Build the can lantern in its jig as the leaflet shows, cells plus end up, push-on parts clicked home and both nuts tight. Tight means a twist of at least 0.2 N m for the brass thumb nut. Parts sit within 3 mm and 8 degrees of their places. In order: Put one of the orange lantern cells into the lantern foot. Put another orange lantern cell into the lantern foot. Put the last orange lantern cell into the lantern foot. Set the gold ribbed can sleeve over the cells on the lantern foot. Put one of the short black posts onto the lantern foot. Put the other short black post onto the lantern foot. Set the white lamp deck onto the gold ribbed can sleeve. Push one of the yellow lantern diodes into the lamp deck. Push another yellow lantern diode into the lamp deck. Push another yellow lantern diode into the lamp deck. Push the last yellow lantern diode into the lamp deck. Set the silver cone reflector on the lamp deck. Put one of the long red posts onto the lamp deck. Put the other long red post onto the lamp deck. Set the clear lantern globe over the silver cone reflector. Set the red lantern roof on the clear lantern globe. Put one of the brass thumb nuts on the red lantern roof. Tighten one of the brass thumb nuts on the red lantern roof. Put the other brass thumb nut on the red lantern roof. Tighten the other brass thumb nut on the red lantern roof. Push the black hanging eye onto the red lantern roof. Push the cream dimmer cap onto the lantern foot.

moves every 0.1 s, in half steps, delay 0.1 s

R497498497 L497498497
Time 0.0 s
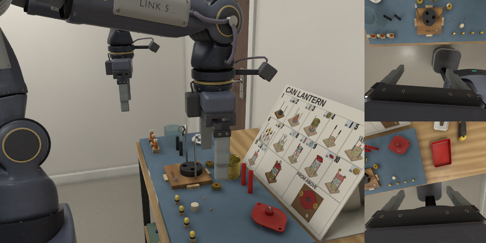C519 R511561374500600500512500401110e444488336 L459558461500600500512500401110e392483423

B500503501
B500511502
B499522504
B499533507
B499544509
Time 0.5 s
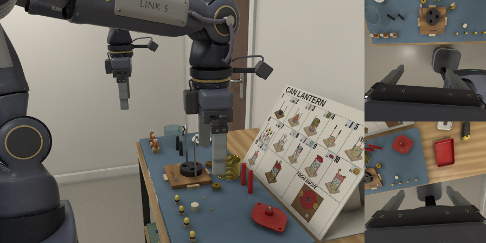C519 R510561380500600500513500401110e444488340 L457558467500600500512500401110e391483427

B499554511
B498561512
B497566514
B497568514
B498572515
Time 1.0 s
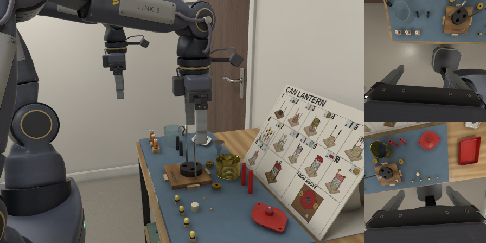C519 R504561414500600500517500401110e440488369 L447558499500600500517500401110e384483454

B498572515
B498568514
B498564513
R499498493 L499496493 B498558512
B498550510
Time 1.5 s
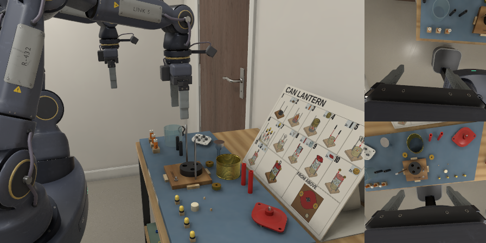C519 R495561454500600500522500402110e433488406 L434559536500600500522500402110e373483488

B499542509
B499532507
B500520504
B500509502
hold
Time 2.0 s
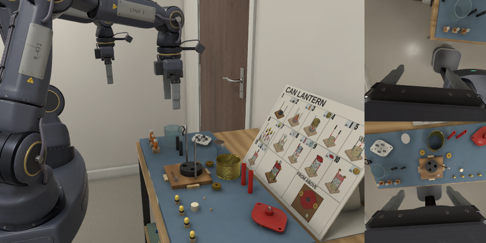C519 R490561473500600499524500403110e429487426 L427559553500600500524500403110e366483506

hold
hold
hold
hold
hold
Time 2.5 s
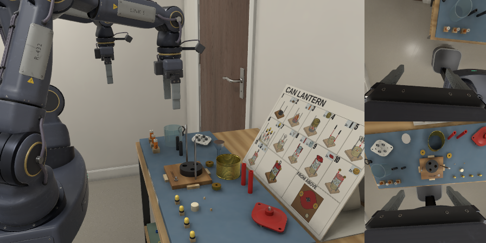C519 R490561473500600500524500403110e429488426 L427559553500600500524500403110e366483507

hold
E491500
E467500
E434500
E403500
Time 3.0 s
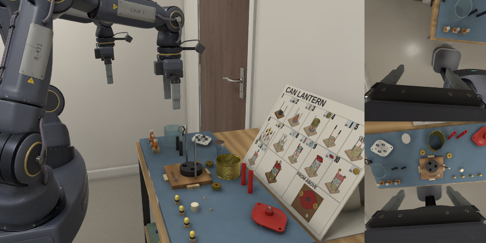C519 R490561473500600500524500403110e429488426 L427558553500600500524500403110e366483507

E389501
E396501
E423501
hold
hold
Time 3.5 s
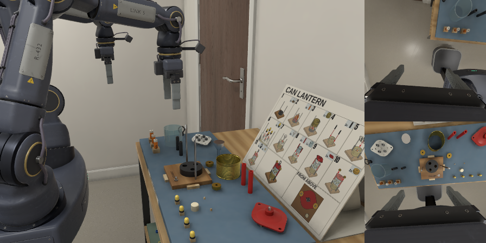C519 R490561473500600500524500403110e429488426 L427558553500600500524500403110e366483507

hold
hold
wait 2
R501500496 L501500496
R512504485500498500500 L512506485
R531512469500494500500 L529516470
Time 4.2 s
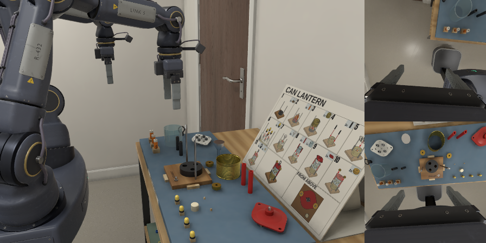C519 R491562472500600500525500403110e429488426 L428559552500600500524500403110e367483507

R550522451500486500500 L547528455499500504500
R565530441500478500500 L560540444498500506491
R576536433502472501500 L571548436498500506500
R577538429502468501495 L572552432498500506470
R577540427501466498500 L572554432498500506500
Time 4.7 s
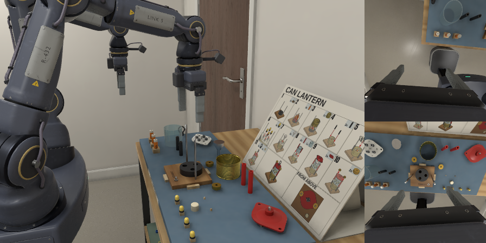C519 R505569459499600500540500409110e438489423 L442568540496600499524500403109e373483513

R577540429501466498491 L569556433498500506460
R579542430501466498500 L569558433498500506467
R578544432500466500486e563530488 L569560435498500506460
R576548431500466500500e563536488 L568564437498500506473
R574548433501466498500 L565566441497500503483
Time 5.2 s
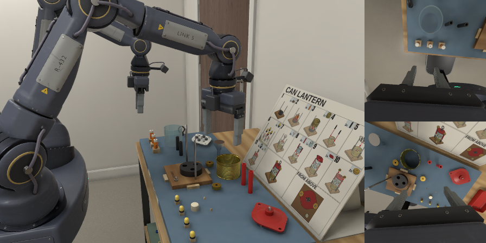C519 R525580441499600500566500425096e454494418 L460584523489599498524501403038e394486525

R566548437501470498500 L557566447497500503500
R557546447501476498500 L547564455
R541542461500486500500 L531556469499500502500
R525532478500492500500 L514540485
R509516490 L503520495
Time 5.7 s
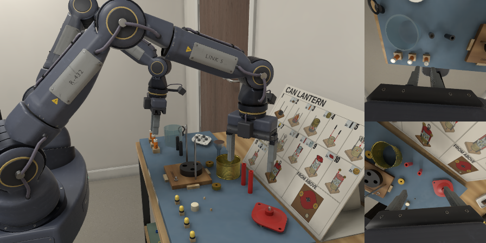C519 R540592428499600500580501440096e468504413 L472600512486599497524500403028e417494529

R501506496
hold
hold
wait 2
R496498499
R496496499 L496498499
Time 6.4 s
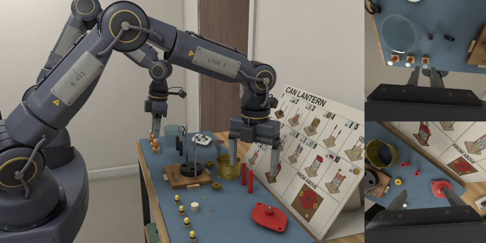C519 R541594427500600500581500441096e469505413 L472601512486599497524500403028e419495529

hold
hold
hold
L500514500
L500532500
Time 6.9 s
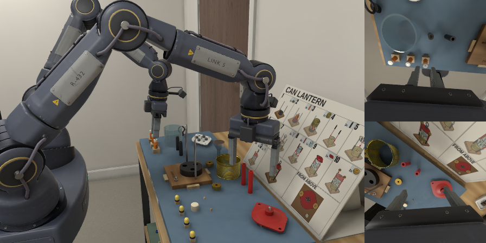C519 R541593427500600500581500441096e469505413 L472601512486599497524500403028e419495529

L498540499
L498534499
L498520499
hold
hold
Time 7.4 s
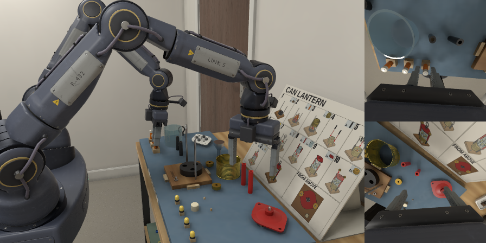C519 R541593427500600500581500441096e469505413 L472609512486599497524500403028e424498530

L499498498501500498472
hold
hold
hold
hold
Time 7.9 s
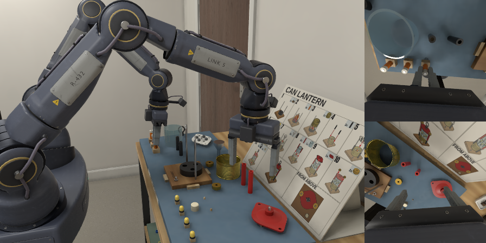C519 R541593427500600500581500441096e469505413 L472609512487599497524500403013e424498530

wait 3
L498474499
L499446496500498500500
L498422483500490500500
L498416467500480500500
L505420441500462500500
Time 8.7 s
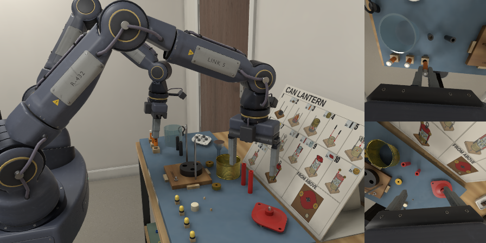C519 R541593428500600500581500441096e469505413 L472600511487599496527500404013e419495528

L514432417499444502500
L525452397499432502500
L538470386500426500500
L553490386500430500500e556508461
L564504391500438500500e571518459
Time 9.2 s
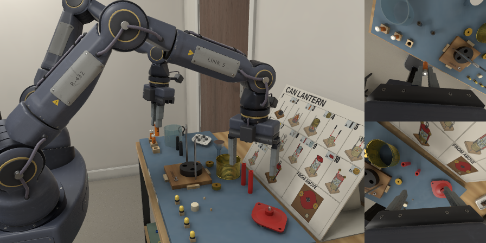C519 R541593427500600500581500441096e469505413 L477585490490599491569500427013e418490519

L576520400498456499500
L581530414499472498500
L582542431
L579548444501494498500
L559550466
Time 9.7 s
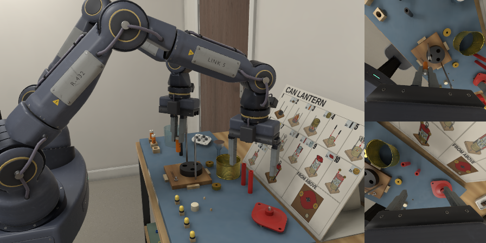C519 R541593427500600500581500441096e469505413 L496591465493599488590501455013e438498507

L531542483
L511524497
hold
hold
hold
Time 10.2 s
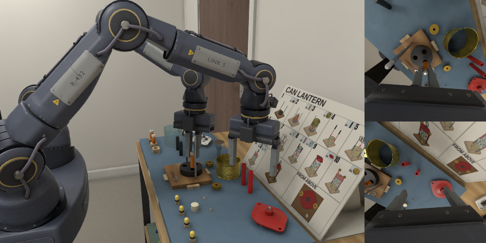C519 R541593427500600500581500441096e469505413 L504599460494599488590500456013e447505502

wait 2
L498500501
L498502501
L498506501
L498510501
L498510499
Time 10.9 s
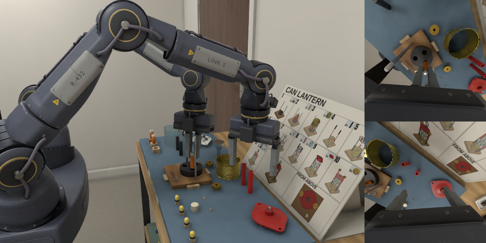C519 R541593427500600500581500441096e469505413 L504600461494599488590500456013e447505502

L498510499
L498510499
L498512501
L498512501
L498510501
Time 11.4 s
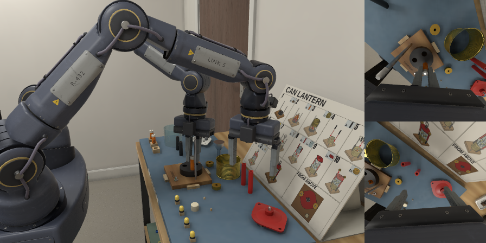C519 R541593427500600500581500441096e469505413 L504604460494599488590500456013e448506501

L498510501
L498510501
L498508499
hold
hold
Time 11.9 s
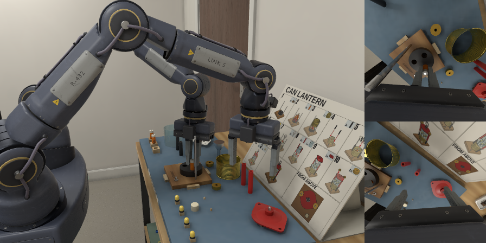C519 R541593427500600500581500441096e469505413 L504606461494599488590500456013e449507501

L498500499500500500510
L498500499500500500508
hold
hold
hold
hold
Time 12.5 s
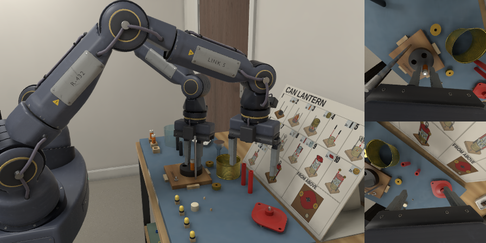C519 R541593427500600500581500441096e469505413 L504606460494599488590501456021e449507501

L499486502
L498464506
L493448511500502500500
L483442518501506498500
L462450533501518498500
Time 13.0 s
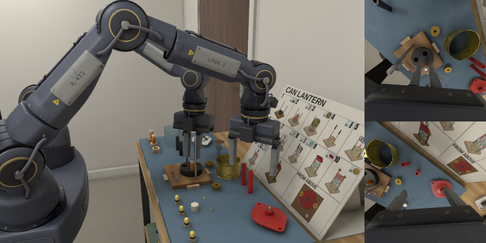C519 R541593427500600500581500441096e469505413 L503599462494599488589500455021e447505502

L439458552502534499500
L424470569504550499500
L418482582505562497500e435472559
L420494591505570495503
L425502596503574495500
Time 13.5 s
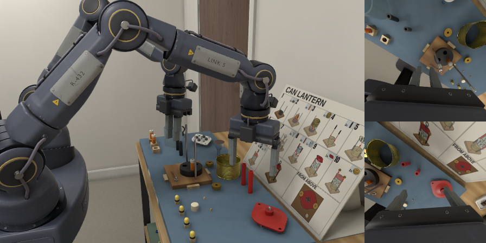C519 R541593427500600500581500441096e469505413 L487591478493600493566500425021e432495513

L432508602503576495505
L438514608503576495500
L449518607503574495500
L459522607502572494500
L468524605502564494500
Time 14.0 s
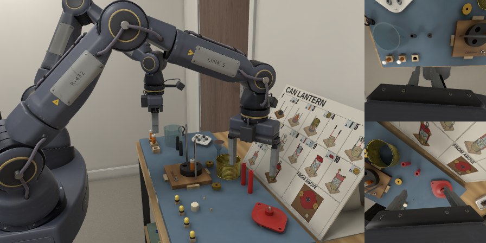C519 R541593427500600500581500441096e469505413 L473594505497600500505500400026e415491525

L478524591500550494500
L487524571501536496500
L495522542501518498500
L499518518
hold
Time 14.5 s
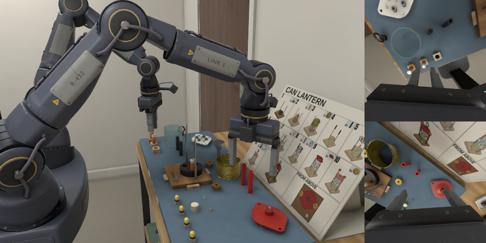C519 R541593428500600500581500441096e469505413 L469601524500600500472500404026e408493532

L498500499
hold
hold
L498516499
L498534499
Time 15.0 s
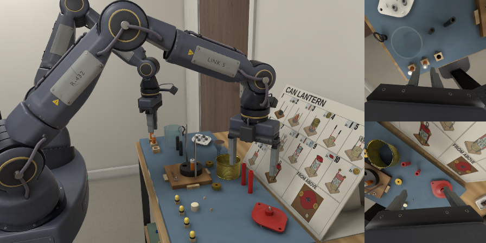C519 R540593427500600500581500441096e469505413 L469601524500600500472500404026e408493532

L498540499
L498534499
L498518499
hold
hold
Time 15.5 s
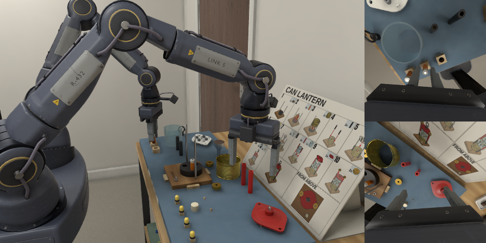C519 R541593428500600500581500441096e469505413 L469609524500600500472500404026e413496534

L501498498500500500474
hold
hold
L498498499
hold
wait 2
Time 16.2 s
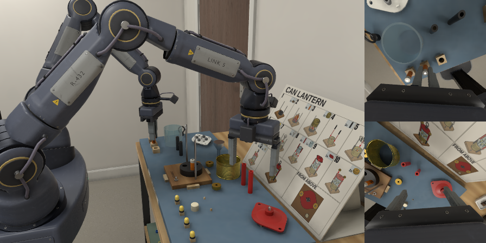C519 R541593428500600500581500441096e469505413 L469609524500600500472500404013e413496534

hold
L499474498
L499450498
L505430497
L517426498
L544428491500504500500e501500498
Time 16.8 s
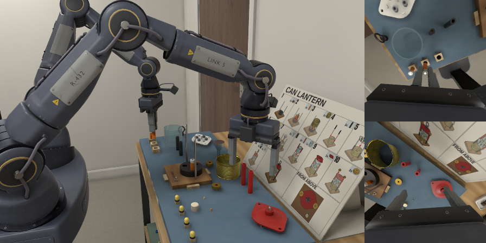C519 R540593427500600500581500441096e469505413 L470599524500600500472500404013e409493532

L571432483500508500500
L590440472500510500500
L600446458500514500500
L598456441500516500500
L592464427500518500500
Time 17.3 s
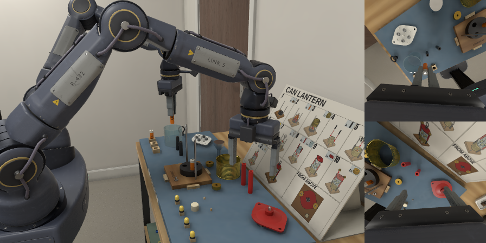C519 R541593428500600500581500441096e469505413 L490583517500600500464500407013e416495531

L579476411501520498500
L566488399501520498500
L548500391501520498500
L530512386500518500500
L513530381500516500500
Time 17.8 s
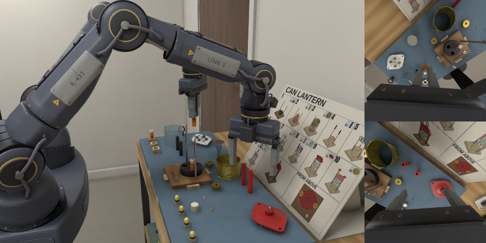C519 R541593427500600500581500441096e469505413 L508580493500600500449500414013e435502522

L499546392501514498500
L490562413501510498500e539524471
L488570435498506499500e537526479
L489564462498502499500e528524487
L492548481
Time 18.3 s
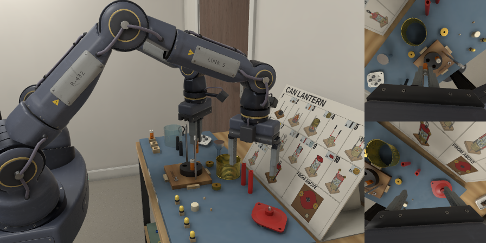C519 R541593427500600500581500441096e469505413 L507594470500600500441500419013e446507512

L495526495
L498508501
hold
hold
L498498499
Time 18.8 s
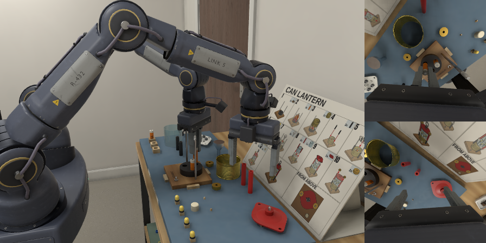C519 R541593427500600500581500441096e469505413 L506599469500600500441500419013e448509511

L498500499
L498504499
L498508499
L498510499
L498510501
L498510501
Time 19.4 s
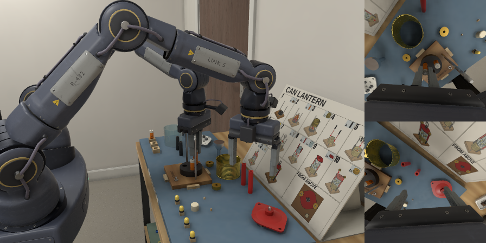C519 R541593427500600500581500441096e469505413 L506601469500600500441500419013e449510511

L498510499
L498510499
L498510499
L498510499
L498510499
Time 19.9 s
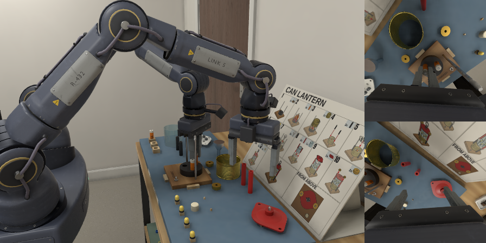C519 R541593427500600500581500441096e469505413 L506604469500600500441500419013e450511511

L498508499
L498504501
hold
L498500501
hold
hold
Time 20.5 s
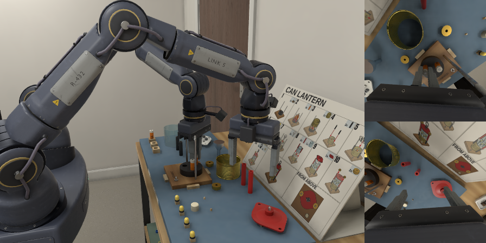C519 R541593427500600500581500441096e469505413 L506606469500600500441500419013e450511511

hold
L498500499500500500510
L498500499500500500508
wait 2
L498486499
L498464499
L498442499
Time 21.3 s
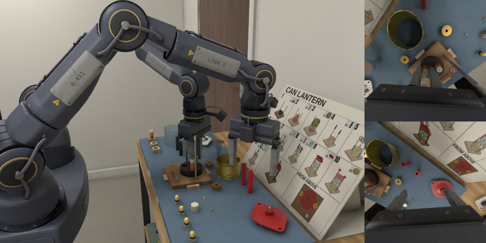C519 R541593427500600500581500441096e469505413 L506605469500600500441500419021e450511511

L498428499
L501426513
L504436530
L509446560
L508454589
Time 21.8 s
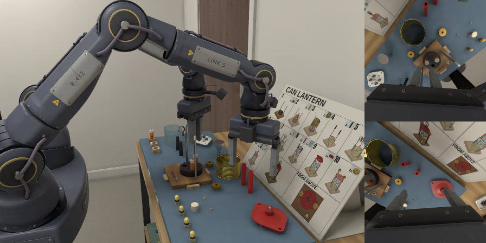C519 R541593427500600500581500441096e469505413 L507589472500600500441500419021e445506512

L500464610
L489476619e462494556
L476488616e457494555
L463496618e449490553
L448502610500500500504e441486544
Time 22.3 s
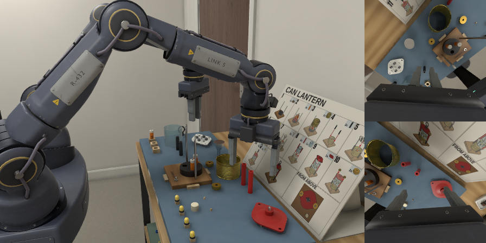C519 R541593427500600500581500441096e469505413 L507582498500600500441500419021e435503525

L436508603e435484541
L424516592502500501506
L416522583
L407528571500500500507
L401534561
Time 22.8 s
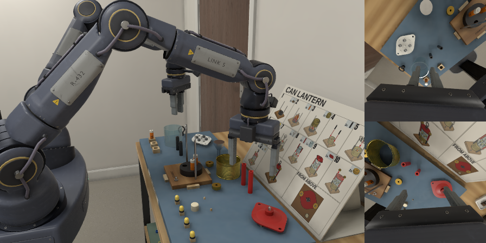C519 R541593427500600500581500441096e469505413 L491585524500600500441500419027e418498534

L402544549
L410552534
L430554521
L458548510
L482532504
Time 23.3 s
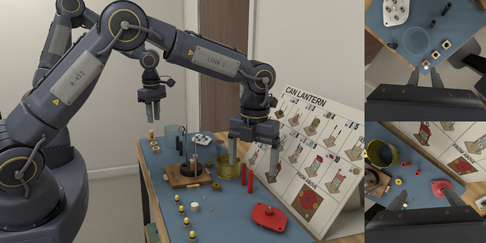C519 R540593428500600500581500441096e469505413 L467598536500600500441500419028e403494536

L494516498
hold
hold
hold
L498514499
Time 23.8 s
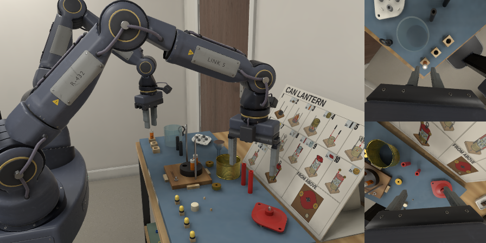C519 R541593428500600500581500441096e469505413 L466601536500600500441500419028e404495537

L500530500
L499540498
L499534498
L499520498
hold
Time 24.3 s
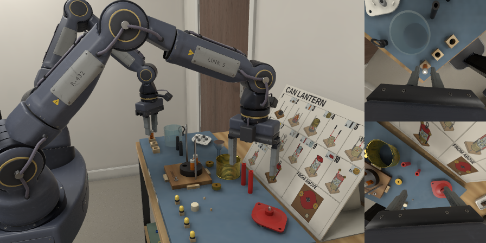C519 R541593428500600500581500441096e469505413 L466609536500600500441500419028e408497539

hold
L498498499500500500472
hold
hold
hold
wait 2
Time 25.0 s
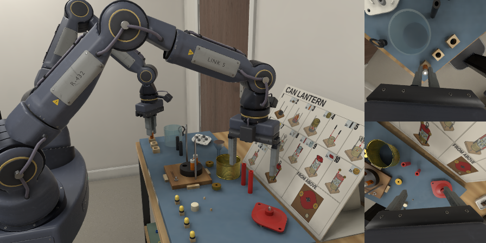C519 R541593428500600500581500441096e469505413 L466609537500600500441500419013e408498539

hold
hold
L499474498
L499448498
L496432493
L492432481
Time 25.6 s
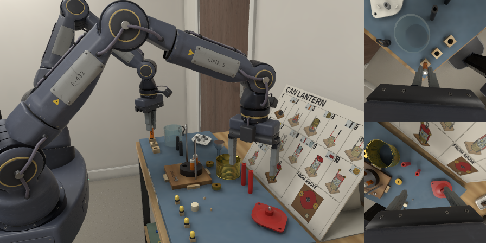C519 R541593428500600500581500441096e469505413 L466603536500600500441500419013e406496538

L486440453500506500500
L479450424500510500500
L480464395500516500500
L487476383500520500500
L503488379499522502500
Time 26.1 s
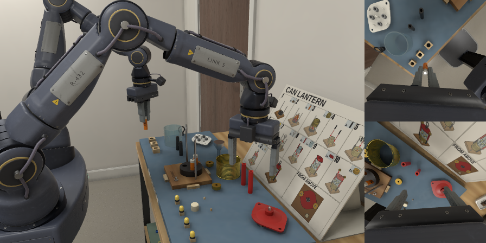C519 R540593427500600500581500441096e469505413 L462590519500600500435501424013e397489529

L516494378499524502500e549510503
L531502382500526500500
L547508384498528499500
L562512390498528499500
L574516402500526500500
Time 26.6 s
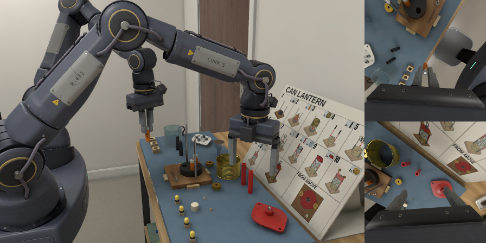C519 R541593427500600500581500441096e469505413 L470591489499600500419500441013e411491528

L585518415501524498500
L592520427499522498500
L590522443499518498500
L582524455501514498500
L559522472
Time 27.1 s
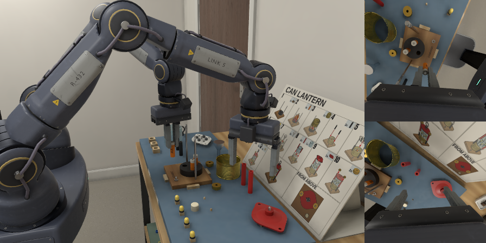C519 R541593427500600500581500441096e469505413 L493597469499600500409500459013e442505518

L535520486
L515510498498500499500
hold
L499498502
hold
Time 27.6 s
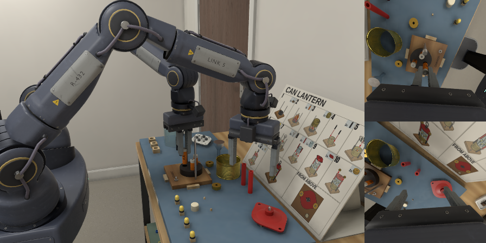C519 R541593427500600500581500441096e469505413 L498599467500600500409500460013e446508516

hold
L498502501
L496506501
L496508501
L498510499
L498510499
L498510499
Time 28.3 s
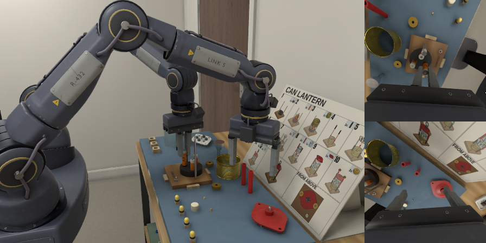C519 R541593427500600500581500441096e469505413 L498601467500600500409500460013e446509516

L498510499
L498510499
L498510499
L498510501
L498510501
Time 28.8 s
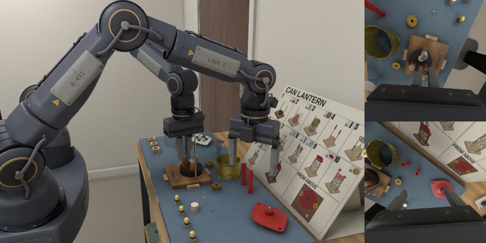C519 R541593427500600500581500441096e469505413 L498604467500600500409500460013e448510516

L498510499e507510504
Le507510504
hold
hold
L498500499501500498510
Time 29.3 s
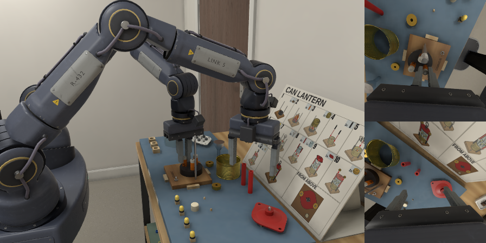C519 R541593427500600500581500441096e469505413 L498606467500600500409500459013e448511516

L498500499500500500508
hold
L498500499500500500500
R497498503 L498496501
R490500522 L498478501
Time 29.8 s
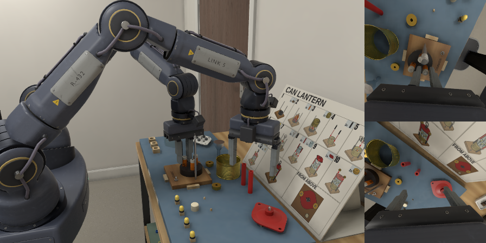C519 R541593427500600500581500441096e469505413 L498606467500600500409500459021e449511516

R486502546 L496460501
R478502575 L484456504
R474504599 L466460510496500499500
R468508612 L441466526491500496500
R468512614e487524565 L425472542483500493500
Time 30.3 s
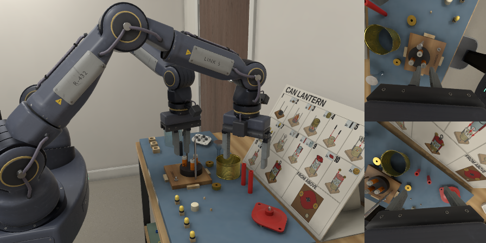C519 R537594441500600500581500441096e468506419 L495598468500600499409500460021e443507518

R470516604 L423480556478500490500
R475518587501500498500 L435488566472500488504
R486522554 L465496571471500486500
R492522531 L492502577471500486507
R497516512 L525508579472500488500
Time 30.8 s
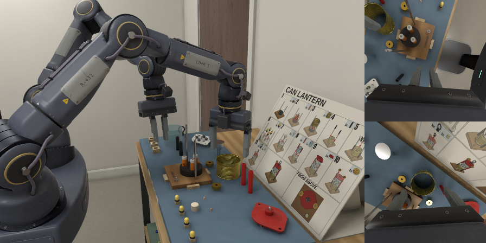C519 R531599465500600500581500441096e465512432 L480594483510597479409500459021e419498534

L549512581474500489500e484556570
L560514570478500490500
L560516555484500492500
L544516530
L525518515
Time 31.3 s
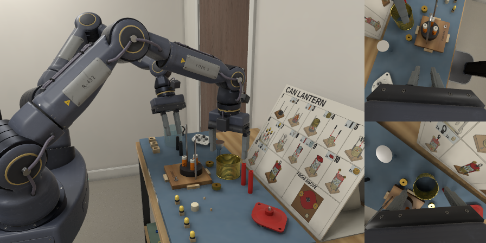C519 R531601467500600500581500441096e466513433 L491597501518590459409500460028e415510550

L510510503
hold
L499498498500500500500
hold
R499498498
hold
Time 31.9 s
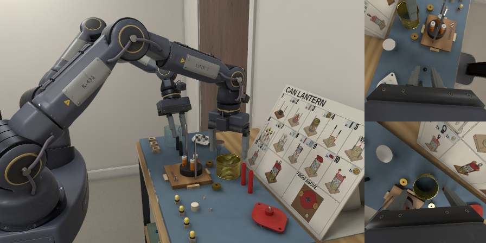C519 R531601467500600500581500441096e466513433 L495600504518589459409500460028e417513551

R499498496
hold
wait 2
R499516498
R499532498
R499542496
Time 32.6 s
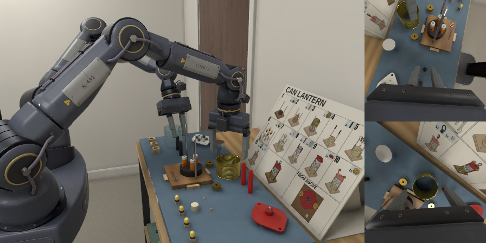C519 R531601466500600500581500441096e466513433 L495600503518589459409500460028e417513551

R499534498
R499520498
hold
hold
R497498497500500500460
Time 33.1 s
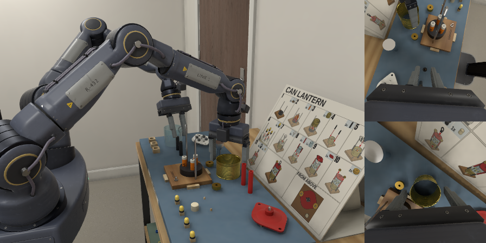C519 R531609466500600500581500441096e468516434 L495600503518589459409500460028e417513551

R499498498500500500460
R499498498500500500460
hold
hold
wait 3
R499500498500500500460
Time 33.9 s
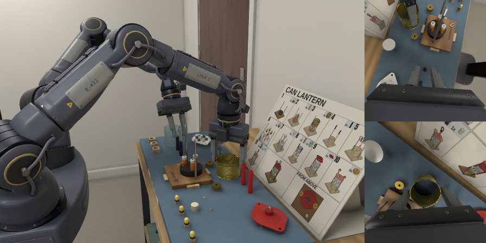C519 R531609466500600500581500441075e468516434 L495600503518589459409500460028e417513551

R499500498500500500490
R499500498500500500490
R499500498500500500490
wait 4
R497478497
R495452497
R480422497500498500500
R464406497500494500500
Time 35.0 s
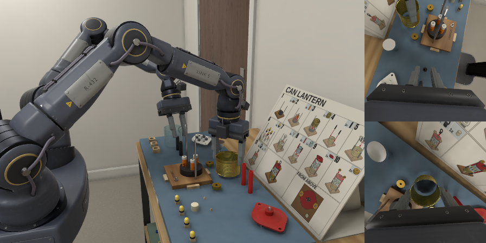C519 R531605466500600500581500441073e466514433 L495600503518589459409500460028e417513551

R447398496500490500500
R439400494500488500500e442438476
R431402494500488500500
R427406495500486500500
R427422493499486502500
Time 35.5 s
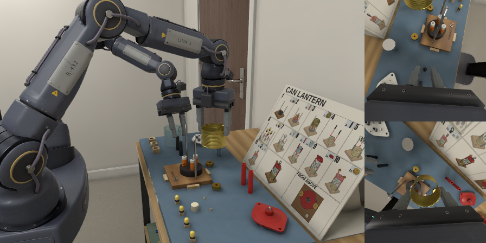C519 R518580466501600500585500448073e453498427 L495600503518589458409500460028e417513551

R433440495499488502500
R448466494499492502500
R464494497500496500500
R480528497500498500500
R490554497
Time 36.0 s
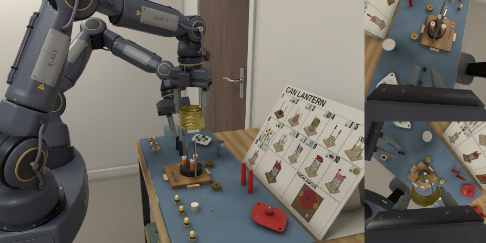C519 R504568465500600500589500455073e442489420 L495600503518589459409500460028e417513551

R499576498
R499588498e518520527
R499592498e520524532
R498584499
R499570498
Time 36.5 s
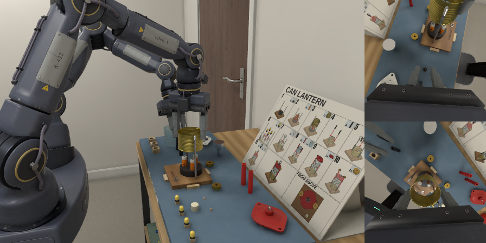C519 R503587465500600500590500456073e445493425 L495600503518589459409500460028e417513551

R499550498
R499526498
hold
R499498498
hold
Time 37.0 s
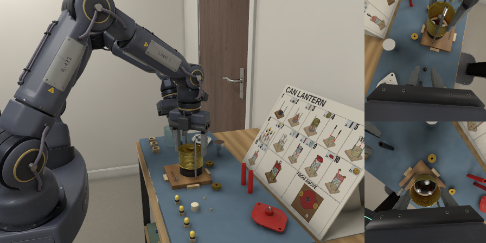C519 R503599465500600500590500456073e449496428 L495600503518589459409500460028e417513551

hold
R499502498
R499504498
R499508498
R499510498
R499512498
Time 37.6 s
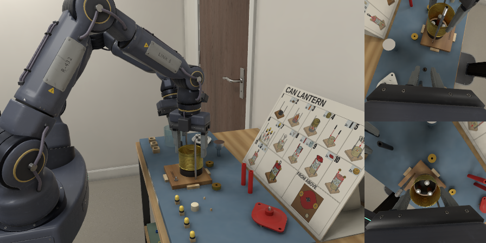C519 R503600465500600500590500456073e449497429 L495600503518589459409500460028e417513551

R499510498
R499510498
R499510498
R499510498
R499510498
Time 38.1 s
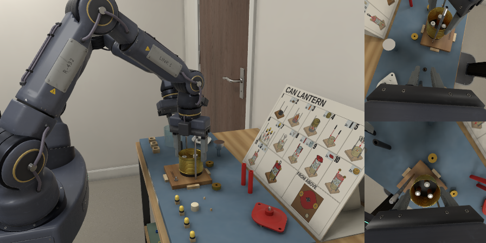C519 R503603465500600500590500456073e450498430 L495600503518589459409500460028e417513551

R499510498
R498510499
hold
hold
hold
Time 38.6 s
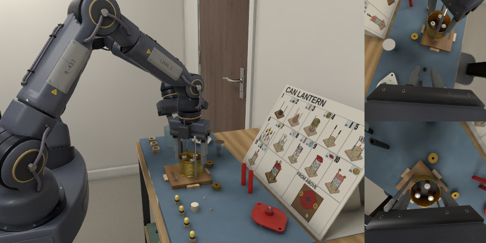C519 R503605465500600500590500456073e451499430 L495600503518589459409500460028e417513551

R499500498500500500513 L499516496
L499532496
L499540498
L498532499
R499498498 L499518498
L499506498
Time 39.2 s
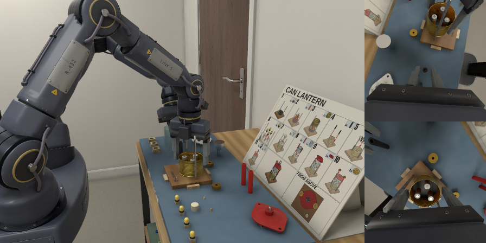C519 R503605465500600500590500456086e451499430 L495607503518589458408500460028e420517552

hold
L499498498500500500472
hold
hold
hold
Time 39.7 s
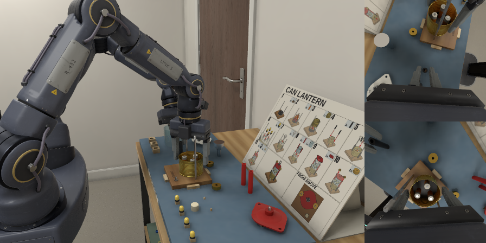C519 R503605465500600500590500456086e451499430 L495608503518589458409500460014e420517552

hold
hold
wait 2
R499478498 L499474498
R499458496 L499446498
R498450483 L501412490
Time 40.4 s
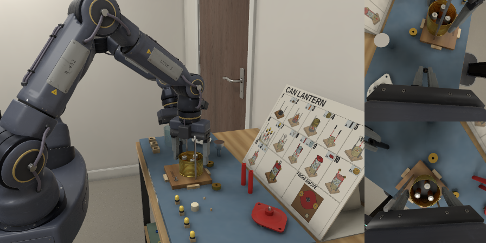C519 R503604465500600500590500456086e450498430 L495606503518589458409500460011e420517552

R497458464500502500500 L503396480500504500500
R498466435500506500500 L506388460500508500500
R501474411500512500495e487470449 L511394441500512500500
R500480388500514500500e487470441 L514400423500514500500
R500486382500516500482e487474439 L516412415500516500500
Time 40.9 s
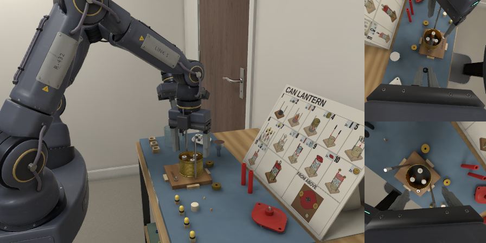C519 R503594454501600500588500452086e447491420 L496581496517589458407500464011e416506546

R499492378500518500500e490478435 L514432417500516500500
R499494380500518500464e492482438 L513454429500514500500
R499496380500518500500e493484440 L509482451500510500500
R498498382500516500471 L503502472
R499502380499516502500 L501508490
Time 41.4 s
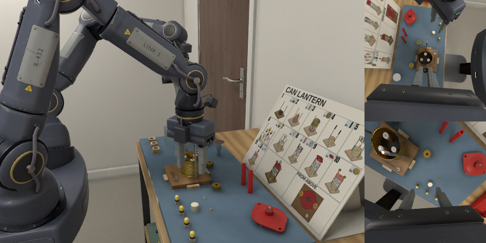C519 R503592424501600501580500440050e443486404 L500567478511589456403500475011e424504539

R499502386498516499489
R499504388498516499500
R497502400500512500500
R499504425500508500500
R500502452498504499500
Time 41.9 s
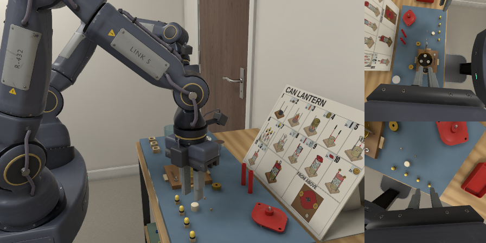C519 R502593395500600501571500429025e442484390 L500568477511589456403500476011e425505538

R498502477498502499500
R498498491
hold
hold
hold
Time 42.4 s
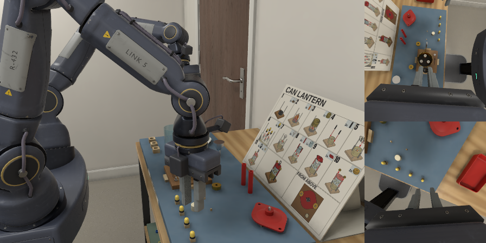C519 R502594389500600500569500428025e442484388 L500568477511589456403500476011e425505538

R498500499
hold
L498500501
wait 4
L496502499
L496504499
L498506501
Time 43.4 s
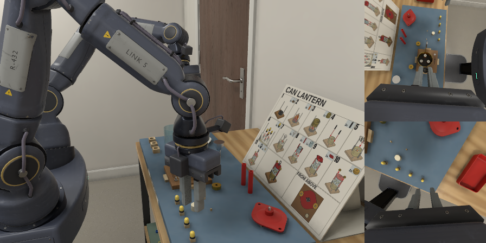C519 R502594389500600500569500428025e442484388 L500568477511589456403500476011e424505539

L498508501
L498508499
L498508499
L498508499
L498506499
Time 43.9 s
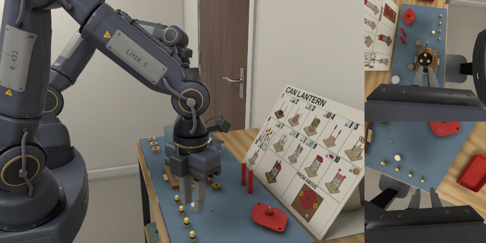C519 R502594389500600500569500428025e442484388 L500570477511589456403500476011e425505539

L498504499
hold
hold
hold
L498518499
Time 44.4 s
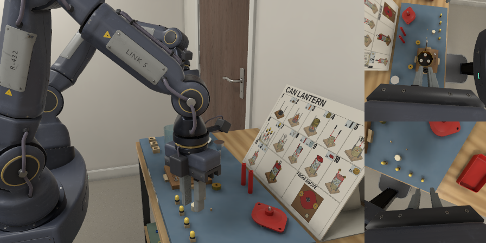C519 R502594389500600500569500428025e442484388 L500572477511589456403500476011e425506539

L498540499
L498562499e517528515
L498572499
L498580501
L496580501
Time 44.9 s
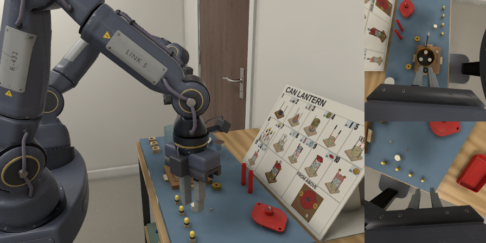C519 R502594389500600500569500428025e442484388 L500585477511589456403500476011e428510541

L496580499
L498572499
L498554499
L498536501
L498516499
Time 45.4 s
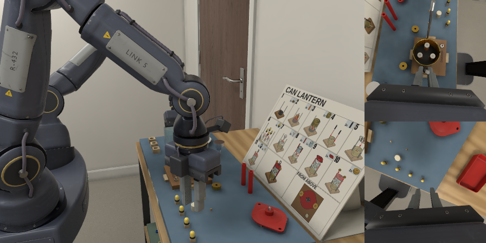C519 R502594389500600500569500428025e442484388 L500603477511589456403500476011e434518543

hold
L498500499
hold
L498500499500500500510
L498500499500500500509
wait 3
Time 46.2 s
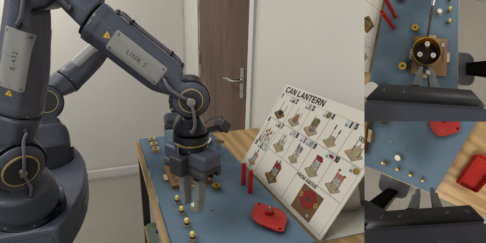C519 R502594389500600500569500428025e442484388 L500604477511589456403500476018e435518543

hold
L498496501
L496480509
L492462521
L490458537508500502500
L487464548519500505500
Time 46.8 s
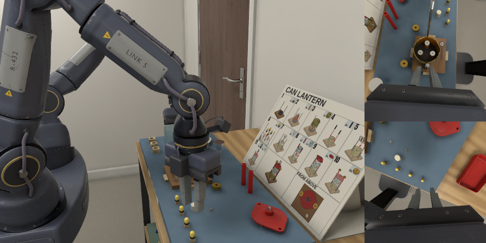C519 R502594389500600500569500428025e442484388 L499600480511589457403500476020e432517544

L485474556529500508500
L485482556535500509500
L487492557539500510500
L488496555541500511504
L486500552541500511500
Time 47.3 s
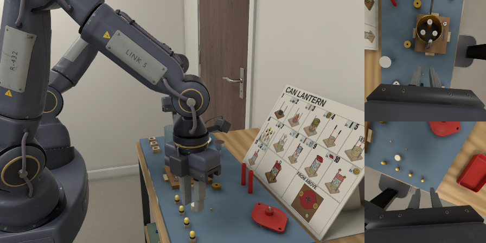C519 R502594389500600500569500428025e442484388 L496595495504598483403500476020e429508538

L486500552541500511506
L486502552541500511500
L486506552541500511500e523498477
L487510550541500511500
L487514548537500510500
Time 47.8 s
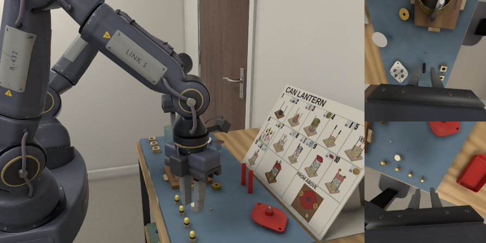C519 R502594389500600500569500428025e442484388 L494596508496598518403500476026e432505531

L490518537525502507500
L494520523514502504500
L496514509506500502500
hold
hold
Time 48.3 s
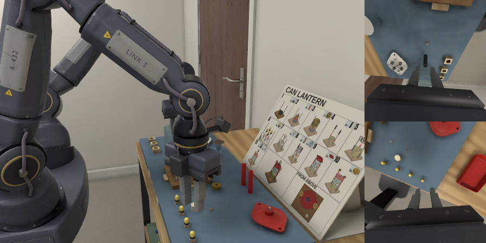C519 R502594389500600500569500428025e442484388 L492600515491594533403500476026e437506528

hold
L498516499
L498532499
L498540501
L498534499
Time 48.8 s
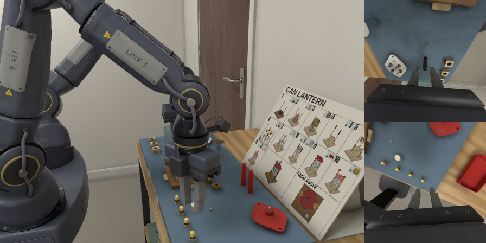C519 R502594389500600500569500428025e442484388 L492604515491594533403500476026e438508528

L498520499
hold
hold
L498498499501500498474
hold
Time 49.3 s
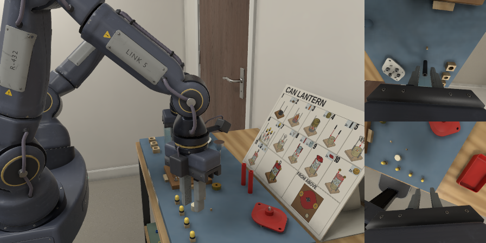C519 R502594389500600500569500428025e442484388 L492608515491594533403500476026e440510528

hold
hold
hold
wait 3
L498478499
L501454496
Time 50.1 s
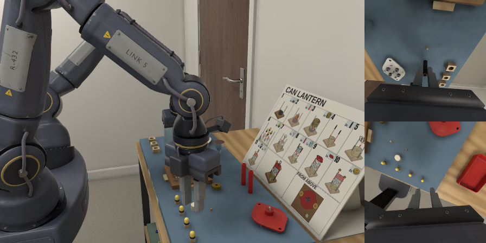C519 R502594389500600500569500428025e442484388 L492608515492594534403500476011e440509528

L513432483
L527424468
L540422449
L546424434e529504462
L544432419
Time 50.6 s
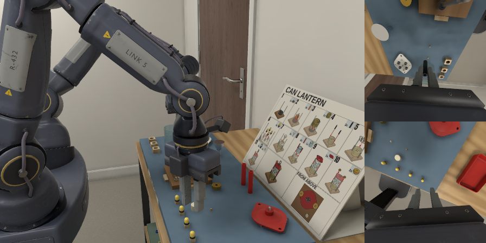C519 R502594389500600500569500428025e442484388 L497592509492594533403501476011e439505523

L541438414
L535444406
L528446400
L521452396
L513456396
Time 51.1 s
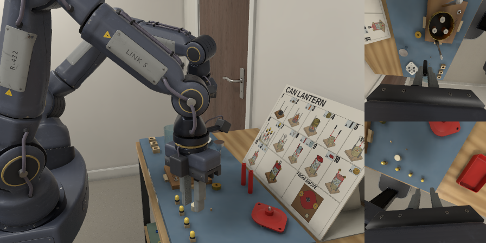C519 R502594389500600500569500428025e442484388 L507577486492594534403500476011e448507509

L504460391
L494468397
L487476408e516514440
L483486425
L486498453
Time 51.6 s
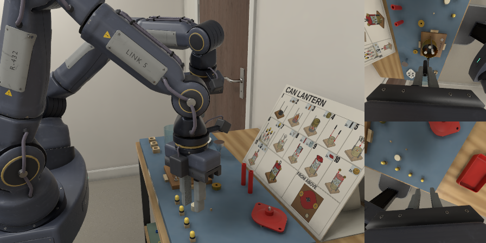C519 R502594389500600500569500428025e442484388 L508568459492594534403500476011e452510490

L491508473
L496506493
L496502499
hold
hold
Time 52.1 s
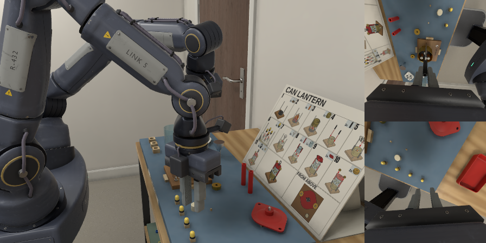C519 R502594389500600500569500428025e442484388 L506568452492594534403500476011e453511486

hold
hold
L497500503
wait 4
L497502503
L497506503
L497508503
L498508501
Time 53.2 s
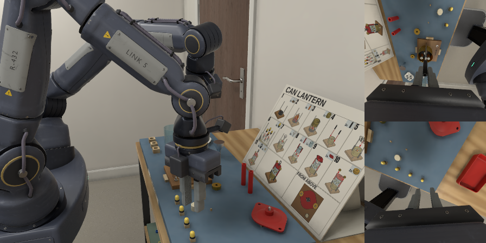C519 R502594389500600500569500428025e442484388 L506569453492594534403500476011e453511486

L498506501
L498506501
L498508501
hold
L498502501
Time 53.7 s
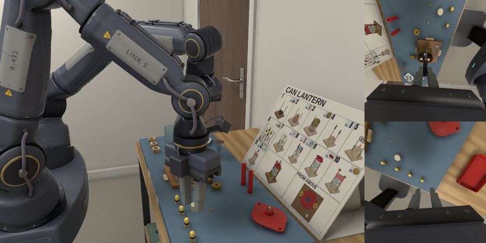C519 R502594389500600500569500428025e442484388 L506571453492594534403500476011e454511487

hold
hold
L498518501
L498540501
L498564501
L498574501
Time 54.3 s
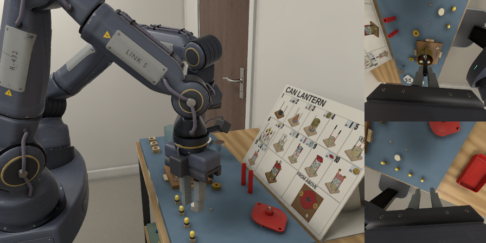C519 R502594389500600500569500428025e442484388 L506579453492594534403500476011e455513487

L498584501
L498582501
L498578501
L498570501e520534503
L498554501
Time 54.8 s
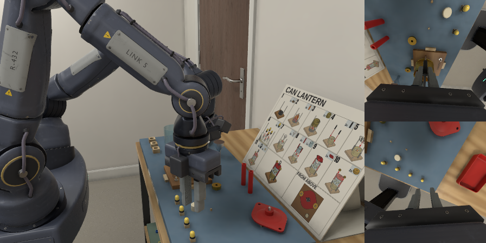C519 R502594389500600500569500428025e442484388 L506598453492594534403500476011e459518487

L498538501
L498516499
hold
hold
L498500501498500499510
L498500501500500500508
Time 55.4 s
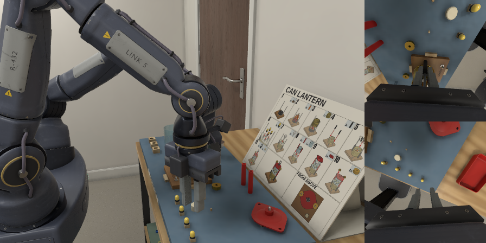C519 R502594389500600500569500428025e442484388 L506605453492594534403500476011e461523487

hold
hold
L498494499
L500476494
L502454486
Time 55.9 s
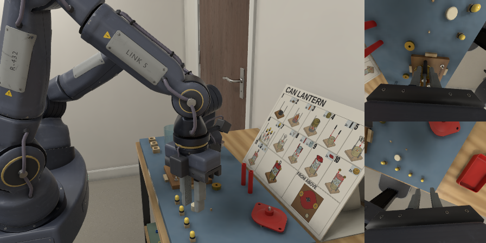C519 R502594389500600500569500428025e442484388 L506604452492594534403500476019e461523487

L503438480
R497498503 L504428476
R494500515 L503424474
R490502530 L503426480
R485504548e499498527 L505430495498500499500
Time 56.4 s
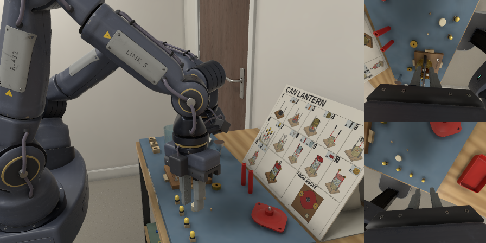C519 R502594391500600500569500428025e442484388 L507588446492594534403500476019e458519483

R482506559 L506440516496500499500
R479508573 L507452545494500498500
R477512581 L508468572492500498503
R476516583 L508488595488500497500e485480589
R477518581 L506502609486500496514
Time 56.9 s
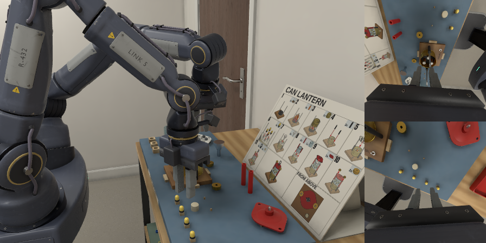C519 R498597407500600500569500428025e441484396 L510576456493595529403500476021e455513488

R479520579 L504514617486500496500
R479524573 L503522615486500496516
R482526559 L503528615486500496500
R486526546 L503532613486500496518
R490524528 L503536613486500496500
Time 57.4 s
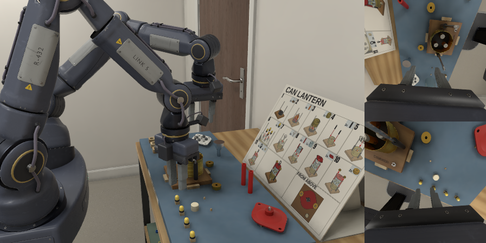C519 R493603425500600500569500428025e443486407 L512581485496598517403500476057e449510512

R494520513 L502540608488500497518e477520572
R498512501 L502542608488500497500
L502546608488500497513
L504548604488500497500
L502552602490500497500
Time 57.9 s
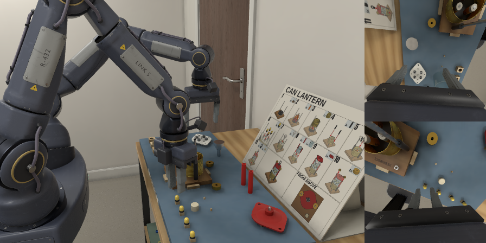C519 R493607428500600500569500428025e445488411 L514593516498600505403500476093e441515533

L502556596493500496500
L501556583495500497500
L500548554496500499500
L500538531498500499500
L499522512
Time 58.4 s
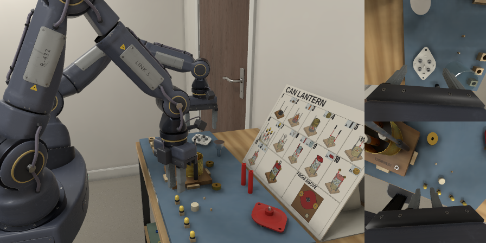C519 R493607428500600500569500428025e445488411 L515607534500600500403499476093e441523542

hold
hold
hold
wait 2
R498500499 L499498496
L500498494
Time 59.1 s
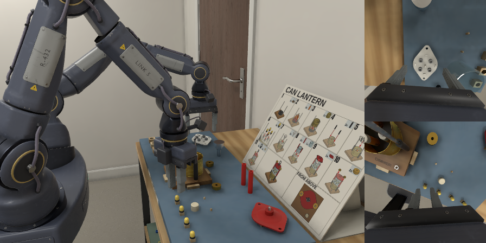C519 R493607428500600500569500428025e445488411 L515608534500600500403500476093e441524542

R500500500
hold
hold
hold
L498514499
L498530499
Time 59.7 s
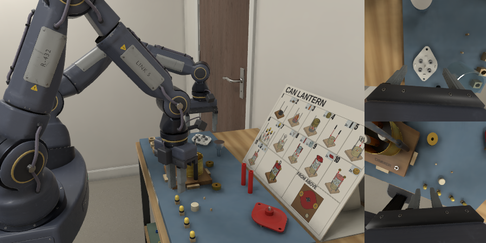C519 R493607428500600500569500428025e445488411 L515608534500600500403500476093e441524542

L498540499e508526508
L499536498
L499520498
hold
hold
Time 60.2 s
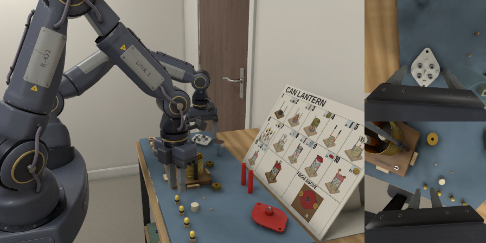C519 R493607428500600500569500428025e445488411 L515616534500600500403500476093e442528543

L498498499500500500460
L498498499500500500460
L498498499500500500460
L499498498500500500460
L499498498500500500460
L499498498500500500490
L498498499501500498490
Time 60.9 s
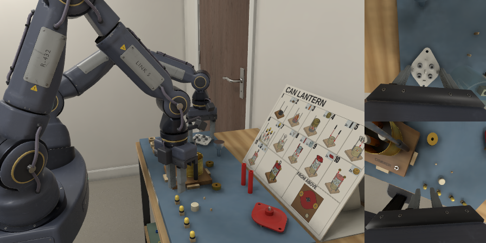C519 R493607428500600500569500428025e445488411 L515616534500600500403500477074e442528543

L498498499501500498490
hold
hold
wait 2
L499474498
L498448493
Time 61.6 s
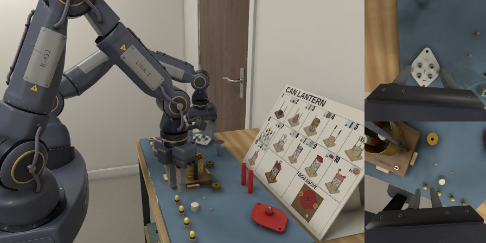C519 R493607428500600500569500428025e445488411 L515615534500600500403500477074e442528543

L495420478
L491406463
L489400439
L487408424
L485420407499500502500
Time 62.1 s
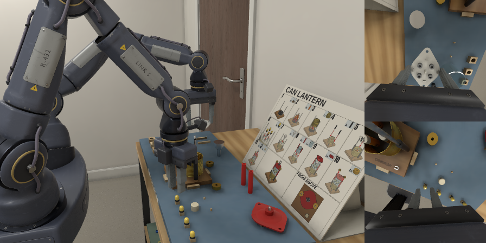C519 R493607428500600500569500428025e445488411 L513595525501600500403501476074e438518539

L483428400e498466467
L481438394e503470466
L479446391e505474464
L480456389
L481462383
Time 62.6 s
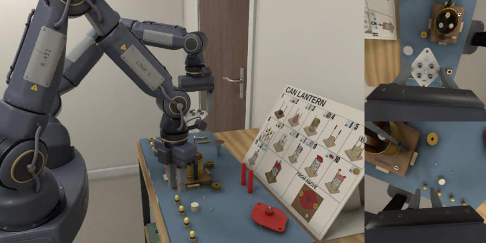C519 R493607428500600500569500428025e445488411 L509578499500600500403500476074e437508530

L481472383
R498498499 L479480383
L480494397
L483508415
L490520444
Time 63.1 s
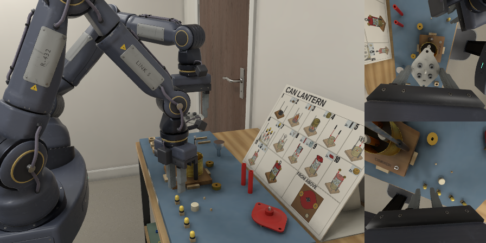C519 R493607428500600500569500428025e445488411 L504574471500600500403500476074e441504518

L496524470
L497516489
hold
hold
hold
hold
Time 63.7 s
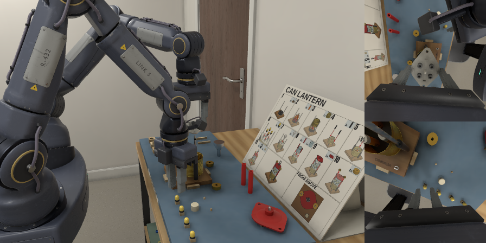C519 R493607428500600500569500428025e445488411 L503578465500600500403500476074e443505514

hold
L498498501
hold
L498500501
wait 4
L500502500
L499506502
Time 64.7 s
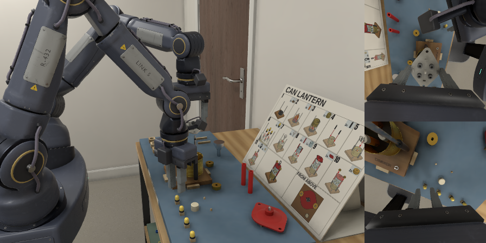C519 R493607428500600500569500428025e445488411 L503578466500600500403500476074e443505515

L499508502
L498508499
L496506499
L496506499
L498508499
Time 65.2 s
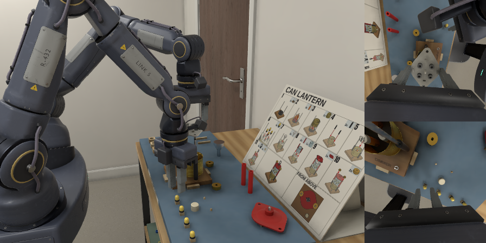C519 R493607428500600500569500428025e445488411 L503580466500600500403500476074e444506515

hold
L498502499
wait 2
L498516499e507512504
L498534499e513516506
L498554499e517520505
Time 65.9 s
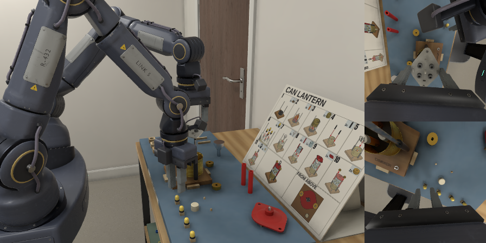C519 R493607428500600500569500428025e445488411 L503582466500600500403500476074e444506515

L498560499e518520503
L498566501e520524503
L498556501e518522503
L498542499
L498528499
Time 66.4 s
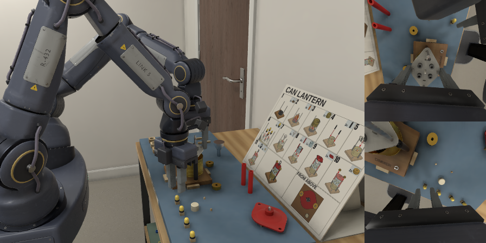C519 R493607428500600500569500428025e445488411 L503597466500600500403500476074e449512516

L498512499
hold
hold
R498516499 L498500499500500500513
R498532499
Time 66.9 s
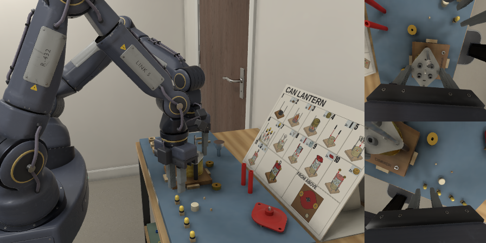C519 R493607428500600500569500428025e445488411 L503601466500600500403500476074e450513516

R496540499e525520523
R496534499
R498520499
L498498499
hold
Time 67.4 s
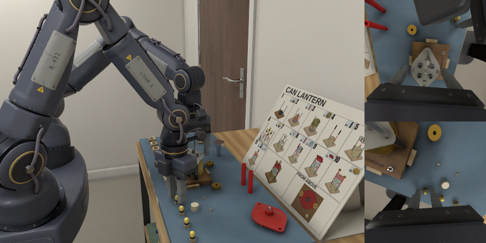C519 R493615428500600500569500428025e450491415 L503601466500600500403500476087e450513516

R498498499500500500475
hold
hold
hold
hold
hold
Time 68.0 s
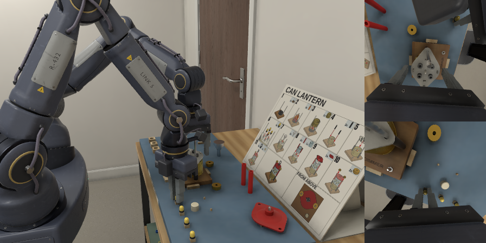C519 R493615428500600500569500428011e450491415 L503601466500600500403500476087e450513516

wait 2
R498482501 L498474499
R495462503 L499450502501496498500
R491446512 L504438509501484498500
R487438526 L508442523500470500500
R485438550 L521454545500446500500
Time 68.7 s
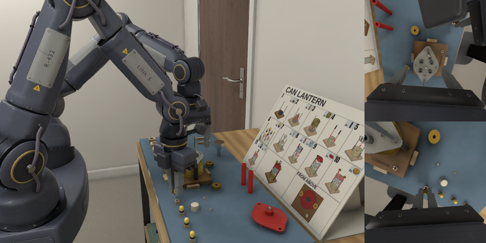C519 R492608429500600500569500428010e445488413 L503593466500600500404500472087e447510516

R484440568 L532466566500422500492
R489450582 L538484582500410500500
R499460589 L544498592500408500478e502512515
R514468595 L552510603500414500500e511524520
R526476590 L549520604500432500484
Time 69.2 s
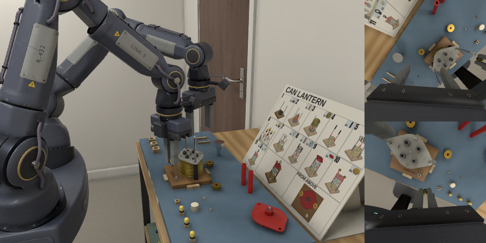C519 R490595447500600500569499428010e437486416 L512586483500600500441500419071e444508518

R542484583e523532560 L548524600500458500500
R550492575 L542526590502480501500
R551502559 L532522566
R543506540 L520514542
R532512521 L511506521501500498500
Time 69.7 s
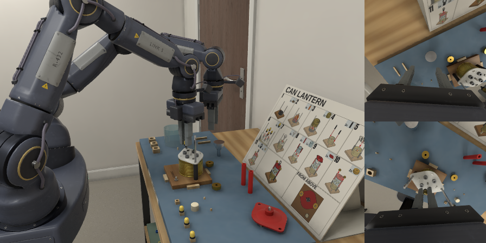C519 R501592467500600499569500428010e443494430 L524593507499600500472500404055e449516522

R516512508
R505508503
R500502500 L497498497
hold
hold
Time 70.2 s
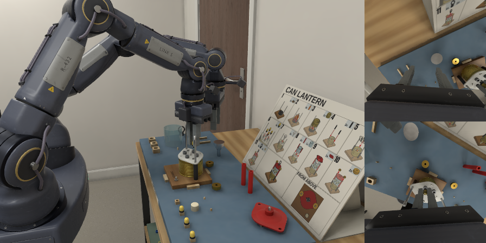C519 R505594470500600500569500428010e447498433 L526594510500600500472500404055e450518523

hold
hold
hold
L499498496
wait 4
R499502498
R499506498
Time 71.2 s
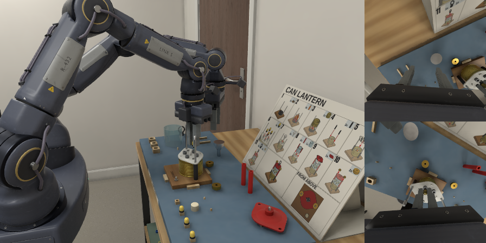C519 R505594470500600500569500428010e447498433 L526594509500600500472500404055e450518523

R498508499
R498508499
R498508499
R499508498
R499510498
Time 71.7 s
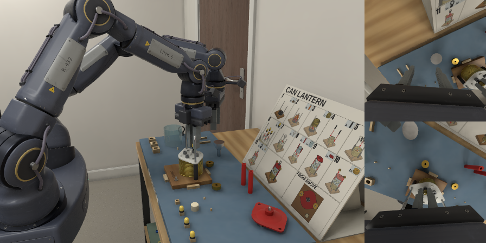C519 R505596470500600500569500428010e447499433 L526594509500600500472500404055e450518523

R499512498
R499516498
R499516498
R499514498
hold
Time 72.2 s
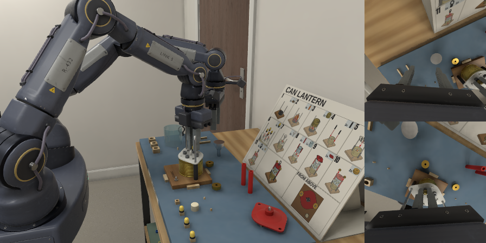C519 R505598470500600500569500428010e448499434 L526594509500600500472500404055e450518523

hold
R499504498
R499500498500500500510
R499500498500500500508
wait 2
R498494499
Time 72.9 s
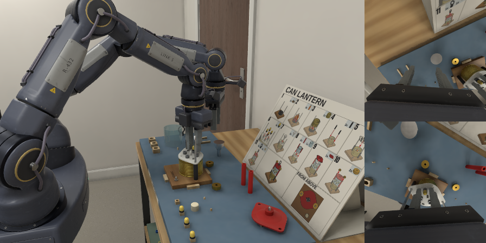C519 R506598470500600500569500428020e448499434 L526594509500600500472500404055e450518523

R496478499
R495464497
R487458486
R475466471
R461476444
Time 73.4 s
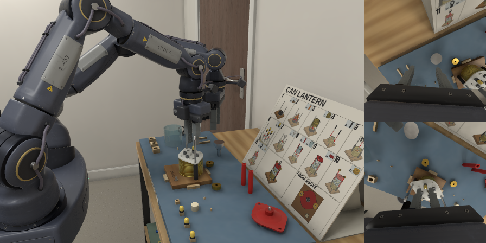C519 R503591468500600500569500428018e444495430 L526594509500600500472500404055e450518523

R450488423e463460451
R451500404
R457510398500500500504
R469518389
R483526390499500502506
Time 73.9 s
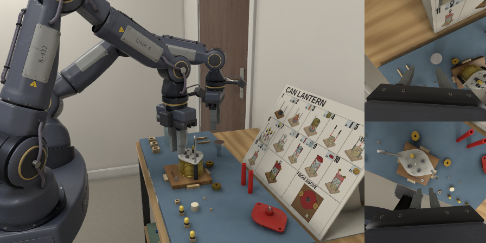C519 R493591447501600501569500428018e437487418 L526594509500600500472500404055e450518523

R498532392
R507538394
R517542405
R521546421
R517542451e536516505
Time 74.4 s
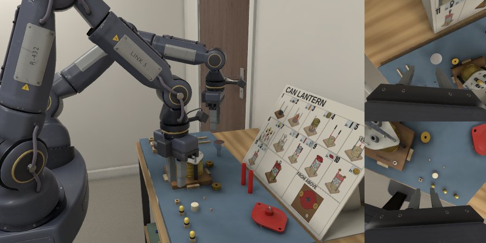C519 R494602420500600501569501428024e443485404 L526594509500600500472500404055e450518523

R509536473
R503520490
R499506498
hold
hold
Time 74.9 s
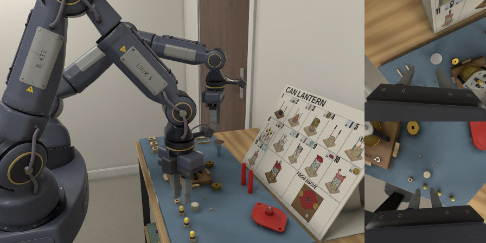C519 R496607416500600500569501428024e447487405 L526594509500600500472500404055e450518523

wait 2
R498516499
R498532499
R498540499
R498534499
R498520499
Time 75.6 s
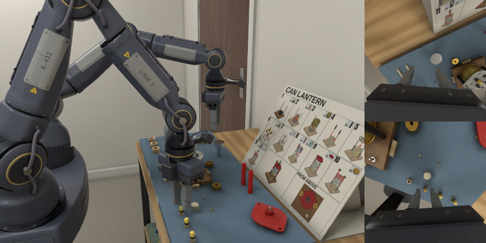C519 R496612416499600500569501428024e451490407 L526594509500600500472500404055e450518523

hold
hold
R498498499501500498476
hold
hold
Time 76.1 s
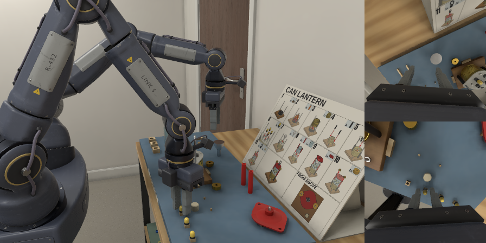C519 R496615416500600500569500428024e452491408 L526594509500600500472500404055e450518523

R498500499
hold
hold
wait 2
R498476499
R498450501
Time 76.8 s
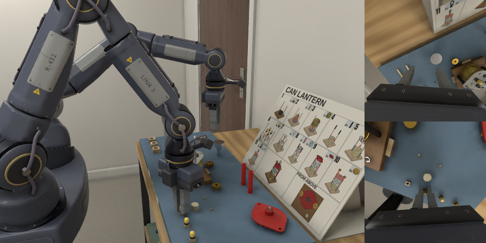C519 R496615416500600500569500428010e452491408 L526594509500600500472500404055e450518523

R501418513500504500500
R504400524499508502500
R510392542498516499500
R512396557498522499500
R514408572500530500500
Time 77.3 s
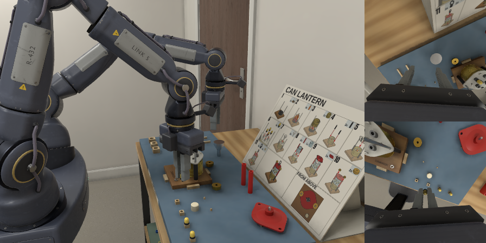C519 R497592422501600500564500423010e440484403 L526594509500600500472500404055e450518523

R519414586501538502500e481502547
R520430596499546502500
R522446605500550500500
R522472603500548500500
R522494597502544501500
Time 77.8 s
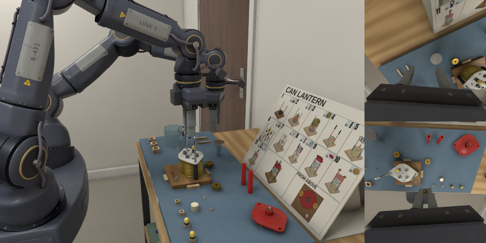C519 R503574445500600500532500405010e435485415 L526594509500600500472500404055e450518523

R517522583502536501500
R512546563501528498500
R508570541501516498500
R504580524
R502570507502502501500e519528530
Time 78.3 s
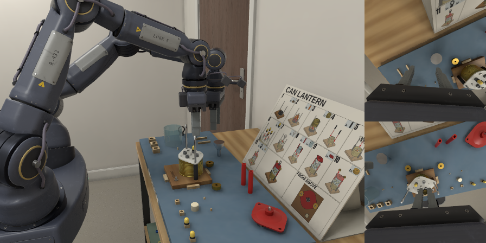C519 R507585462500600499507499400010e440494432 L526594509500600500472500404055e450518523

R499552502e513520522
R499528498
hold
R499500498
hold
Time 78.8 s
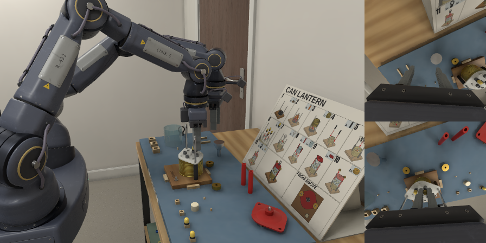C519 R507594463500600500507500400010e443498436 L526594509500600500472500404055e450518523

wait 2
R499502498
R499506498
R498510499
R498510499
R497508497
R497510497
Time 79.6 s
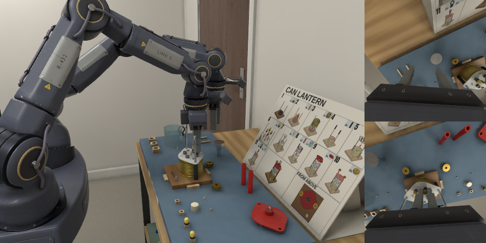C519 R507596463500600500507500400010e444499437 L526594509500600500472500404055e450518523

R497510497
R499514498
R499516498
R499516498
hold
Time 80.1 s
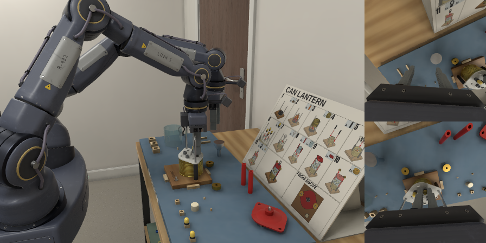C519 R507598463500600500507500400010e445499437 L526594509500600500472500404055e450518523

hold
R497504497
R497500497500500500510
R497500497500500500508
hold
hold
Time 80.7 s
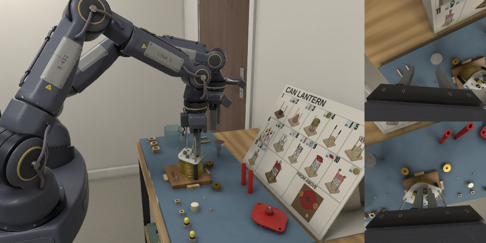C519 R507598463500600500507500400010e445499437 L526594509500600500472500404055e450518523

hold
hold
hold
R498498499
R498494499
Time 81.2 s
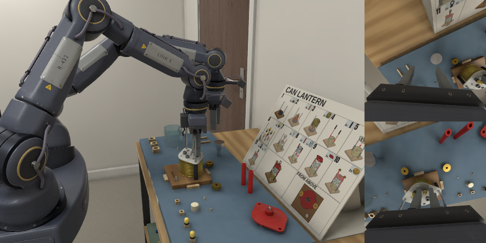C519 R507598463500600500507500400018e445499437 L526594509500600500472500404055e450518523

R498476499
R501454498
R499436498
R499428496
R497422487
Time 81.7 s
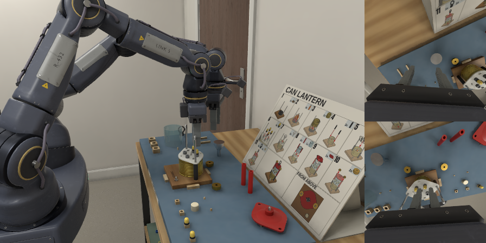C519 R507586463500600500507500400018e442495433 L526594509500600500472500404055e450518523

R495428474
R491442454
R490464435e481476462
R488490414
R486512397500500500503
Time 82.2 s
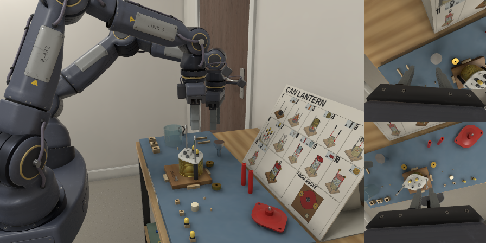C519 R506574453500600500507500400018e437490425 L526594509500600500472500404055e450518523

R485530391
R485542393500500500504
R484552396
R485558401498500499505
R484566403e521500476
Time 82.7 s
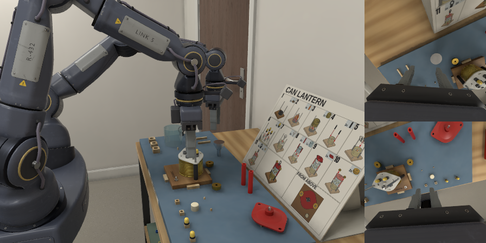C519 R502584426500600501507501400025e436485412 L526594509500600500472500404055e450518523

R487568410e529506483
R488572420
R489572431
R491560454
R494542476
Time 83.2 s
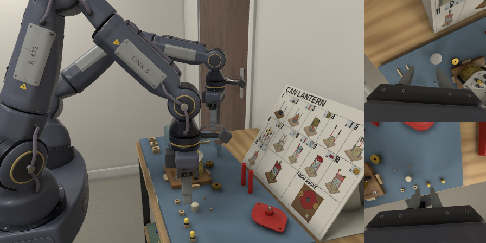C519 R499602405500600500507500400025e444486406 L526594509500600500472500404055e450518523

R498522493
hold
hold
R498498499
R498502499
R498516499
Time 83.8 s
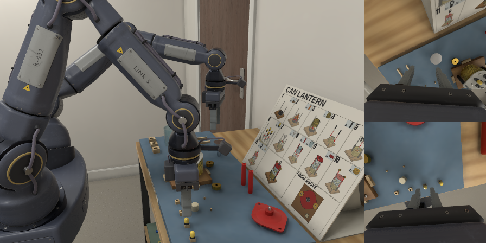C519 R499607404500600500507500400025e448488406 L526594509500600500472500404055e450518523

R496530501
R496538499
R498534499
R500520500
R498506499
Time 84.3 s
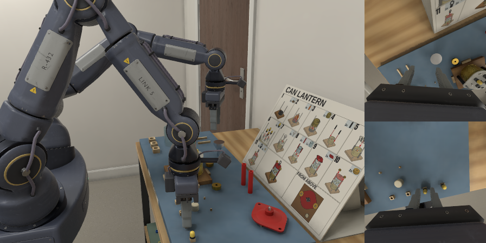C519 R498615404500600500507500400025e454491407 L526594509500600500472500404055e450518523

hold
R498498499500500500475
hold
hold
hold
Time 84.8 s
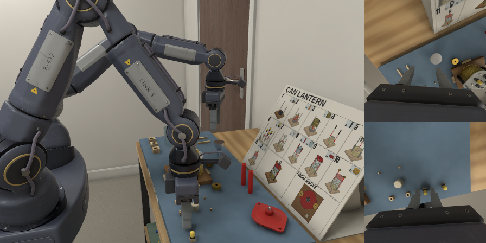C519 R498615404500600500507500400020e454491407 L526594509500600500472500404055e450518523

hold
hold
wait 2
R498474499
R499448504
R497422520
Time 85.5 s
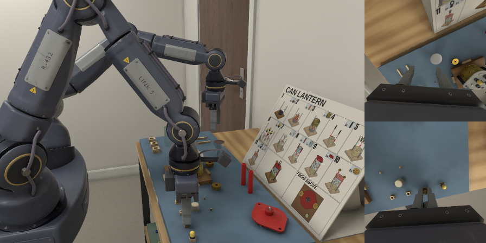C519 R499610404500600500507500400011e450489406 L526594509500600500472500404055e450518523

R496414538500502500500
R497416565500506500500e443480520
R497430588500508500500e455492538
R496448609500508500500
R496464617500510500500
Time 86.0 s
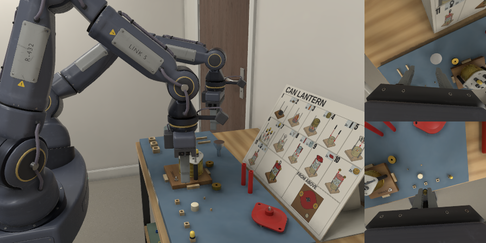C519 R498592419500600500503500400011e438485409 L526594509500600500472500404055e450518523

R496478623500510500500
R496488625500510500500
R496500623502510501500
R496506623502510501500e500536577
R496514611502510501500
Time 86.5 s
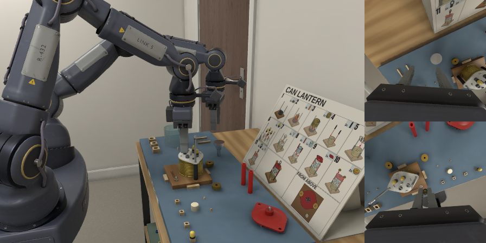C519 R499589451500600500494500400011e435489425 L526594509500600500472500404055e450518523

R497518590502508501500
R496522561
R499522535
R499514512
hold
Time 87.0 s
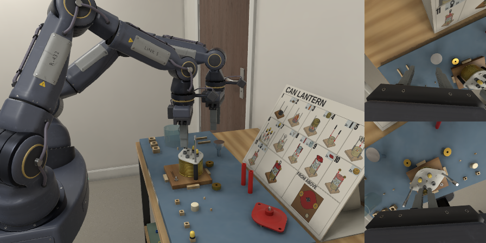C519 R498594469500600500489500401011e436497438 L526594509500600500472500404055e450518523

hold
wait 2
R499500498
R499502498
R499504498
R499506498
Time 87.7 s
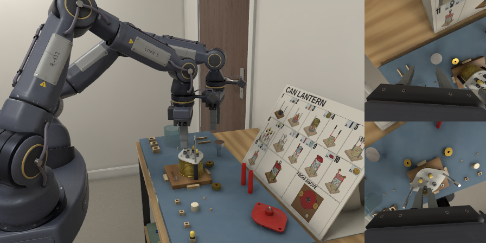C519 R498594468500600500489500401011e437497439 L526594509500600500472500404055e450518523

R498508499
R498510499
R499510498
R499510498
R499512498
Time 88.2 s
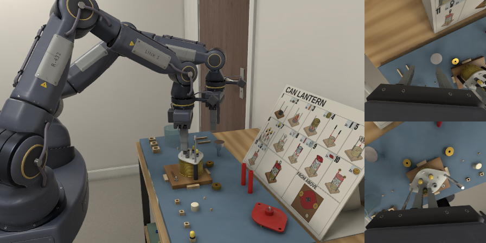C519 R498597469500600500489500401011e437498439 L526594509500600500472500404055e450518523

R499514498
R499516498
hold
R499508498
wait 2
R499504498
R499500498498500499510
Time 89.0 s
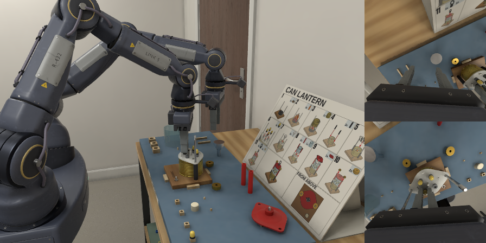C519 R498598469500600500489500401011e438498440 L526594509500600500472500404055e450518523

R499500498500500500507
hold
hold
hold
hold
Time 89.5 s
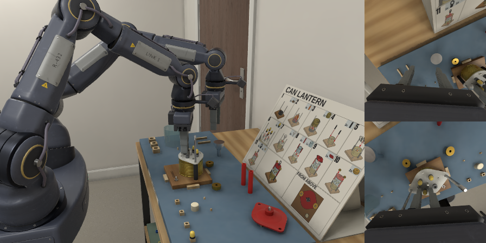C519 R498598468500600500489500401018e438498440 L526594509500600500472500404055e450518523

R498494499 L499498496
R499474498 L503500480
R498454493 L506502462
R498446477500498500500 L508506455
R501450457500494500500 L509510457
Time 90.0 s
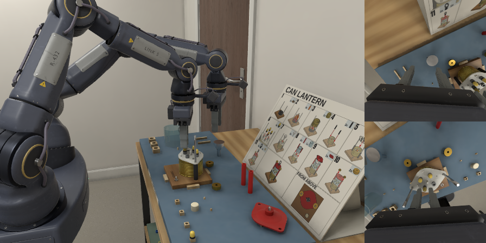C519 R498592468500600500489500401018e437497438 L527594505500600500472500404055e451518521

R503462424500488500500e493470455 L506520470
R504476400500482500500 L502524484
R504492381498478499500 L500518494
R505504377498474499503 L499506498
R507514373500474500500
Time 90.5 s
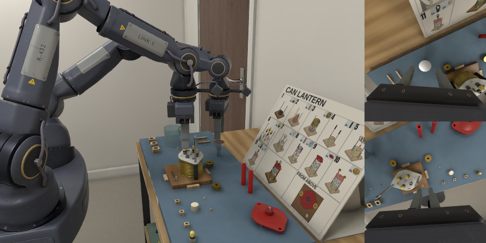C519 R499586446500600500503500400018e435488425 L528599500500600500472500404055e454520518

R505520377500474500505
R505526379500474500500
R503532381498474499500e523496446
R504538381498474499500e527502451
R503542387498476499500e533506455
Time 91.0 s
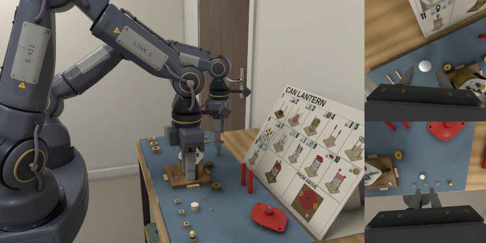C519 R500593415500600500527500404023e439484406 L528599500500600500472500404055e454520518

R503546393500480500500e538510458
R504550408500484500503
R502546438500490500500
R500540467
R499522489
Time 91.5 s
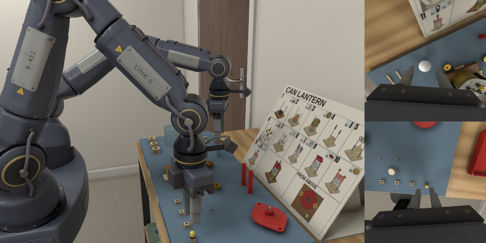C519 R501605392499600501540501408023e449487396 L528599500500600500472500404055e454520518

hold
hold
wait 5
R498498501 L498498501
hold
hold
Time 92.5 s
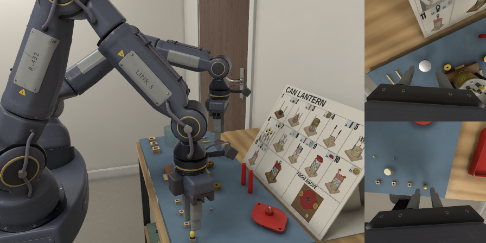C519 R501607392500600500540500408026e451488396 L528598500500600500472500404055e454520518

hold
R496516499
R496532499
R498540499
R500534500
R498520501
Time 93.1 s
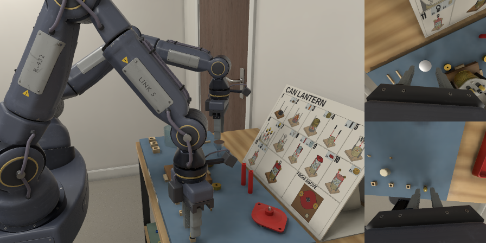C519 R501612392499600500540500408026e455491397 L528598500500600500472500404055e454520518

hold
hold
R498498499501500498474
hold
hold
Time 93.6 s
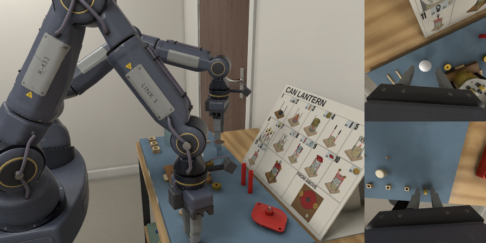C519 R501615392500600500540500408026e456492397 L528598500500600500472500404055e454520518

hold
hold
hold
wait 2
R498476501
R497450503
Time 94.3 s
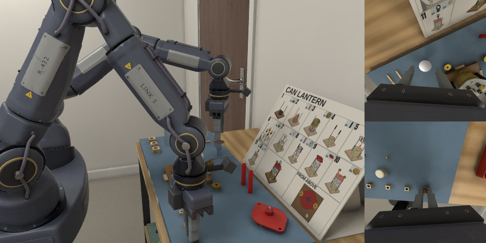C519 R501615392500600500540500408011e456492397 L528598500500600500472500404055e454520518

R490424516
R481410532
R471406554
R467414572e426472505
R466428588e441482513
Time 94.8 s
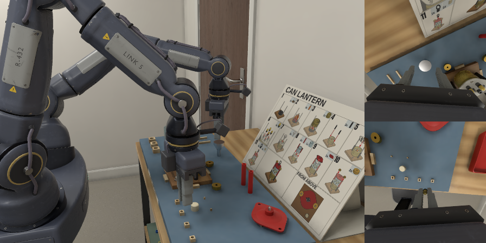C519 R497595400501600501540500408011e441484395 L528598500500600500472500404055e454520518

R470438600
R476448607
R482458609
R491470613
R499478615
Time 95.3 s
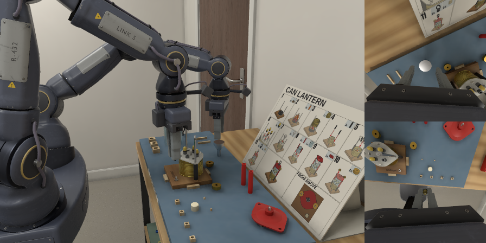C519 R492581426500600500540500408011e430481400 L528598500500600500472500404055e454521518

R510490618e513520584
R517502614
R524518604
R528530588500500500500
R523544562
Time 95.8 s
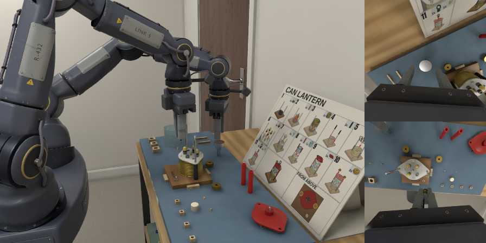C519 R497581454500600500540500408011e433486420 L528598500500600500472500404055e454520518

R517554538
R509552513
R501544502
R499526498
hold
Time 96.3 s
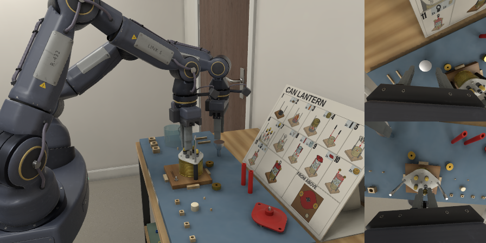C519 R500594462500600500540500408011e441494430 L528598500500600500472500404055e454520518

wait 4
R499498498
hold
hold
hold
R499502498
R499504498
R499508498
R499508498
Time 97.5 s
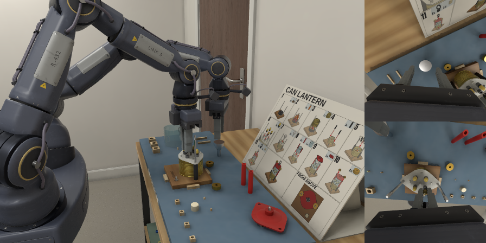C519 R500594461500600500540500408011e441494430 L528598500500600500472500404055e454520518

R499510498
R499508498
R499510498
R499512498
R499514498
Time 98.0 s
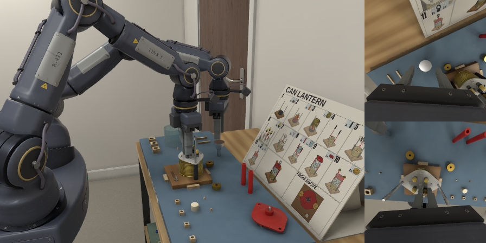C519 R500596461500600500540500408011e442494431 L528598500500600500472500404055e454520518

R499516498
hold
hold
R499504498 L498516499
R499500498500500500510 L498532499
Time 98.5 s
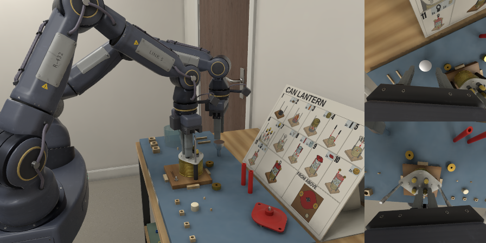C519 R500598461500600500540500408011e442495431 L528598500500600500472500404055e454521518

R499498498500500500507 L498540499
L499530498
R496498499 L497520497
R496498499
hold
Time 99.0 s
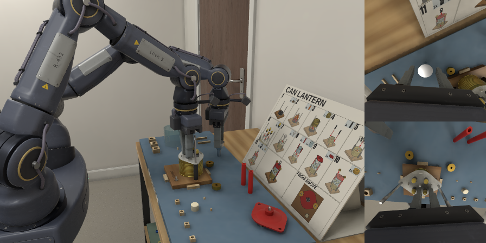C519 R500598461500600500540500408018e442495431 L528606500500600500472500404055e456523519

L498498499500500500460
L498498499500500500460
L498498499500500500460
L498498499500500500460
L499498498500500500463
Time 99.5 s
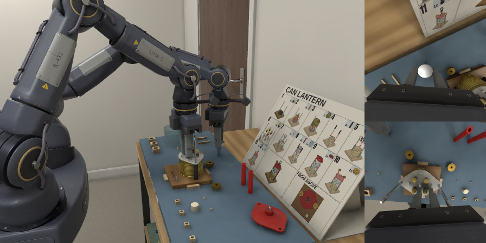C519 R500598461500600500540500408018e442495431 L528606500500600500472500404036e456523519

hold
hold
L498498499
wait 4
R499480498
R502464501
R514456504500498500500e497496497
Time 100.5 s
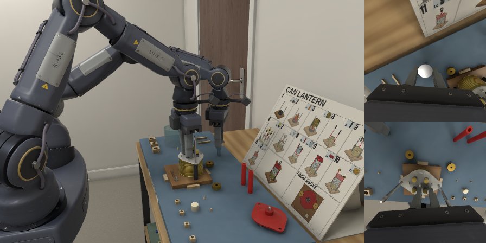C519 R500597461500600500540500408018e442494431 L528606500500600500472500404036e456523519

R529464508500496500500e511508505
R557474511500490500500e535522509
R582484509500484500504e559536511
R599494495500476500500e575544507
R604504482500474500508 L499496498
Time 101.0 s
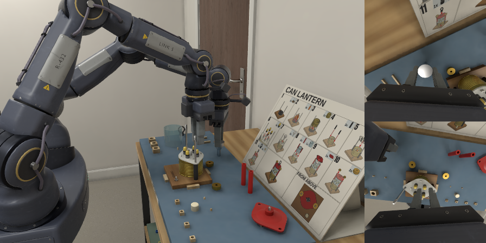C519 R511589463500600500546500411018e447497431 L528606500500600500472500404036e456523519

R601512461501474498500 L499486498
R592514448502474499508 L497472497
R575514437502476499500 L495458495
R558514439500482500500 L492448492
R538512450500488500500 L486442482e486480498
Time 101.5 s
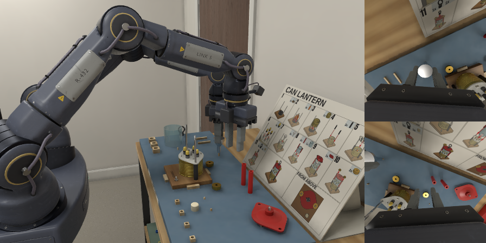C519 R537592451500600500566500425029e467509425 L528601499500600500472500404036e454520518

R522508464 L479438472
R509502482501498498500 L470442463
L465446453
L462454449
L459460444
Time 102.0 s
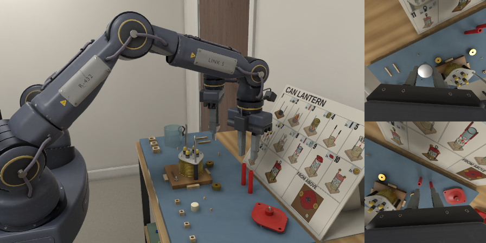C519 R541593445500600500569500428029e470510423 L522587492500600500472500404036e449513517

L458466441
L454470438
L454478438
L454486438
L458494441
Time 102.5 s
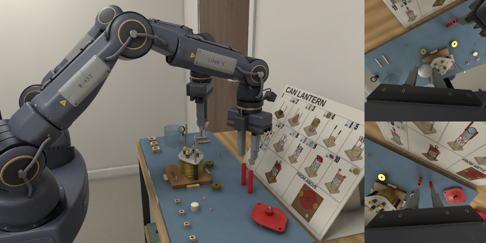C519 R541593445500600500569500428029e470510423 L512579478500600500472500404036e443504513

L463504451
L472512464
L480518474
L489520487
L493518494
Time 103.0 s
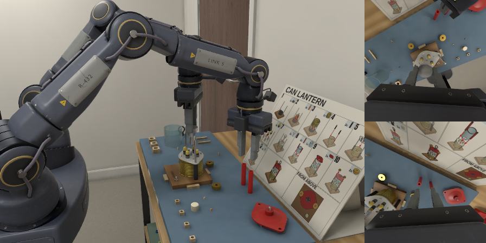C519 R541593445500600500569500428029e470510423 L503581466500600500472500404036e441501510

L496512499
hold
hold
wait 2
L498502499
L498506499
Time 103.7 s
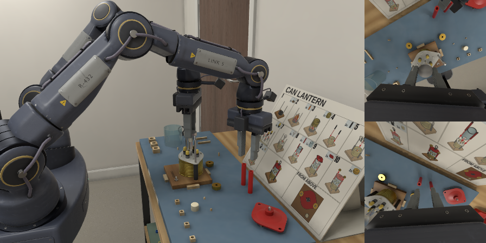C519 R541593445500600500569500428029e470510423 L503584466500600500472500404036e442502509

L498510499
L498510499
L498510499
L498510499
L498512499
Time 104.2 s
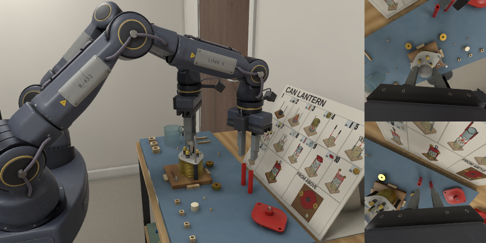C519 R541593445500600500569500428029e470510423 L503587466500600500472500404036e443503509

L498512499
L498510499
L498508499
hold
hold
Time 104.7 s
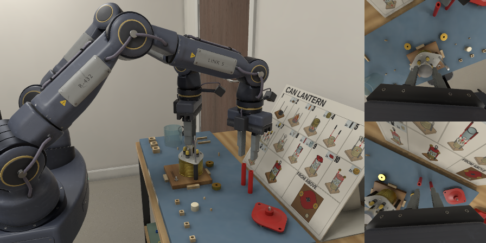C519 R541593445500600500569500428029e470510423 L503589466500600500472500404036e444503509

hold
L498500499500500500512
hold
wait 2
R497498505 L498488501
R493498519 L498466501e492496506
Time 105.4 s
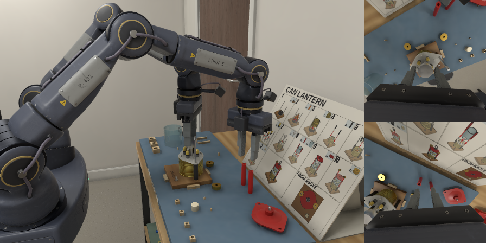C519 R541593445500600500569500428029e470510423 L503589466500600500472500404048e444503509

R489500526 L496446507e485490509
R490502522 L493434519e476484512
R494506513 L488436536e468478520
R497516505 L483450558e461480531
R498518501 L477472581500500500504e456484540
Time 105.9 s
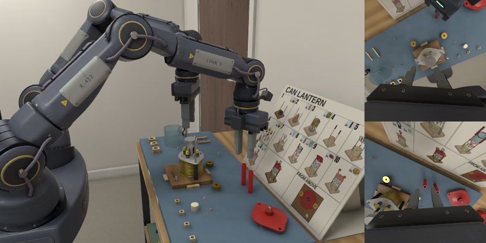C519 R540595450500600500569500428029e469511426 L501575473500600500472500404048e436499514

R498512499 L473492601e452488547
L471510608500500500516e454490548
L471524610e457494546
L470534606502500501530e462500542
L470542606
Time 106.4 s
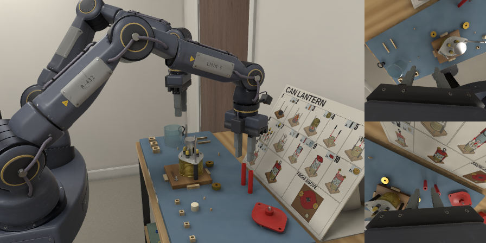C519 R540597450500600500569500428029e470512426 L496577497500600499472500404048e426496524

L473546602500500500540
L473550602500500500535
L473552594500500500523
L476552583
L480548567
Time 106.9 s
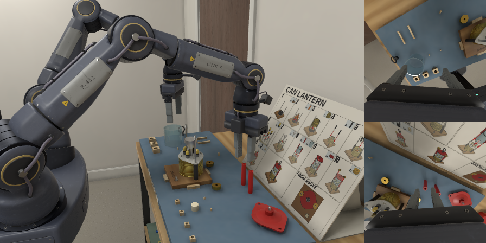C519 R540597450500600500569500428029e470512426 L489590523500600499472499404092e419498533

L489540543
L493526519
L497512505
hold
L499498498
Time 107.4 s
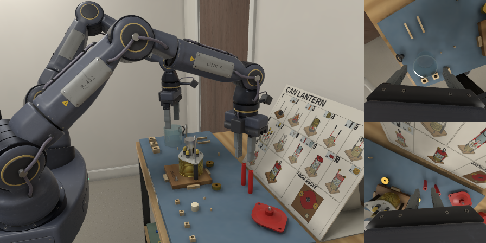C519 R540597450500600500569500428029e470512426 L487597531500600500472500404092e419500537

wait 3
L499498496
hold
L499498496
hold
hold
R499516498
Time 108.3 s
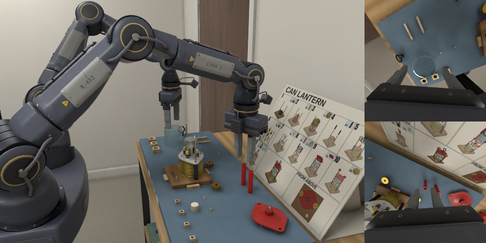C519 R540597450500600500569500428029e470512426 L488597531500600500472500404092e419500537

R499532498
R497540497
R497534497
R497522497
hold
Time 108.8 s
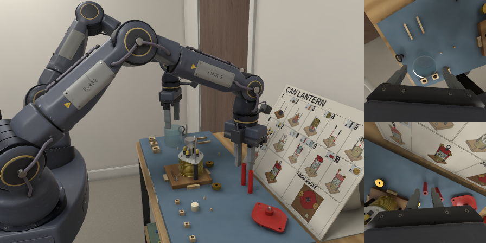C519 R540605450500600500569500428029e471514427 L488598531500600500472500404092e419500537

hold
R498498499500500500472
hold
hold
R499498498
hold
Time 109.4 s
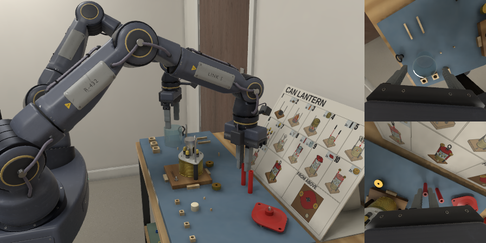C519 R540605450500600500569500428011e472515427 L488597531500600500472500404092e419500537

hold
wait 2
R498472499
R493444502
R478416513
R459406522e455456505
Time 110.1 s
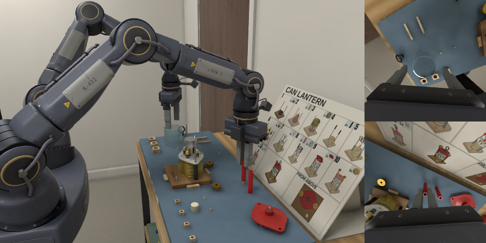C519 R540600450500600500569500428011e470513426 L488598531500600500472500404092e419500537

R439406536
R426412547
R418420553
R412424558
R408436558
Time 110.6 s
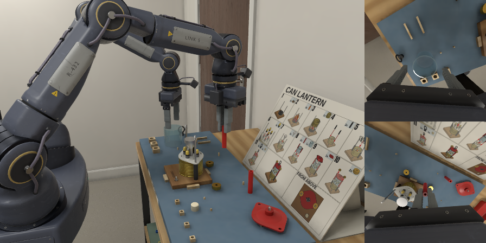C519 R525577461500600500569500428011e456500427 L488598531500600500472500404092e419500537

R406442560
R413454556
R426470545
R451490530
R471502517
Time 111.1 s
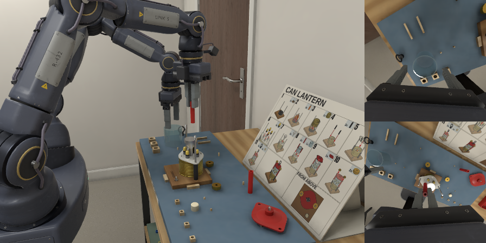C519 R502564476500600500569500428011e440492429 L487598531500600500472500404092e419500537

R489506503
hold
hold
hold
R499500498
R499504498
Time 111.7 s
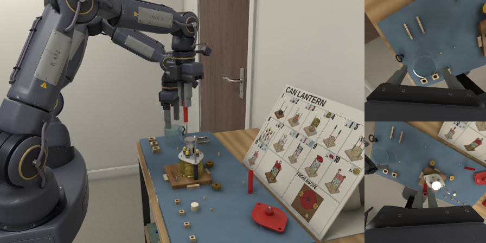C519 R500565478500600500569500428011e440492429 L488598531500600500472500404092e419500537

R499506498
R499508498
R499508498
R499508498
R499506498
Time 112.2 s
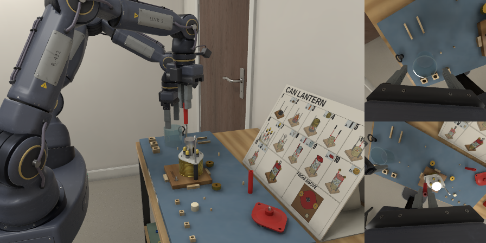C519 R500567478500600500569500428011e440493430 L488598531500600500472500404092e419500537

R499508498e498504508
hold
R499502498
hold
hold
R499514498
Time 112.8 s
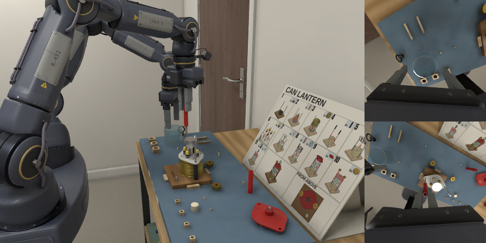C519 R500569478500600500569500428011e439493431 L488597531500600500472500404092e419500537

R499532498
R499552498
R499560498
R499560496
R499556496
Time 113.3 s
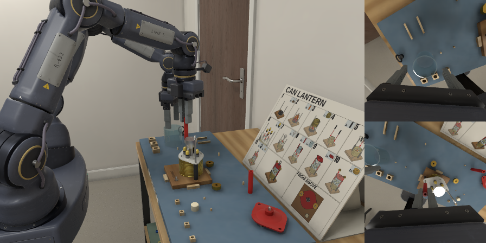C519 R500580478500600500569500428011e441495433 L488598531500600500472500404092e419500537

R497544497
R498526499
R499512498
hold
hold
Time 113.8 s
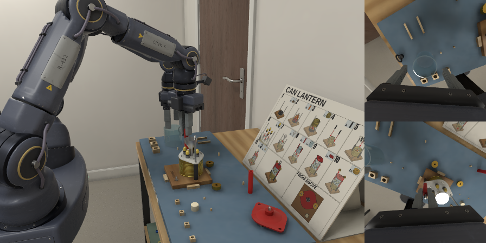C519 R500588478500600500569500428011e443497435 L487597531500600500472500404092e419500537

hold
R499500498500500500510
hold
hold
R499498498
R499486498
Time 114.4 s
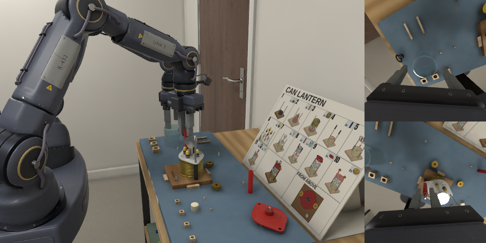C519 R500588478500600500569500428021e443497435 L488598531500600500472500404092e419500537

R499462498
R504438493
R512426485e492488483
R526430474
R542450459
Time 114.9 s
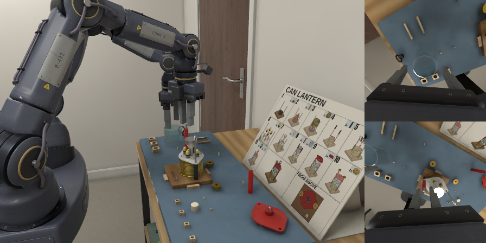C519 R501577477500600500569500428021e441494432 L487598531500600500472500404092e419500537

R561476442
R577504427
R585526421500500500503
R587544422
R585556421501500498506
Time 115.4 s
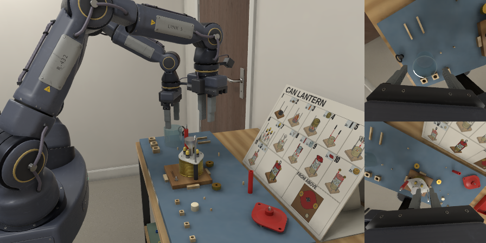C519 R517573462500600500569500428021e450496426 L488597531500600500472500404092e419500537

R582562424
R574564431
R569568433
R556562446500500500500e553548495
R536550466
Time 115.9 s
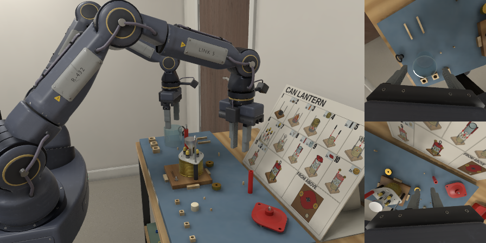C519 R537589444500600500569500428027e466506421 L488597531500600500472500404092e419500537

R517530484
R506514493
hold
hold
hold
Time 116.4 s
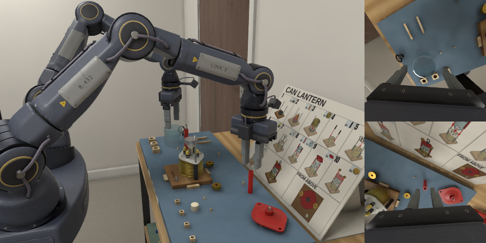C519 R543597439500600500569500428027e471511421 L488597531500600500472500404092e419500537

R496516499
R496532499
R498540499
R499532498
R499518498
hold
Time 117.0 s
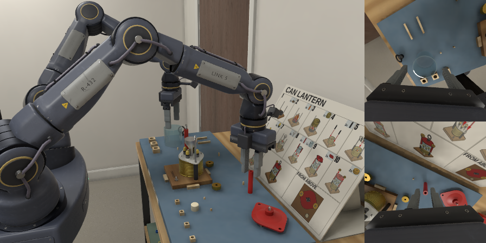C519 R543604439500600500569500428027e473513422 L488598531500600500472500404092e419500537

hold
R499500498500500500473
hold
hold
hold
hold
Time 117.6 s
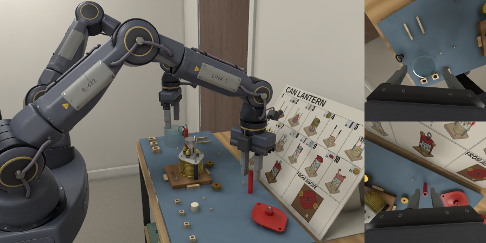C519 R543605439500600500569500428027e473514422 L488597531500600500472500404092e419500537

hold
R498498499
hold
hold
R499476498
R496450499
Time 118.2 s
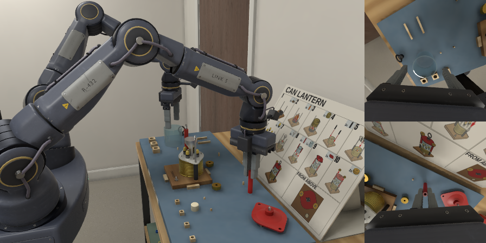C519 R543605439500600500569500428011e473514422 L488597531500600500472500404092e419500537

R482422504
R466408512
R447404519
R432406523
R421416525e430444498
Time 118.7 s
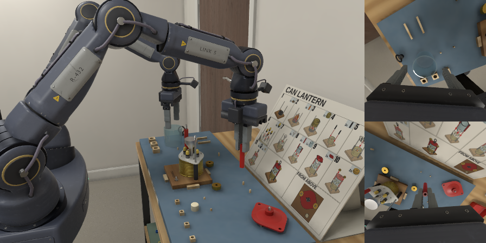C519 R535584442500600500569500428011e465504420 L488597531500600500472500404092e419500537

R416422528
R411432530
R411442530
R416454528
R432468523
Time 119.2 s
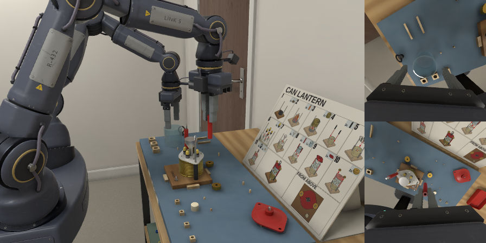C519 R514567450500600500569500428011e446490417 L488598531500600500472500404092e419500537

R455488515500500500500
R475504508
R489508501
hold
hold
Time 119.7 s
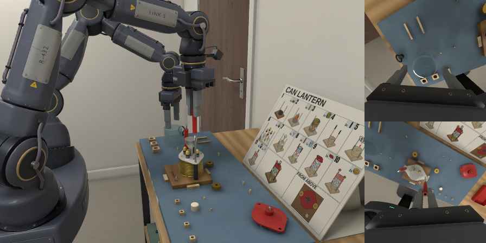C519 R506565454500600500569500428011e439487416 L488598531500600500472500404092e419500537

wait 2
R499502498
R499506498
R499508498
R499508498
R499508498
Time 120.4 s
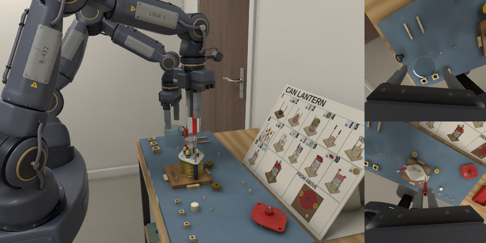C519 R506567454500600500569500428011e440487416 L488597531500600500472500404092e419500537

R499508498
R499508498
R499506498
hold
hold
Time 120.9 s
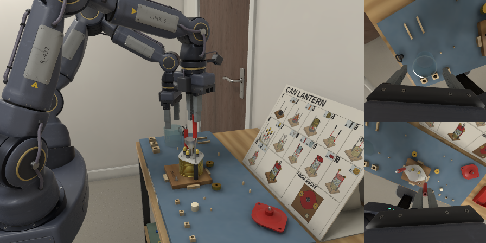C519 R506569453500600500569500428011e440487416 L488597531500600500472500404092e419500537

hold
R499514498
R499532498
R499550498
R498560499
R496562499e512514524
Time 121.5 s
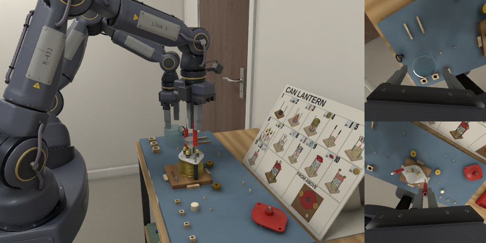C519 R506578454500600500569500428011e442489419 L488597531500600500472500404092e419500537

R499556498
R499540498
R499526498
R499512498
R499504498
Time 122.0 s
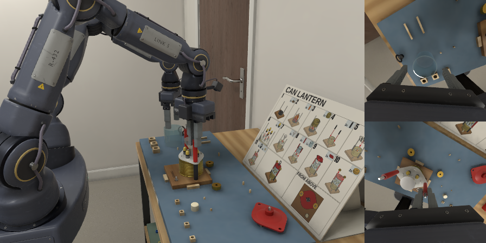C519 R506588453500600500569500428011e444491422 L488597531500600500472500404092e419500537

hold
hold
R499500498500500500510 L498514499
L498532499
L498540499
L499534498
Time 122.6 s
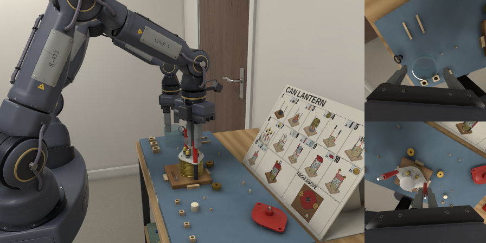C519 R506588453500600500569500428017e445491422 L487602531500600500472500404092e420501537

R498498499 L501518498
L499506498
hold
L498498499500500500460
L498498499500500500460
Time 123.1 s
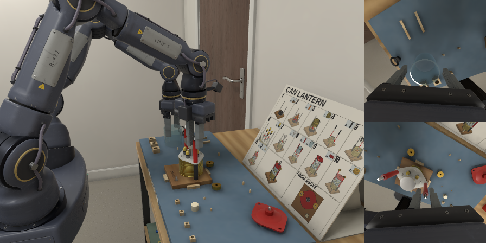C519 R506588454500600500569500428021e445491422 L487606531500600500472500404092e422503538

L499498498501500498460
hold
L499498498500500500460
L499498498500500500490
L499498498500500500490
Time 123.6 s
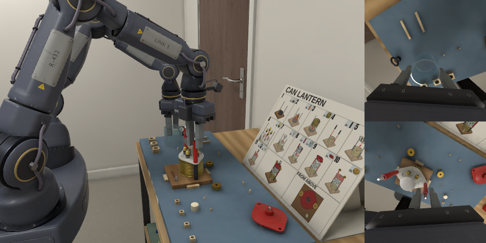C519 R506588454500600500569500428021e445491422 L488605531500600500472500404070e422503538

L499498498502500501490
hold
hold
hold
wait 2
R499476498 L499474498
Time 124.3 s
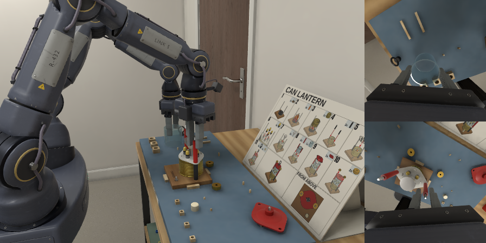C519 R506588454500600500569500428021e445491422 L488605531500600500472500404070e422503538

R499452496 L499444496
R505432489 L503414480
R513430481 L507400465
R530446466 L513398441e485478477
R541468453 L518404422
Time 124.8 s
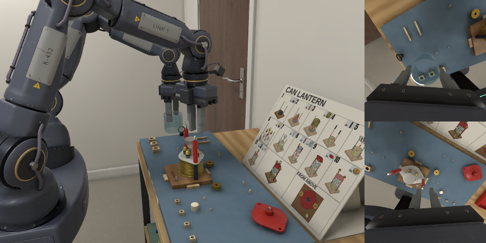C519 R508574451500600500569500428021e442488418 L489588527500600501472501404070e418498534

R558496437 L522416409
R570516423500500500506 L525424399
R576538417e556526490 L527436391
R572548422500500500511e557532494 L526446387
R570556423 L527454383
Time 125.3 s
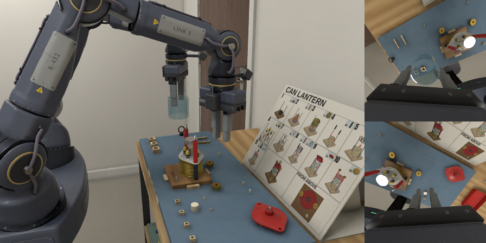C519 R524577434500600500569500428021e452492413 L495568502500600501472501404070e420494526

R567562425501500498515 L527462381
R564566428 L527474383
R564570430 L526484385
R558568437 L521500404
R549562449 L516518432
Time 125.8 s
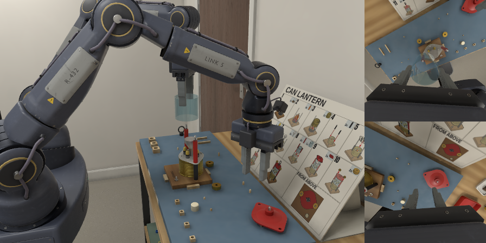C519 R541594415500600500569500428036e468502409 L501561472500600501472501404070e433496513

R532552465 L508538463
R518538480 L502558486
R506518493 L498574499
R501504498 L498582501e524524512
L498570501
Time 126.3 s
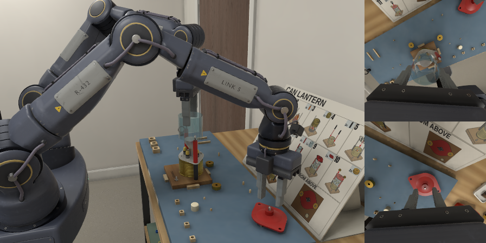C519 R548605408500600500569500428036e477511406 L503575465500600501472501404070e439499509

L496554501
L498526501
L498510499
hold
hold
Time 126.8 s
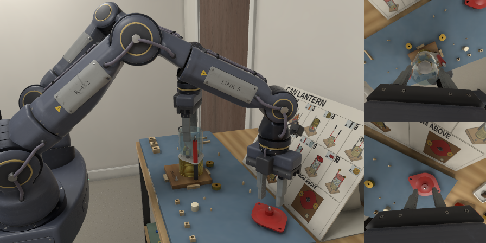C519 R548604408500600500569500428036e477511406 L503585465500600500472500404070e443503510

hold
hold
R498500501 L497498503
hold
R497498503
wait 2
R498498499
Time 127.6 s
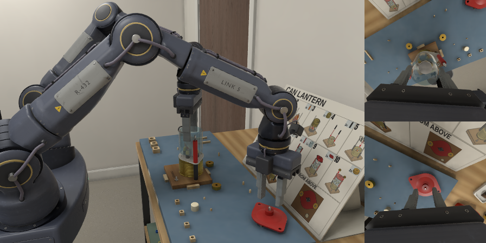C519 R548605409500600500569500428036e477511406 L503585466500600500472500404070e443503510

hold
L498502501
L498506501
L498508501
L498508499
L498508499
L496508501
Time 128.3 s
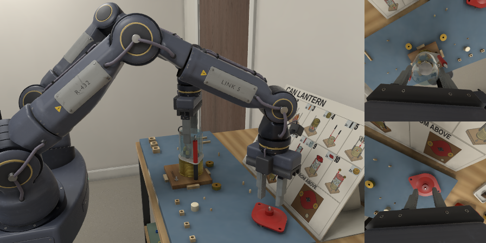C519 R548605409500600500569500428036e477511406 L503587466500600500472500404070e443503510

L496508501
hold
hold
hold
R498516499 L500500500500500500514
R498532499
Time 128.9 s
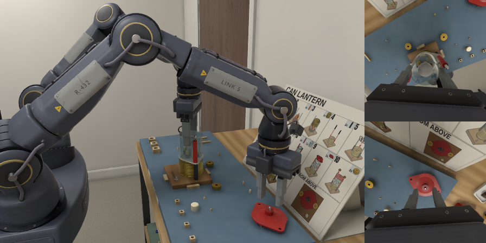C519 R548605409500600500569500428036e477512406 L503588466500600500472500404070e444504510

R496540499
R498532499
R498520499
hold
hold
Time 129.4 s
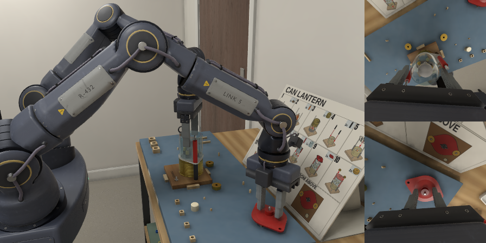C519 R548612408500600500569500428036e479515407 L503588466500600500472500404084e444504510

R498496501500500500464
hold
R498498499
hold
hold
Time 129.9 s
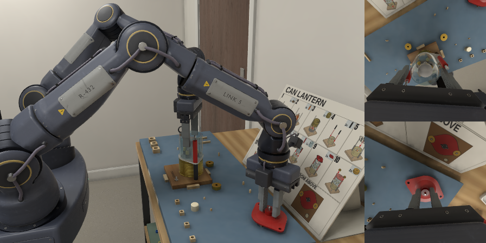C519 R548612409500600500569500428019e479515407 L503588466500600500472500404084e444504510

hold
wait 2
R496474501e494494509 L496476501
R495448505 L497454503500498500500
R485416519 L500446515499490502500
R473404532 L504462532500478506496
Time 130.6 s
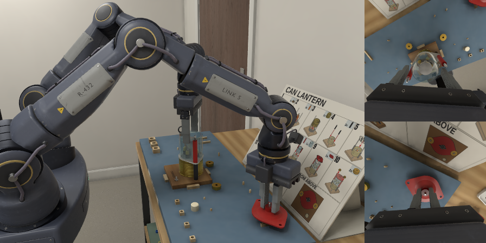C519 R547606409500600500569500428018e475510407 L503583466500600500473500404084e442502510

R458402551 L510482563501458511500
R448410565 L516500589500446515473
R439420575 L521518607500442515500
R433430582 L524532614499450512460
R431442583499498502500 L521544607500468508469
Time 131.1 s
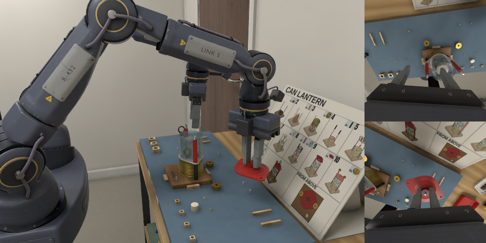C519 R537585422501600500569500428018e463499410 L507581483490600499509500400071e442504514

R427448588e445472529 L522550599499484504500
R425456590500498500500e446476531 L515548570
R422464593 L507542543
R422472591 L502524515
R425482590
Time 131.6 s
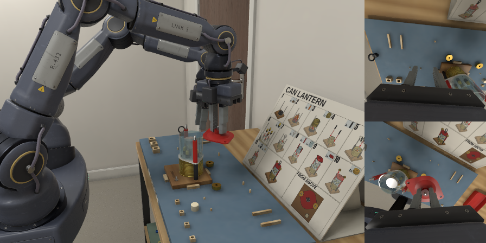C519 R519573445501600500570499429018e449491417 L512592504487599496524499403040e446512521

R430494585
R440506571499498502500
R459518547
R480524522
R492516506
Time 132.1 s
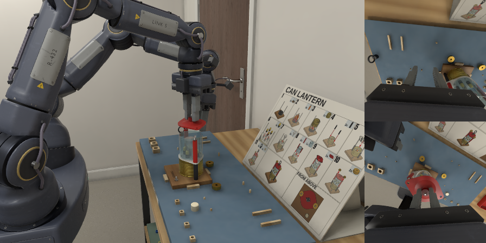C519 R504572465500600499571499429018e441490424 L512594505487599496524500403040e446512522

hold
hold
R498498499
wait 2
R499500498 L499498498
R499500496
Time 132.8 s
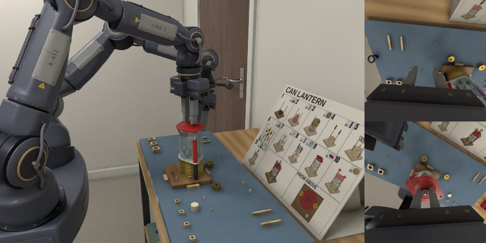C519 R503575466500600500571500429018e441491425 L512594505487599497524500403040e446512522

hold
hold
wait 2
R496500499
R496504499501502498500
R498508499
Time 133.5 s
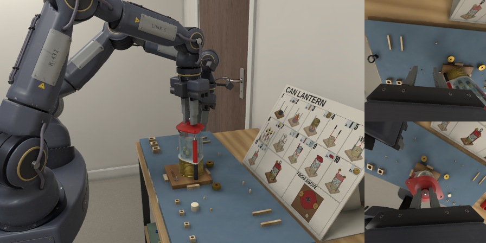C519 R503575466500600500571500429018e441491424 L512593505487599497524500403040e446512521

R498508499
R499508498
R499508498
R499510498
R496512499e501506511
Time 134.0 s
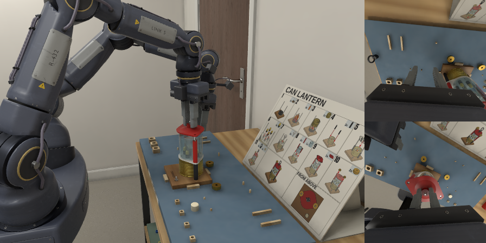C519 R503578466501600500570499429018e441491425 L512594505487599497524500403040e446512521

R496510499e501506511
R496508499e504506507 L499498498
R499508498e507504504
R499508498e507504504
R499506498e505504503
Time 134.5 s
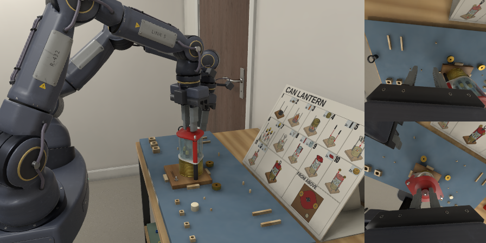C519 R503580466501600500570499429018e441492426 L513593505487599497524500403040e446512521

Re503504503
hold
R498500499500500500500
hold
hold
hold
R499500498500500500512
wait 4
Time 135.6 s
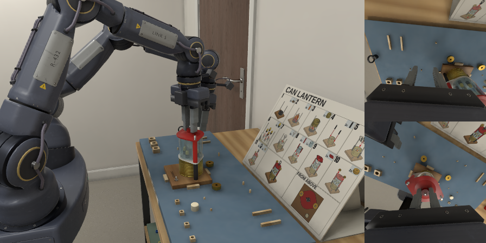C519 R503581466500600500570500429023e442492426 L512593505487599497524500403040e446512521

hold
R498486499 L500500492
R498466499 L503502482
R502454492501496498500 L506506469
R508456479500490500500 L507510456
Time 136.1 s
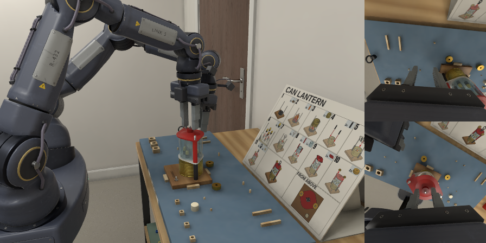C519 R503577466500600500570500429030e441492426 L513594503487599497524500403040e447512521

R518466461500476500500 L510516445
R534480441500454500500 L514522438e529522475
R546500421500434500504 L515528434
R553516409500420500500 L514532438
R554534405500414500509e544508450 L512534447
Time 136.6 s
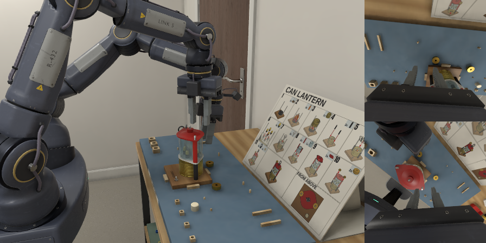C519 R511572452500600500591500459030e445489416 L517600488487599497524500403040e453516515

R552548406500414500500e549514457 L509534459
R544562421500428500500 L505530474500500500500
R536572435501444498500 L502526486
R524570457501466498500 L499516496
R510556478 L498506499
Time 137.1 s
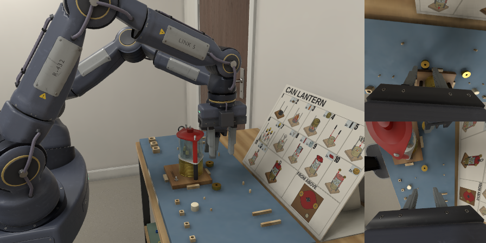C519 R522587432500600500598500520039e456493405 L519608480486599497524500403040e458521509

R502536492
R499518498498500499500
hold
hold
hold
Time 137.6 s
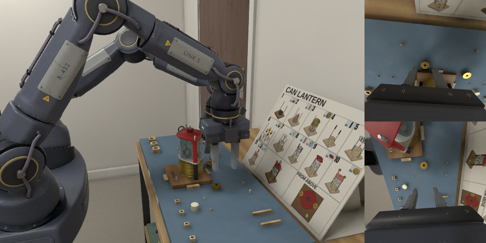C519 R524594430500600500597500524039e460495405 L518608480487599497524500403040e458522509

hold
L498516499
L496532501
L496540501
L498534501
L498520499
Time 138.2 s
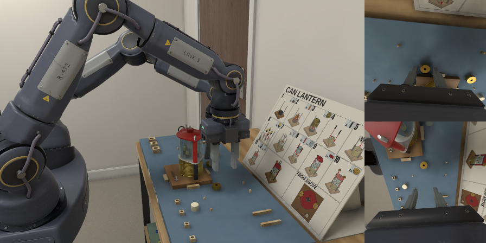C519 R524594430500600500597500524039e460495405 L518614480486599497524500403040e459524509

hold
hold
L498498499500500500460
hold
hold
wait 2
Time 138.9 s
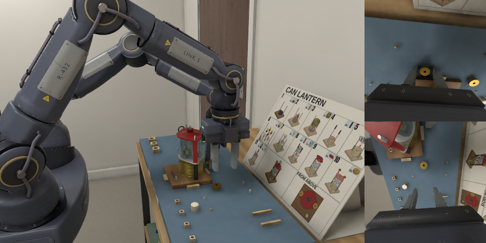C519 R524594430500600500597500524039e460495405 L518616480486599497524500403034e460525509

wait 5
L498498501
hold
hold
hold
L498478499
L498454499
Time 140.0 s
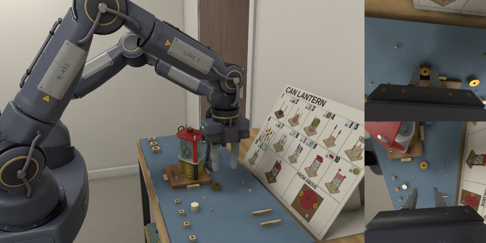C519 R524594430500600500597500524039e460495405 L518616480486599497524500403023e460525509

L498428499
L498412499
L494398500
L488392497e475464502
L476394496
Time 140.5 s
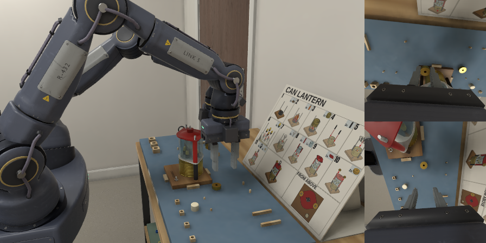C519 R524594430500600500597500524039e460495405 L518598480487599497524500403023e455517509

L464398495
L448416493
L440436490
L439464490
L444488492
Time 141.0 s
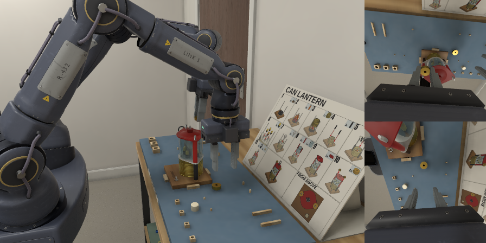C519 R524594430500600500597500524039e460495405 L508575479487599497524500403023e444505511

L460508494
L476518496
L490514499
hold
L498498499
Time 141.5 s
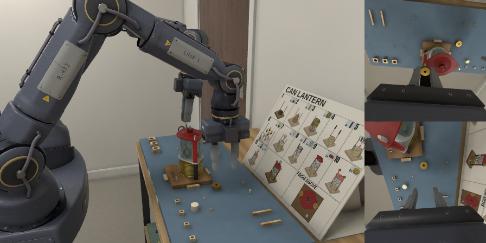C519 R524594430500600500597500524039e460495405 L500577478486599497524500403023e439500513

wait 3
L498500499
L498504499
L498506499
L498508499
L498508499
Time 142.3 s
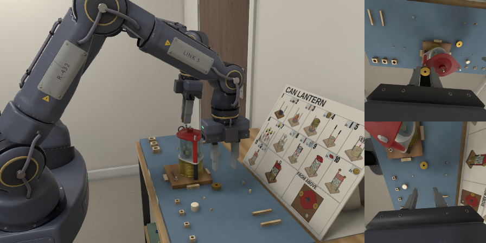C519 R524594430500600500597500524039e460495405 L500577478486599497524500403023e439500513

L498508501
L498508501
L498508499
L498508499
L498506499
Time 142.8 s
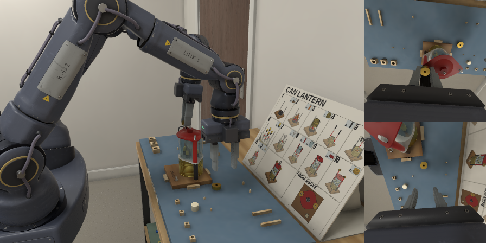C519 R524594430500600500597500524039e460495405 L500580478486599497524500403023e439501513

L498504499
hold
L498500499
R498498499
hold
L498500499500500500510
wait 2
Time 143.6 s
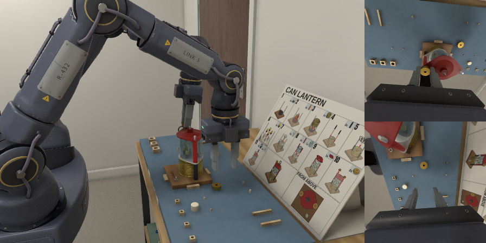C519 R524594430500600500597500524039e460495405 L500581478486599496524500403023e440501513

hold
L498500499501498498500
L498498499501480498500
L498498499502454499500
L499498498503426497500
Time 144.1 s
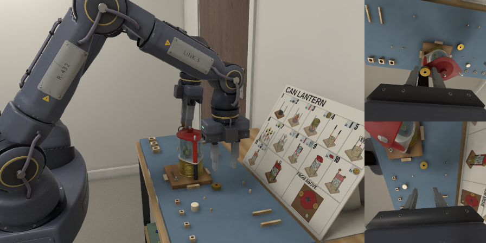C519 R524594430500600500597500524039e460495405 L500581478487599495532500405033e439501513

L499500498503408495500
L499498498503396495500e479480492
L499498498503394497500
L500498500505392497500
L500498500505392497500
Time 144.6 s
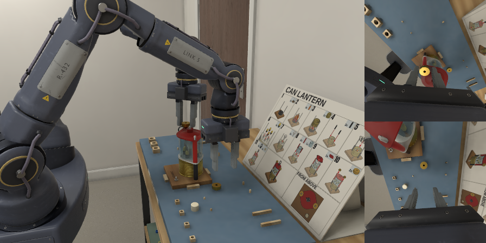C519 R524594430500600500597500524039e460495405 L500581477497600492596500471033e433495509

L500498500506392500500
L498498501506392502500
L498500501506392502500
L498500501506394502500
L496498501503394503500e499496471
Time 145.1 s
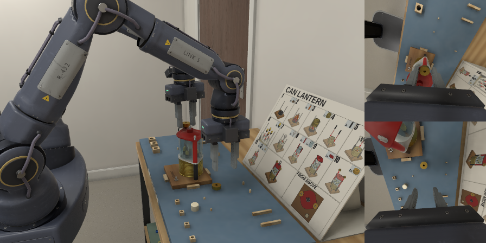C519 R524594430500600500597500524039e460495405 L500581478502600497585500553033e430491502

L496498501503398505500e500496461
L496500501503414503500e498494444
L496500499503438503467e497494425
L496498499502464501500e497498441
hold
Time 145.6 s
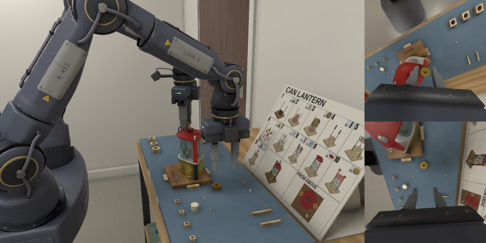C519 R524594430500600500597500524039e460495405 L500581478500600500527500596033e429490490

L499498502500498500500
hold
hold
L498500499500504500500
L498500499500534500500e502500492
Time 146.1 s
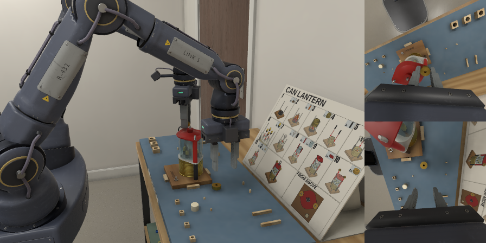C519 R524594430500600500597500524039e460495405 L500581478500600500525500597024e429490487

L498500499500574500500
L498500499500606500500
L498500499498620499500
L498500499500624500500
L498500499500626500500
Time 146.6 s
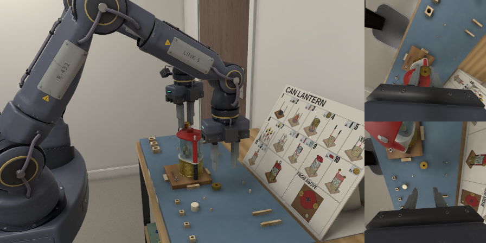C519 R524594430500600500597500524039e460495405 L500581478500600500585500552024e429490490

L498500499499622502500
L498500499500622500500
L498500499500622500500
L498500499499624502500
L498500499499624502500
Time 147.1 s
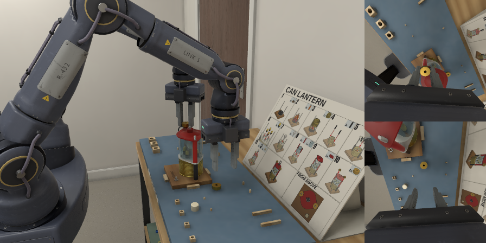C519 R524594430500600500597500524039e460495405 L500581478500600500580500440024e431491500

L498500499500626500500
L498500499500622500500
L498500499500624500500
L498500499500624500500
L498500499500624500500
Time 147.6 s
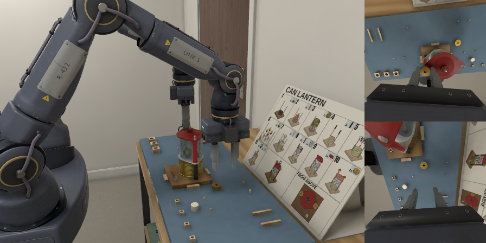C519 R524594430500600500597500524039e460495405 L500581478500600500484500401024e433494507

L498500499500626500500
L498500499500624500500
L498500499500622500500
L498500499500622500500
L498500499500624500500
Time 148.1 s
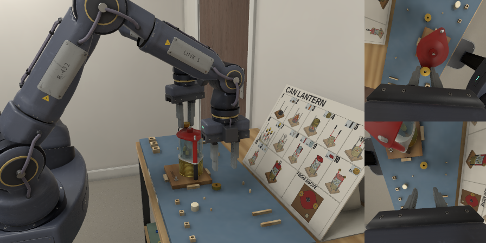C519 R524594430500600500597500524039e460495405 L500581478500600500409500459024e434497513

L498500499500626500500
L498500499500624500500
L498500499500626500500
L498500499500622500500
L498500499500624500500e513526528
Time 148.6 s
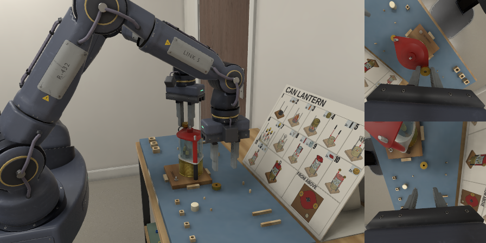C519 R524594430500600500597500524039e460495405 L500581478500600500422500563024e437501519

L498500499500624500500
L496500499500624500500e515534531
L496500499500616500500
L498500499500604500500
L498500499500568500500
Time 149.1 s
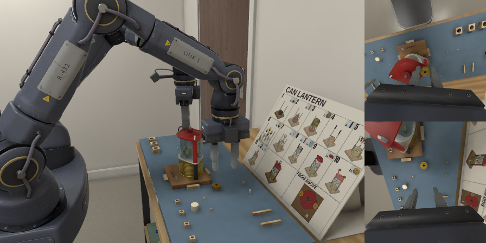C519 R524594430500600500597500524039e460495405 L500581478500600500516500599024e440508526

L498500499500532500500
hold
hold
L498500499500500500510
L498500499500500500508
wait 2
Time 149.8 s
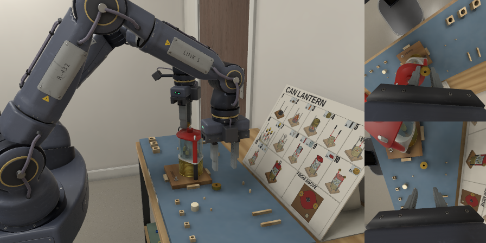C519 R524594430500600500597500524039e460495405 L500581478500600500538500592025e441510527

hold
hold
L498498499500498500500
L498498499500466500500
L498498499500426500500
L496498499500396500500e493482486
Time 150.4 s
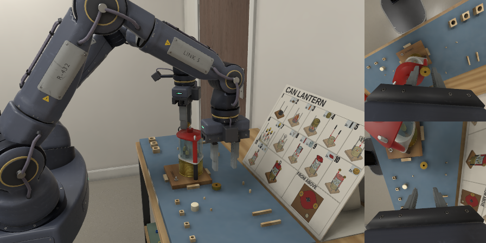C519 R524594430500600500597500524039e460495405 L500582478500600500524500597032e440509527

L498498499501380498500
L498498499501374498500
L498498499500376500500
L498498499500378500500
L498498499500374500500
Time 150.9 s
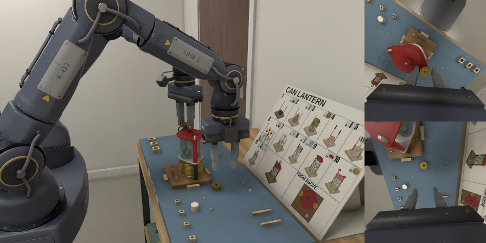C519 R524594430500600500597500524039e460495405 L500581478500600500428500569032e438504522

L498498499500374500500
L498498499500378500500
L498498499500378500500e495488480
L498498499500376500500
L498500499500376500500
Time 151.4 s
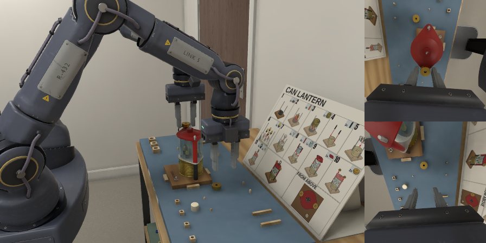C519 R524594430500600500597500524039e460495405 L500581478500600500405500468032e435499516

L498498499500374500500
L496498499500376500500
L498498499500374500500
L498500499500378500500
L498498499500378500500
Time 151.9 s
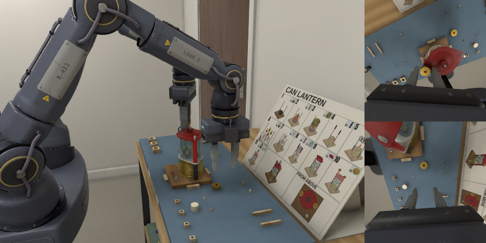C519 R524594430500600500597500524039e460495405 L500581478500600500487500401032e433495509

L496498499500378500500
L498498499500374500500
L498498499500376500500
L498498499500376500500
L498498499500374500500
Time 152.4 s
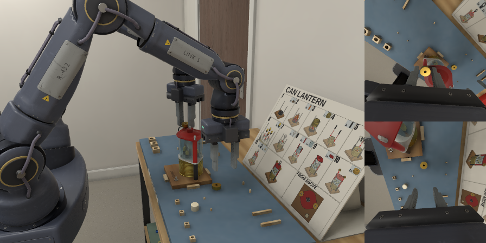C519 R524594430500600500597500524039e460495405 L500581478500600500582500443032e431492501

L498500499500378500500e498496475
L498500499500376500500
L498500501500378500500
L498498499500374500500
L498498499500378500500
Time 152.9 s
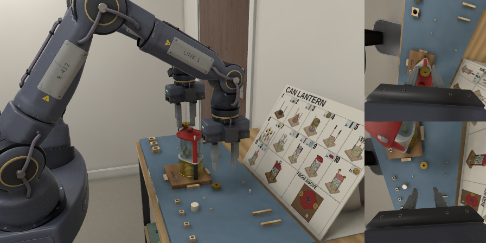C519 R524594430500600500597500524039e460495405 L500581478500600500589500546032e430490494

L498498499500384500500
L498500499502394501467e496500445
L498500499502430501500
L498498499501472498500e499502473
hold
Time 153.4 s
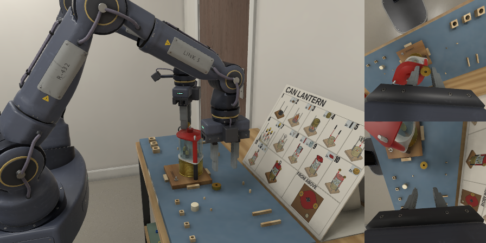C519 R524594430500600500597500524039e460495405 L500582478500600500525500597025e429490483

R498498501 L498498501500502500500
L498498501500534500500e503502495
L498498499500576500500
L498498499500606500500
L498498499500618500500
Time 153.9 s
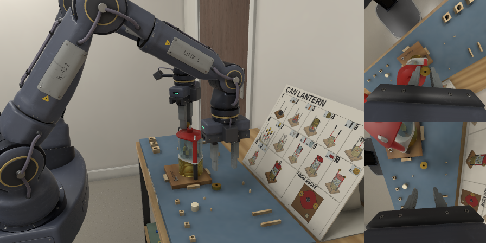C519 R524594430500600500597500524039e460495405 L500582478500600500564500577024e429490483

L498498499500622500500
L498498501500622500500
L498498501500624500500
L498498501500622500500
L498498501500626500500
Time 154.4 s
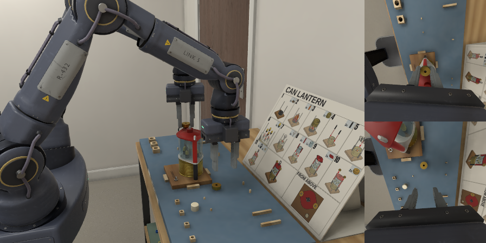C519 R524594430500600500597500524039e460495405 L500582478500600500598500480024e430490493

L498498499500626500500
L498498499500626500500
L498498499500624500500
L498498499500622500500
L498498499500622500500
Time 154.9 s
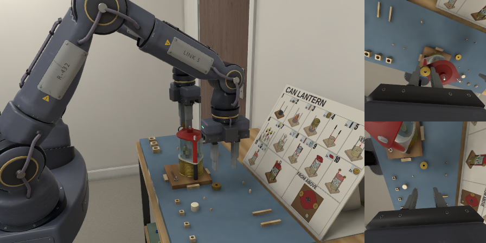C519 R524594430500600500597500524039e460495405 L500582478500600500537500407024e431492500

L498498499500624500500
L498498499500624500500
L496498499500624500500
L496498499500626500500
L496498499500622500500
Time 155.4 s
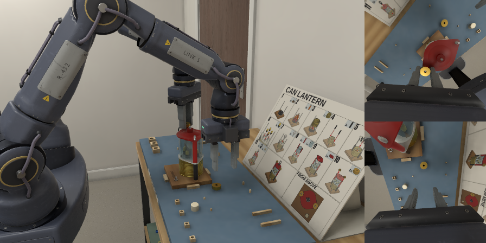C519 R524594430500600500597500524039e460495405 L500582478500600500434500425024e433494507

L498498499500624500500
L498498499500626500500
L498498499500624500500
L498498499500624500500
L498498499500624500500
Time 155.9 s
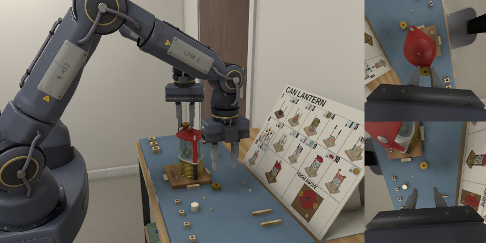C519 R524594430500600500597500524039e460495405 L500582478500600500403500524024e435498514

L498498499500622500500
L498498499500624500500
L498498499500626500500
L496498499500626500500e516532533
L496498499500616500500
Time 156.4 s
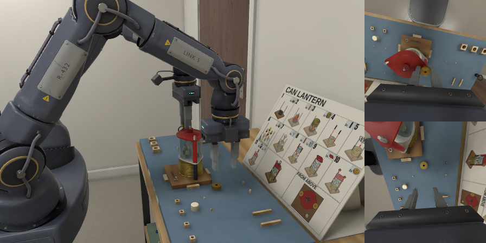C519 R524594430500600500597500524039e460495405 L500582478500600500477500597024e437502521

L498498499500606500500
L498498499500570500500
L498498499500530500500
hold
hold
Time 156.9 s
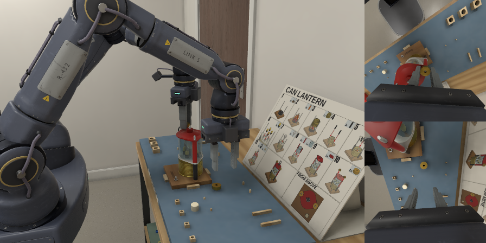C519 R524594430500600500597500524039e460495405 L500582478500600500538500592024e440507525

hold
L498498499500500500510
L498498499500500500508
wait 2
L498498499500486500500
L498498499500448500500
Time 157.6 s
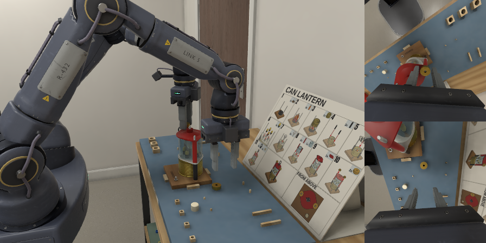C519 R524594430500600500597500524039e460495405 L500582478500600500536500593032e440507525

L498498499501412498500
L498498499501390498500
L496500499500380500500
L498498499500376500500
L498498499500374500500
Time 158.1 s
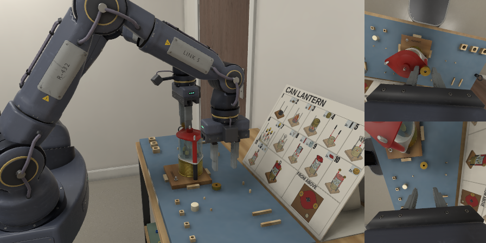C519 R524594430500600500597500524039e460495405 L500582478500600500455500590032e437503521

L498498499500376500500
L496500499500376500500
L498498499500374500500
L498498499500374500500e495488478
L498498499500378500500
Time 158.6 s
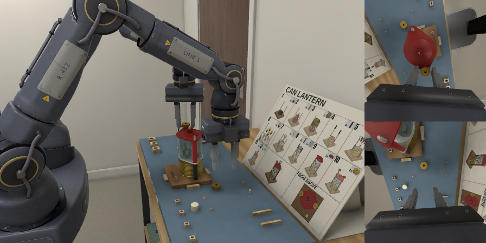C519 R524594430500600500597500524039e460495405 L500582478500600500400500501032e435498514

L498500499500378500500
L498498499500374500500
L498498499500374500500
L498498499500374500500
L498498501500378500500
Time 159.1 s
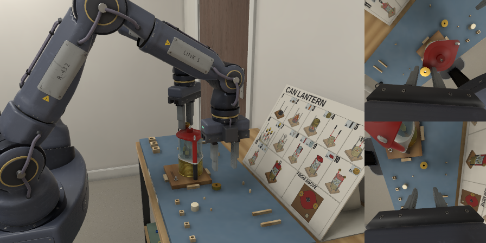C519 R524594430500600500597500524039e460495405 L500582478500600500462500407032e433494507

L498498501500374500500
L498498499500376500500
L498500499500376500500
L498500499500374500500
L498498501500374500500
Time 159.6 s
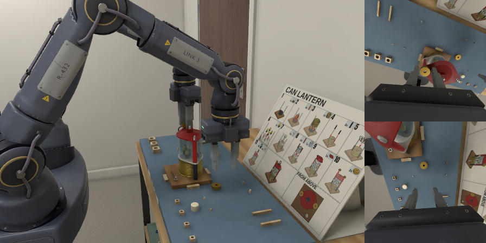C519 R524594430500600500597500524039e460495405 L500582478500600500556500417032e431492501

L498498499500374500500
L498498499500376500500
L498500499500378500500
L498498499500378500500
L498498499500378500500
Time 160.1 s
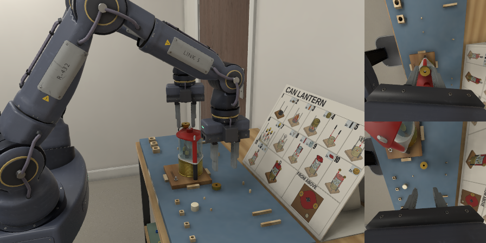C519 R524594430500600500597500524039e460495405 L500582478500600500599500512032e430490492

L498498499500374500500
L498500499502376501500e498500467
L498500501502390501500
L498498501500410500467e499502465
L498498499501446498500
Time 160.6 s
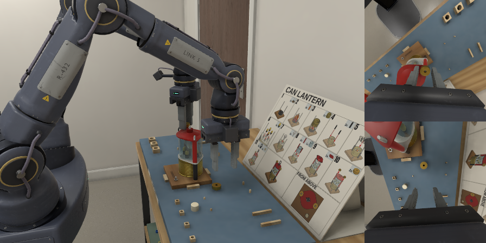C519 R524594430500600500597500524039e460495405 L500582478500600500539500592032e429490483

hold
L498498499500498500500
hold
L498498501
L498500501500514500500
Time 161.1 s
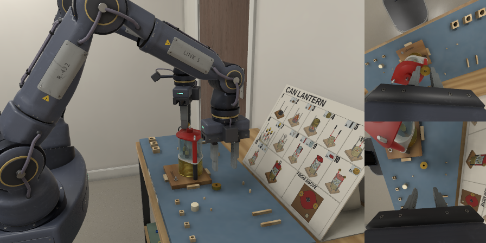C519 R524594430500600500597500524039e460495405 L500582478500600500524500597024e428490479

L498500501500550500500
L498500501500588500500
L498500501500612500500
L498500501500620500500
L498500501500622500500
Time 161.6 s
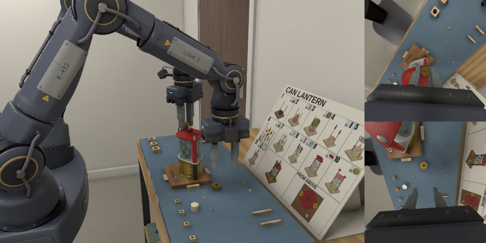C519 R524594430500600500597500524039e460495405 L500582478500600500584500555024e429490486

L498500501500624500500
L498500501500626500500
L499500502500626500500
L499500502500622500500
L499500502500622500500
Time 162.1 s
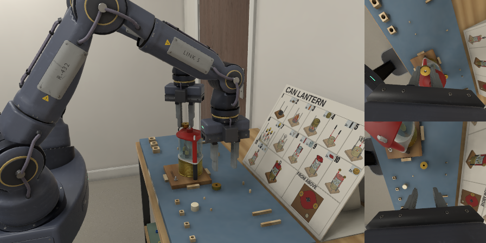C519 R524594430500600500597500524039e460495405 L500582478500600500592500461024e430490494

L499500502500626500500
L499500502500626500500
L499500502500626500500
L498500499500624500500
L498500499500622500500
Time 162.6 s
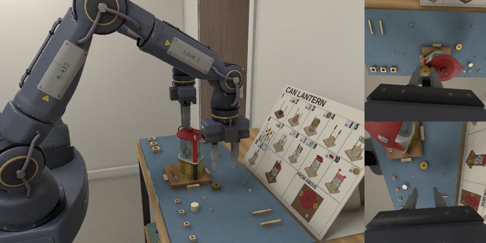C519 R524594430500600500597500524039e460495405 L500582478500600500507500400024e432492502

L498500499500626500500
L498500499500624500500
L498500499500624500500
L499500498500622500500
L499500498500624500500
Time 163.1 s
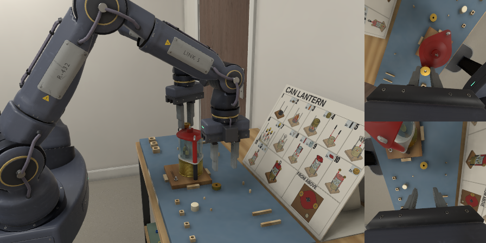C519 R524594430500600500597500524039e460495405 L500582478500600500414500448024e434495510

L499500498500624500500
L496500499500624500500
L496500499500624500500
L496500499499626502500
L496500499499626502500
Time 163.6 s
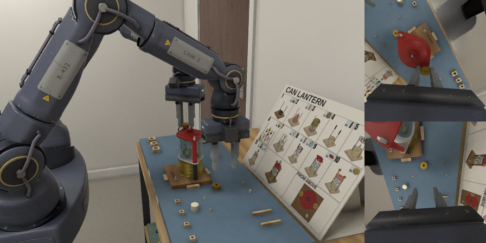C519 R524594430500600500597500524039e460495405 L500582478500600500421500561024e436500517

L496500499500624500500
L498500499500624500500
L498500499500620500500
L498500499500614500500e514528526
L498500499500592500500
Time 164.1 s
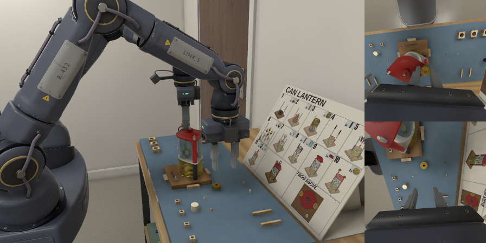C519 R524594430500600500597500524039e460495405 L500582478500600500505500600024e438504522

L498500501500554500500
L498500501500520500500
hold
hold
L498500501500500500510
L498500501500500500509
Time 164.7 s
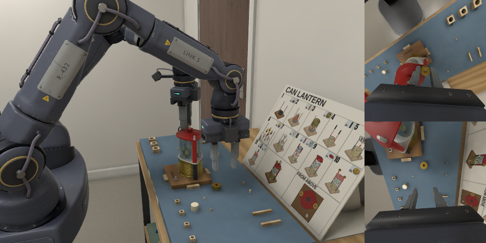C519 R524594430500600500597500524039e460495405 L500582478500600500538500592024e439507525

hold
L498498499
L499498498500486500500
L499498498500450500500
L498498499500412500500
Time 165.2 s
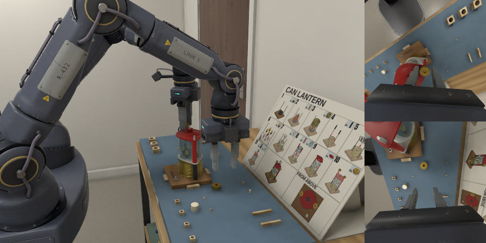C519 R524594430500600500597500524039e460495405 L500582478500600500535500594033e439507525

L496498499500386500500
L498498499500380500500
L498498499500376500500
L498498499500374500500
L498498499500374500500
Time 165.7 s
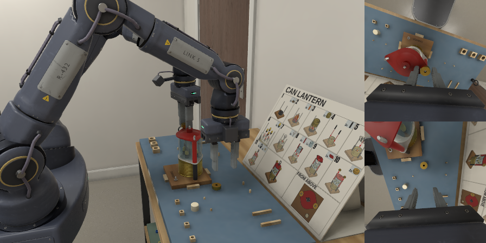C519 R524594430500600500597500524039e460495405 L500582478500600500446500584033e437502520

L498498499500376500500
L498498499500376500500
L498498499500378500500
L498498499500374500500
L498500499500376500500
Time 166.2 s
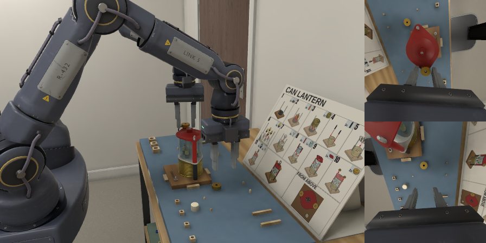C519 R524594430500600500597500524039e460495405 L500582478500600500400500491033e434497513

L498500499500376500500
L498498499500376500500
L496498499500378500500
L498498499500376500500
L498498499500376500500
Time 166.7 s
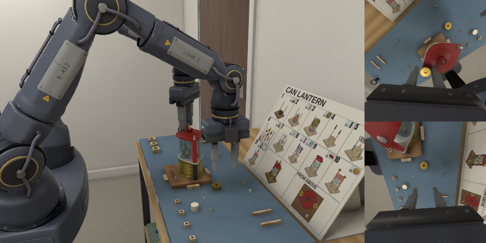C519 R524594430500600500597500524039e460495405 L500582478500600500462500407033e432493506

L498498499500376500500
L498498499500374500500
L498500499500378500500e498496477
L498500499500376500500
L498500501500376500500
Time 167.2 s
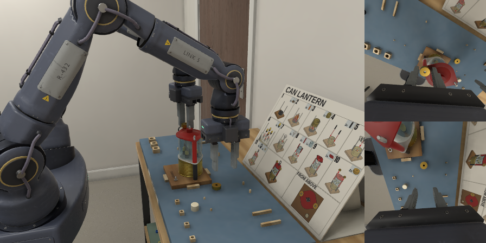C519 R524594430500600500597500524039e460495405 L500582478500600500565500424033e431491498

L498498499500376500500
L498498499500376500500
L498498499501378498500
L498498499501376498500
L496498499500376500500
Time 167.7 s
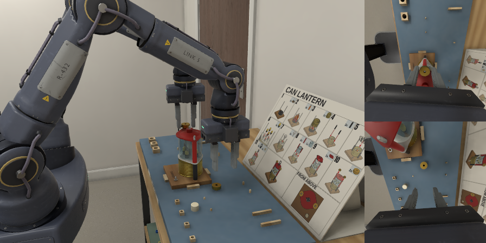C519 R524594430500600500597500524039e460495405 L500582478500600500597500523033e430490490

L498500501500380500500
L498500501500388500500
L498498499500408500467
L496498499500446500500e499504471
L498498499500482500500
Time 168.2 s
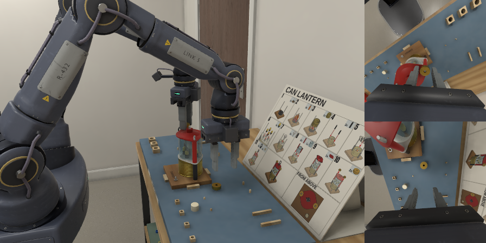C519 R524594430500600500597500524039e460495405 L500582478500600500533500594033e429490480

hold
hold
hold
L498500499500512500500
L498500499500548500500
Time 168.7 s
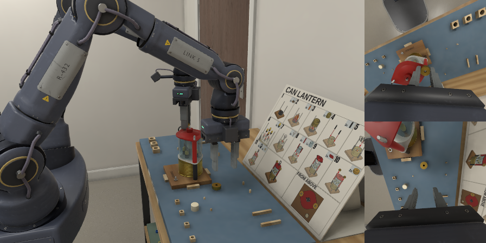C519 R524594430500600500597500524039e460495405 L500582478500600500525500597023e428490478

L498500501500586500500
L498500501500612500500
L498500501500620500500
L498500501500620500500
L499500502500622500500
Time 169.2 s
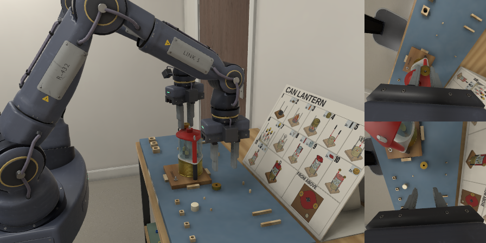C519 R524594430500600500597500524039e460495405 L500582478500600500589500546023e429490485

L499500502500622500500
L499500502500622500500
L499500502500622500500
L499500502500624500500
L499500502500622500500
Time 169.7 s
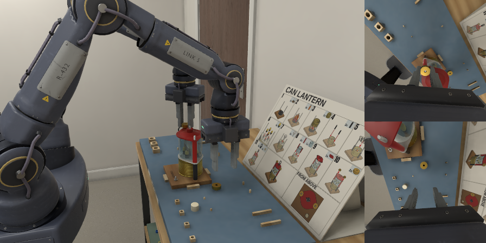C519 R524594430500600500597500524039e460495405 L500582478500600500576500435023e431491496

L500500500500622500500
L500500500500624500500
L498500499500622500500
L496500501500622500500
L496500499500624500500
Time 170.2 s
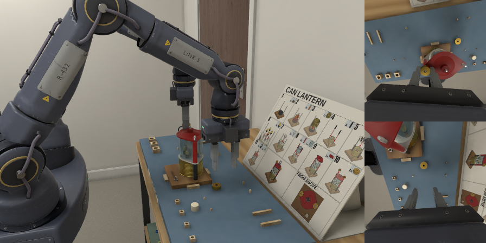C519 R524594430500600500597500524039e460495405 L500582478500600500489500401023e432493502

L498500499500624500500
L498500499500624500500
L498500499500624500500
L496500499500622500500
L496500499500622500500
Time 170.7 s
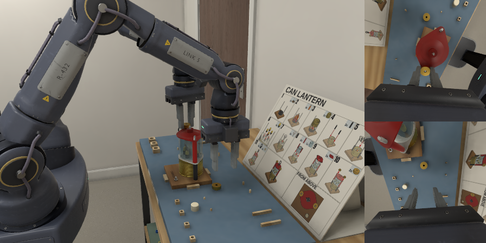C519 R524594430500600500597500524039e460495405 L500582478500600500407500464023e434495510

L496500499500622500500
L498500499500624500500
L498500499500624500500
L498500499500618500500
L496500499500608500500
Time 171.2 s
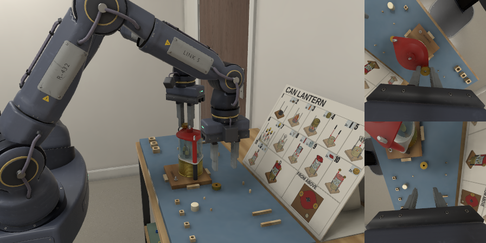C519 R524594430500600500597500524039e460495405 L500582478500600500424500565023e436499517

L496500499500590500500
L496500499500570500500
L498500499500560500500
L498500499500558500500
L498500499500558500500
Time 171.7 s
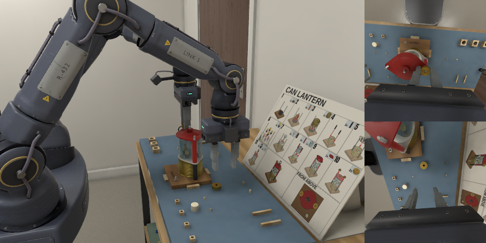C519 R524594430500600500597500524039e460495405 L500582478500600500483500599023e437503521

L498500499500558500500
L498500499500558500500
L498500499500552500500
L498500501500530500500
hold
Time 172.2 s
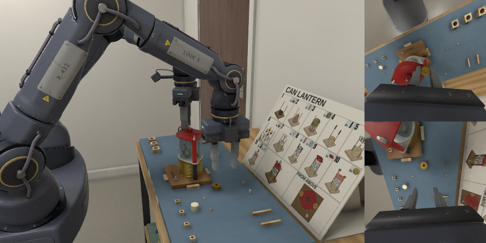C519 R524594430500600500597500524039e460495405 L500582478500600500529500596023e439505523

hold
L498500501500502500510
hold
hold
hold
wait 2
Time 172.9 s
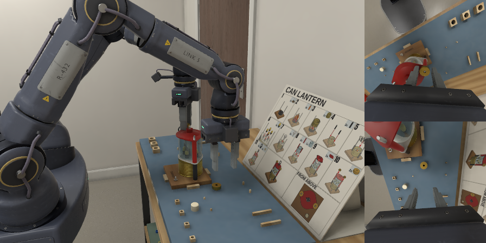C519 R524594430500600500597500524039e460495405 L500582478500600500531500595033e439505524

hold
L499498498500478500500
L499498498500448500500e500496494
L498498499501422498500
L498498499501410498500
L498498499500412500500
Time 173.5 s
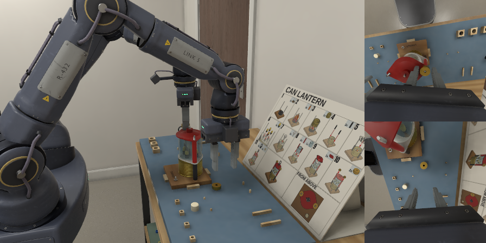C519 R524594430500600500597500524039e460495405 L500582478500600500493500600033e438504523

L498498499500420500467
L498498499500448500500
L496498499500476500500
hold
hold
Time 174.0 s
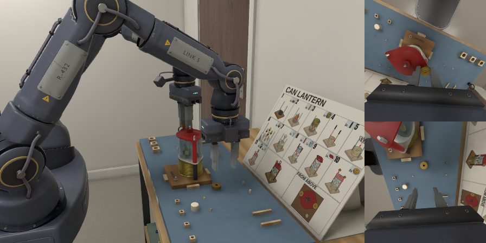C519 R524594430500600500597500524039e460495405 L500582478500600500448500585023e437501519

L498498499500508500500
L498498499500520500500
L498498499500528500500
L498498499500532500500
L498498499500524500500
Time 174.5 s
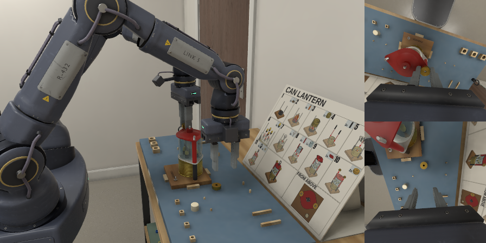C519 R524594430500600500597500524039e460495405 L500582478500600500460500591023e437502520

hold
L496498501
hold
L496498501502502501510
hold
hold
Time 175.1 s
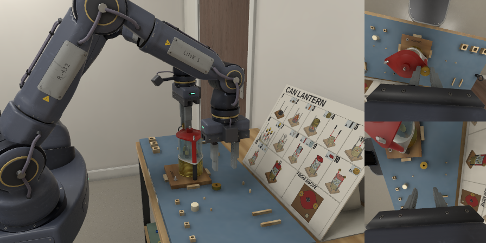C519 R524594430500600500597500524039e460495405 L500582478500600500466500594023e437502520

L496500501500502500500
hold
hold
hold
R494506515 L498486499
R488518536 L498468501
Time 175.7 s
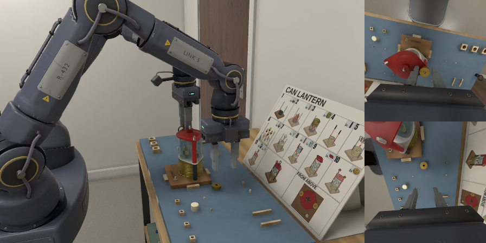C519 R524594430500600500597500524039e460495405 L500582478500600500467500594033e437502520

R483538558 L497462518
R480556567 L496472538500498500500
R483560556 L494490569500496500500
R489552532e516524535 L490502593500494500500
R494532513e511516521 L487514610500492500500
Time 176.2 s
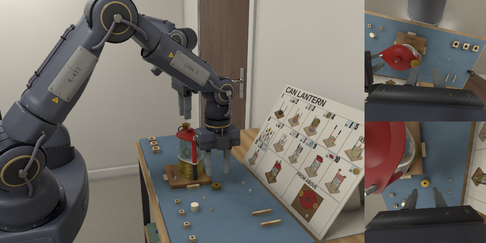C519 R520606444500600499597500524039e463500414 L499576488500600500465500594033e433500523

R497512503e504508507 L488520615500492500497
Re502504501 L490528617500492500500
L491532613500492500500
L491538613502490501500
L488540615502490501497
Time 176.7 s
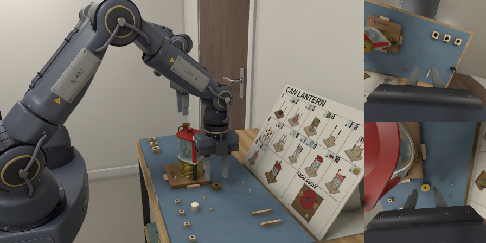C519 R520609445500600500597500524039e464502417 L498583517500600499459501591030e425501534

R498498499 L490544609500492500500
L490546609500492500500
L490552601501492498500
L491554591502494499500
L493552566
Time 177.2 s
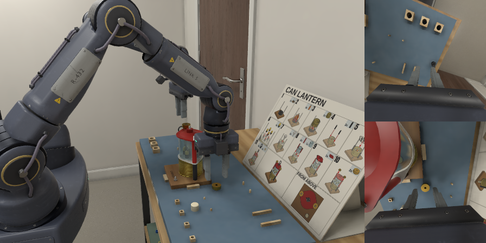C519 R520608445500600500597500524039e464502417 L496596545500600499452501588027e422507542

L496544538
L498528514
hold
L499500498
L499498498500498500500
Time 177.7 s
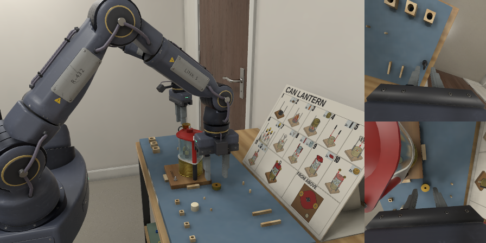C519 R520608445500600500597500524039e464502417 L495604552500600500452500588027e424512546

hold
hold
R499510498
R501528498
R499538498
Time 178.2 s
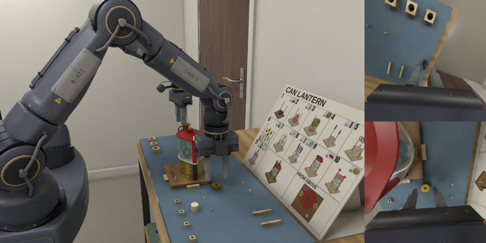C519 R520610445500600500597500524039e464502417 L495604552500600500451500587027e424512546

R499536498
R499524498
hold
R499500498
R499498498502500501461
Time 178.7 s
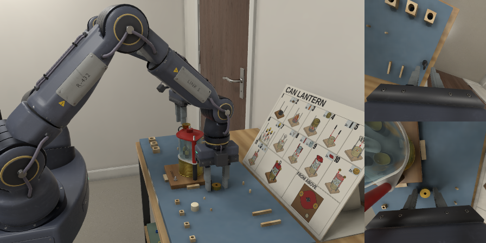C519 R520617445500600500597500524039e467506418 L495604552500600500451500587027e424512546

hold
hold
hold
hold
hold
R499476498
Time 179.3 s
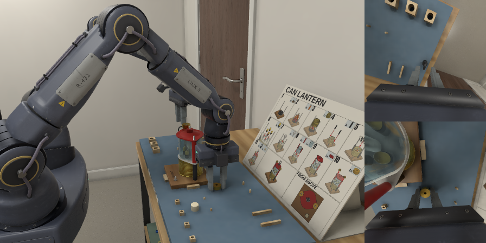C519 R520617445500600500597500524025e468506418 L495604552500600500451500587027e424512546

R496450499500498500500
R494422500501490498500
R491408504500476500500
R486402505500454500500e466464472
R481406508500432500500
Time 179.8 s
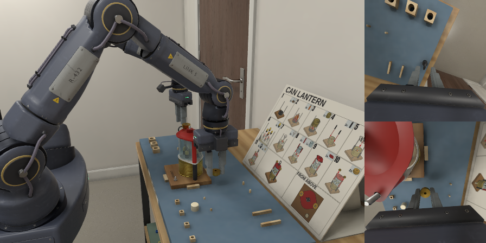C519 R519600445500600500594500535025e460497412 L495604552500600500451500587027e424512546

R480420507498420499500
R479430509500412500500
R479446509500412500500
R479452509500412500500
R479460509500412500500
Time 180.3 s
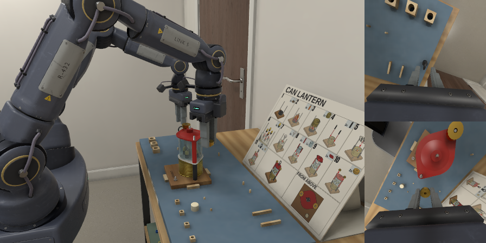C519 R515583448500600500553500585025e456493405 L495604552500600500451500587027e424512546

R479464509500410500500
R479468509500410500500e498494485
R479472509500410500500e499496489
R479478509500410500500
R479486509500414500500
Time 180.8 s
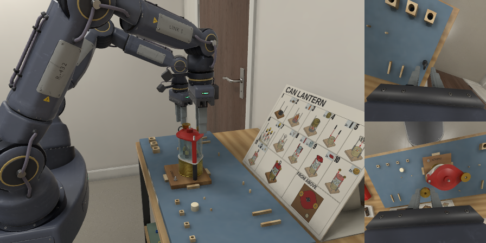C519 R510575451500600500477500597025e455491400 L495604552500600500451500587027e424512546

R481494508499430502500e515508481
R484502506499446502500e539524463
R487508503500460500500e557538449
R491516502502474501500e546532460
R494520500502488501500e523518485
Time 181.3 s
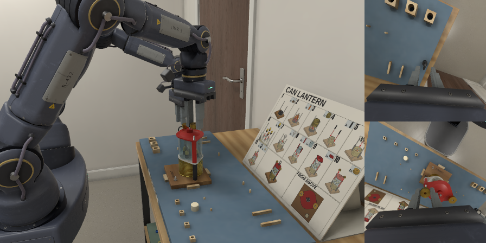C519 R506574453500600499427500569025e461495392 L495604552500600500451500587027e424512547

R496514501
L498498499
hold
hold
R498500499
R498502499
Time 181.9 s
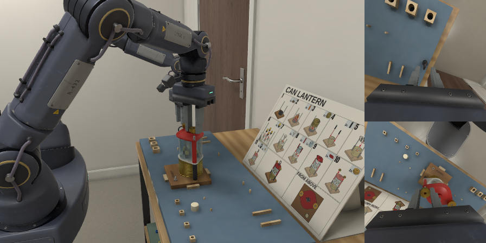C519 R505577453500600500424500565025e464497390 L495604552500600500451500587027e424512546

R499506498
R499508498
R499510498
R499510498
R499510498
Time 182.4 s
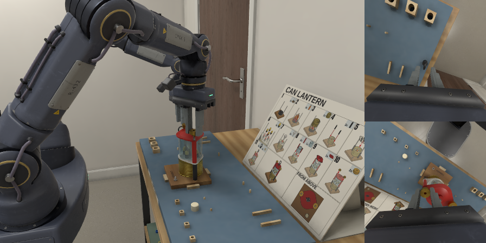C519 R505579453500600500424500565025e464497390 L495604552500600500451500587027e424512546

R499510498
R499510498
hold
hold
R498500499501506498500
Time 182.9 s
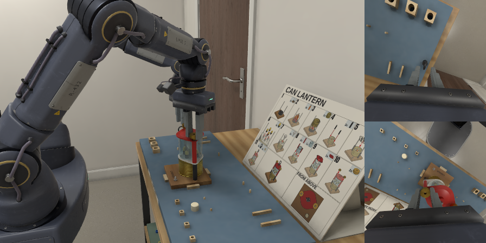C519 R505581453500600500424500565025e465498390 L495604552500600500451500587027e424512546

R498500499501542498500
R498500499500582500500
R498500499500610500500
R498500499500618500500
R498500499500622500500
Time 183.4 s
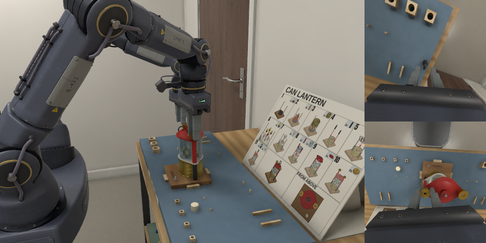C519 R505581453500600500472500596025e463496392 L495604552500600500451500587027e424512546

R498500499500624500500
R498500499500626500500
R498500499500626500500
R497500497500626500500
R497500497500624500500
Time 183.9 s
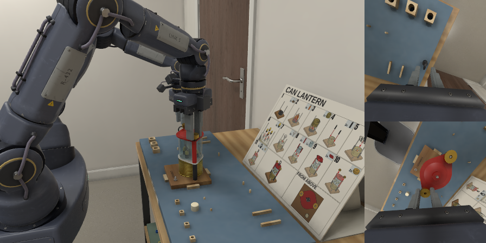C519 R505581453500600500573500568025e458493397 L495604552500600500451500587027e424513546

R497500497500622500500
R496500499500622500500
R496500499500626500500
R496500499500622500500e479492532
R496500499500624500500
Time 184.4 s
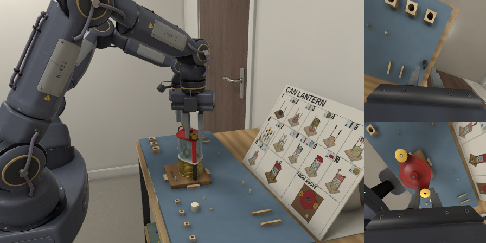C519 R505581453500600500594500466025e454491403 L495604552500600500451500587027e424512546

R496500499500622500500
R496500499500626500500
R496500499500626500500
R496500499500624500500
R496500499500624500500
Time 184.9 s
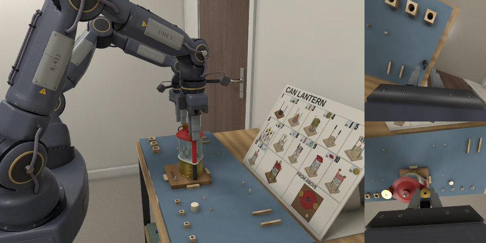C519 R505581453500600500514500401025e448489410 L495604552500600500451500587027e424512546

R496500499500626500500
R496500499500624500500e477504541
R496500499500624500500
R496500499500624500500
R496500499500624500500
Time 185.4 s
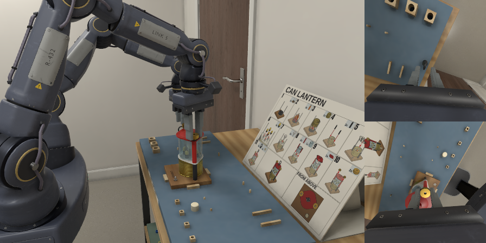C519 R505581453500600500418500443025e442489419 L495604552500600500451500587027e424512546

R496500499500624500500
R496500499500626500500
R496500499500622500500
R496500499500614500500
R498500499500598500500
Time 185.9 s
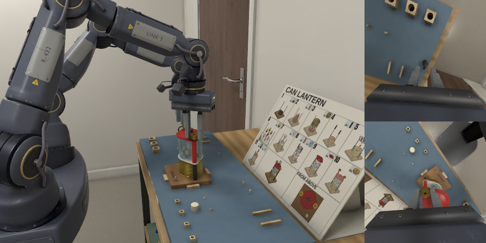C519 R505581453500600500416500554025e436492431 L495604552500600500451500587027e424512546

R498500499500560500500
R498500499500526500500
hold
hold
R498500499500498500510
R498500499500498500508
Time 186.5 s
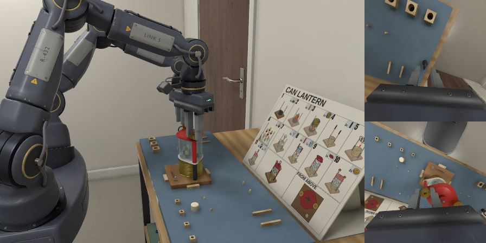C519 R505581453500600500434500575025e435494434 L495604552500600500451500587027e424512546

hold
hold
R499500496500492500500
R497500495500458500500
R497498495500418500500e512490476
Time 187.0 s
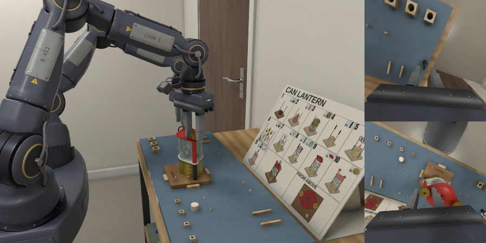C519 R505582454500600500431500572033e435493433 L495604553500600500451500587027e424512546

R499498498502390501500
R499498498502380501500
R499498498500378500500
R499498498500378500500
R499500498500376500500
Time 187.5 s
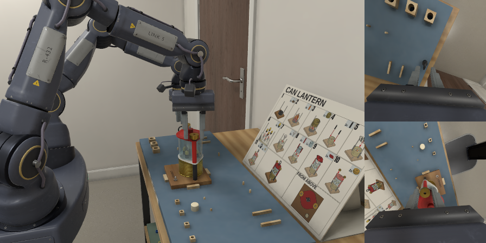C519 R505582453500600500400500493033e439490425 L495604552500600500451500587027e424512546

R499498498502374501500
R499498498500376500500
R499498498500376500500
R499500498500378500500
R499500498500376500500
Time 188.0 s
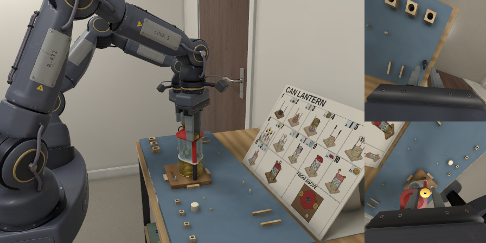C519 R505581453500600500461500408033e445489415 L495604552500600500451500587027e424512546

R499498498500376500500
R499498498500376500500
R499498498500374500500e521504476
R499500498500376500500
R497498497500374500500
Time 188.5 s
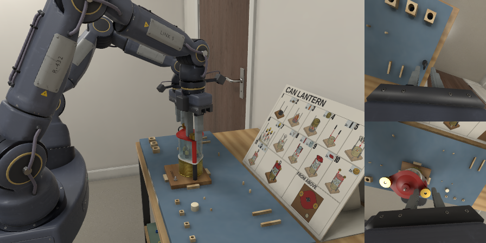C519 R505582453500600500563500423033e451490407 L495604552500600500451500587027e424512547

R499500498500376500500
R499498498500376500500
R499500498500376500500
R499498498500374500500
R499500498500378500500
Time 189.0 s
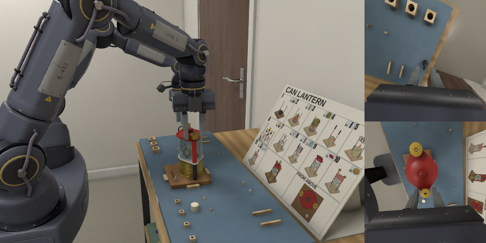C519 R505582453500600500598500522033e456491400 L495604552500600500451500587027e424512547

R498498499500376500500
R498500499500374500500
R499498498500376500500e517512484
R499500498500376500500
R499498498500376500500
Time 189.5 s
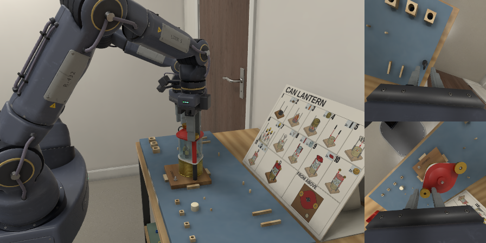C519 R505582453500600500526500597033e461494395 L495604552500600500451500587027e424512547

R499500498500378500500
R499498498500386500500
R496498499500398500467
R498498499502438501500
R499500498500476500500
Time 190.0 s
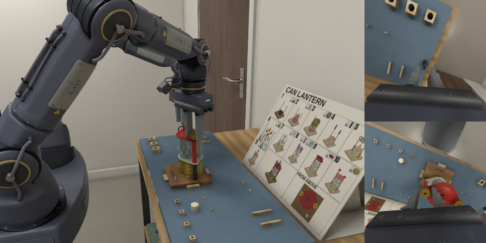C519 R505581453500600500431500573033e465498390 L495604552500600500451500587027e424512547

R499500498500496500500
hold
hold
R496500499500508500500
R496500499500542500500
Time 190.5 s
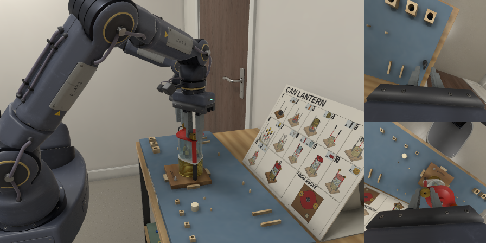C519 R505582453500600500424500565024e466498390 L495604552500600500451500587027e424512546

R496500499500582500500
R496500499500610500500
R496500499500620500500
R496500499500624500500
R496500499500624500500
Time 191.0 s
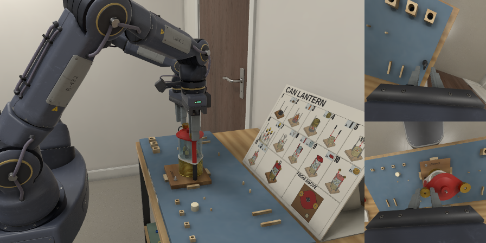C519 R505582453500600500494500600024e463496393 L495604552500600500451500587027e424512546

R496500499500624500500
R496500499500626500500
R496500499500626500500e478488527
R496500499500626500500
R496500499500624500500
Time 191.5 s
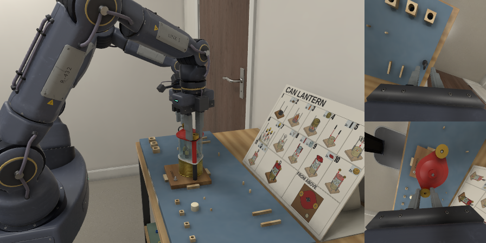C519 R505582453500600500586500551024e458493398 L495604552500600500451500587027e424512546

R498500499500624500500
R498500499500626500500
R498500499500624500500
R498500499500624500500
R498500499500624500500
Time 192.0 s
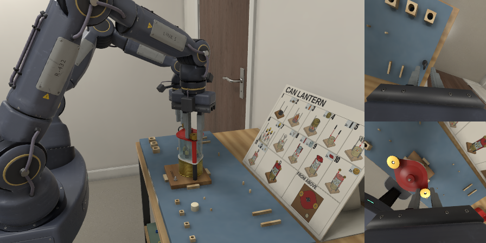C519 R505582453500600500585500447024e453490404 L495604552500600500451500587027e424512546

R498500499500624500500
R498500499500622500500e476496535
R498500499500624500500
R498500499500624500500
R498500499500626500500
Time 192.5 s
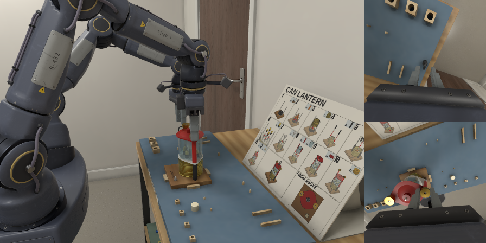C519 R505582453500600500481500402024e446489414 L495604552500600500451500587027e424512547

R496500499500624500500
R497500497500624500500
R497500497500622500500
R497500497500624500500
R496500499500622500500
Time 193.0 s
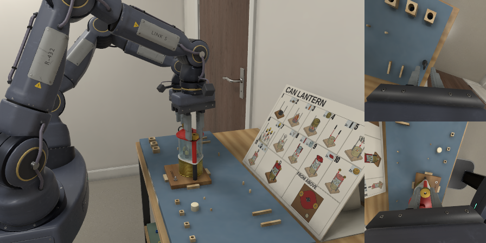C519 R505582453500600500408500462024e442489421 L495604553500600500451500587027e424512547

R496500499500624500500e476514552
R496500499500624500500
R497500497500616500500
R497500497499600502500
R497500497499562502500
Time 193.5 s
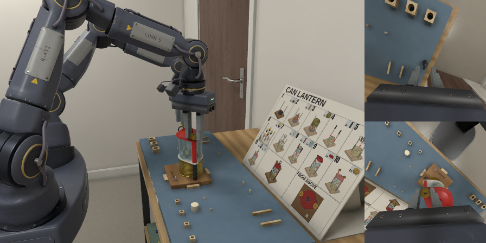C519 R505582453501600501421500561024e436492432 L495604553500600500451500587027e424512547

hold
hold
hold
R496500499500500500510
R496500499500500500509
hold
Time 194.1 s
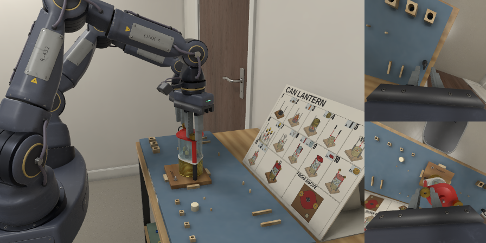C519 R505582453501600500434500575024e434494435 L495604552500600500451500587027e424512547

hold
hold
hold
R501498496500476500500
R501498496500436500500
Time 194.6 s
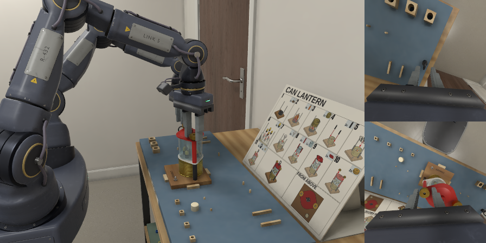C519 R505582454500600500430500571033e435493434 L495604553500600500451500587027e424512547

R499498496500402500500
R499498498500384500500
R499500498500378500500
R499498498500376500500
R499498498500376500500
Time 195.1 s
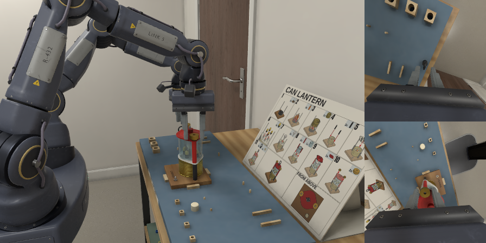C519 R505582453500600500400500493033e439491426 L495604552500600500451500587027e424512547

R499498498500376500500
R499500498500376500500
R499498498500378500500
R499498498500374500500
R499498498502378501500
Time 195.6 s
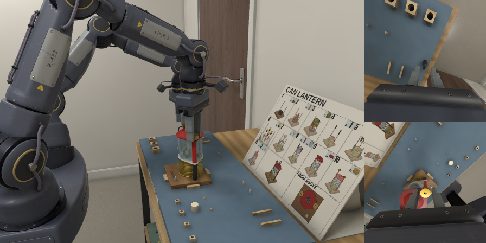C519 R505582453500600500461500408033e445489416 L495604553500600500451500587027e424512547

R497500497500378500500
R499498498500374500500e521506476
R499498498500374500500
R499498498500376500500
R497500497500378500500
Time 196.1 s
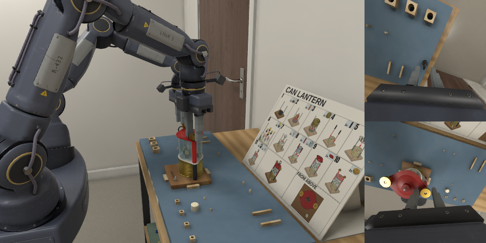C519 R505582453500600500564500423033e450490408 L495604553500600500451500587027e424512546

R499500498500376500500
R499500498500376500500
R499498498500374500500
R499498498500378500500
R499498498500376500500
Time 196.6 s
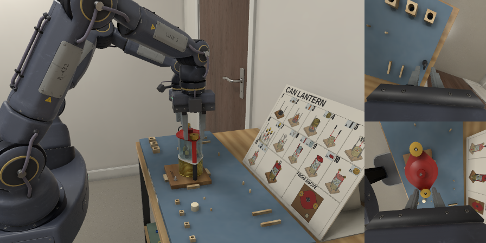C519 R505582453500600500598500522033e455491401 L495604552500600500451500587027e424512546

R499500498500376500500
R498500499501376498500
R498498499501376498500
R499498498500374500500
R499500498500378500500e518512486
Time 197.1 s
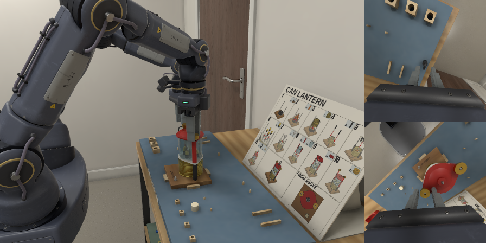C519 R505582453500600500525500597033e460494395 L495604552500600500451500587027e424512546

R499500498500376500500
R496498499500380500500
R499498498500390500500
R499498498500420500467
R499500498500458500500
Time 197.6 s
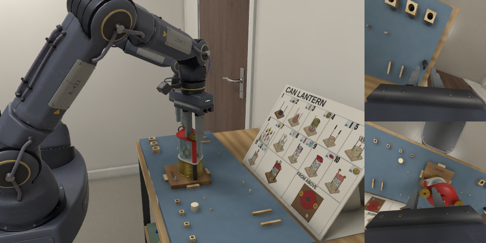C519 R505582453500600500427500569033e465498390 L495604552500600500451500587027e424512547

hold
hold
hold
hold
R498498499502522501500
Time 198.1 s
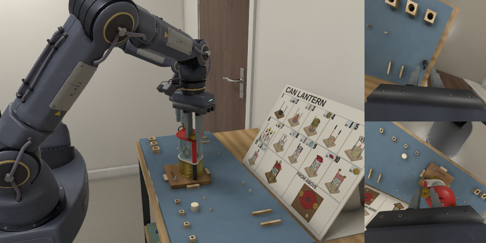C519 R505582453500600500424500565023e466498390 L495604552500600500451500587027e424512546

R498498499502562501500
R498498499500598500500
R498498499500614500500
R498498499500620500500
R498498499500624500500
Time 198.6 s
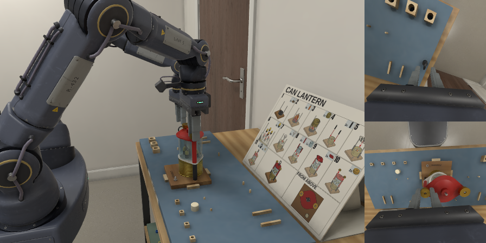C519 R505582453500600500483500599023e463496392 L495604552500600500451500587027e424512546

R498498499500624500500
R498498499500624500500
R499498498500624500500
R499498498500626500500
R499498498500626500500
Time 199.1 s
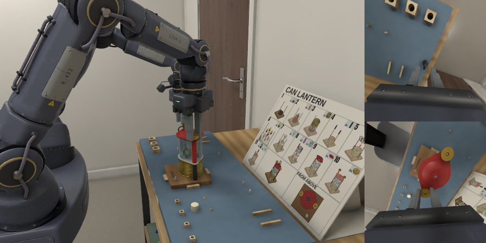C519 R505582453500600500580500560023e459493398 L495604552500600500451500587027e424512546

R499498498500624500500e478490529
R497498497500626500500
R497498497500622500500
R496498499500622500500
R498498499500624500500
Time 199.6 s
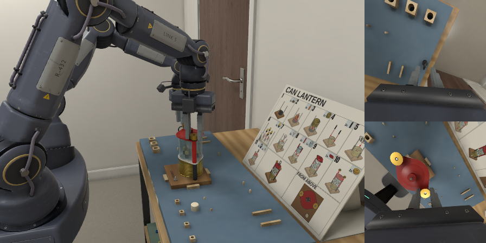C519 R505582453500600500590500457023e453490404 L495604553500600500451500587027e424512547

R496498499500626500500
R496498499500626500500
R497498497500622500500
R499500498500626500500
R496500499500624500500
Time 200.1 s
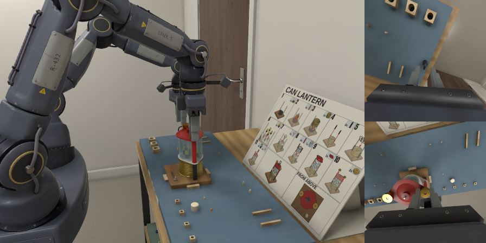C519 R505582453500600500492500400023e447489412 L495604552500600500451500587027e424512546

R496500499500626500500e477502541
R496498499500626500500
R496500499500626500500
R496500499500624500500
R496500499500624500500
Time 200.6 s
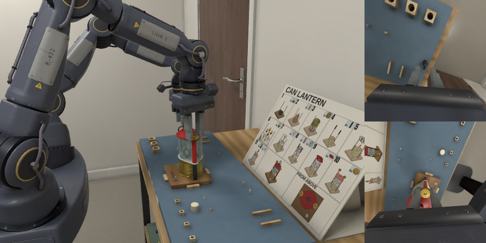C519 R505582453500600500412500452023e442489420 L495604552500600500451500587027e424512546

R496500499500624500500
R498500499500626500500
R498500499500616500500
R498498499500608500500e480518544
R498498499500584500500
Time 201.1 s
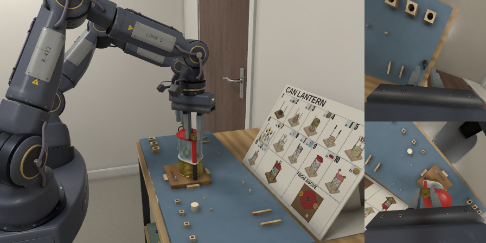C519 R505582453500600500415500553023e437492430 L495604552500600500451500587027e424512546

R498498499500544500500
hold
R499500498
hold
R499500498502498501510
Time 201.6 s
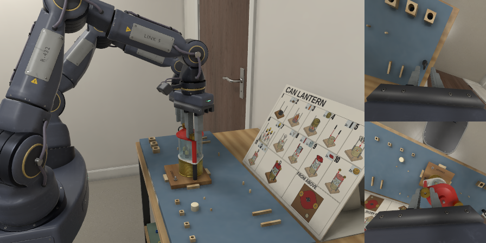C519 R505582453500600500434500575023e435494435 L495604552500600500451500587027e424512546

hold
hold
hold
hold
hold
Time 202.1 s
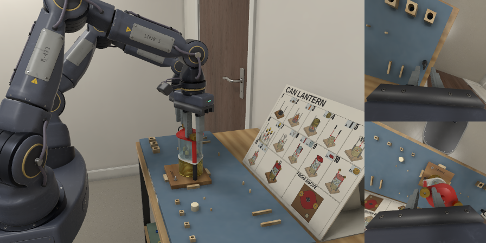C519 R505582454500600500433500575033e435494435 L495604553500600500451500587027e424512547

R497498497500478500500
R497498497500438500500
R499498498500404500500
R501498496500384500500
R499498498500378500500
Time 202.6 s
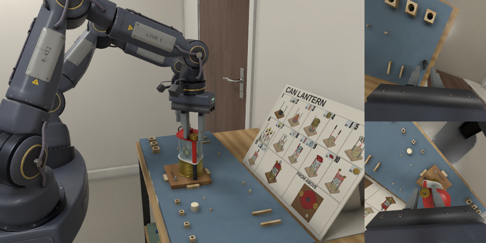C519 R505582453500600500407500535033e437492430 L495604553500600500451500587027e424512546

R499498498500376500500
R499498498502374501500
R499500498502378501500
R499500498500378500500
R499498498500378500500
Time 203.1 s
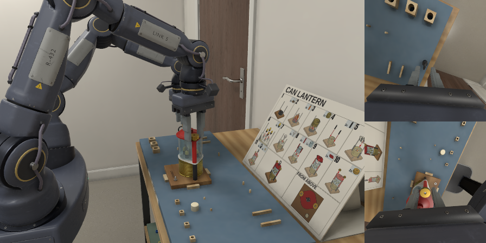C519 R505582453500600500425500434033e443489419 L495604552500600500451500587027e424512547

R499498498500374500500e520500470
R499498498500376500500
R497500497500376500500
R499498498500376500500
R499498498500374500500
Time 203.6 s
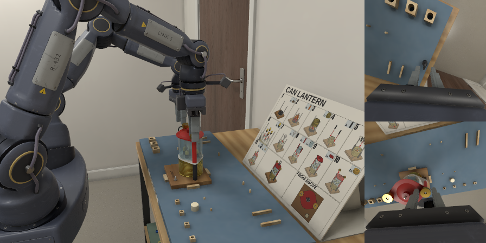C519 R505582453500600500524500403033e448489411 L495604553500600500451500587027e424512546

R499498498500374500500
R499500498500376500500
R499500498500374500500
R499498498500378500500
R499498498500376500500
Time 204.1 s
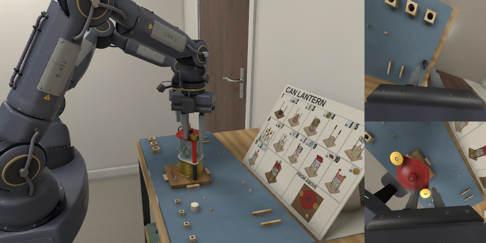C519 R505582453500600500598500478033e454491404 L495604552500600500451500587027e424512546

R498500499500378500500
R496500499500378500500e519510484
R497498497500376500500
R499498498500374500500
R499500498500378500500
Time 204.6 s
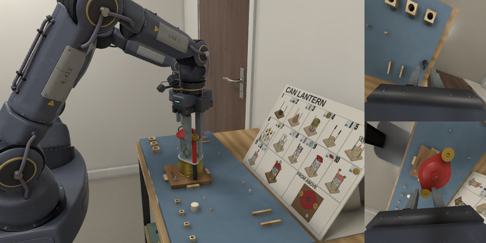C519 R505582453500600500565500576033e458493398 L495604552500600500451500587027e424512546

R499500498500374500500
R499498498500376500500
R499498498500374500500
R498498499500382500500
R499500498500392500500
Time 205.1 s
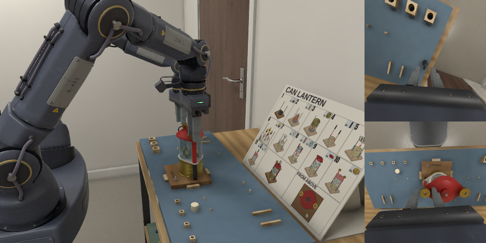C519 R505582453500600500462500592033e464497392 L495604552500600500451500587027e424512546

R499500498500416500467
R499500498500458500500
hold
hold
hold
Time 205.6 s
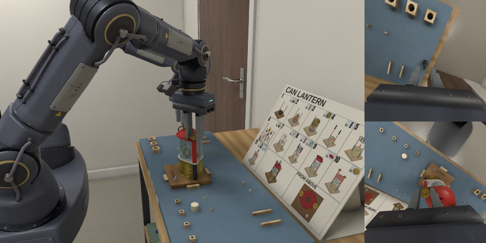C519 R505582453500600500424500564024e466499390 L495604552500600500451500587027e424512546

hold
R498498499500522500500
R496498499502562501500
R496498499502596501500
R496498499500614500500
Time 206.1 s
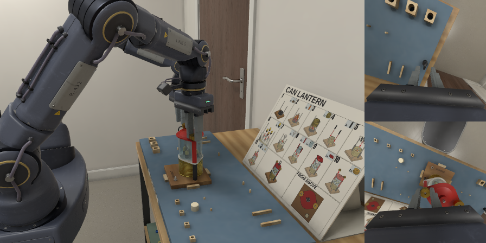C519 R505582453500600500444500583023e465498390 L495604552500600500451500587027e424512546

R498498499500620500500
R498498499500622500500e479484525
R498498499500622500500
R498498499500624500500
R498498499500624500500
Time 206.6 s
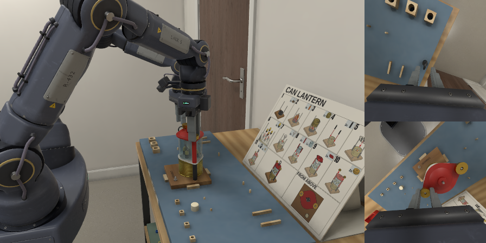C519 R505582453500600500545500589023e460494396 L495604552500600500451500587027e424512546

R496498499500622500500
R496498499500622500500
R499498498500622500500
R499498498500624500500
R496498499500622500500
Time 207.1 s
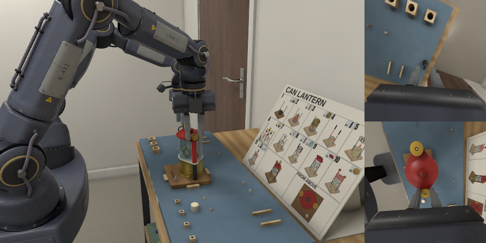C519 R505582453500600500600500502023e456492401 L495604552500600500451500587027e424512546

R496498499500624500500
R498498499500624500500e477494531
R498498499500622500500
R496498499500622500500
R497498497500622500500
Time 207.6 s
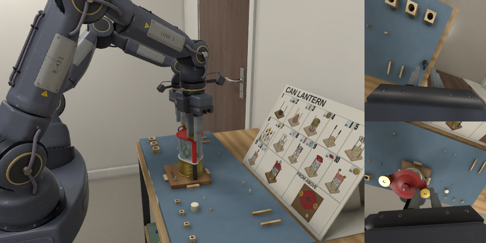C519 R505582453500600500548500412023e450490408 L495604552500600500451500587027e424512546

R497500497500622500500
R499500498500622500500
R496498499500622500500
R496498499500622500500
R498498499500622500500e476504543
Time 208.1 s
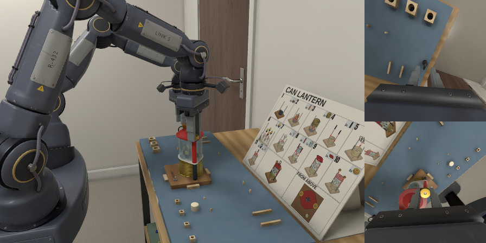C519 R505582453500600500445500417023e445489415 L495604552500600500451500587027e424512546

R499500498500620500500
R496500499500618500500
R497500497500602500500
R498498499500582500500
R498498499500566500500
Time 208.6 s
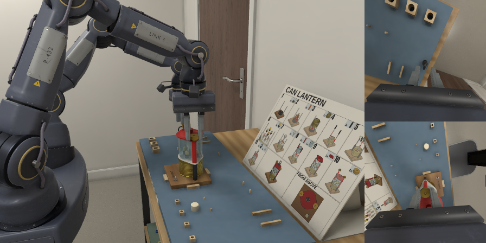C519 R505582453500600500400500499023e440490425 L495604552500600500451500587027e424512547

R498498499500560500500
R499500498500558500500
R497500497500558500500
R497500497500558500500
R498498499500556500500
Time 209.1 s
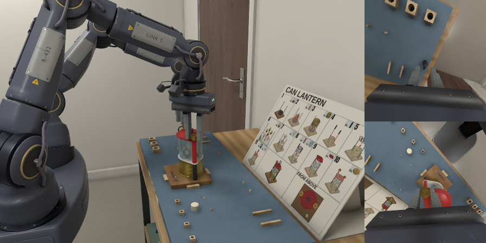C519 R505582453500600500413500550023e437492430 L495604552500600500451500587027e424512547

R498498499500544500500
R498498499500524500500
hold
hold
R497500497500500500510
hold
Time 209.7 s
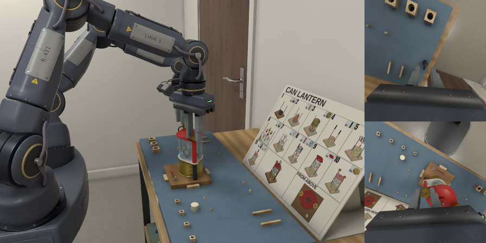C519 R505582453500600500428500570023e435493434 L495604552500600500451500587027e424512547

hold
hold
R499498498500494500500
R501498498500468500500
R501498498500438500500
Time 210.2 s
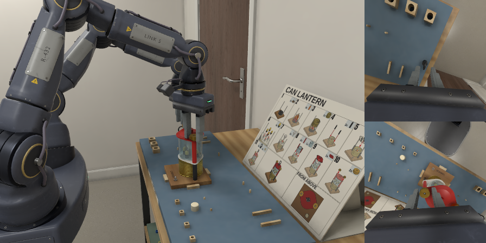C519 R505582453500600500426500567033e435493433 L495604553500600500451500587027e424512547

R499498496500418500500
R499498496500410500500
R499498498500414500500
R499500498500424500467
R499498498500454500500
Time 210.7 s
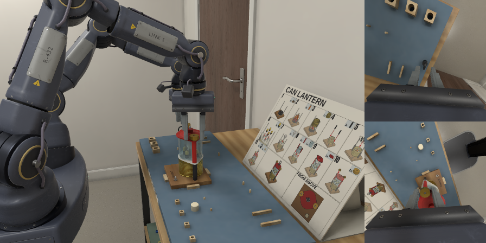C519 R505582453500600500400500502033e439491426 L495604552500600500451500587027e424512547

hold
hold
hold
hold
R497498497502504501500
R497498497502520501500
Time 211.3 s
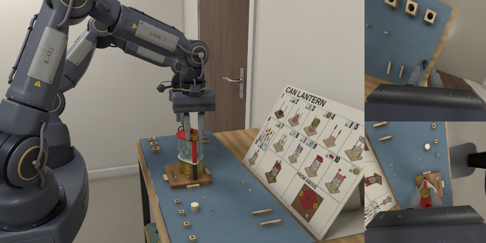C519 R505582453500600499401500489024e440490425 L495604553500600500451500587027e424512547

R497498497500532500500
R499498498500528500500
hold
hold
hold
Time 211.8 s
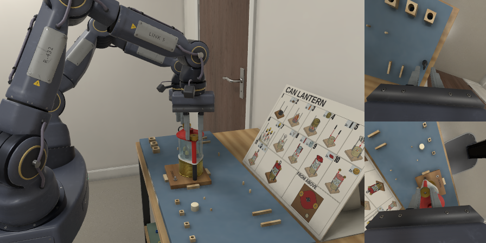C519 R505582453500600500400500506023e439490426 L495604553500600500451500587027e424512547

hold
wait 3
R499498498500514500500
R499498498500528500500
R499498498500536500500
R499498498501536498500
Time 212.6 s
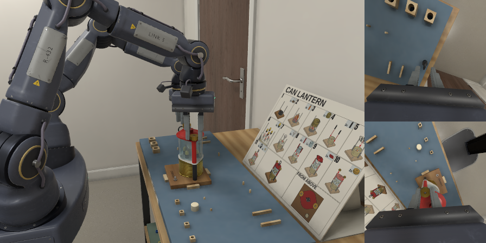C519 R505582453500600500402500520023e439491427 L495604553500600500451500587027e424512547

R499498498501524498500
hold
R499498498500504500500
hold
R499498498500504500510 L499500498
L499518498
L499540498
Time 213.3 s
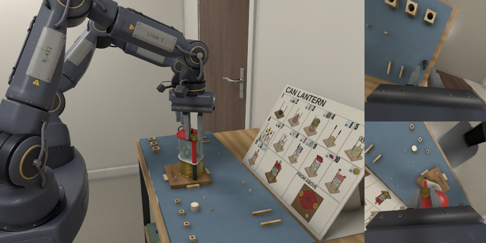C519 R505582453500600500404500529023e438491428 L495604552500600500451500587027e424512547

R499498498500502500500 L499550498
L499542498e511526513
L499526498
hold
hold
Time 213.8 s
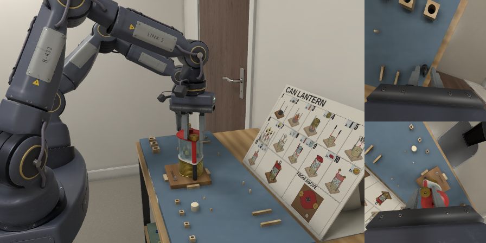C519 R505582453500600500405500530033e438491428 L495614553500600500451500587027e426517549

L499498498500500500473
L499498498
hold
hold
hold
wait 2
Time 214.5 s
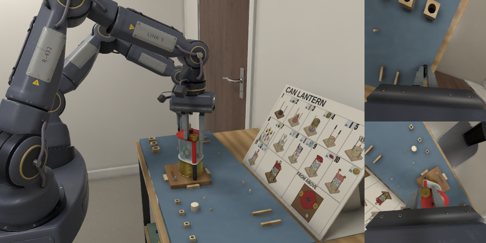C519 R505582453500600500405500530033e438491428 L495614552500600500451500587004e427517549

hold
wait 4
L499498496
hold
hold
hold
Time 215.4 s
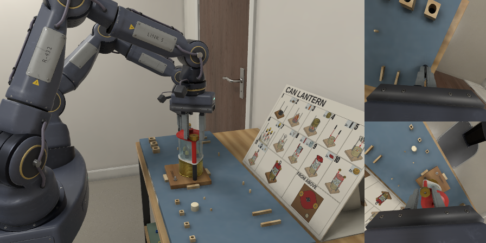C519 R505582453500600500405500530033e438491428 L496614552500600500451500587004e427517549

R497482495 L498476493
R498466493500498500500e491496496 L500452485501498498500
R497466487498488499500 L502430461501490498500
R497482479498472501500 L505424435500480500500
R497500466496448501500 L508422413500470500500
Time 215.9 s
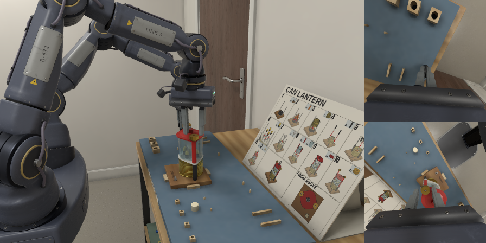C519 R505578452500600500404500527033e436490427 L496606549501600500449500586004e424513547

R497514456492428500500 L510430401499462502500
R496524453490416497500 L510436393499454502500
R498528454490412497500 L508442390500450500500
R498532454490410497500 L508446390500450500500
R499534456491410496500 L509448389500450500500
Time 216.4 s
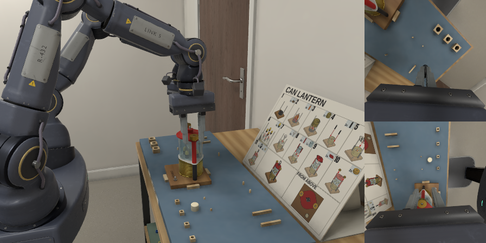C519 R505581443503600493406500466033e438488419 L498589524500600500422500563004e425502535

R499536456493408494500 L510452385499448502500
R499536458496410493500 L509456387500446500500
R499540458496408491500 L510458385500446500500
R498542460496410491500 L510460385500446500500
R498544462497410489500 L510464385500448500500
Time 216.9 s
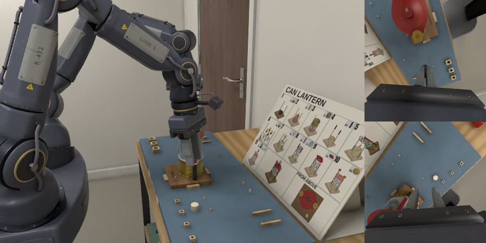C519 R505591432514599494459501409033e440485407 L500577496500600501402500522004e429497522

R498546462499412489500 L509468387500450500500
R496546462500418492500 L509476397498458499500
R497546466502432492500 L505484419498468499500
R498540477502456494500 L504496447500482500500
R495532486501478498500 L499504471
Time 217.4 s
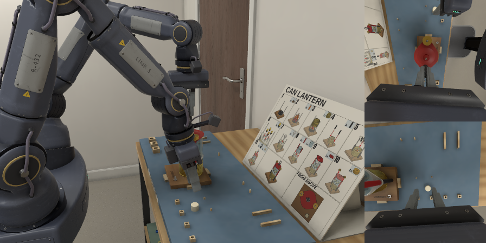C519 R504603422522597507531500405033e447486394 L502570469500600500402500482004e436496507

R495518495500492500500 L499508489
hold
R498500499
hold
hold
hold
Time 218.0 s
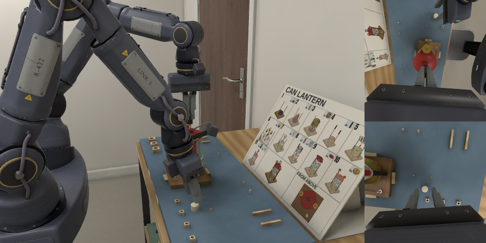C519 R504608421522597510540500408033e450488392 L503571465500600500402500480004e437497505

R499498502 L498498501
R499498504 L497498503
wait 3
L498500499
L499502498
L499504498500502500500
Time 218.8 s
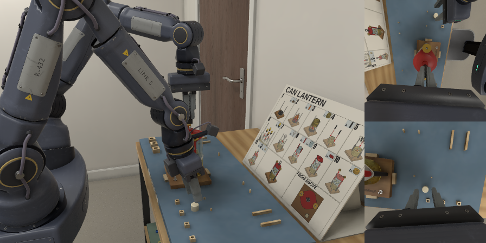C519 R504608421522597510540500408033e450488392 L503571466500600500402500480004e437497505

L499508498
L498510499
L498510499
L498510501
L498510501
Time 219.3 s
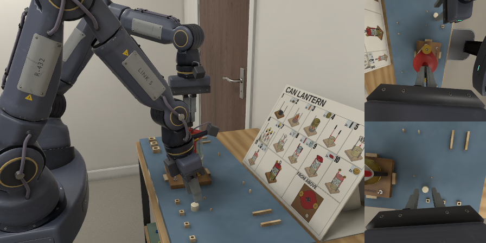C519 R504608421522597510540500408033e450488392 L503573465500600500402500481004e438497505

L498510501
L498510499
L498510499
L498514499
R498500499 L498518499500502500500
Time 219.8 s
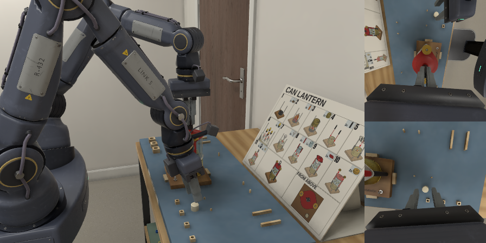C519 R504608421522597510540500408033e450488392 L503575465500600500402500480004e438498505

hold
L498518499
hold
hold
R500516500 L498508499
R500532500 L498500499500500500512
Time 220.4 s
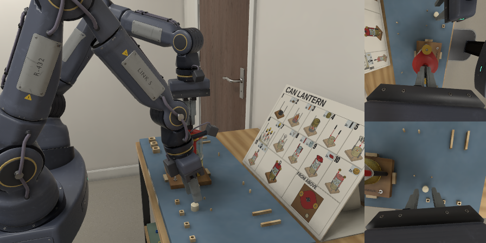C519 R504608421522597510540500408033e450488392 L503575465500600500402500481004e438498505

R498538499
R496532501 L498498499
R496520499
hold
hold
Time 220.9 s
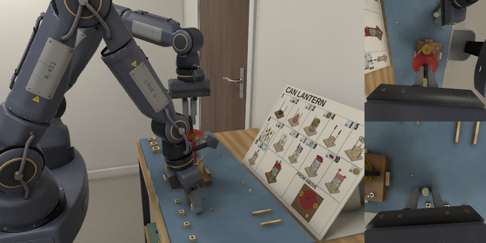C519 R504616421522597510540500408033e456491396 L503575465500600500402500481015e438498506

R498498499500500500467
hold
hold
R498498501
hold
hold
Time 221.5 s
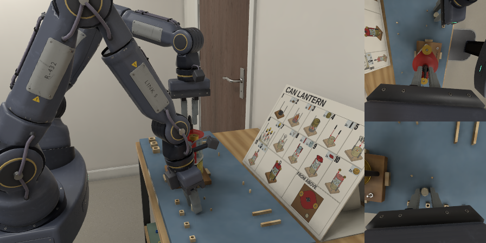C519 R504616421522597510540500408019e456491396 L503575465500600500402500481016e438498505

hold
hold
R497478505 L498478499
R493458513500496500500 L498456501
R482448537500488500500 L495446505
R471452565500480500500 L490452514500496500500
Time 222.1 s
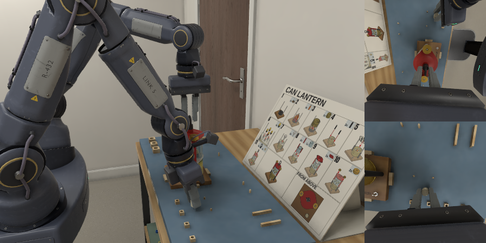C519 R504612422522597510541500409019e453490395 L503571465500600500402500481016e437497505

R458462595500470500500 L483466535500486500500
R452474610500464500500 L474478559500472500503
R454490606500464500500 L464490582500456500500
R460504591500470500500 L457498598500442500522
R472516559500480500500 L454506604500434500500
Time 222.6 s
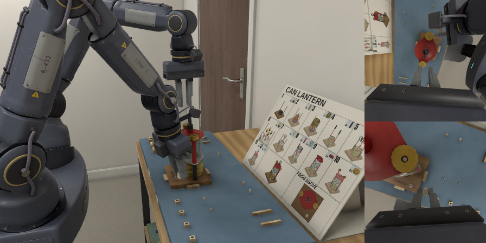C519 R494604446518597515564500423019e448488402 L497564479500600500409500459019e425491512

R485520535 L453510608500432500537
R493512513 L452514605499432502500
L452516605499432502537
L454518606500432500500
L454520604502436501522
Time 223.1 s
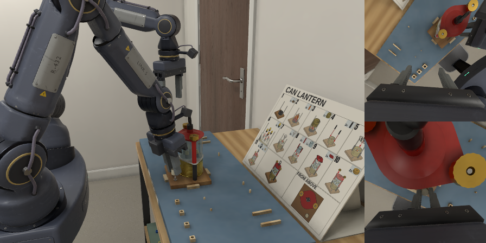C519 R491607453517597516569500428019e449489406 L487567504500600500443500418077e413488518

L459518593502444501500
L465516580500454500500
L472514559500468500500
L481510541500482500500
L491504520
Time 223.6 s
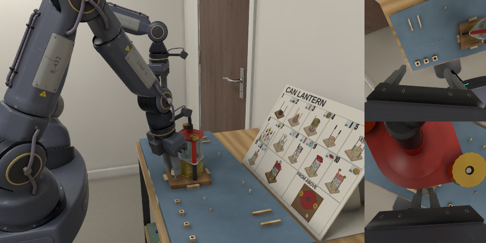C519 R491607453517597516569500428019e449489406 L478572527500600500488500401099e404487522

hold
hold
hold
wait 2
R499500498 L499498496
L500498494
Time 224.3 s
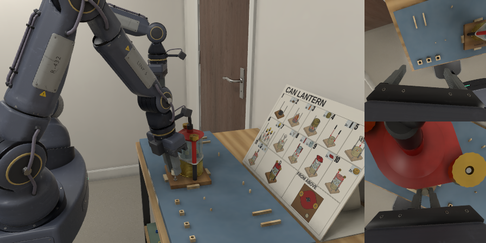C519 R491607453517597516569500428019e449489406 L477572529500600500489500401099e404487522

hold
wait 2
R499500498
R499504498
R499506498
R498508499
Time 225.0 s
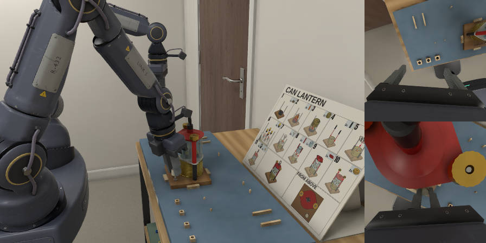C519 R491608453517597516569500428019e450489406 L477572529500600500489500401099e404487522

R498510499
R498512499
R499512498
R499510498
R498510499
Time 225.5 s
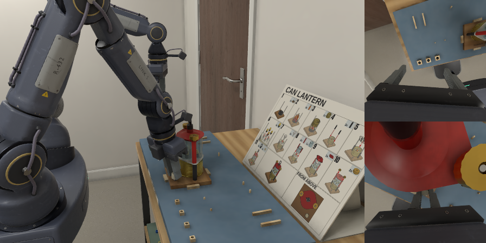C519 R491611453517597516569500428019e451490408 L477572529500600500489500401099e404487522

R498510499
R498512499
L498500499
hold
hold
hold
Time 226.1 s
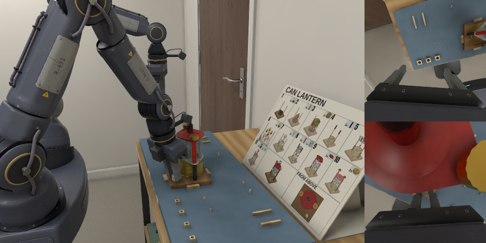C519 R491612453518597517569500427019e452491409 L477572529500600500489500401099e404487522

R499504498
R499500498500498500511
hold
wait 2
R498494499
R496474493500502500500
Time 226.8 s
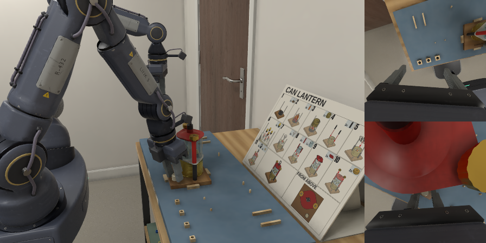C519 R491612453517597517569500428030e452491408 L477572529500600500489500401099e404487522

R494448484499502502500
R498424460495506505500
R509416436492508508503
R521418414489512511500
R528424400488514515524
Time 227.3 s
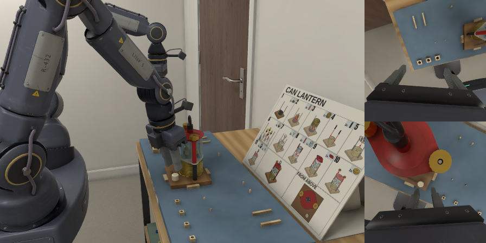C519 R491599446515598513567500426030e445486397 L477572529500600500489500401099e404487522

R534434395487514517500
R539436390488514515540
R541444391488512513530
R542448389491510510534
R543454393494506507500
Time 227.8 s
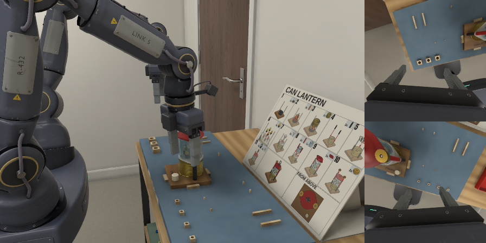C519 R500581420503600503558500418080e440484382 L477572529500600500489500401099e404487522

R540460405
R532470426
R522482450
R511492474
hold
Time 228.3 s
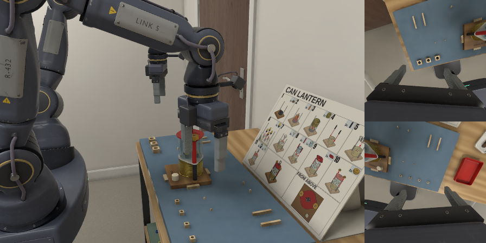C519 R508573398500600501556500417099e439485377 L477572528500600500489500401099e404487522

hold
hold
hold
hold
R498498501
hold
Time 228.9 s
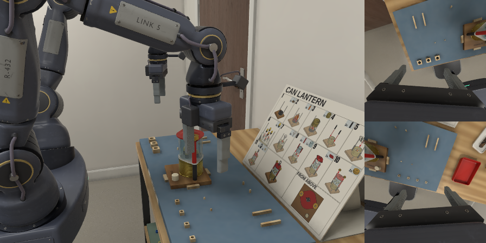C519 R509572397500600500556500417099e439485377 L477572529500600500489500401099e404487522

hold
R498500499
hold
hold
hold
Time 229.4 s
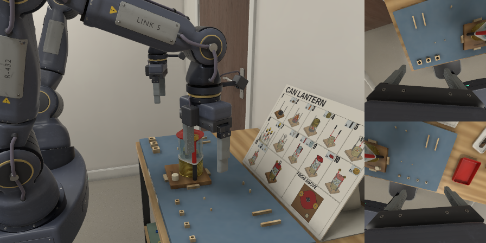C519 R509573398500600500556500417099e439485377 L477572529500600500489500401099e404487522

hold
hold
hold
hold
hold
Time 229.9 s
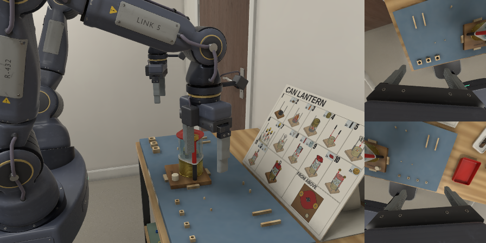C519 R509573398500600500556500417099e439485377 L477572529500600500489500401099e404487522

done
